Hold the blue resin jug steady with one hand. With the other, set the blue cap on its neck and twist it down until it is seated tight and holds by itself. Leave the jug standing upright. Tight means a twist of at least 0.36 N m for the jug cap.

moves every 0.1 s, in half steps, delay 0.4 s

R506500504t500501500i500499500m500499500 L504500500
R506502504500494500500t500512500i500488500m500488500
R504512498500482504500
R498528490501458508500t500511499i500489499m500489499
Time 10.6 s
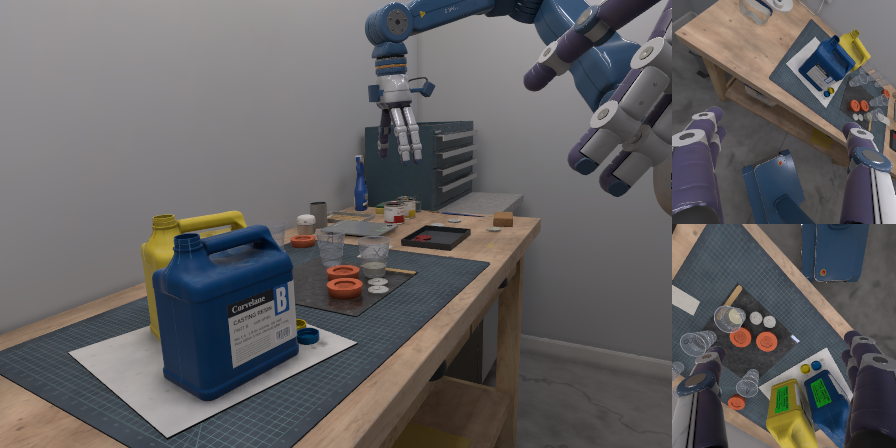C513 R528520488504600502526501403126t500425646i512574647m488574647e607442511 L539501332445575536512464593126t500575645i512426647m488426647e652428326

R490544483504432514500t500507499i500490499m500490499
R486554478507414516500t500506500i500489500m500489500
R486556480512408517500t500506500i500488500m500488500
R487554482516404515500t500506500i500488500m500488500
R491550484517402514500t500507500i500488500m500488500
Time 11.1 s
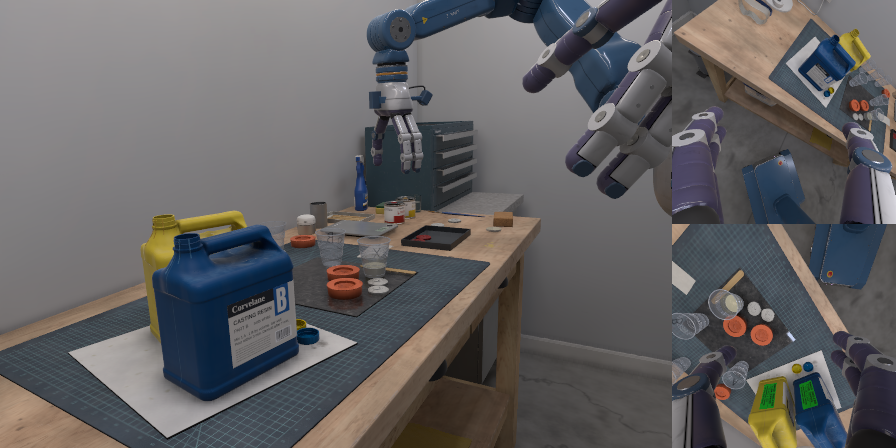C513 R526525485497600504553505415103t500439645i512559647m488559647e606442510 L538501332445575536512464593126t500575645i512426647m488426647e652428326

R492546486519400513500t500508500i500488500m500488500
R493544485521402512500t500509500i500488500m500488500
R494540487525404511500t500509500i500495500m500495500
R497536488526406510500t500509500i500495500m500495500
R497532488528406509500t500509500i500497500m500497500
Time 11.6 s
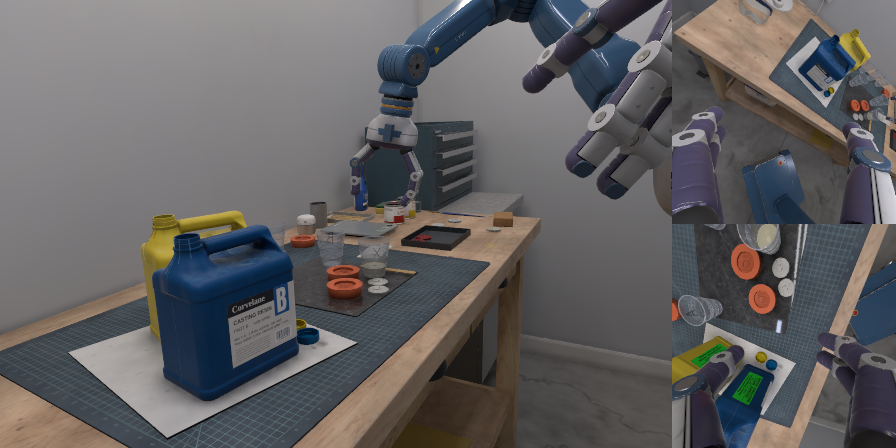C513 R520539479479597508597522488076t500449646i512541647m488541647e602443508 L538501332445575536512464593126t500575645i512426647m488426647e652428326

R498532486531404510500t500500499i500499500m500499500
R499530487533404509500t500506499i500493499m500493499
R500528487533406509500t500505500i500499500m500498500
R502528486535408508500t500505500i500499500m500499500
R502528486537406509500t500501500i500500501m500501500
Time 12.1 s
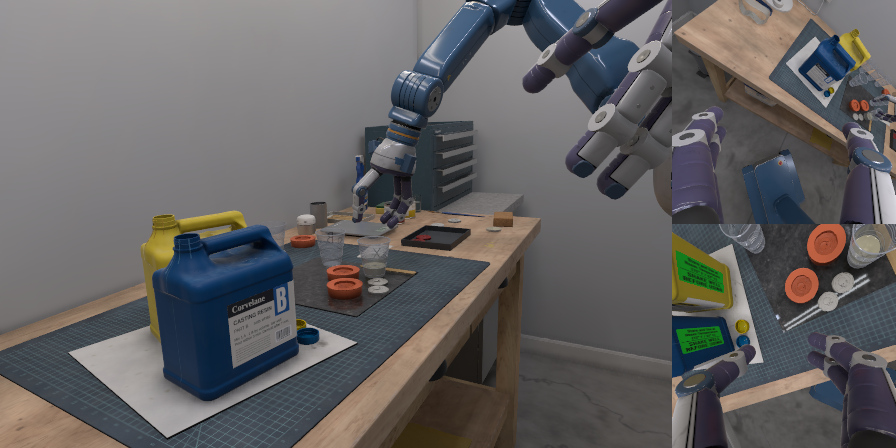C513 R516549474464593507567521571056t500461645i512534647m488534647e597444506 L538501332445575536512464593126t500575645i512426647m488426647e652428326

R502526486539406509500t500508499i500494499m500494499
R500524485540408510500t500502500i500501500m500501500
R498520486541412512500i500502500
R500520485542410514500
R500520487542412514500
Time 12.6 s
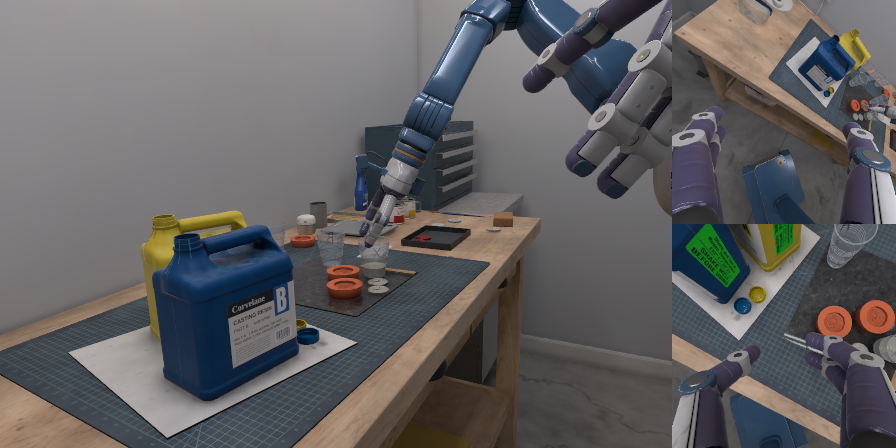C513 R513556469453588500487493599048t500466645i512530647m488530646e592447505 L538501332445575536512464593126t500575645i512426647m488426647e652428326

R501520488544412515500
R500518491547414516500
R500516491549412520500
R498512490547414521500
R498512490548414522500
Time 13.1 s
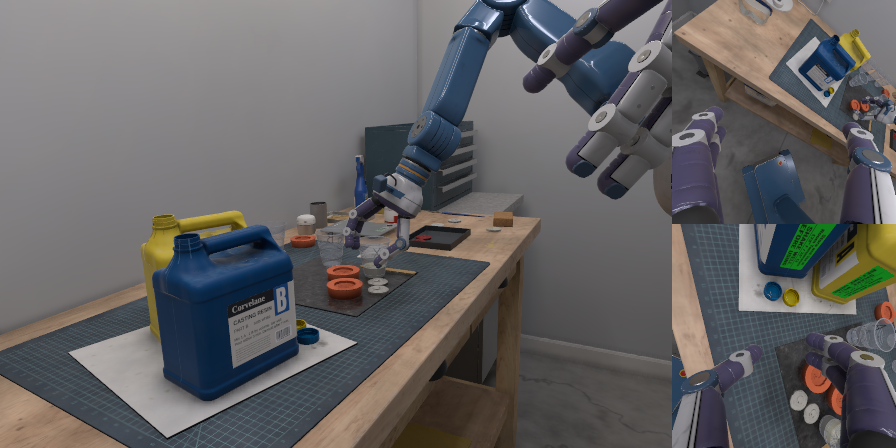C513 R511561463445583492426456551048t500467645i512532647m488532646e588450504 L538501332445575536512464593126t500575645i512426647m488426647e652428326

R497508493547418525500
R499508494547422525500
R501504497536438521500
R502500499525456515500
R504496505513476509500
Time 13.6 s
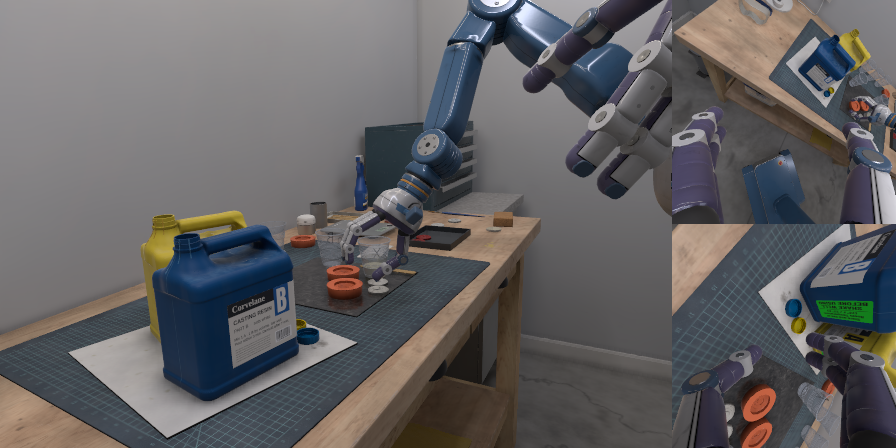C513 R510566458440578482430438465048t500467645i512532647m488532646e583454503 L538501332445575536512464593126t500575645i512426647m488426647e652428326

hold
hold
hold
hold
hold
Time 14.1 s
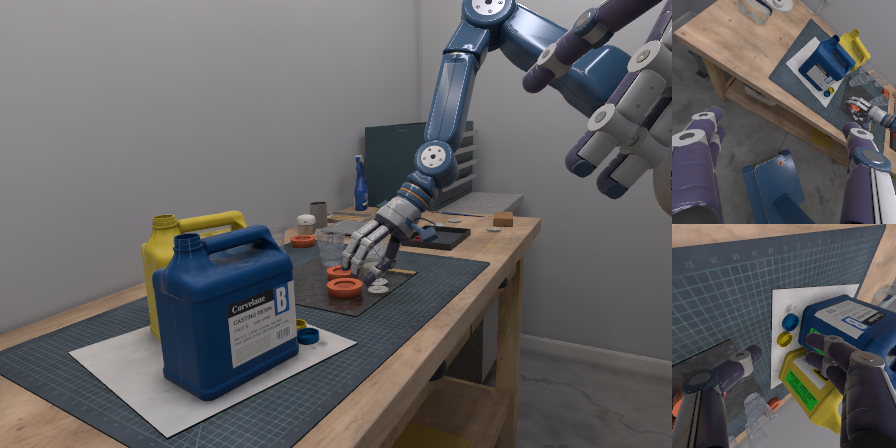C513 R509568456439575476455442431048t500467645i512532647m488532646e581456503 L538501332445575536512464593126t500575645i512426647m488426647e652428326

R509490511
hold
hold
hold
R505492511
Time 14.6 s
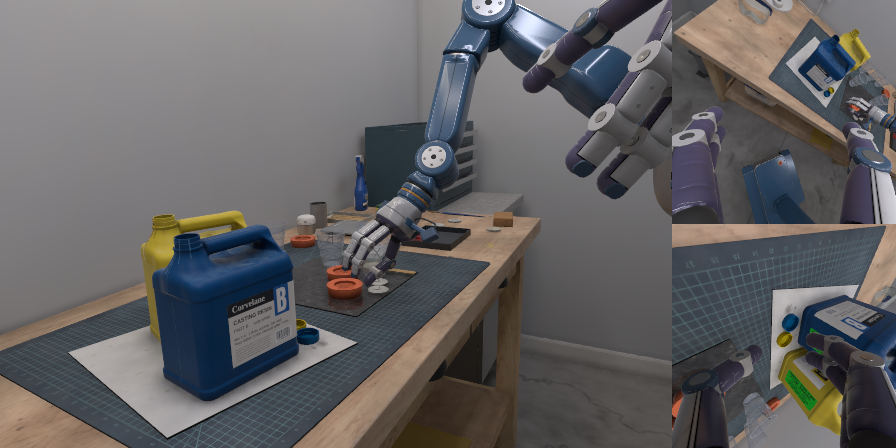C513 R509568456439575476455442432048t500467645i512532647m488532646e582456504 L538501332445575536512464593126t500575645i512426647m488426647e652428326

R505492511500500500500
R501494511502496499500
R492500512508490499500
R481510515514482496500
R465516516521472493500
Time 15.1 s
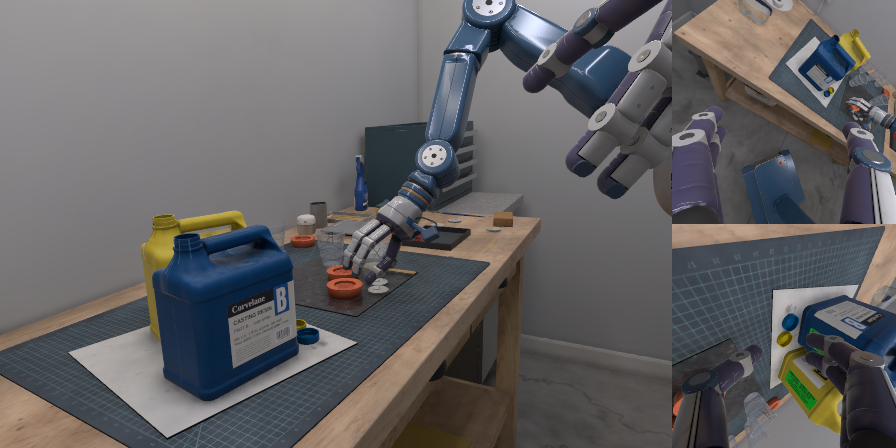C513 R509567456439575476455442432048t500467645i512532647m488532646e582456504 L538501332445575536512464593126t500575645i512426647m488426647e652428326

R457518517526460490500
R456518515530452489500
R457524506538444483500
R461522500541450479500
R467516491540452482500
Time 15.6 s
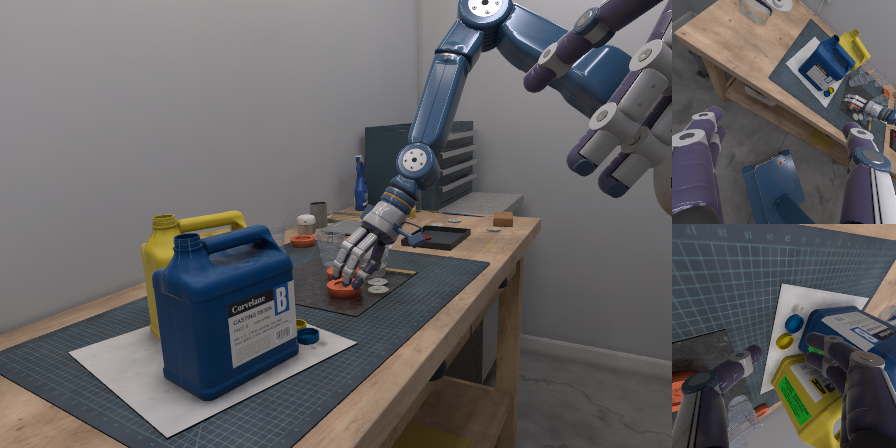C513 R501573457448582476469456416048t500467645i512532647m488532646e576457495 L538501332445575536512464593126t500575645i512426647m488426647e652428326

R476514480532454483500
R481512478526458484500
R489508481520466486500
R497504488514478492500
R501500497509488496500
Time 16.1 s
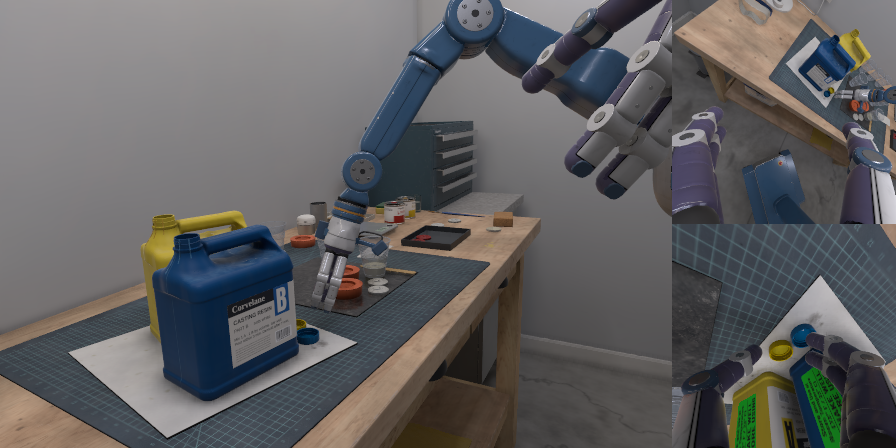C513 R490580455472595486507488401048t500467645i512532647m488532646e565464474 L538501332445575536512464593126t500575645i512426647m488426647e652428326

hold
R504498505
hold
hold
hold
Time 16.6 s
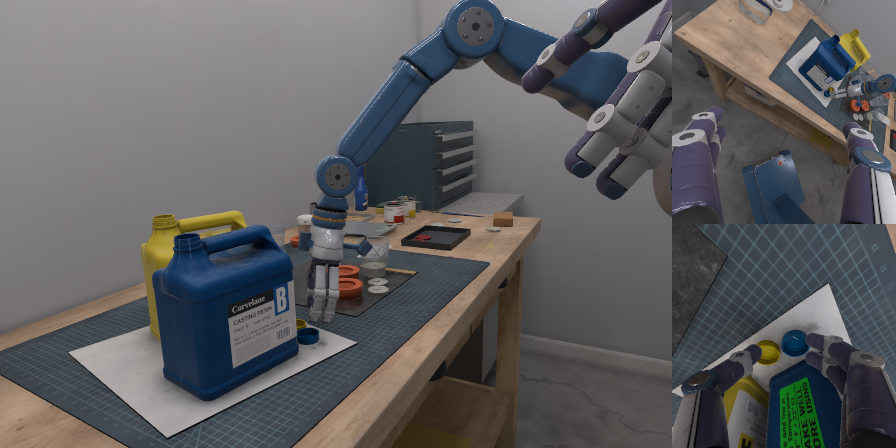C513 R488582451481598493525498403048t500467645i512532647m488532646e563468466 L538501332445575536512464593126t500575645i512426647m488426647e652428326

R503498503502492499500
R501496502504482498500
R500498500507464497500
R498498501510448498500
R497498499509438496500
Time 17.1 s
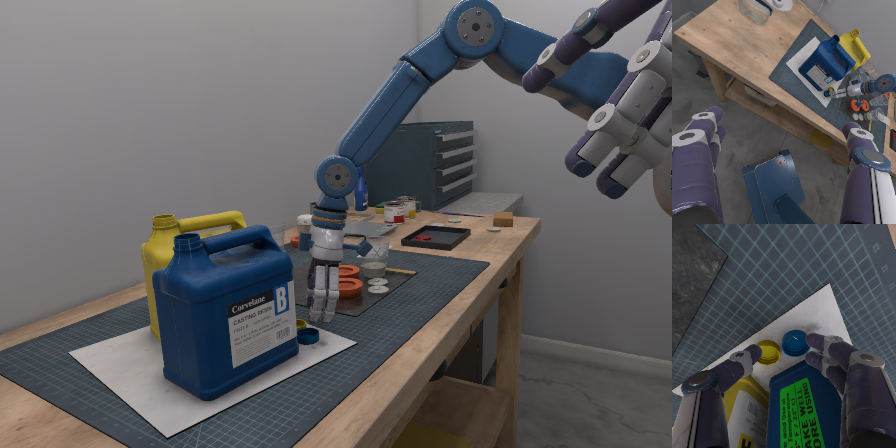C513 R488582451481598493527498404048t500467645i512532647m488532646e562468466 L538501332445575536512464593126t500575645i512426647m488426647e652428326

R498496496509434496500
R499498494509432496500
R499498494506432495500
R500498491505432496500
R504504489502434495500
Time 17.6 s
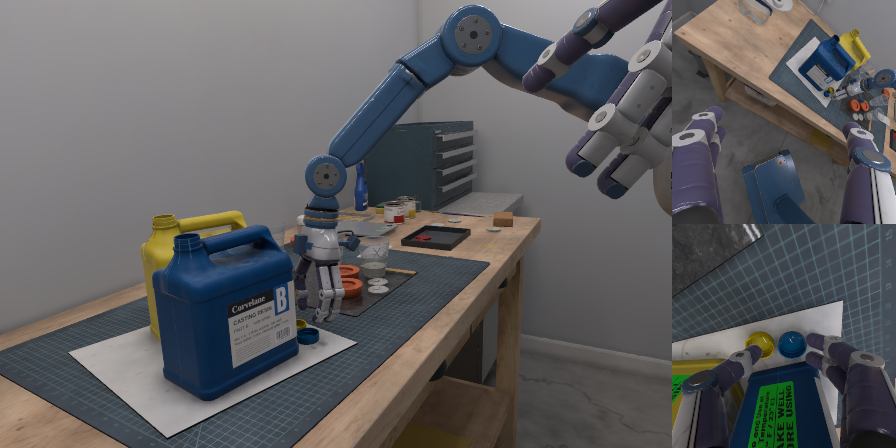C513 R486582450488599493567502426048t500467645i512532647m488532646e561472464 L538501332445575536512464593126t500575645i512426647m488426647e652428326

R505518491500454496500
R506530493501476497500
R509532496
R513530499
R513522500499500498500
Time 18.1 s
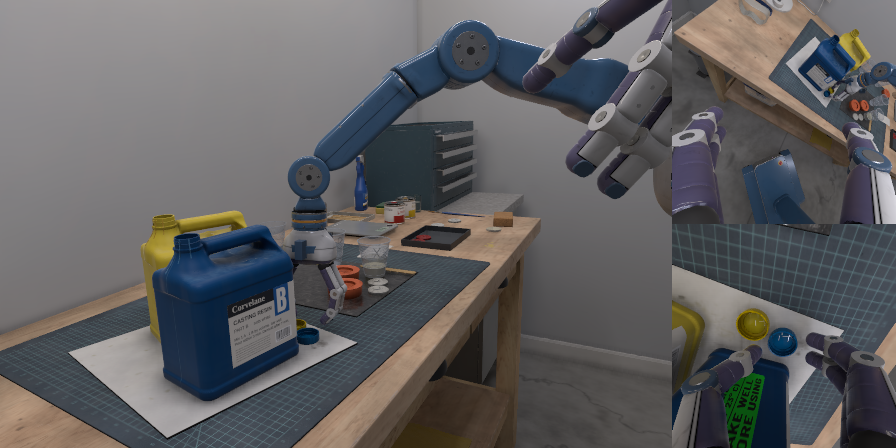C513 R485584447497600492596501473048t500467645i512532647m488532646e558479461 L538501332445575536512464593126t500575645i512426647m488426647e652428326

R517516503
R517512503
R520510504
hold
hold
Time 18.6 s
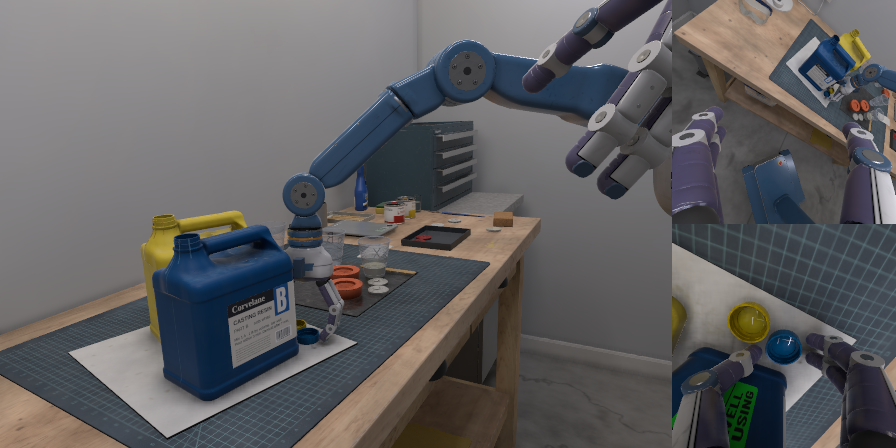C513 R484590446497600492597501477048t500467645i512532647m488532646e557484460 L538501332445575536512464593126t500575645i512426647m488426647e652428326

hold
Rt500501500i500499500m500499500
Rt500511500i500490500m500489500
Rt500506499i500496499m500495499
Rt500514497i500488498m500489498
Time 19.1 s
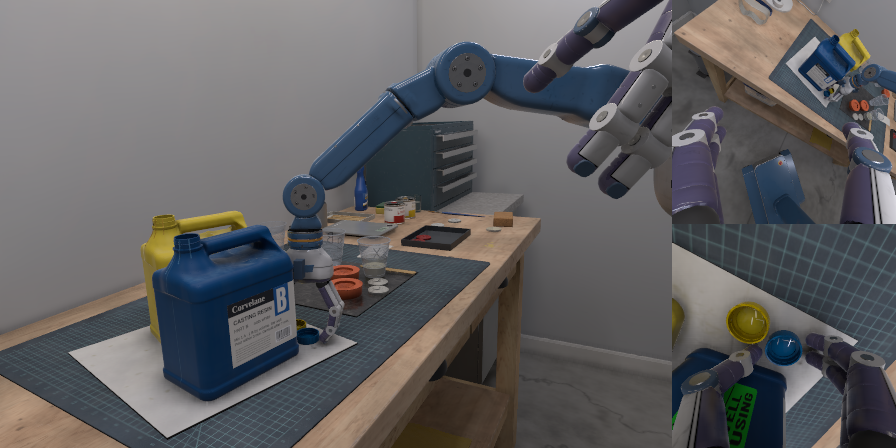C513 R484590446497600492597501477048t500467645i512531646m488532646e557485460 L538501332445575536512464593126t500575645i512426647m488426647e652428326

Rt500521492i500483495m500484495
Rt500522492i500482495m500483495
Ri500482495m500482495
Ri500482495
hold
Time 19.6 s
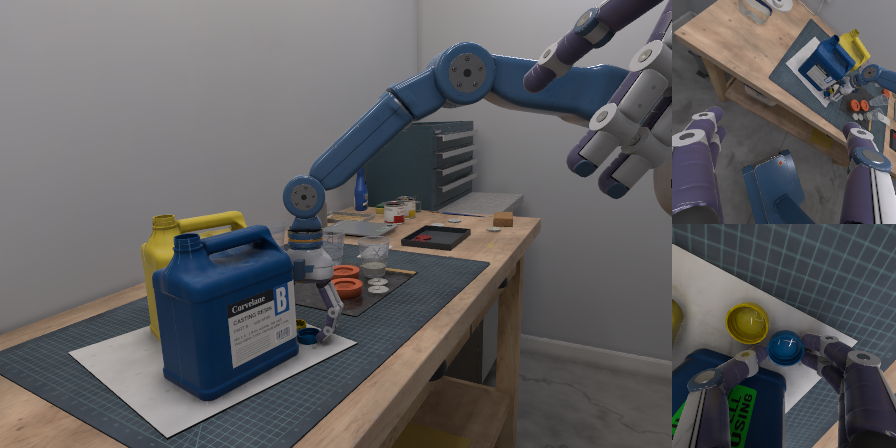C513 R484590446497600492597501477033t500475644i512526646m488525646e557485460 L538501332445575536512464593126t500575645i512426647m488426647e652428326

hold
hold
hold
R519508502
hold
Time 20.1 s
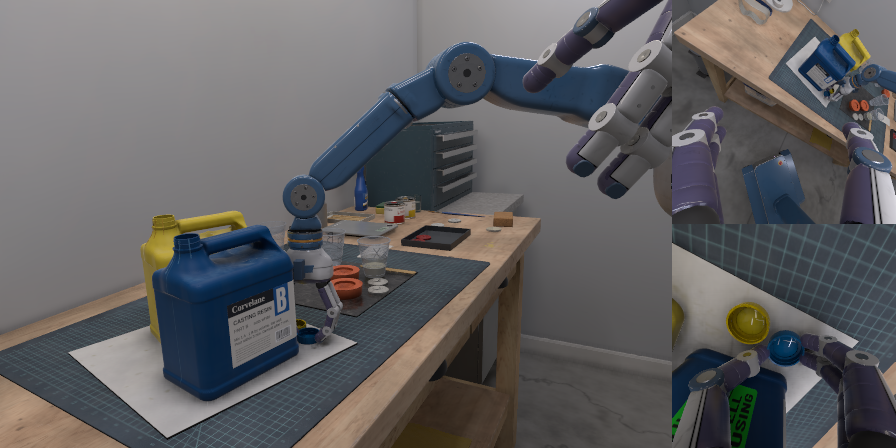C513 R484590446497600492597501477032t500476644i512525646m488524646e557485460 L538501332445575536512464593126t500575645i512426647m488426647e652428326

hold
L504498500502500499500t500499500i500501500m500501500
R520502504 L508502503507496497500t500488500i500512500m500512500
R520494504 L510510508516490491500
R520480504 L514520516531482481500t500489500i500511500m500511500
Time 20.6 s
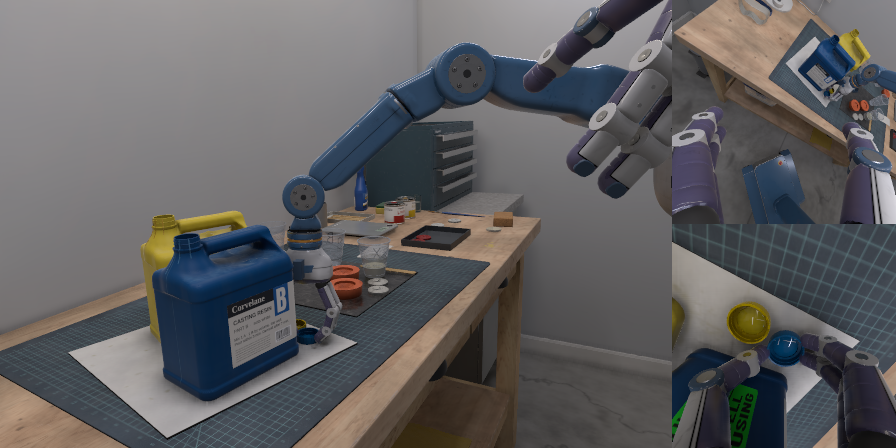C513 R484590446497600492597501477032t500476644i512525645m488524646e557485460 L538501332445575536512464593126t500575645i512426647m488426647e652428326

R524468504500502500500 L516528521543474474500t500493499i500511499m500511499
R532458503 L518530525550470471500t500494500i500511500m500511500
R543456498498504496500 L519528527553468467500t500494500i500511500m500511500
R558460478492516488500 L519524527554468464500t500494500i500512500m500512500
R570464455486530478500 L519522527553470463500t500493500i500512500m500512500
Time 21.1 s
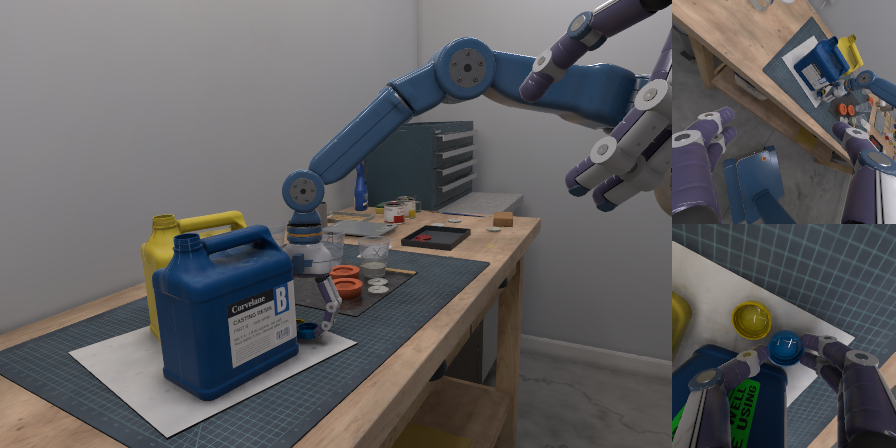C513 R484586446496600492597502477032t500476644i512525646m488524646e558480460 L540505336449573545496445584104t500561646i512441647m488441647e650430323

R570468433481540469500 L516520526551470462500t500492500i500512500m500512500
R566468417478546462500 L515518524551470462500t500491500i500512500m500512500
R563466407475548459500 L514514520552472461500t500491500i500505500m500505500
R563460406474548457500 L515510518552472459500t500491500i500505500m500505500
R562450404475546454500 L515510518551474457500t500491500i500503500m500503500
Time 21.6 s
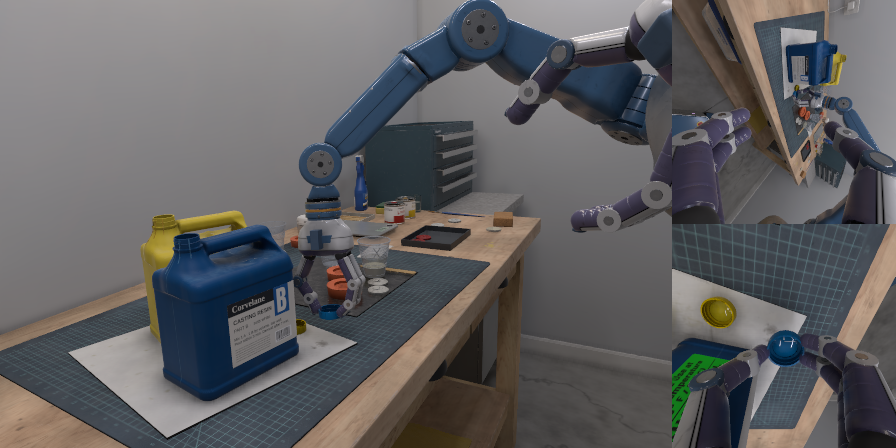C513 R498576437507598483590487459032t500476644i512525646m488524646e563468460 L544511344456562565455422543076t500552646i512458647m488458647e645435316

R558444405476542452500 L514506516551474457500t500498500i500501500m500501500
R556438406476540452500 L512504512551476457500t500495499i500507499m500507499
R553436408476538452500 L510504508551476457500t500495500i500501500m500501500
R549428410475534450500 L508502507551476457500
R545422416474530448500 L508500503550478455500t500494500i500503500m500503500
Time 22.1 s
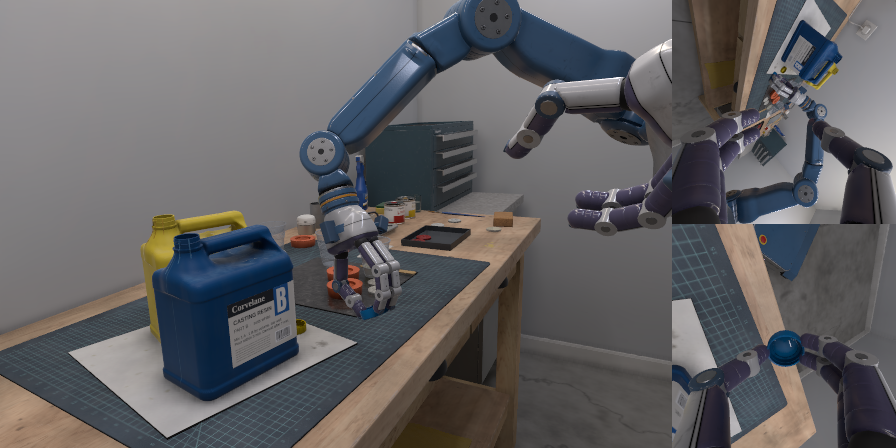C513 R513565412530585456554447435032t500476644i512525646m488524646e565466453 L546514350458544579422438494056t500539646i512466647m488466647e641440310

R542414417475528445500 L507500501552480454500t500499500i500499500m500499500
R539412421475526445500 L506500499552480454500
R535408427475522445500 L504500494553480456500t500501500
R533402432474518444500 L503498492554482455500
R530400440473514444500 L501500493553484456500
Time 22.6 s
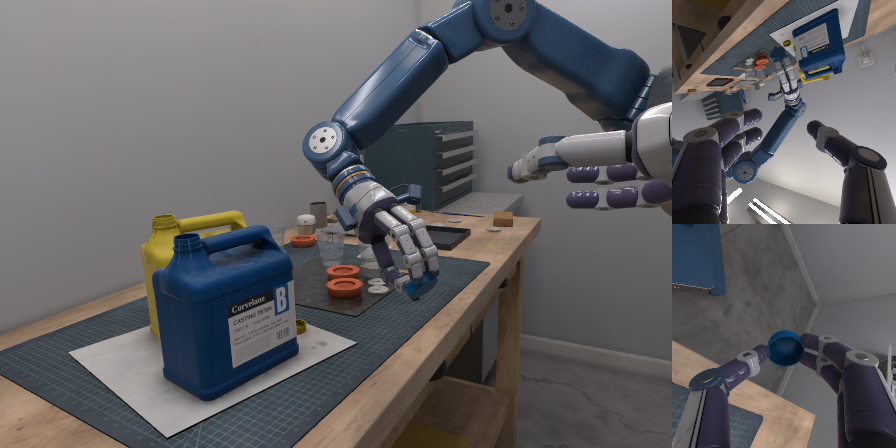C513 R525546389545557431504421438032t500476644i512525646m488524646e567463447 L546515353455523586411485458047t500533646i512469647m488469647e638446303

R525406449474512448500 L495500498548486461500
R517426466480506461500 L485500516530490475500
R512450479486504474500 L477500532513494490500
R507474492 L480498533
R504490500496500495500 L488498523500500500500
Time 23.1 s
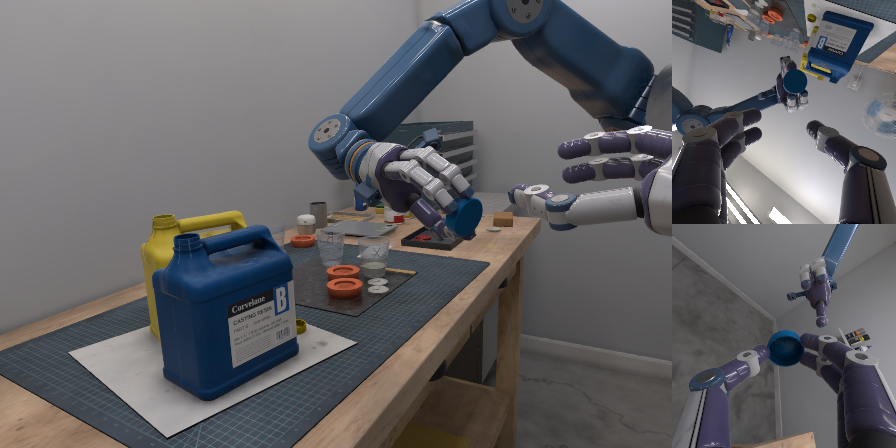C513 R532521372551518416457420457032t500476644i512525646m488524646e570461441 L545515352447501585423540451049t500534646i512467646m488467646e634452300

hold
hold
L506498495
hold
hold
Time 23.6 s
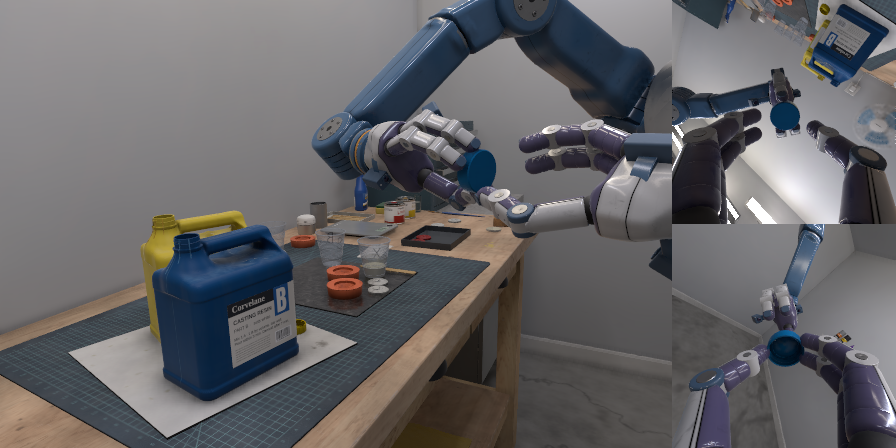C513 R533515370551507414447424463032t500476644i512525646m488524646e571461439 L540515359446499584426547452049t500534646i512467646m488467646e624449309

L501498502
L497498503501500502500
L493496510503500503500
L488496517505500502500
L489498518505500502500
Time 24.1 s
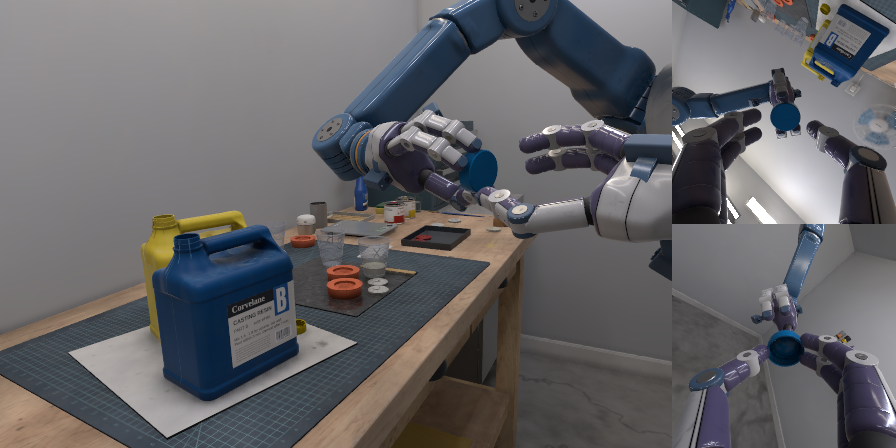C513 R533515369551507414447423463032t500476644i512525646m488524646e571462439 L540515359446499584426547452049t500534646i512467646m488467646e624449310

L490498518503500503500
L493498514501500502500
L496498511
L499498507
L500498504
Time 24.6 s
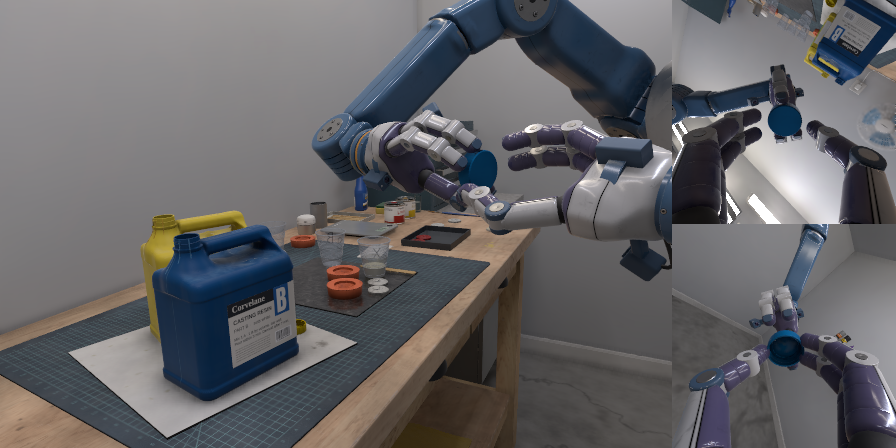C513 R533515369551507414447423463032t500476644i512525646m488524646e571462439 L536514363446495584424547455049t500534646i512467646m488467646e617449317

hold
hold
hold
hold
hold
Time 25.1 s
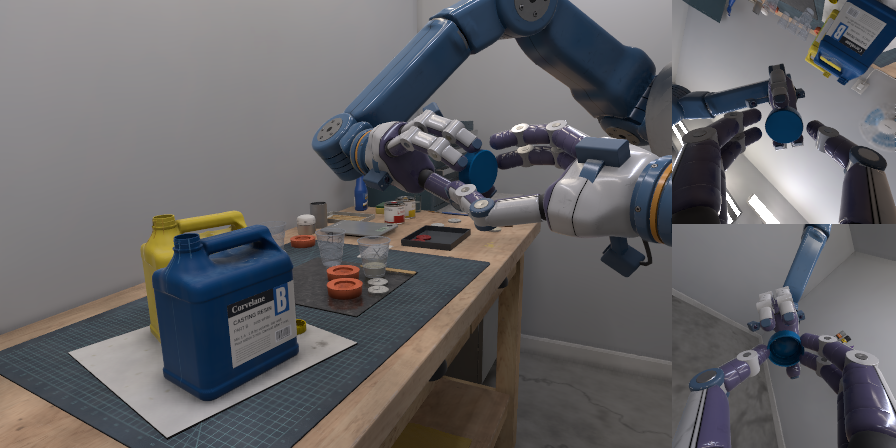C513 R533515369551507414447423463032t500476644i512525646m488524646e571462439 L535514365447495584424547455049t500534646i512467646m488467646e615448320

L506496499
L508496499
hold
hold
hold
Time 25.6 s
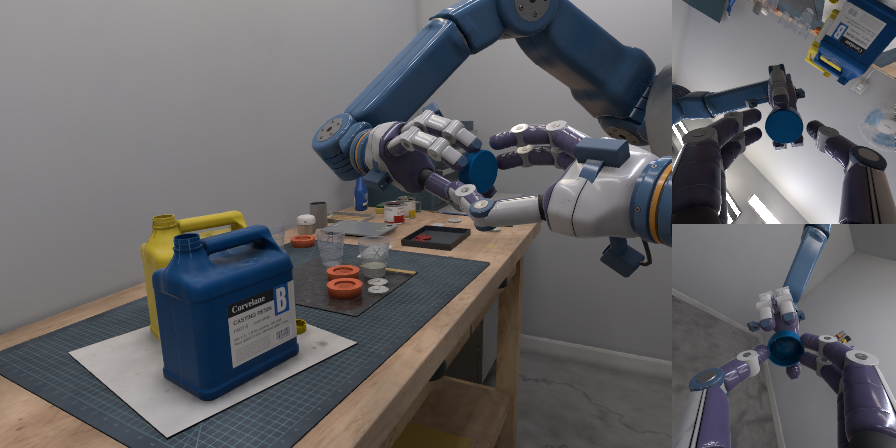C513 R533515369551507414447423463032t500476644i512525646m488524646e571462439 L535514365447495584424547455049t500534646i512467646m488467646e615448320

Lt500496500i500503500m500503500
Lt500488500i500512500m500512500
Lt500488500
Lt500496499i500502500m500502500
Lt500490496i500504498m500503498
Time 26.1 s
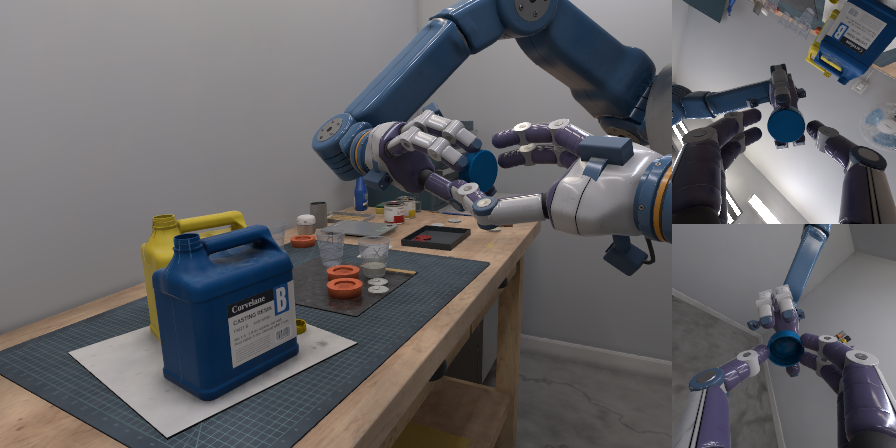C513 R533515369551507414447423463032t500476644i512525646m488524646e571462439 L536514365447495584424547455049t500534646i512468646m488468646e616448320

Lt500481493i500511496m500510496
Lt500479492i500514495m500513495
Lt500476491i500517495m500516495
hold
Lm500515496
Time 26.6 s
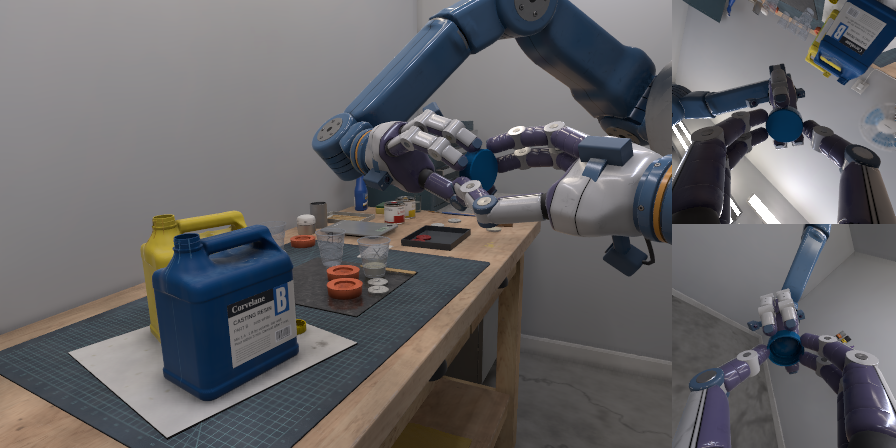C513 R533514369551507414448423463032t500475644i512525646m488524646e571461439 L535514365446495584424547455034t500527645i512475646m488476646e615448320

hold
Rt500517494i500485496m500485495
Rt500507498i500494498m500494498
Rt500499500i500501500m500501500
Rt500497500i500503500m500503500
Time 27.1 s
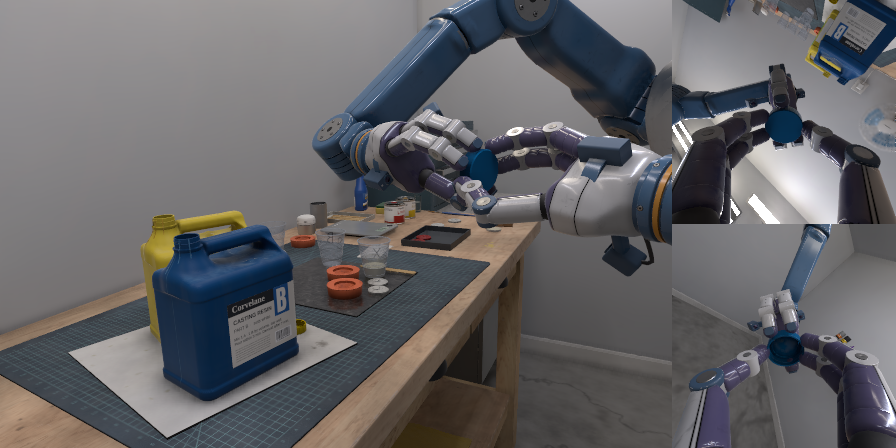C513 R533514369551507414448423463032t500475644i512525646m488524646e571461439 L535514365446495584424547455033t500527645i512476646m488477645e615448320

Rt500496500i500505500m500505500
Rt500494500i500507500m500507500 Lt500478492i500515495m500514496
Rt500494501 Lt500484496i500511497m500509498
Ri500503501
Li500512497m500510497
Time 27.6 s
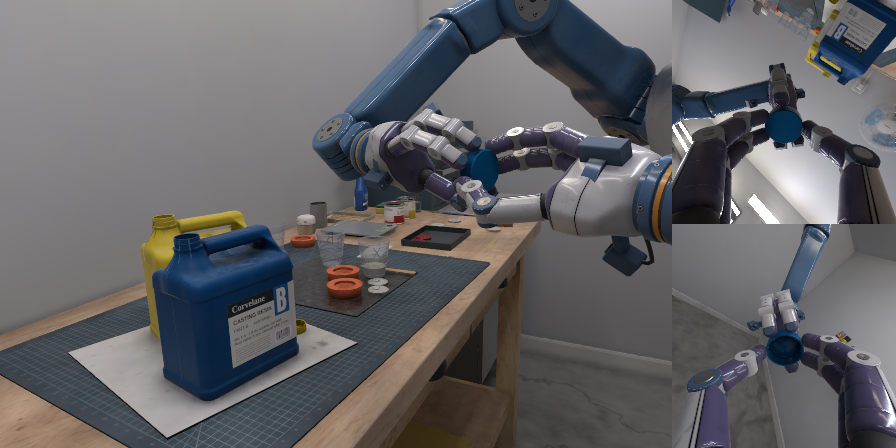C513 R533514369551507414448423463039t500472645i512528646m488527646e571461439 L535514365447495584424547455032t500526645i512476646m488477646e616448320

R501496511 Lt500484495
R492496521
R474504534509508496500
R453514541522520490500
R433522541535534484500 L503500503495504502500
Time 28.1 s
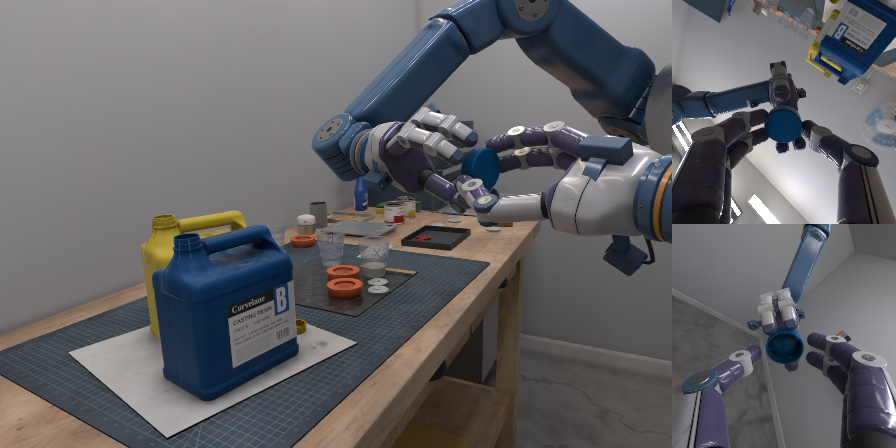C513 R532514370551507414447423463050t500466645i512533647m488533646e571462440 L536514365447495584424547455033t500526645i512475646m488477646e616448320

R424530535544544480500 L502502505489510505500
R420532536545550477500 L501508511477522508500
R416530543541556475500 L498516514465532509500
R412526553537560474500 L497522512455540512500
R415522560531560477500 L495526509450540512500t500482494i500514496m500513496
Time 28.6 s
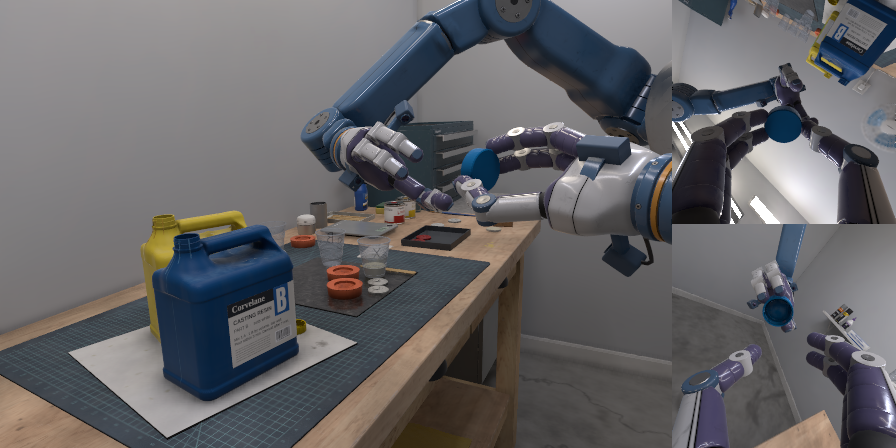C513 R518520379534521408432438460050t500466646i512533647m488533646e568460449 L535514366449497586422544456033t500526645i512475646m488477646e615448321

R415516569528564479500 L494528501447540513500t500480493i500516495m500514496
R418512575523566478500 L492528493446538511500t500477491i500518494m500516494
R417506584519568478500 L487528482443536510500
R422504588513568481500 L482524475443532510500m500516495
R424500594509570485500 L475518470441530511500t500478492
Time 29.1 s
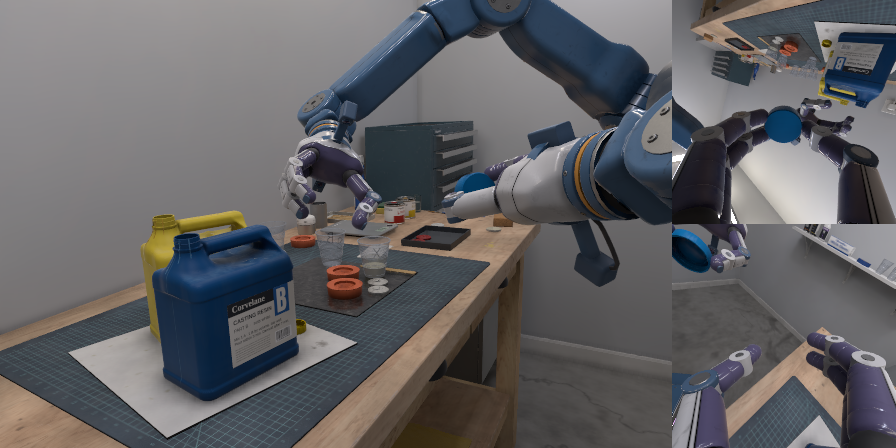C513 R493527392494546412407466488050t500466646i512533647m488533646e570456459 L534522368480529593406521473033t500526645i512475646m488477646e610448329

R430494598506570489500 L471514465440530512500
R445492591502560490500 L467504460440528514500
R455492580501550493500 L460496456440526514500
R464502560501536497500 L459486457441522516500
R467512544500522500500 L459480459443520515500
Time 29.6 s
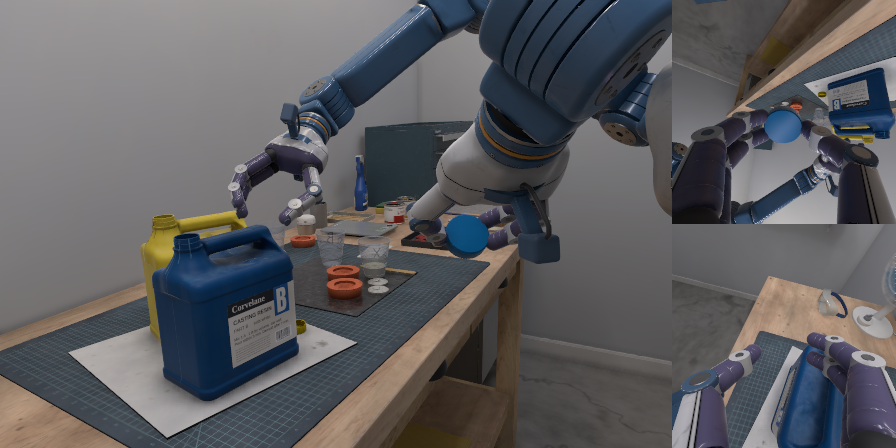C513 R471529416456559432411481542050t500466646i512533647m488533646e572453469 L528529360501572570400503497032t500526645i512476646m488477646e604450339

R478518525500510500500 L468480468457514511500
R488514517 L481486482470508507500
R497508508 L496492491485504505500t500479492i500517494m500515495
L507498497495502502500t500485495i500512496m500511497
L513502500
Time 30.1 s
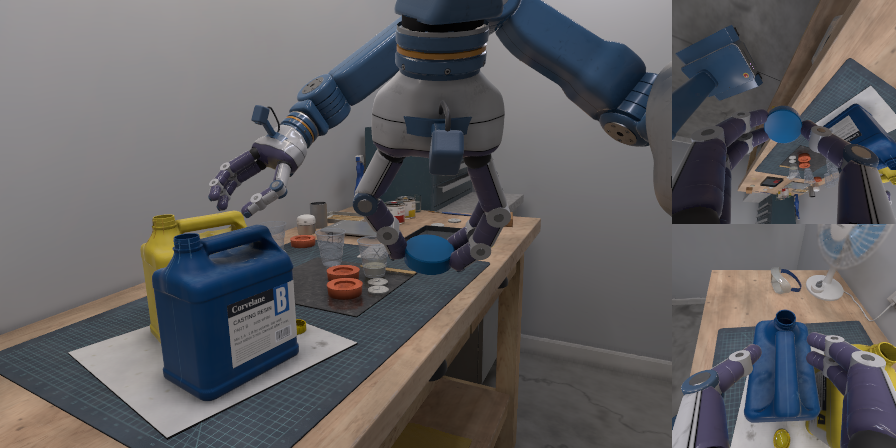C513 R460531430441561446425485565050t500466646i512533647m488533646e570455473 L517527348500596527402495518032t500526645i512476646m488477646e600452348

hold
hold
hold
L511506506
L511506506
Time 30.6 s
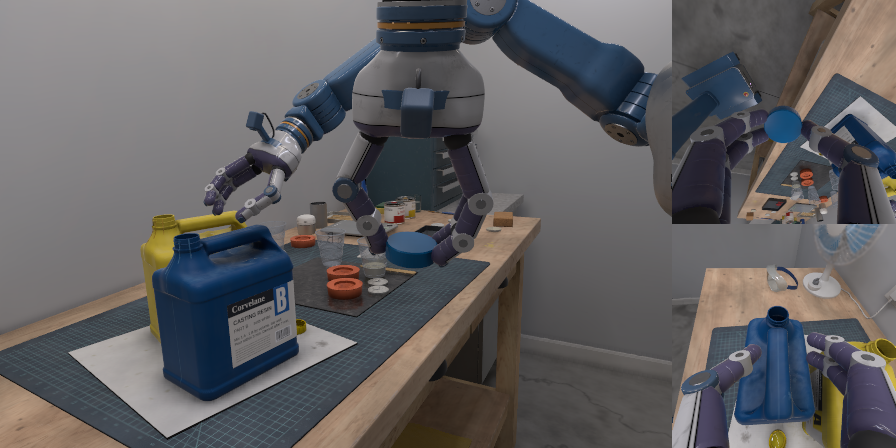C513 R459532431441561447426485565050t500466646i512533647m488533646e569457473 L515525346498598520402494520033t500526645i512475646m488477646e600452350

hold
hold
R506504499
R505512496
R501524493
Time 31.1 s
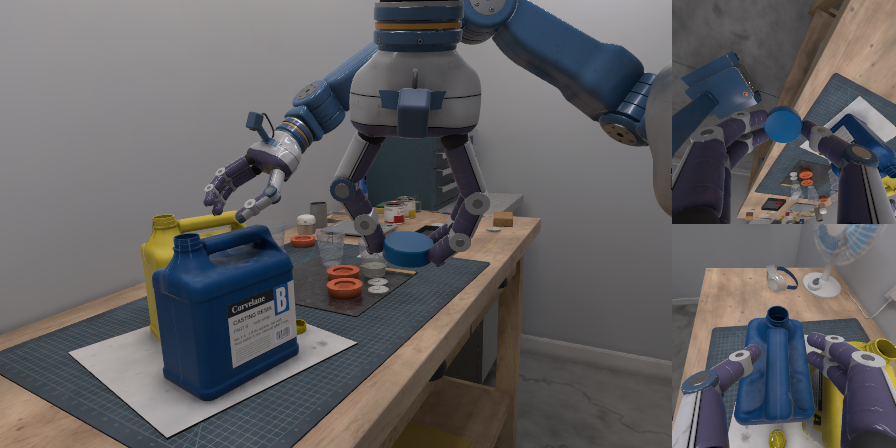C513 R459532431441561447426485565050t500466646i512533647m488533646e569457473 L514525347498598520402494520033t500526645i512475646m488477646e600453350

R499532489 L514508502
R499534489
R500534491
R502530495 L515506504
R505524496
R505518498
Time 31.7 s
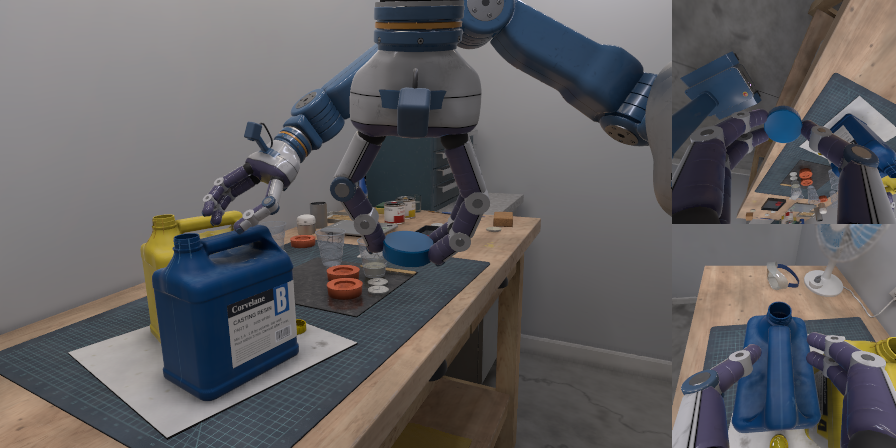C513 R458538429441561447425485565050t500466646i512533647m488533646e567461470 L514525347498598520402493520033t500526645i512475646m488477646e600453350

R505510498
hold
hold
hold
hold
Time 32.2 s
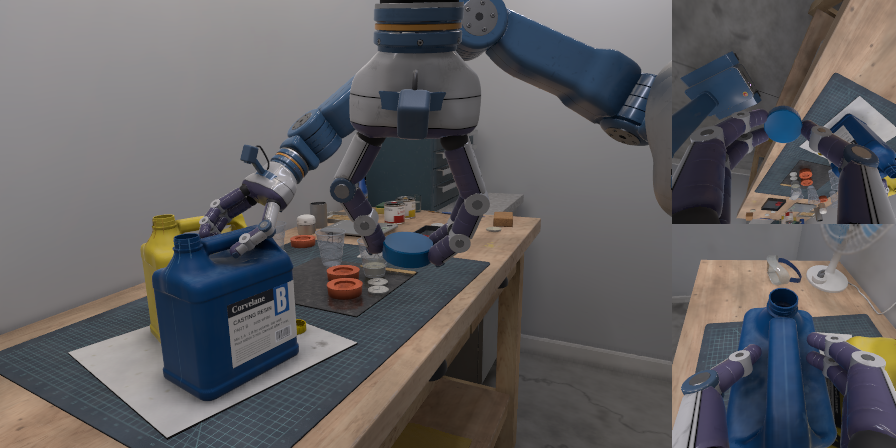C513 R456544427441561447426485565050t500466646i512533647m488533646e564465468 L514525347498598520402494520033t500526645i512475646m488477646e600453350

hold
R508500503t500505500i500495500m500496501
hold
Rt500505500i500495500m500496500
Rt500505500i500495500m500495500
Rt500505500i500495500m500495500
Rt500505500i500495500m500495500
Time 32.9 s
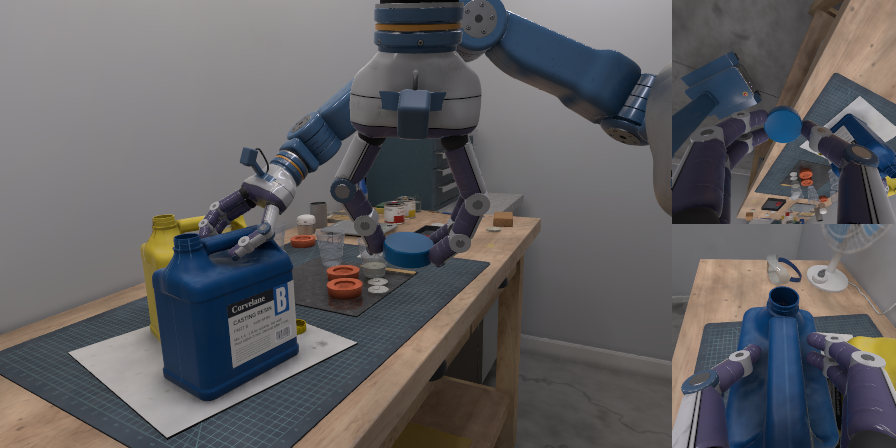C513 R456545427441561447426485565046t500468646i512531647m488531647e564465468 L514525347498598520402494520033t500526645i512475646m488477646e600453350

Rt500505500i500495500m500495500
Rt500505500i500495500m500495500
Rt500505500i500499500m500495500
Rt500500499m500495500
Rt500499500m500495500
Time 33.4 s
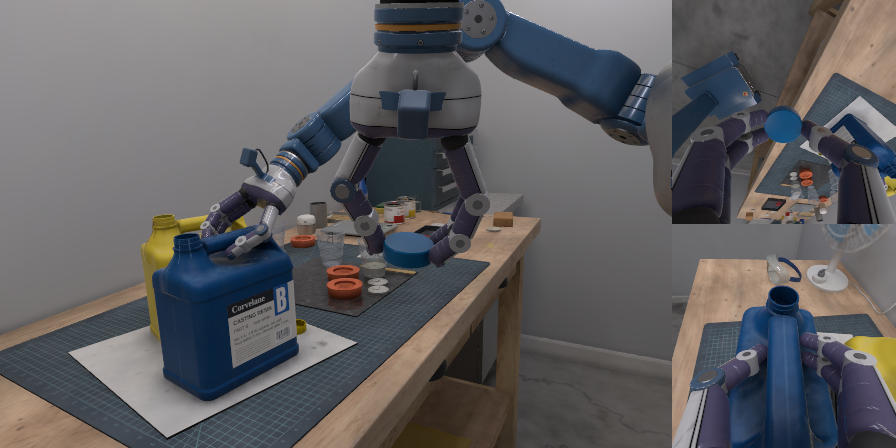C513 R456545427441561447426485565032t500475646i512524647m488525647e564465468 L514525347498598520402494520033t500526645i512475646m488477646e600453350

Rm500495500
Rm500495500
Rm500495500
Rm500495500
Rm500495500
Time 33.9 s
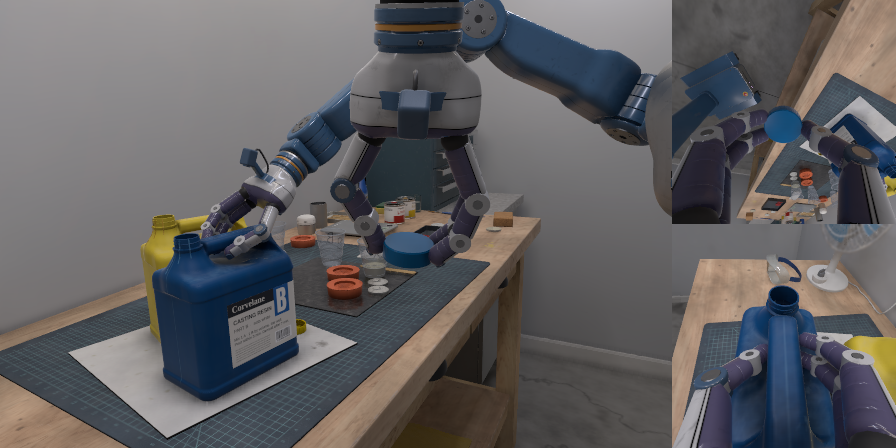C513 R456545427441561447426485565027t500477646i512524647m488518647e564465468 L514525347498598520402494520033t500526645i512475646m488477646e600453350

Rm500494500
Rm500494500
Rm500493499
Rt500506498i500495499m500496498
Rt500512496i500491497m500492495
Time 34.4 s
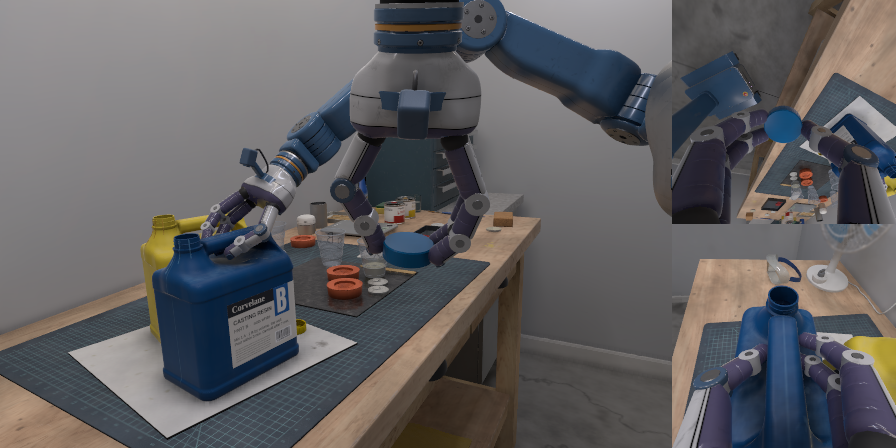C513 R456545427441561447426485565024t500476646i512524647m488511647e564465468 L514525347498598520402494520033t500526645i512475646m488477646e600453350

Rt500513496i500491497m500491495
Rt500513495i500490497m500490495
R512494501t500515494i500488496m500489495
R512490501t500517494i500486496m500488495
R510486502t500519493i500485495m500486494
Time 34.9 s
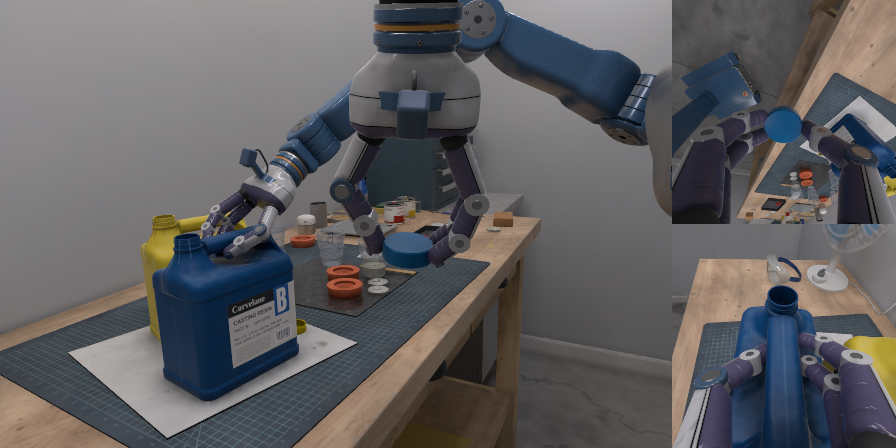C513 R456545427441561447426485565019t500479645i512522646m488508646e564465468 L514525347498598520402494520033t500526645i512475646m488477646e600453350

R512482501t500521491i500483494m500485493
R513476500t500522490i500482494m500485493
R517470499
R518464496501500502500
R519462498
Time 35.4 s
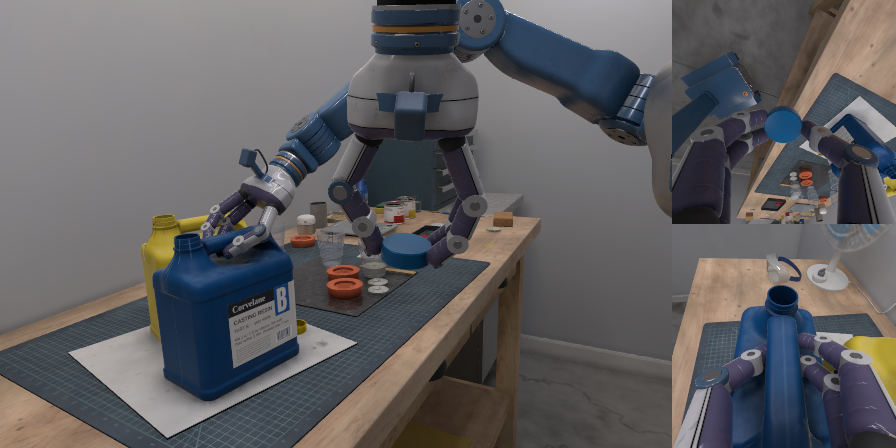C513 R456545427441561447426485565017t500480645i512521646m488507646e564464468 L513526347498598520402494520033t500526645i512475646m488477646e600453350

R517470499
R515478500
hold
hold
hold
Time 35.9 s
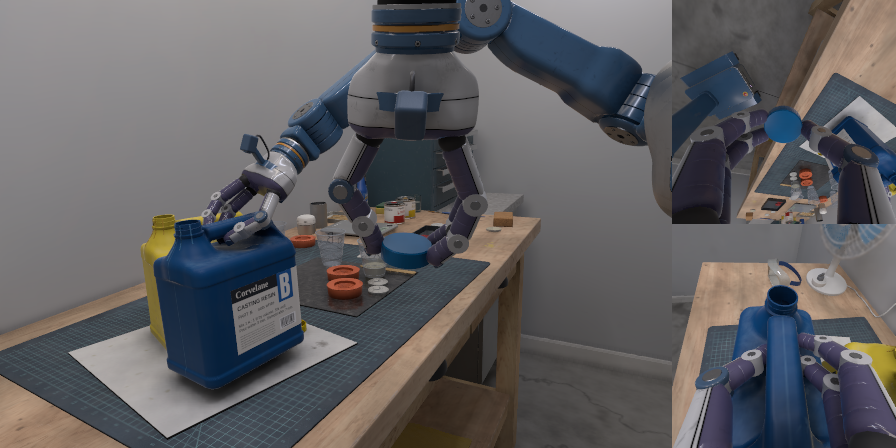C513 R457539426441561447426484565016t500480645i512521646m488506646e567460468 L514525347498598520402494520033t500526645i512475646m488477646e600452350

hold
hold
R516490501
R517488503
Ri500481493m500487494
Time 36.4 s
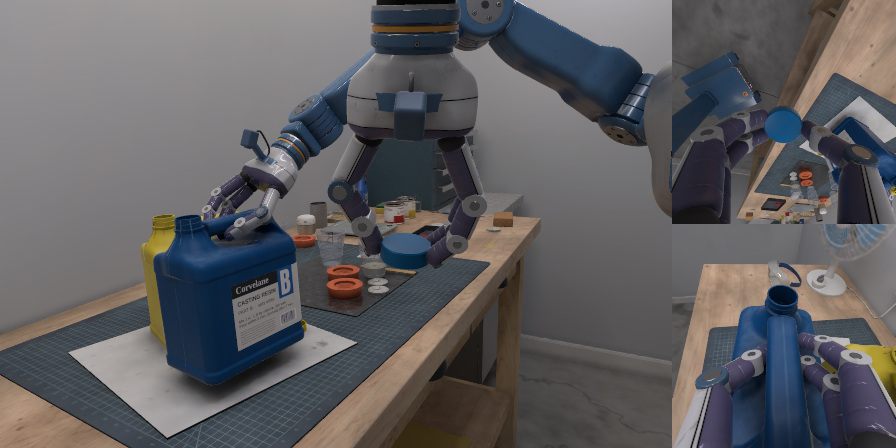C513 R457538425441561447426484565016t500480645i512521646m488506646e567460467 L514525347498598520402494520033t500526645i512475646m488477646e600453350

hold
hold
hold
R515492500
R518492496
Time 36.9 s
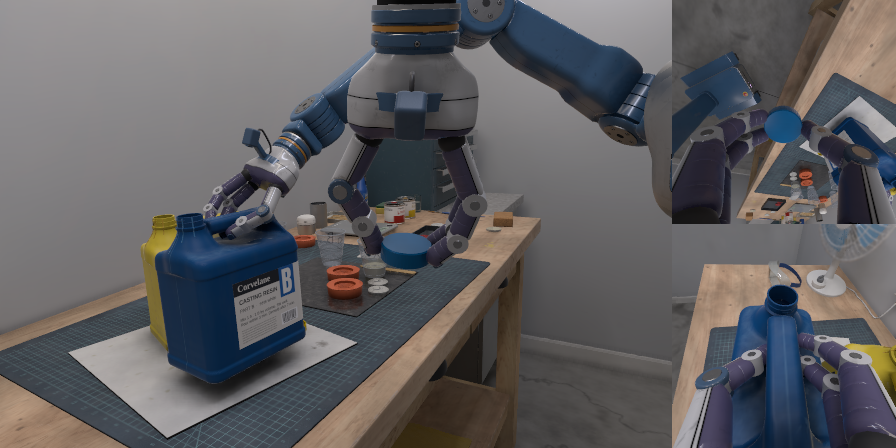C513 R458538425441561447426484565016t500480645i512521646m488506645e567459468 L514525347498598520402494520033t500526645i512475646m488477646e600452350

R525492487499498503500
R536492477499496503500
R550492464499492503500
R562494452499488503500
R569494440500484504500i500481492m500488495
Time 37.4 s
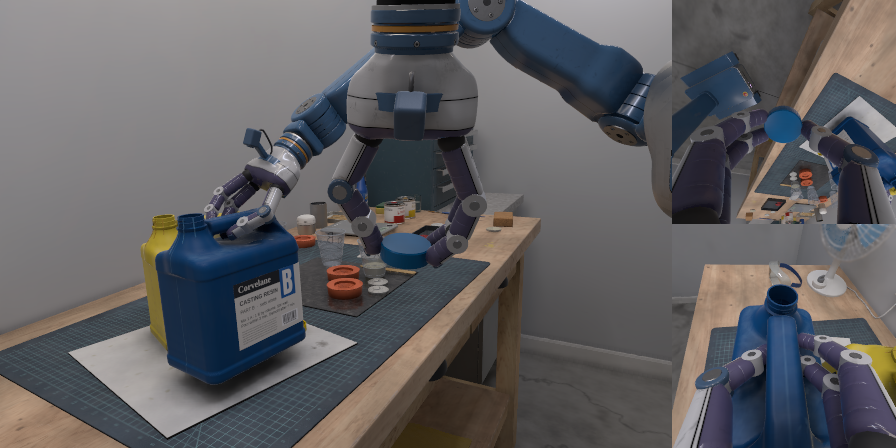C513 R459538424441561447425484565016t500480645i512521646m488506645e568458467 L514525347498598520402494520033t500526645i512475646m488477646e600452350

R571494435500480504500
R570494433499476503500
R571494430498470501500
R568492432498464501500
R565492431498462501500
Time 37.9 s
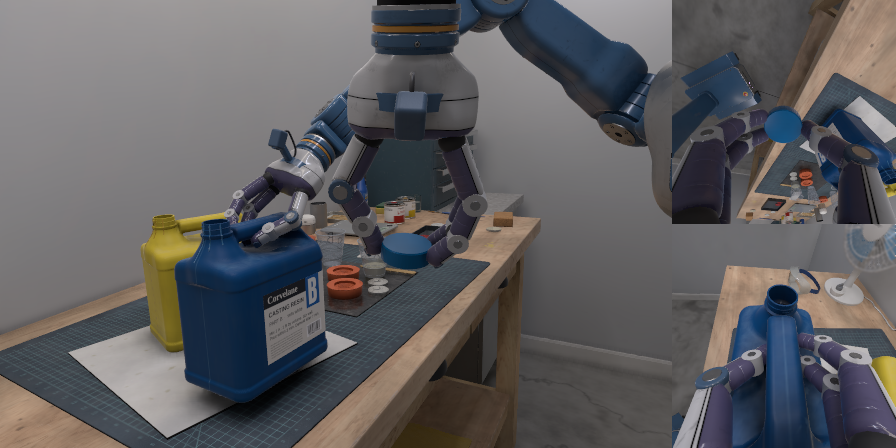C513 R472538411445559441419481556016t500480645i512521646m488506645e572452460 L514525347498598520402494520033t500526645i512475646m488477646e600453350

R563494432498462501500
R562494432500462500500 Lt500486496i500512497m500512496
R563494432500462500500m500490496
R562492432498462501500
R562492432497462499500
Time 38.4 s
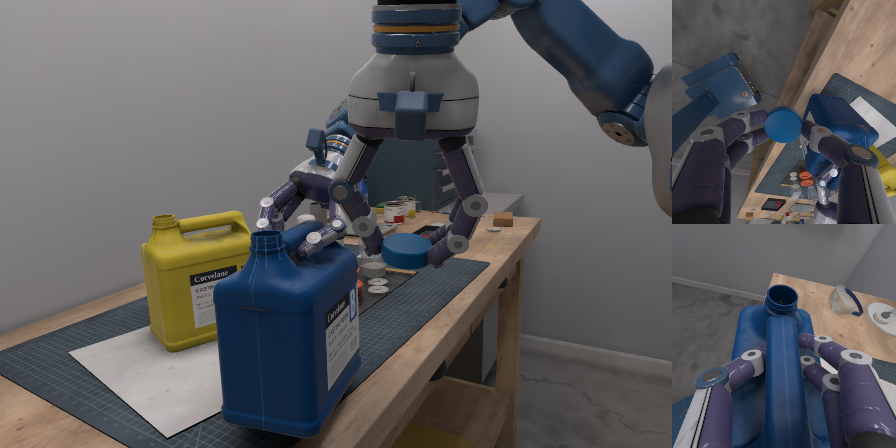C513 R487538392464559427407480530016t500480645i512521646m488505645e575451451 L514525347498598520402494520033t500526645i512475646m488477646e600453350

R561492435499462498500
R557492441499466498500
R551492448498470501500
R542492461498476501500
R533492472497484499500
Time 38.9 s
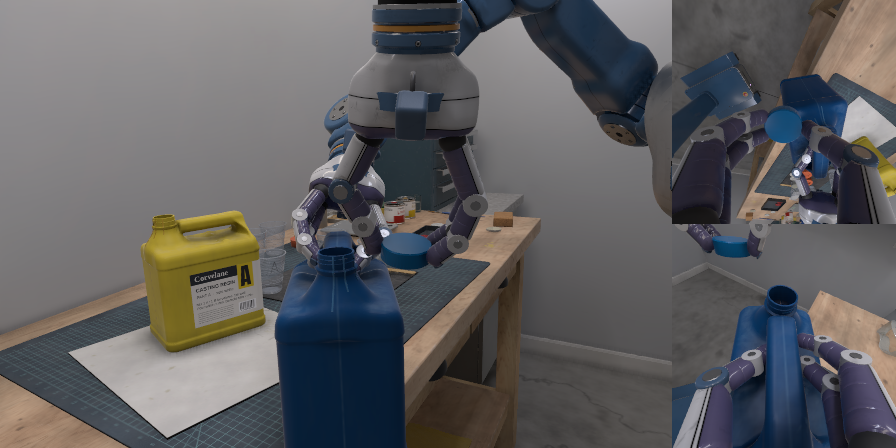C513 R501538373491559420402481497016t500480645i512521646m488505645e576455440 L514525347498598520402494520033t500526645i512476646m488477646e600452350

R524490485499490498500
R516490493500494500500
hold
R510492502
hold
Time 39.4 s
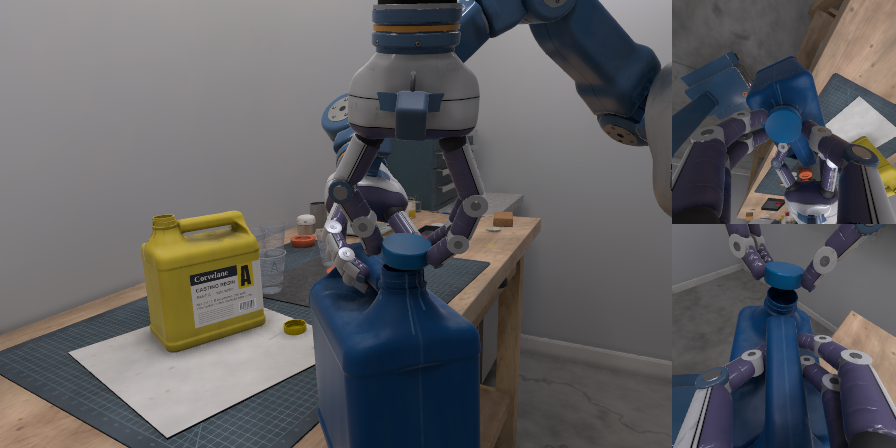C513 R510538363506559419404481479016t500480645i512520646m488505645e576458433 L514525347498598520402494520033t500526645i512476646m488477646e600453350

hold
hold
hold
hold
R508492503
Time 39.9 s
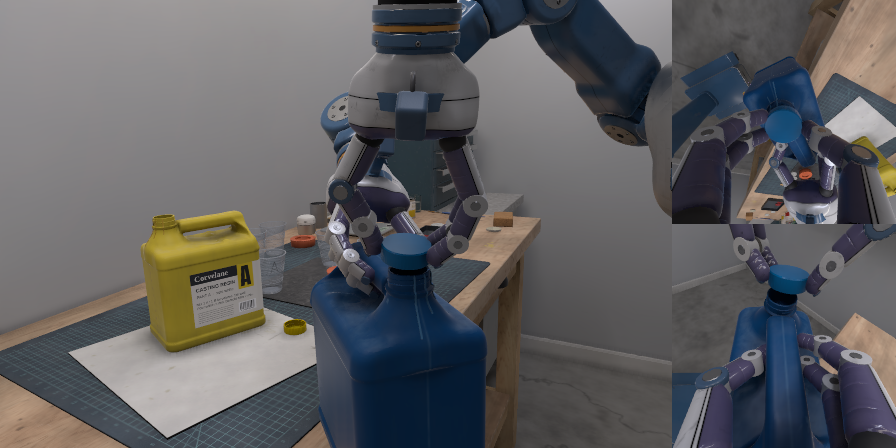C513 R510539363507559420404481478016t500480645i512520646m488505645e576458433 L514525347498598520402494520033t500526645i512476646m488477646e600453350

hold
Ri500481492m500491497
hold
hold
L520506504503500497500
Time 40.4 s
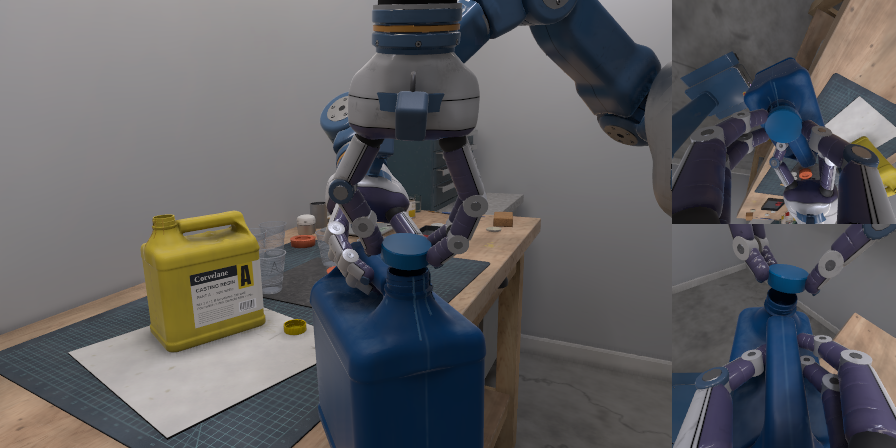C513 R510539363507559420404481478016t500480645i512520646m488505645e576458433 L514525347498598520402494520033t500526645i512476646m488477646e600453350

L520510506
L520514506504498494500
L520516506
L520518504502502495500
L518516505501508497500
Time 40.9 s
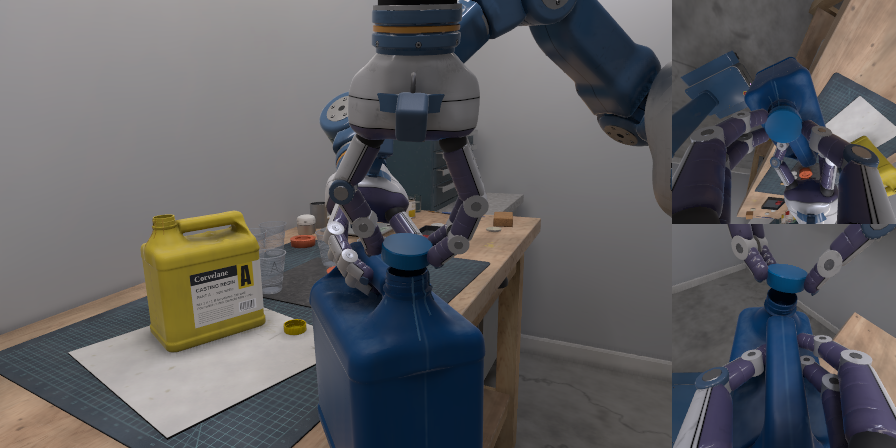C513 R510538363506559420404481478016t500480645i512521646m488505646e576458433 L514526347498598521402494520033t500526645i512476646m488477646e600453350

L519512507500516500500
L519508507502524504500
L519508507500532504500
L517508508500536504500t500485495
L518506510501536506500
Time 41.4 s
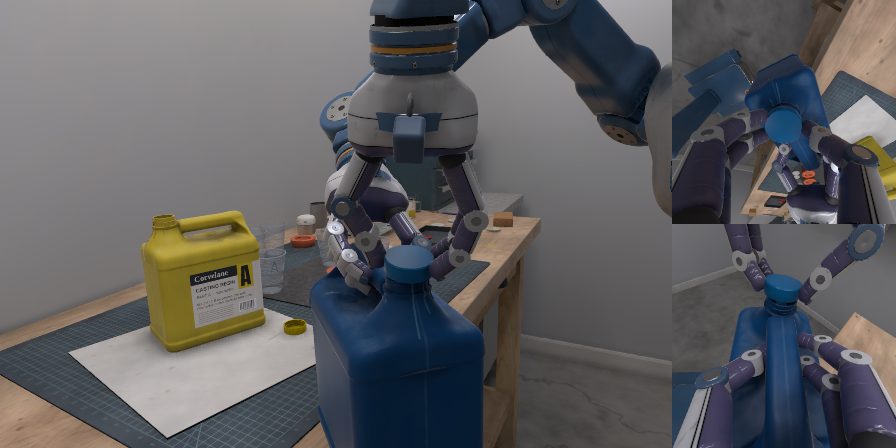C513 R510539363507559420404481478016t500480645i512521646m488505646e576458433 L514528347500598522403495525033t500526645i512476646m488477646e598454350

L518506510501536506500
L519506509497534503500
L519508509492532501500
L519508509486528498500t500482494i500514496m500513495
L518510511480524496500t500480493i500515496m500515495
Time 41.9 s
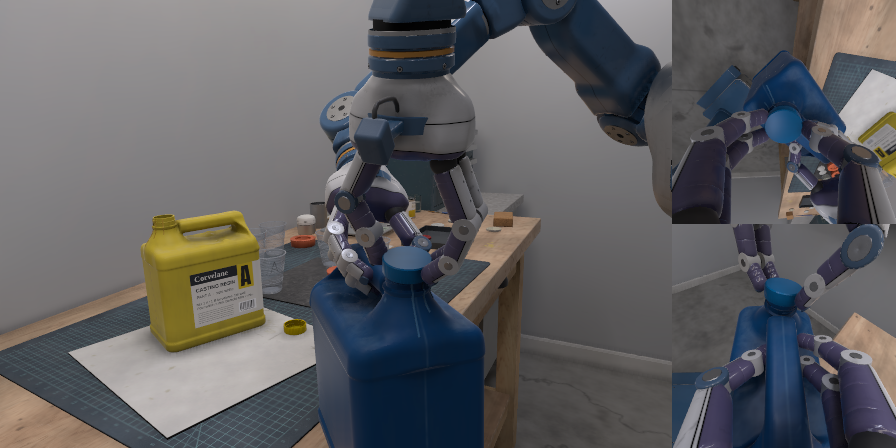C513 R510539363506559420404481478016t500480645i512521646m488505646e576458433 L514529348501598522416489553033t500526645i512476646m488477645e598454350

L519512509480516494500t500478492i500517495m500516494
Ri500480491m500492497 L520514506481510493500t500480493i500515495m500515495
L522512505487504495500t500478492i500517495m500516495
L523510503493502494500
L523510503
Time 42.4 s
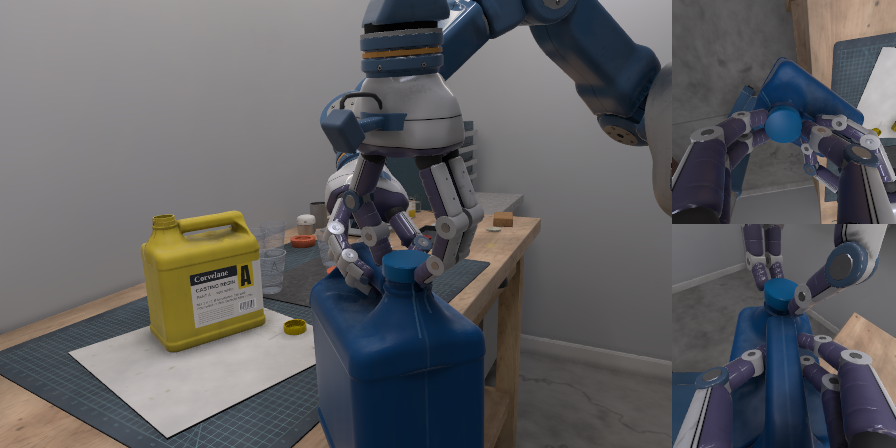C513 R510539363507559420404480478016t500480645i512520646m488505646e576458433 L514530349504600508431497572032t500526645i512476646m488477645e597456356

hold
R510490502
hold
L523510503500504496500
L523510503501528497500
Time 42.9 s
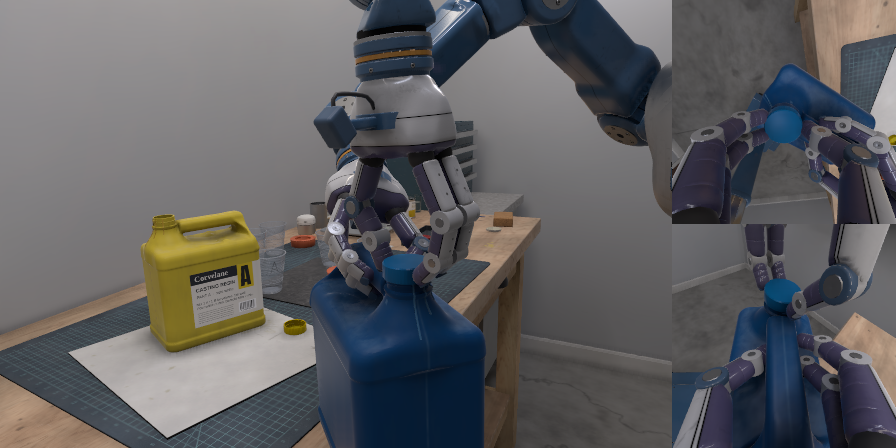C513 R510539363507559420404481478016t500480645i512520646m488505646e576458433 L514530349506600501432503574032t500526645i512476646m488477645e596457358

L524510504501556497500
L524510504503584497500
L522508505504602498500t500481494i500516495m500515495
L520508504504614498500t500479492i500518494m500517494
L520506504504616500500
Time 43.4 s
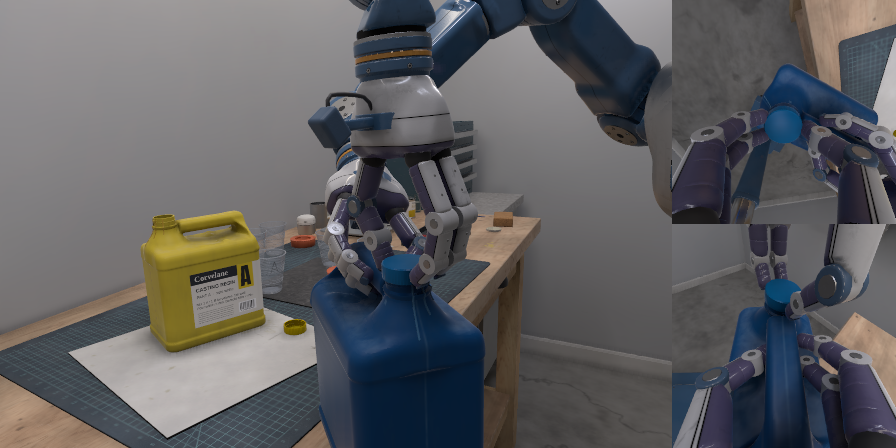C513 R510539363506559420404481478016t500480645i512520646m488505646e576458433 L514530349505600500449503586032t500526645i512476646m488477645e597456358

L520506504504616500500
Rm500493498 L518504505503616501500t500479493
L515502504503614501500
L515502504503618501500
L512502503504616500500
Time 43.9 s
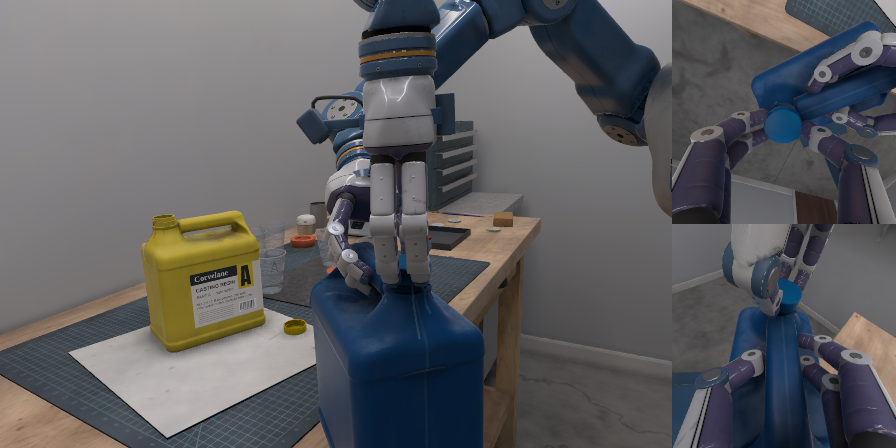C513 R510539363506559420404481478016t500480645i512520646m488505646e576458433 L515530349503600498543500590032t500525645i512475646m488477645e598455359

L512500503504614500500
L511500504503616503500
L512500503503616503500
L511500506503614501500
L511500506503614501500
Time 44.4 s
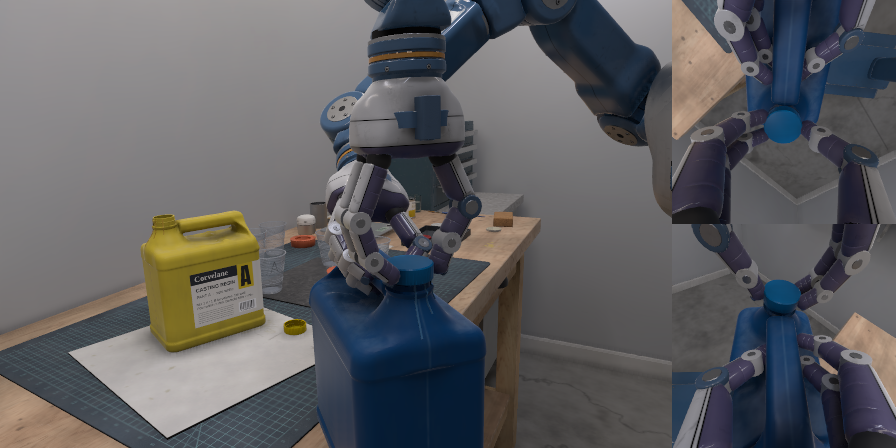C513 R510539363507559420404480478016t500480645i512520646m488505646e576458433 L515530348500600499600500509032t500526645i512476646m488477645e599453359

L511500504503618501500
L512500503504616500500
L512502503504616500500
L512502503505618502500
L513502505504616500500
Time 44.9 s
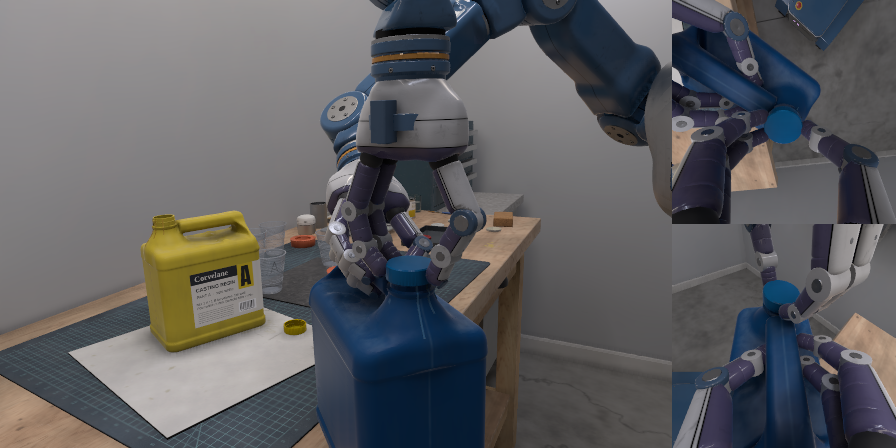C513 R510539363507559420405480477016t500480645i512520646m488505646e576458433 L515531348499600502558502419032t500526645i512476646m488477645e599453358

L515502504503616501500
L515504504504616500500
L517504503504612500500
L519506502504598498500
Rt500522490i500480491m500495498 L520506504504576498500
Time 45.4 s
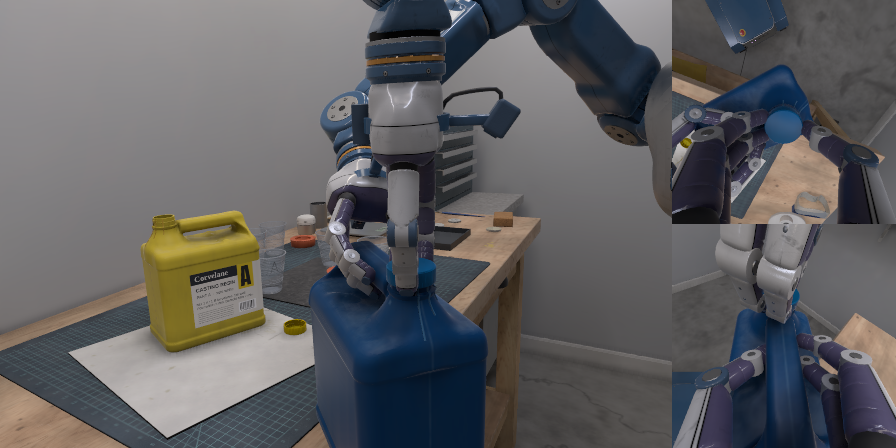C513 R510539363507559420405480477016t500480645i512520646m488505646e576458433 L514531348502600504459505409032t500526645i512476646m488477645e598454357

L521506503501544497500
L521508503501516497500t500480494i500515496m500514496
Lt500484495i500512497m500511497
Lt500485496
Lt500489497i500509498m500508498
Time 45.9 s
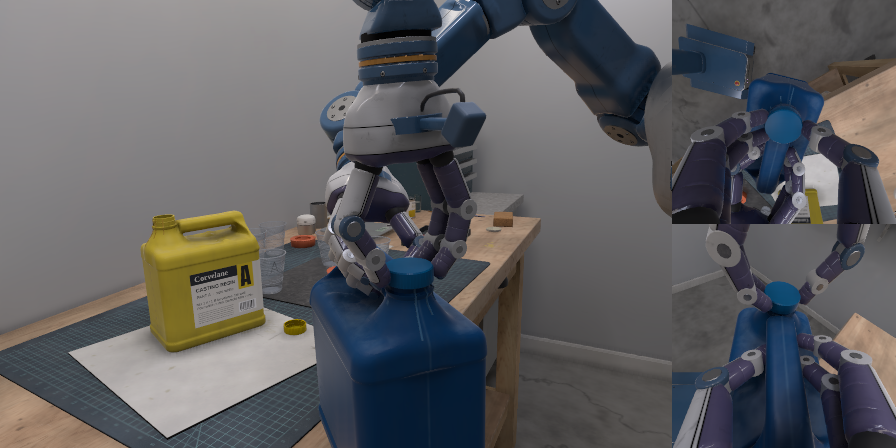C513 R510539363507559420404481478016t500480645i512520646m488505646e576458433 L514531348504600504408505462032t500526645i512476646m488477645e597456357

Lt500496499i500503499m500503499
Lt500501500i500499500m500499500
Lt500503500i500497500m500497500
Lt500505500i500495500m500495500
Lt500506500i500493500m500493501
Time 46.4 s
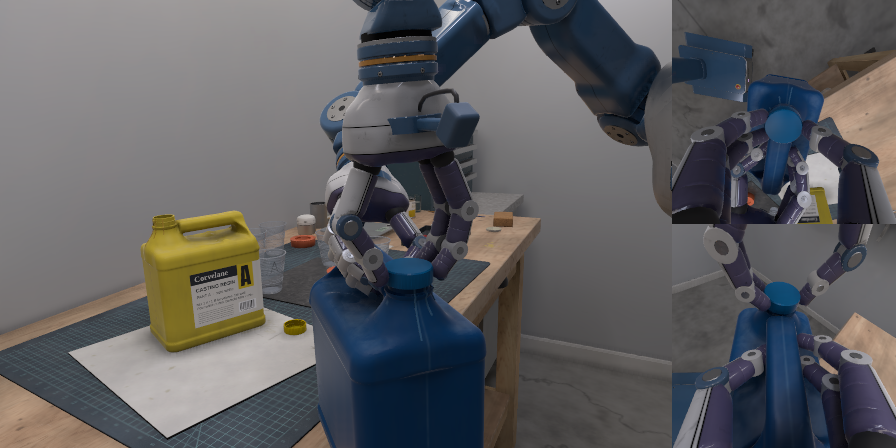C513 R510539363507559420404481478016t500480645i512520646m488505646e576458433 L514531348504600504407505464033t500527645i512475646m488477645e597456357

L521506503i500495500m500493501
Lt500502500m500496501
L521504503500496496500
L521502503498474495500
L521500503496448495500
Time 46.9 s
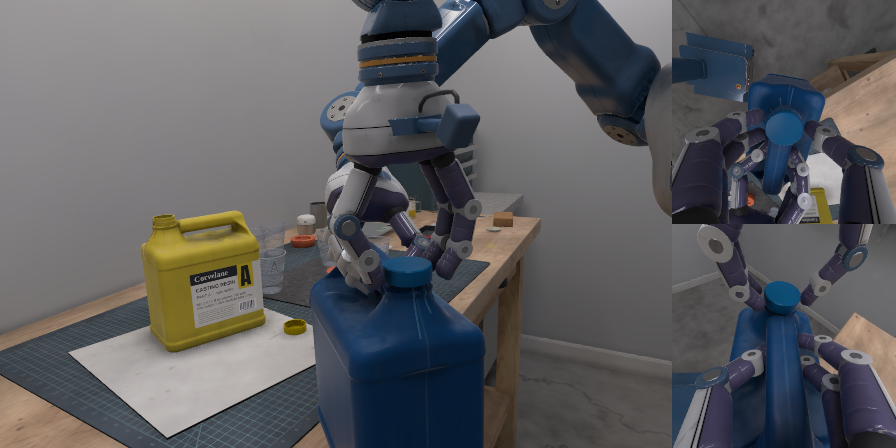C513 R510538363506559420404481478016t500480645i512520646m488506646e576458433 L514531348504600504407505464047t500533646i512469646m488470646e597456357

L521502503496422495500
L520504504498404495500
L520506504498396495500
L521506503498394495500
L520506504498392495500
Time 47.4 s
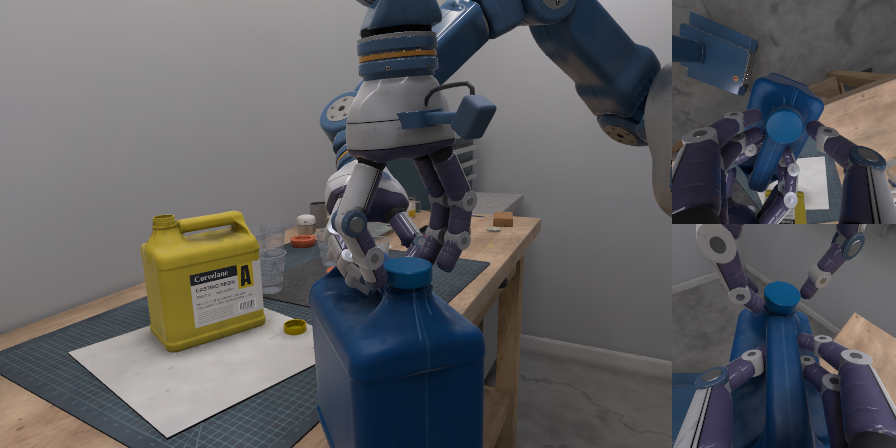C513 R510539363507559420404481478016t500480645i512520646m488505646e576458433 L514530348504600503425505434048t500534645i512468646m488468647e597455357

L519504502498394495500
L517504503496394495500
Ri500479490m500495499 L517502503496392495500
L518502505496394495500
L517502503498394495500
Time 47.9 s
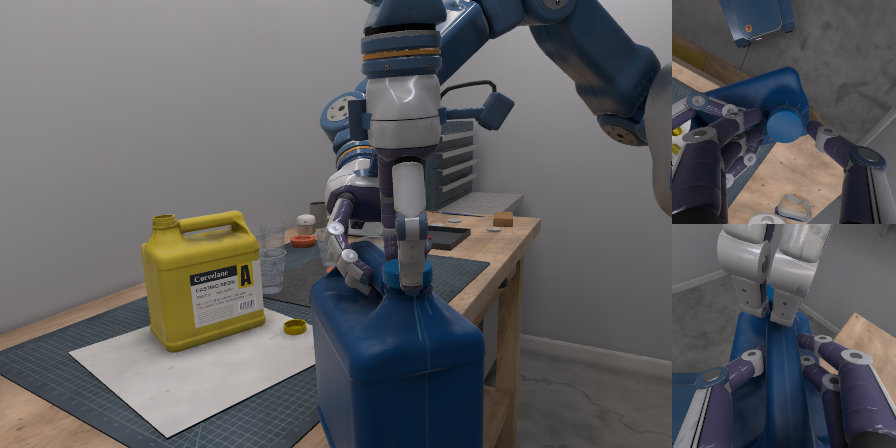C513 R510539363507559420404481478016t500480644i512520646m488505646e576458433 L514530348503600504511504401048t500534645i512468646m488468647e598455357

L515504504498392496500
L517504503497390497500
L517504503496394495500
L515504504496394495500
L513504505498412496500
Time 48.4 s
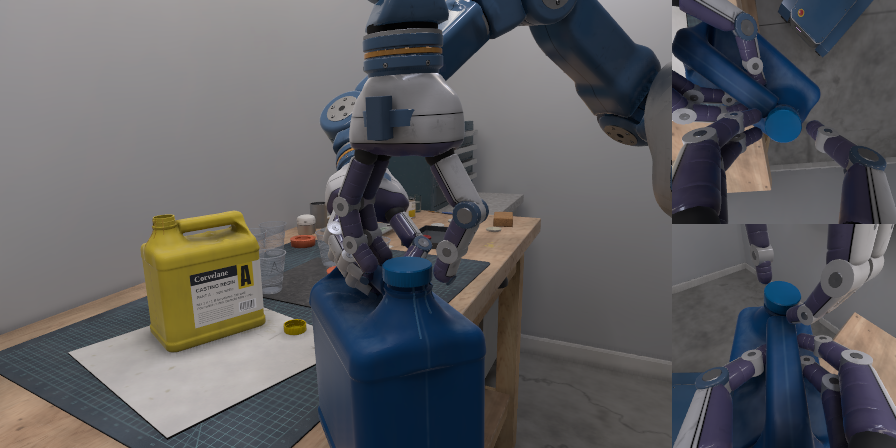C513 R510538363507559419404481478016t500480645i512521646m488506646e576458433 L514530348502600503589500454048t500534645i512468646m488468647e598454357

L515504504499430498500
L517502503499462498500
L515502504499486498500
hold
hold
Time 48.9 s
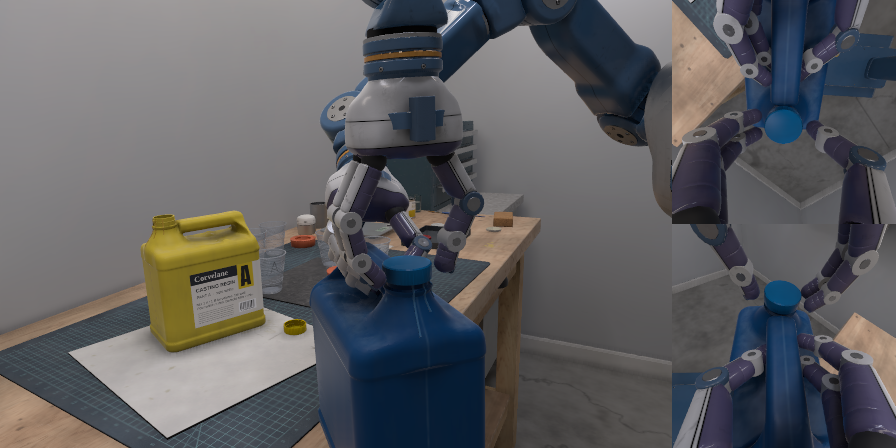C513 R510538363506559419404481478016t500480645i512521646m488506646e576458433 L514530348502600502593498536048t500534645i512468646m488468647e598454358

hold
L517502503
L520500504
L521498503
hold
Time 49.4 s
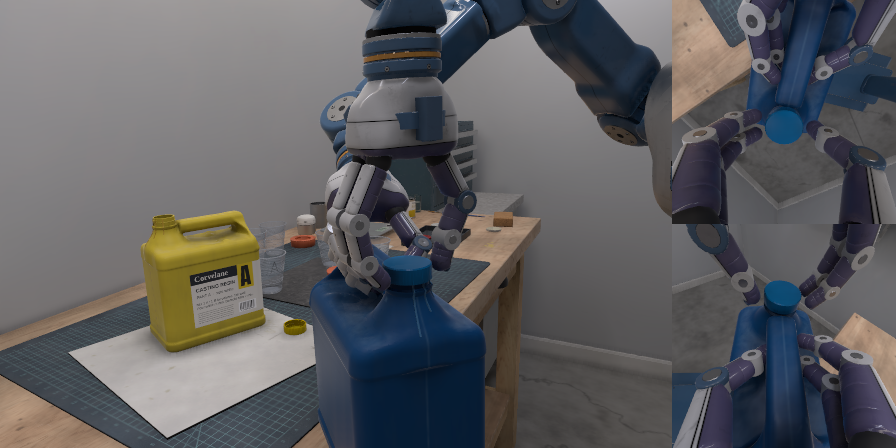C513 R510539363506559419404481478016t500480645i512520646m488505646e576458433 L514530348502600502591498542048t500534645i512468646m488468647e598454358

hold
hold
hold
Lt500493500i500507500m500507500
Lt500488500i500511500m500512500
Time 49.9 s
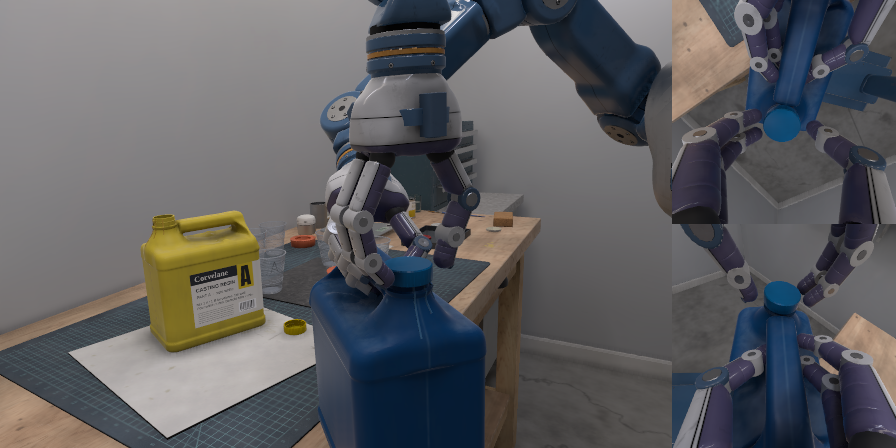C513 R510539363507559420404481478016t500480645i512520645m488505646e576458433 L515530348502600502591498542048t500534645i512468646m488468647e599454358

L515502504t500491500i500508500m500508500
Lt500495498i500503499m500504499
Lt500488495i500509497m500509497
Lt500479491i500516494m500515494
Lm500516495
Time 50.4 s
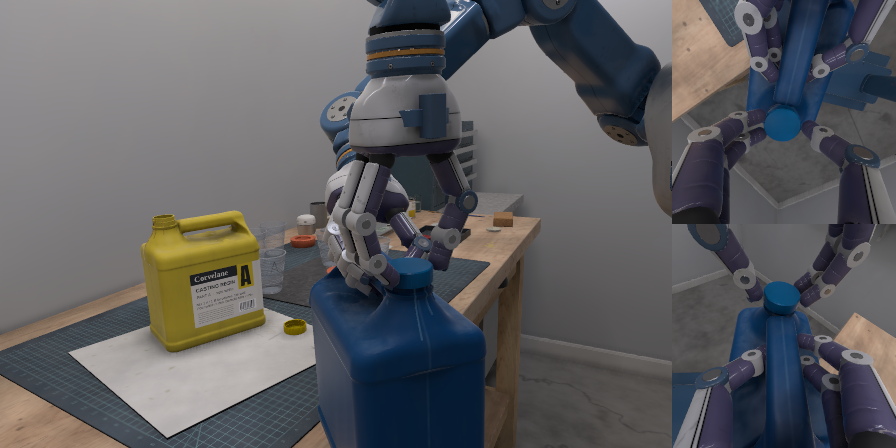C513 R510539363507559420404481478016t500480645i512520645m488505646e576458433 L515530348502600502591498542035t500526646i512474647m488475647e599454358

Lt500478492i500519494m500518494
Li500519495m500517495
hold
hold
hold
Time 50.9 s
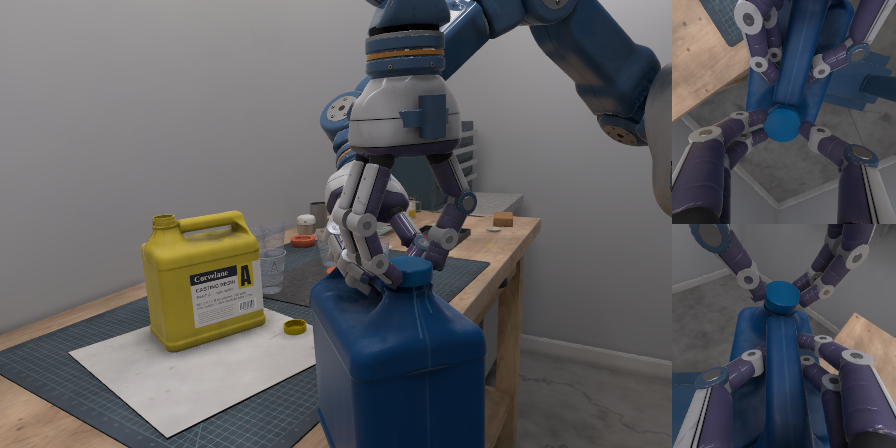C513 R510539363507559420404481478016t500480645i512520645m488505646e576458433 L515530348502600502591498542032t500524644i512474646m488476646e599454358

L514502502500512500500
L514502502501552502500
L514502502503592503500
L515500504505608502500
L515500504503614501500
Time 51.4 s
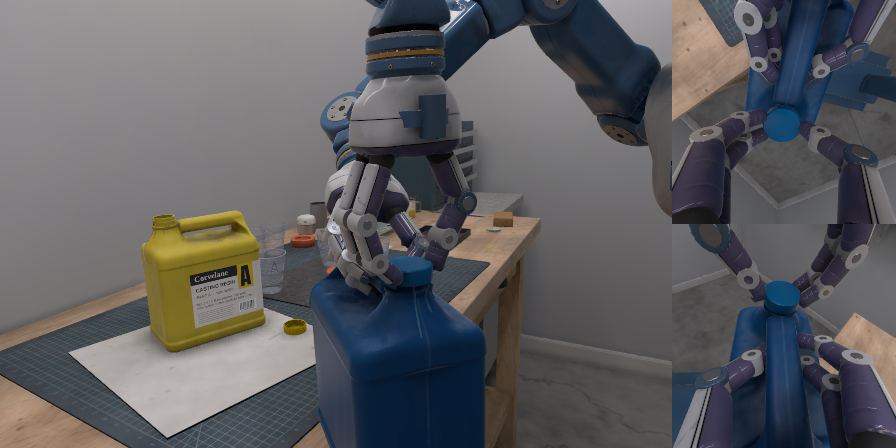C513 R510539363507559420404481478016t500480645i512520645m488505646e576458433 L515530348502600502592498539032t500524644i512474646m488476646e599454358

L514502502503616503500
L512502503503616503500
L515502504505616502500
L515502504504616500500
L515504504503614501500
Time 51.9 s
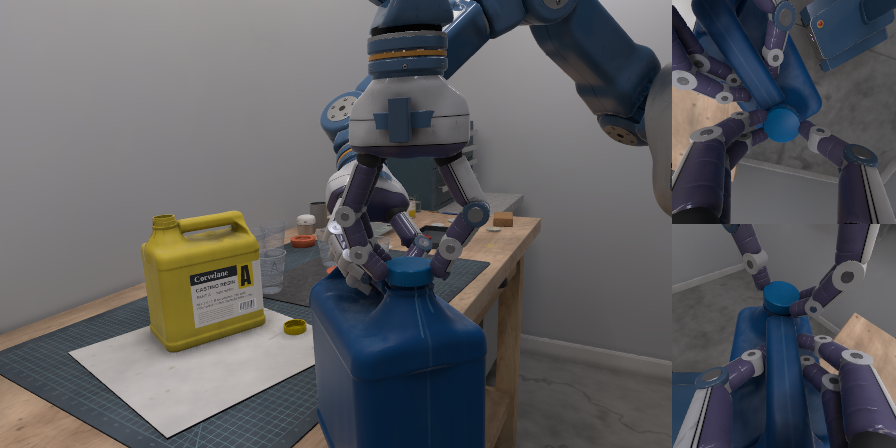C513 R510539363507559420404480478016t500480645i512520645m488505646e576458433 L515530348501600503587500450032t500524644i512474646m488476646e599453357

L515504504503616503500
L517502503505614502500
L517502503504610500500
L517502503504602500500
L520504504504592500500
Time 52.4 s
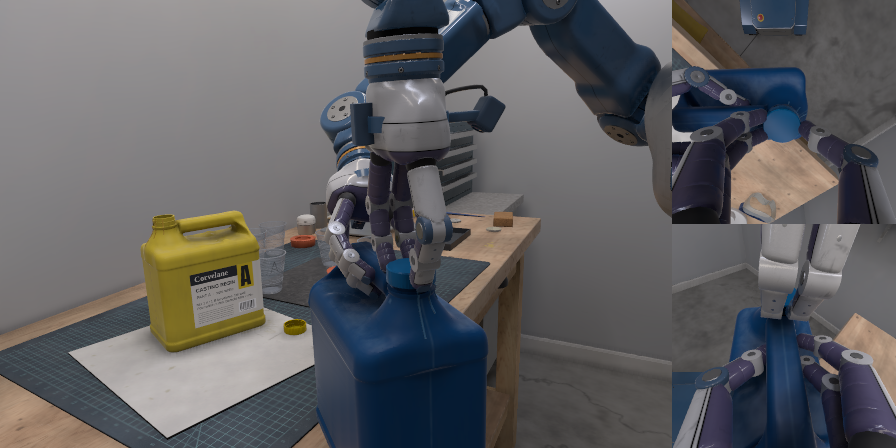C513 R510539363507559420405480477016t500480645i512520645m488505646e576458433 L515531348503600504500504400032t500524644i512474646m488476646e598455357

L520504504504576500500
Rm500497499 L521504503502564499500
L520504504502548499500
L520506506501536497500i500513496m500519494
L520508506503520497500
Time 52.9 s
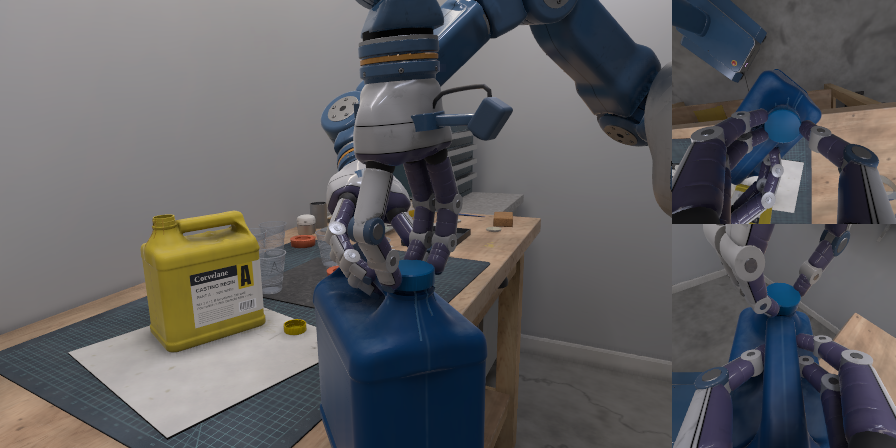C513 R510539363506559420404480478016t500479645i512519645m488504645e576458433 L514531348504600504425505434032t500526645i512476646m488476646e597456357

hold
L522508505
hold
hold
Lt500484495i500509497m500513496
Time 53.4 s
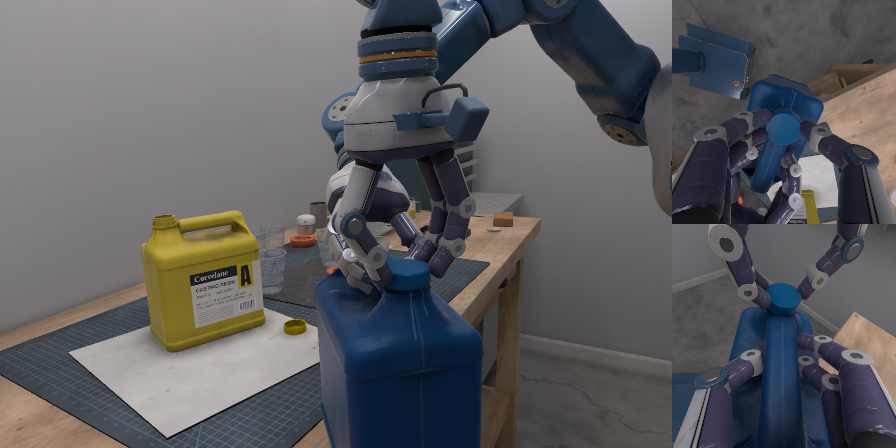C513 R510539363506559420404480479016t500479645i512520645m488504645e576458433 L514530348504600503411505455032t500526645i512478646m488475646e597456356

Lt500495499i500503499m500504499
Lt500501500i500499500m500499500
Lt500503500i500497500m500496500
Rt500524489m500497500 Lt500504500i500494500m500494500
Lt500506500i500490500m500492500
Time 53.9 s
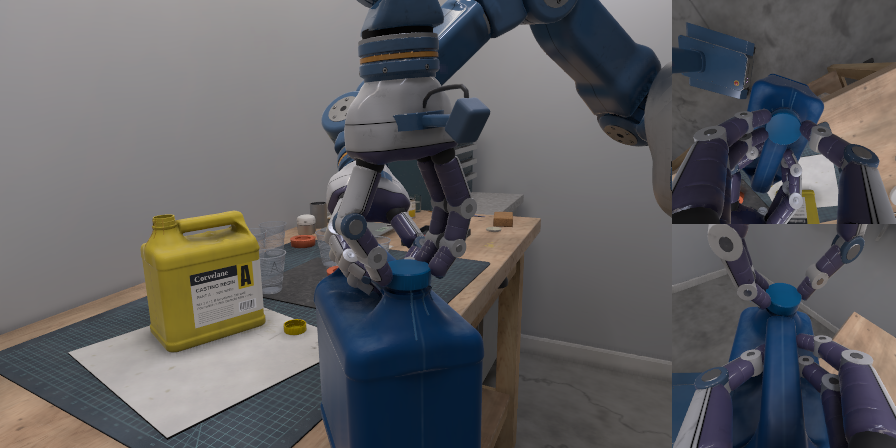C513 R510539363506559420404480479016t500479645i512520645m488504645e576458433 L514530348504600504411505455033t500527645i512478646m488476646e597456356

Lt500506500i500492500m500495500
Lt500503500
L520506504499496498500
L518508505497474499500t500499500
L517508508497450499500
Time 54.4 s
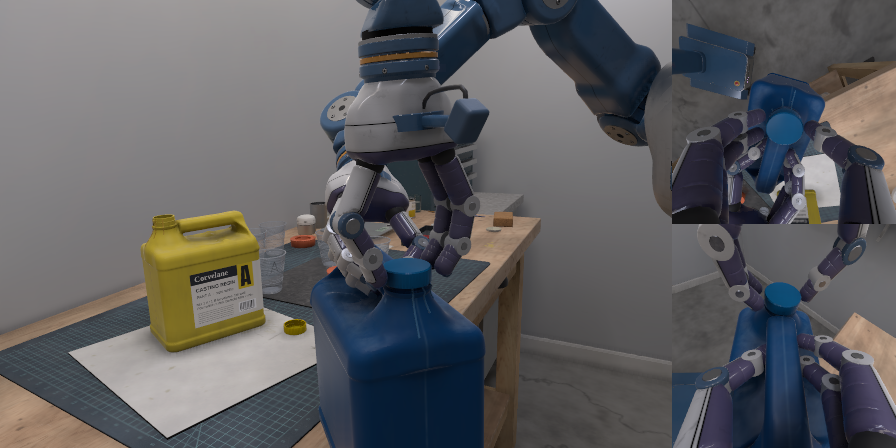C513 R510539363506559420404481478016t500480645i512520645m488505646e576458433 L514530348504600504410505456048t500533645i512469646m488468647e597456357

L517508508499438498500
L516506506499444498500
L516506506499466498500i500500501
hold
hold
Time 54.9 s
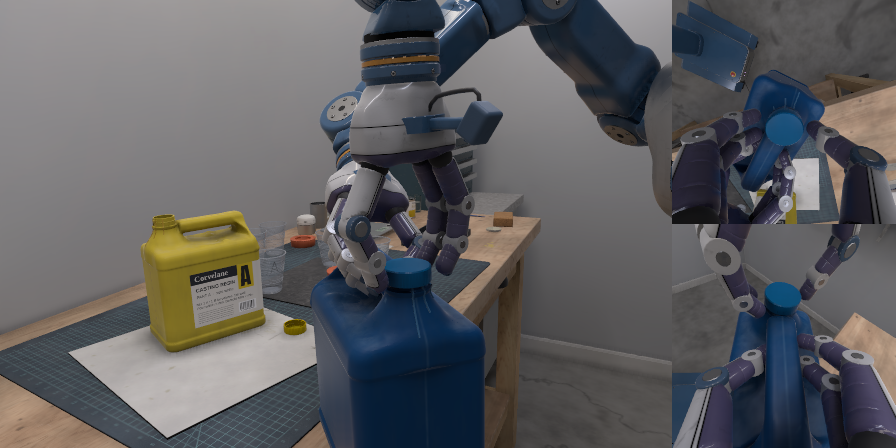C513 R510538363507559419404481478016t500480645i512520645m488505646e576458433 L514531349503600503427504432049t500534645i512467646m488468647e597455357

L517502503
L517502503501500497500
Lt500493500i500508500m500507500
Lt500488500i500512500m500512500
L518504501t500491500i500508500m500508500
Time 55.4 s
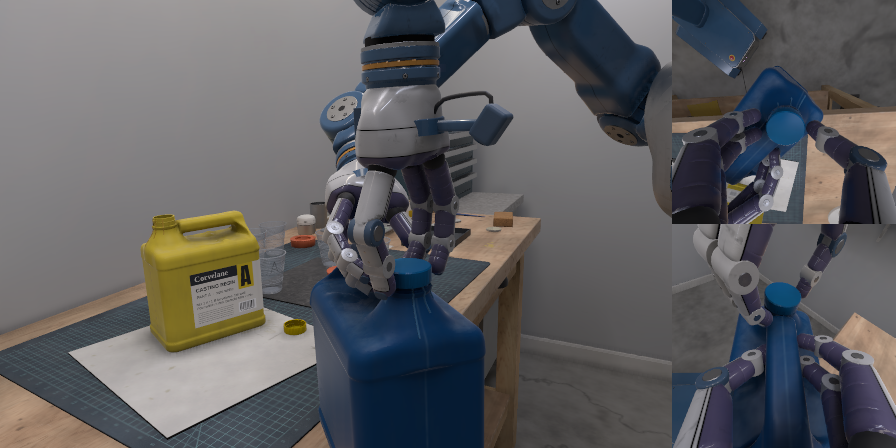C513 R510539363507559419404481478016t500480645i512520645m488505646e576458433 L514531349502600503438504421049t500534645i512467647m488468647e598455358

Lt500496499i500503499m500503499
L517504503t500496498m500503498
Lt500491497i500507498m500508498
Lt500490498m500509499
Lt500490498i500508499m500510499
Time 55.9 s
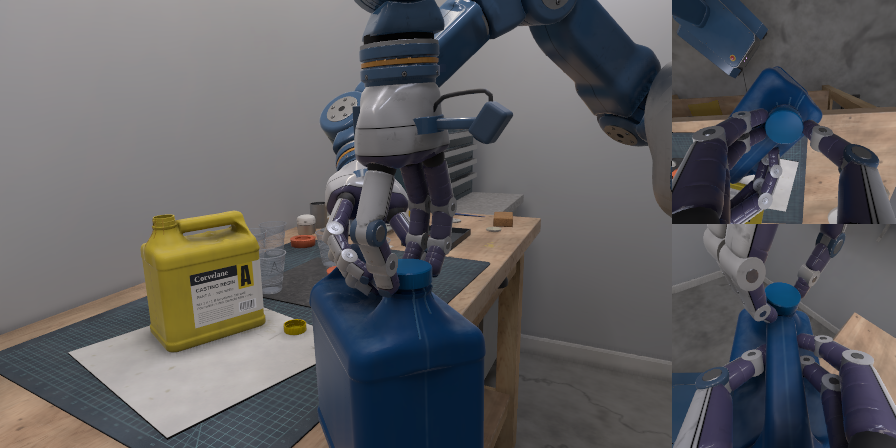C513 R510539363507559419404481478016t500480645i512520645m488505646e576458433 L514531349502600504439504421037t500528646i512475647m488472647e597455357

L517504503499504498500t500489497i500508498m500510498
L517504503499524498500t500488497
L517506503500544500500t500487496i500509497m500511497
L518506505502556499500
L520504504502558499500t500485495i500511497m500508498
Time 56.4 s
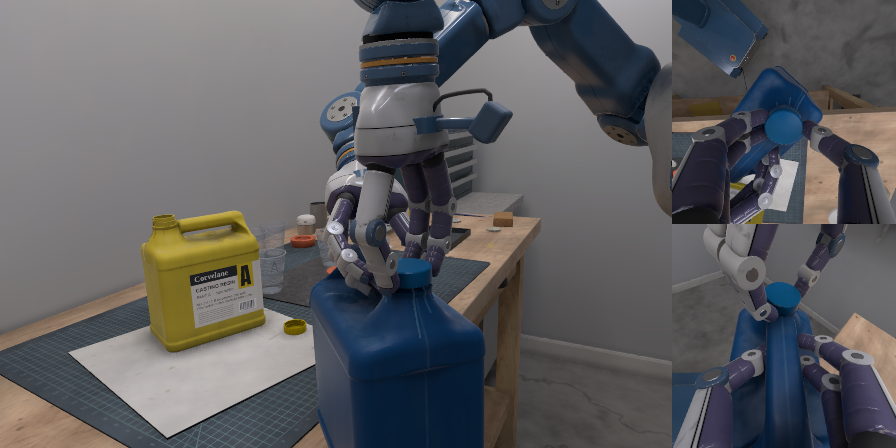C513 R510539363506559419404480478016t500480645i512520645m488505646e576458433 L514531349503600504438504422035t500527646i512476647m488474647e597455357

L520504504500550500500
L520504504500538500500t500484495i500513496
L518504505501522497500t500483495i500513496m500508498
hold
Lt500481494i500514496m500510498
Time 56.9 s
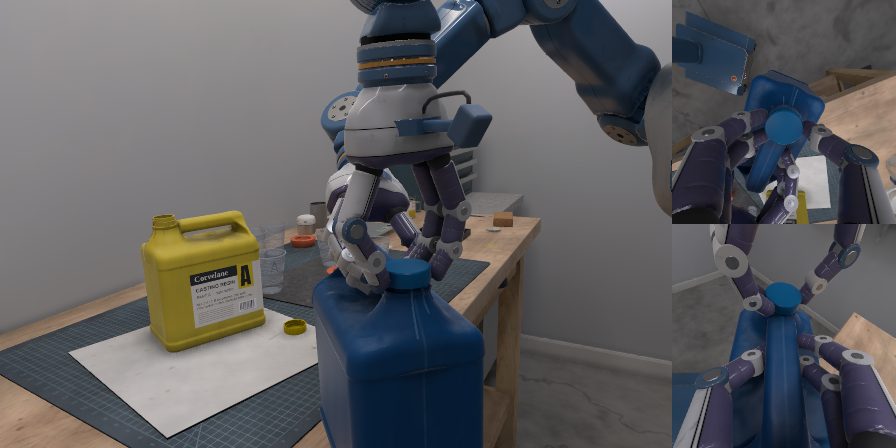C513 R510539363506559420404480478016t500480645i512520645m488505646e576458433 L514531349503600503410504456033t500526645i512476646m488477646e597456357

hold
Lt500486496i500511497m500507498
Lt500496499i500503499m500502499
Lt500501500i500499500m500499500
Lt500503500i500496500m500496500
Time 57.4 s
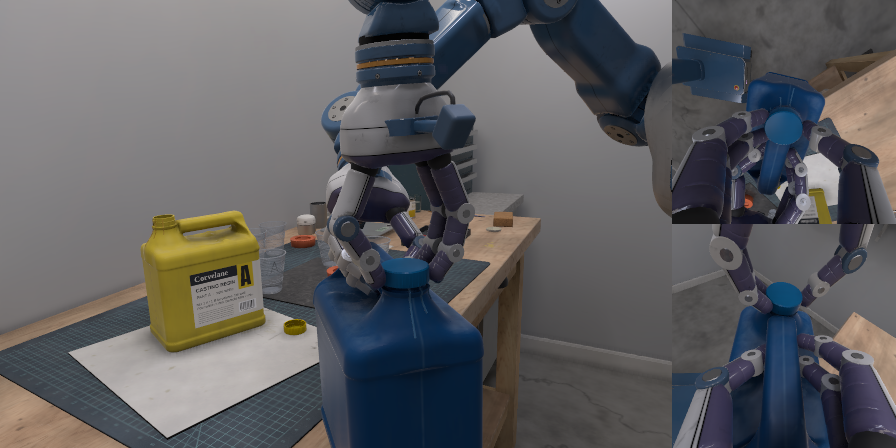C513 R510539363506559419404480479016t500480645i512520645m488505646e576458433 L513531349503600503407504464032t500526645i512476646m488477646e597456357

Lt500505500i500494500m500494500
Lt500508500i500492500m500491500
Lt500505500i500494500m500492500
L521508503i500497500m500495500
L521506503m500498500
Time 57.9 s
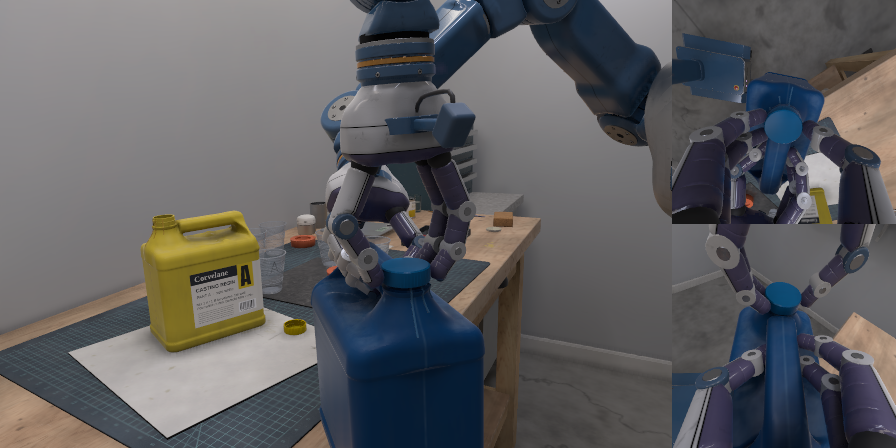C513 R510539363506559419404481478016t500480645i512520645m488505646e576458433 L513531349503600503407504464039t500529645i512472647m488474646e597456357

L521500503
L521490502
L520478500500498500500
R510490502 L517472494501494502500
R506490508498502501500 L506478480500484509500
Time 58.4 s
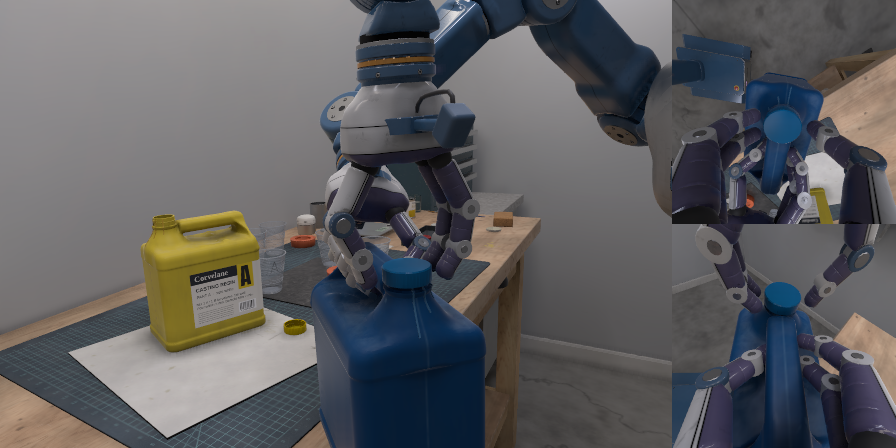C513 R510539363507559420404481478016t500480645i512520645m488505646e576458433 L513531349503600503407504464050t500534645i512467647m488467646e597456357

R500492515500506500500 L494486463499474518500
R487492530500514500500 L488492455501470522500
R477492546498522501500 L486488454502470523500
R465490562499532503500 L486484456500470524500
R458490572501536502500 L489482461499474522500
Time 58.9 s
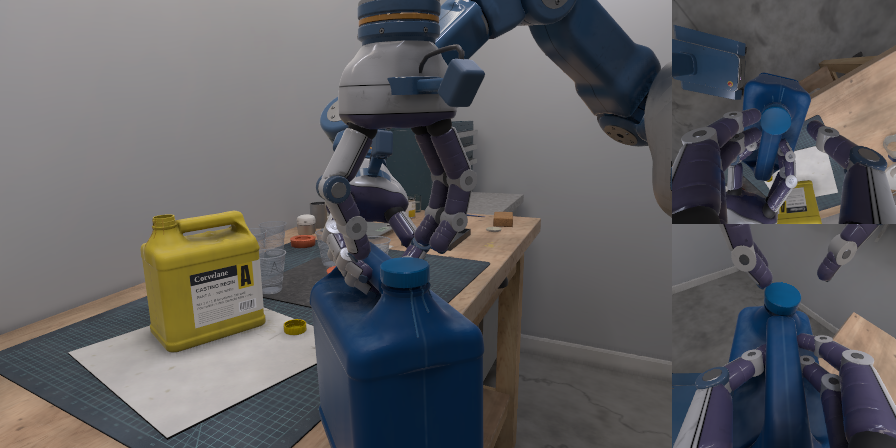C513 R509538364505559419404480480016t500480645i512520645m488505646e576458434 L510524344494600502411496454050t500534645i512467647m488467646e599452355

R456490577501538502500 L492482473501480517500
R454492578501540502500t500524488i500480492m500495499 L497488484501488513500
R452492577501540502500 L504494494
R452492577501540502500 L509496500499498503500
R452490577501540502500
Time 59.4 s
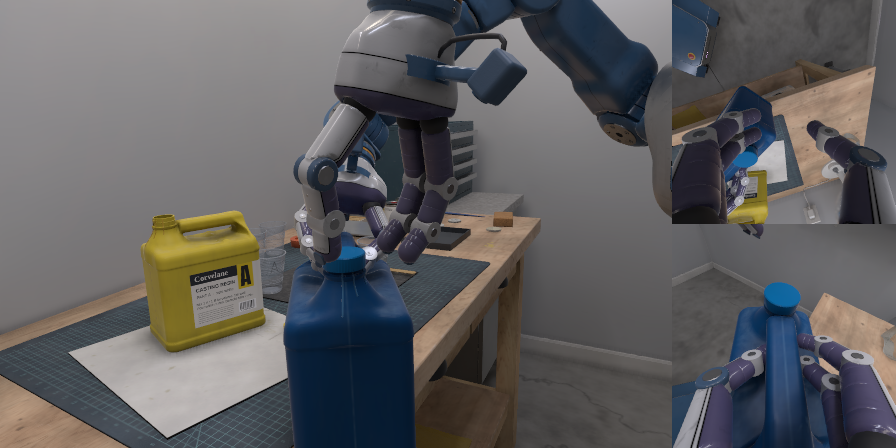C513 R497538380482559421402480507015t500480645i512520645m488505646e575453444 L504521333476597500427481434050t500534645i512467647m488467646e603449349

R454492578499540503500
R454492574499538503500
R455494571501536502500 L510496502
R456496566501530502500
R458498563501524502500
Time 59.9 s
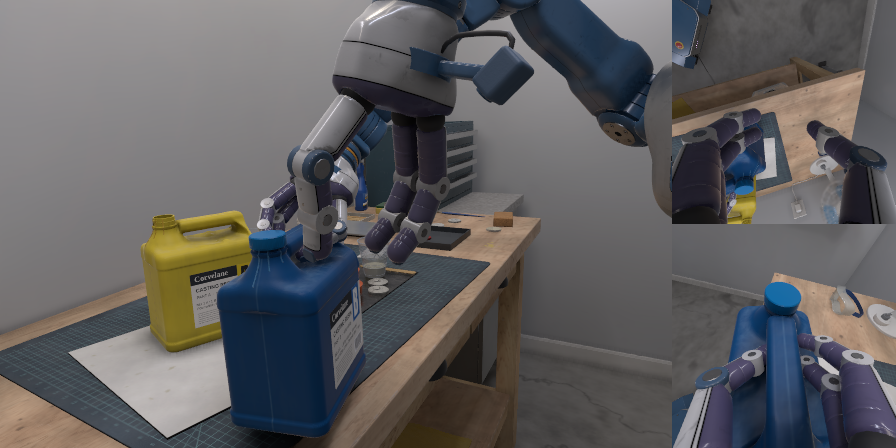C513 R481538400455558432411479541015t500481644i512521645m488506646e574451455 L503520331473596499429479432050t500534645i512467647m488467646e604448349

R458500558501516502500
R459500554501512502500
R467502548501510502500
R474504540501508502500
R484504532501506502500
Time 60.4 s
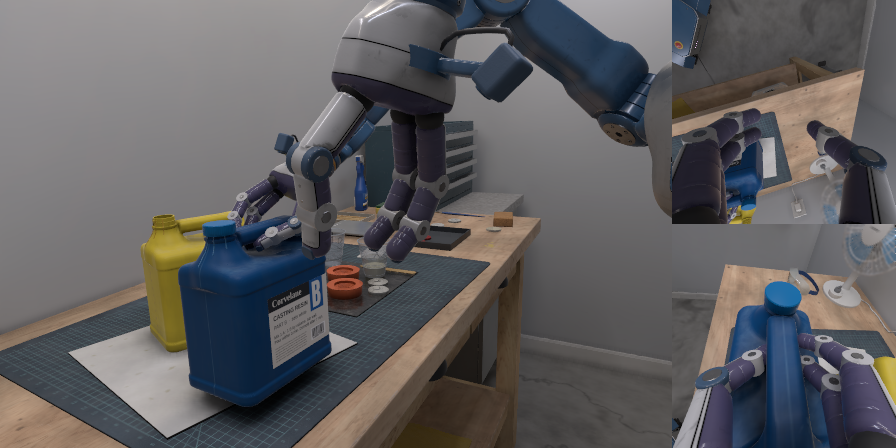C513 R467540417440558445423478561015t500481644i512521645m488506646e570455463 L503520331473596499429479432050t500534645i512467647m488467646e604448349

R494506520500504500500
R503508512498504501500
R511510506
R514504502
R514502502
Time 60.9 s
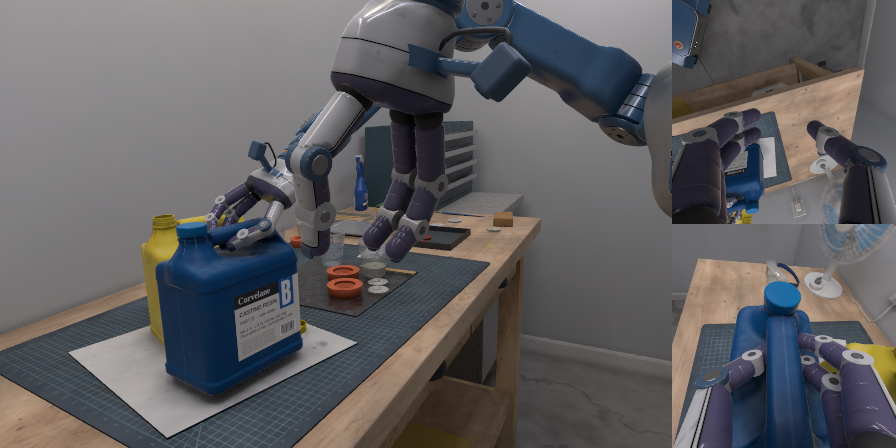C513 R457543426437559449427478565015t500481644i512521645m488506646e566461467 L503520331473596499429479432050t500534645i512467647m488467646e604448349

hold
R514498502
hold
hold
hold
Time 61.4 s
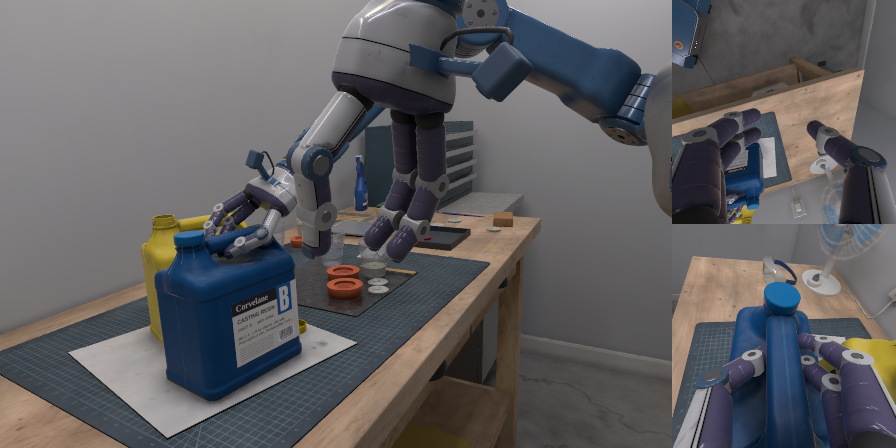C513 R457545427436558450428478566015t500481644i512521645m488506646e565463467 L503520331473596499429479432050t500534645i512467647m488467646e604448349

hold
L508500503
L508502503
R512498501
hold
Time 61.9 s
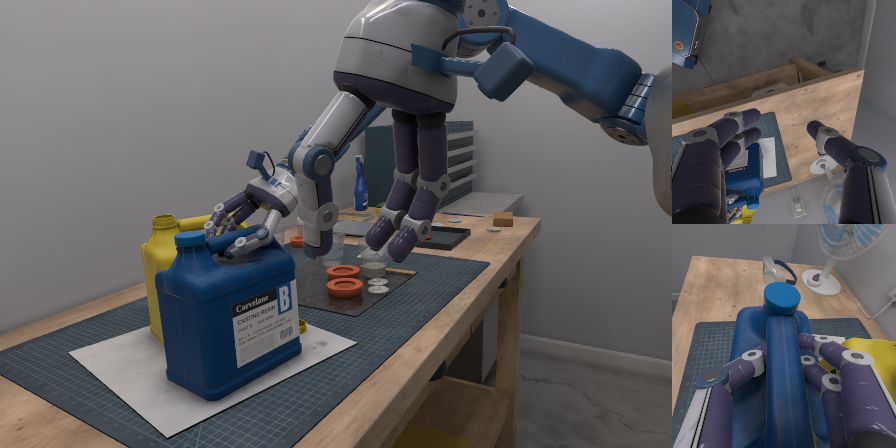C513 R457545427436558450428478566015t500481644i512521645m488506646e565463467 L503520331473596499429479432050t500534645i512467647m488467646e604448349

hold
R512502501t500516493i500485494m500496499
R512500501t500505499i500495499m500499500
R512500501497500499500t500499500i500501500m500501500
R510498502497498497500t500497500i500503500m500504500
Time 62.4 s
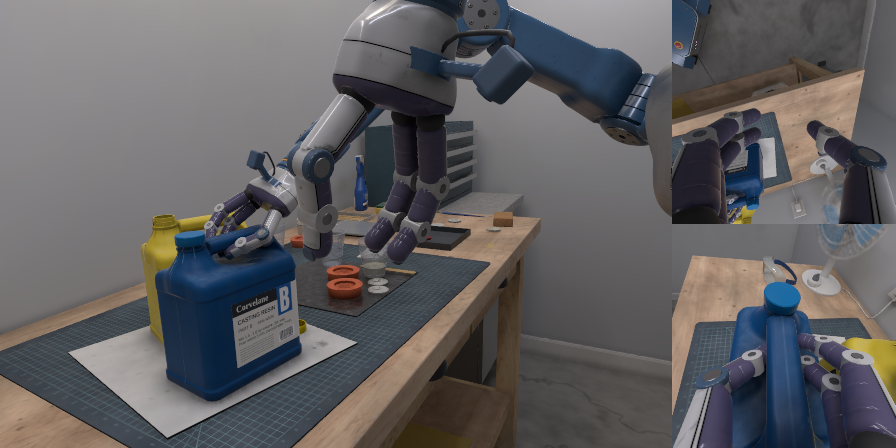C513 R457545427436558450428478566015t500481644i512521645m488506646e565463467 L503520331473596499429479432050t500534645i512467647m488467646e603448349

R512496501498498496500t500495500i500505500m500507501
R512496501498500496500t500481500i500520500m500532500
R512494501498500496500t500478500i500516501m500534500
R512496501498500496500t500486500i500509501m500525499
R510496502498500496500t500498500i500500501m500509500
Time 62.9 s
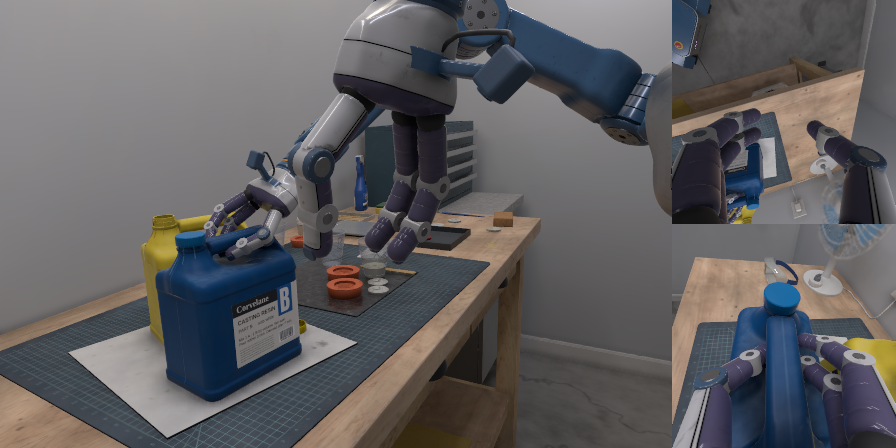C513 R457545426438559448427480565022t500477645i512524646m488508646e565464467 L503520331473596499429479432050t500534645i512467647m488467646e603448349

Rt500504500i500498500m500499500
R510498502499500498500
R510496502497500499500
R509494500497500499500
hold
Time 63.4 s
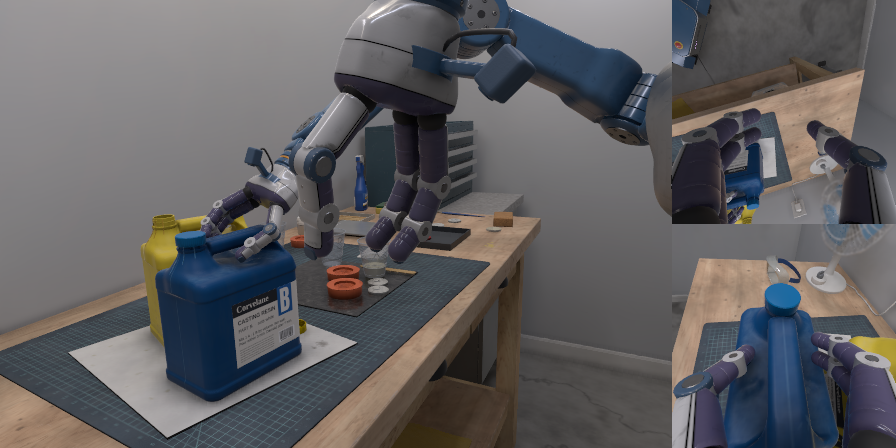C513 R457545426440560448426483565060t500461645i512537647m488538646e565463468 L503520331473596499429479432050t500534645i512467647m488467646e603448349

R510494502
R511490504
R512480508
R515472509
R518466510
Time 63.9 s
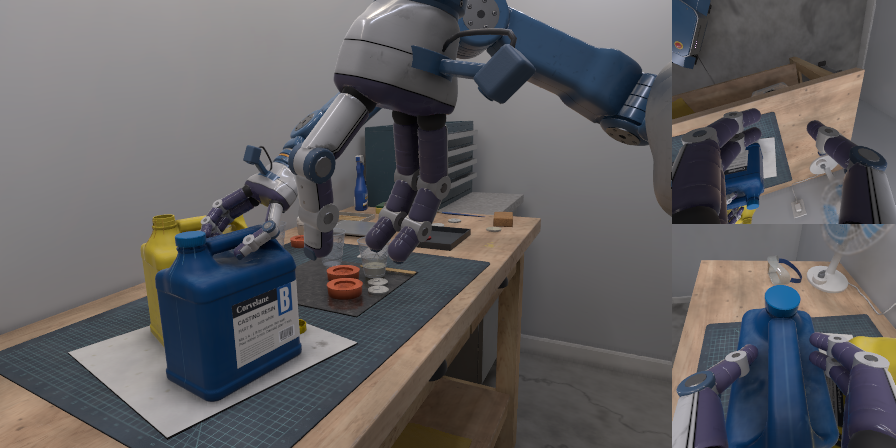C513 R458544426441561447426484565057t500462645i512536647m488536646e565463468 L503520331473596499429479432050t500534645i512467647m488467646e603448349

R520464511 L508498503
R527460512
R534458511
R543450511
R547450512
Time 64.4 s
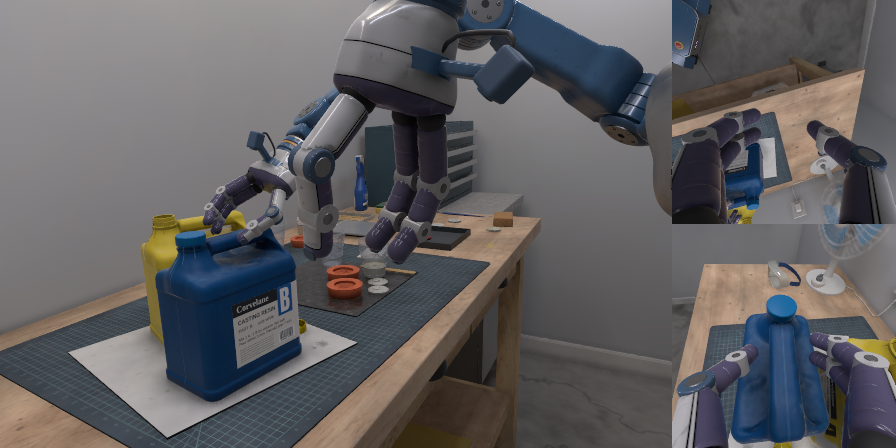C513 R460537428441560447426484565057t500462645i512536647m488536646e568458470 L503520331473596499429479432050t500534645i512467647m488467646e603448349

R540458510
R528472509
R515488504
R507496501
hold
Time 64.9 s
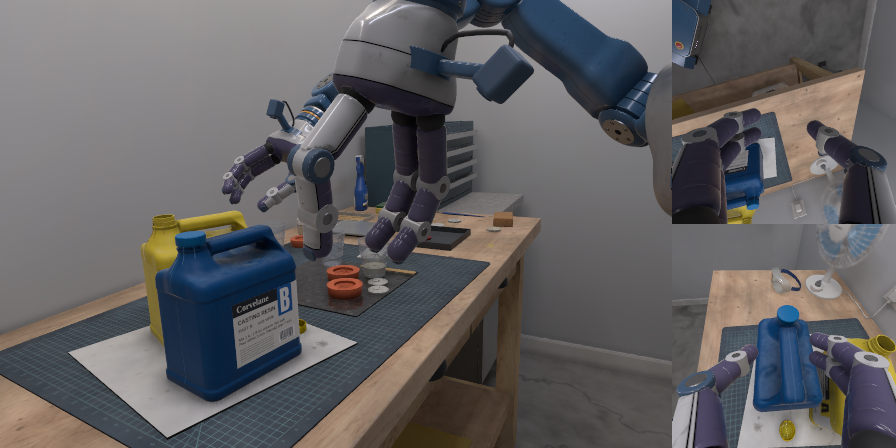C513 R468526430440560447426484565057t500462645i512536647m488536646e577448476 L504520331473596499429479432050t500534645i512467647m488467646e603448349

hold
hold
hold
hold
R503500503
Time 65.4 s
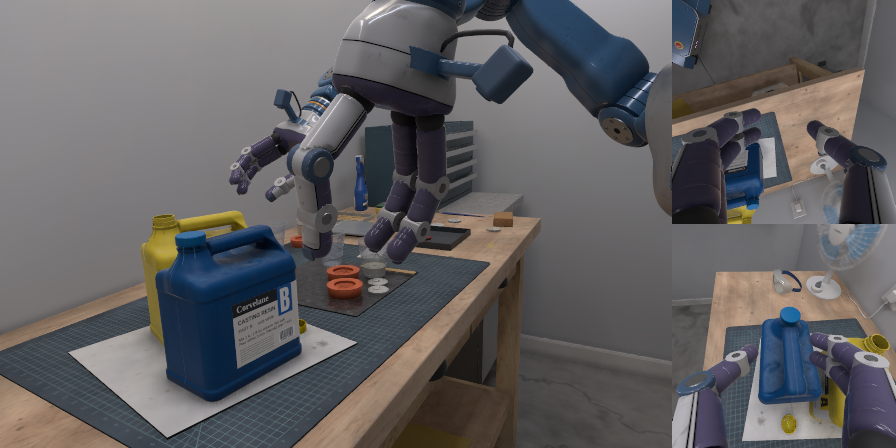C513 R470524431441560447426484565057t500462645i512536647m488536646e579446477 L503520331473596499429479432050t500534645i512467647m488467646e603448349

hold
hold
hold
hold
hold
hold
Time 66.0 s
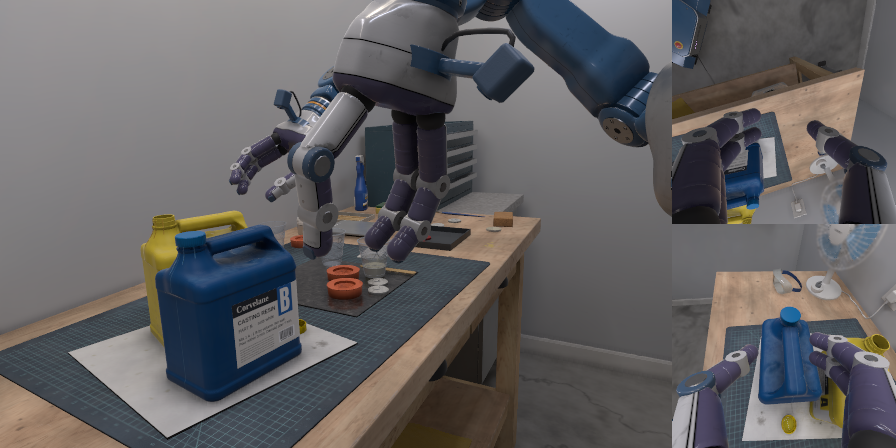C513 R470524431441560447426484565057t500462645i512536647m488536646e578447477 L503520331473596499429479432050t500534645i512467647m488467646e603448349

hold
hold
hold
hold
hold
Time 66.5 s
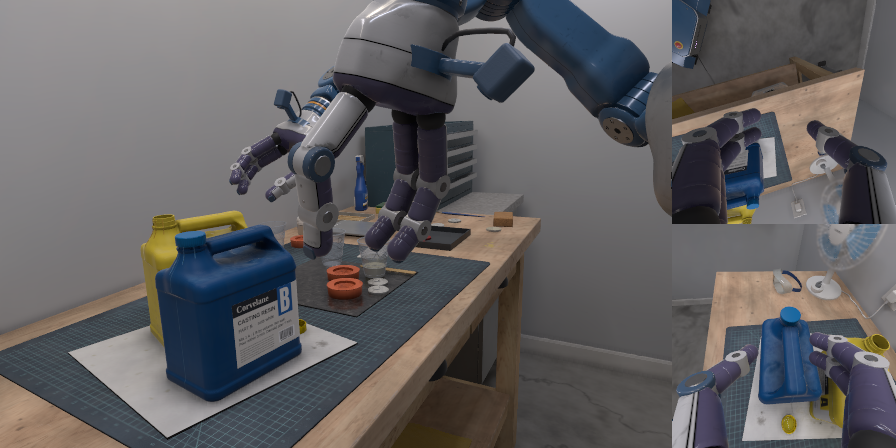C513 R470524431441560447426484565057t500462645i512536647m488536646e578447477 L503520331473596499429479432050t500534645i512467647m488467646e603448349

hold
hold
hold
hold
hold
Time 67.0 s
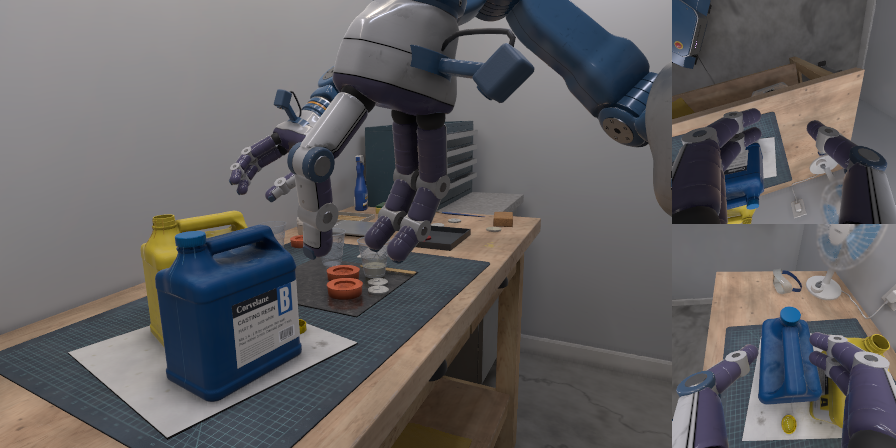C513 R470524431441560447426484565057t500462645i512536647m488536646e578447477 L503520331473596499429479432050t500534645i512467647m488467646e603448349

done
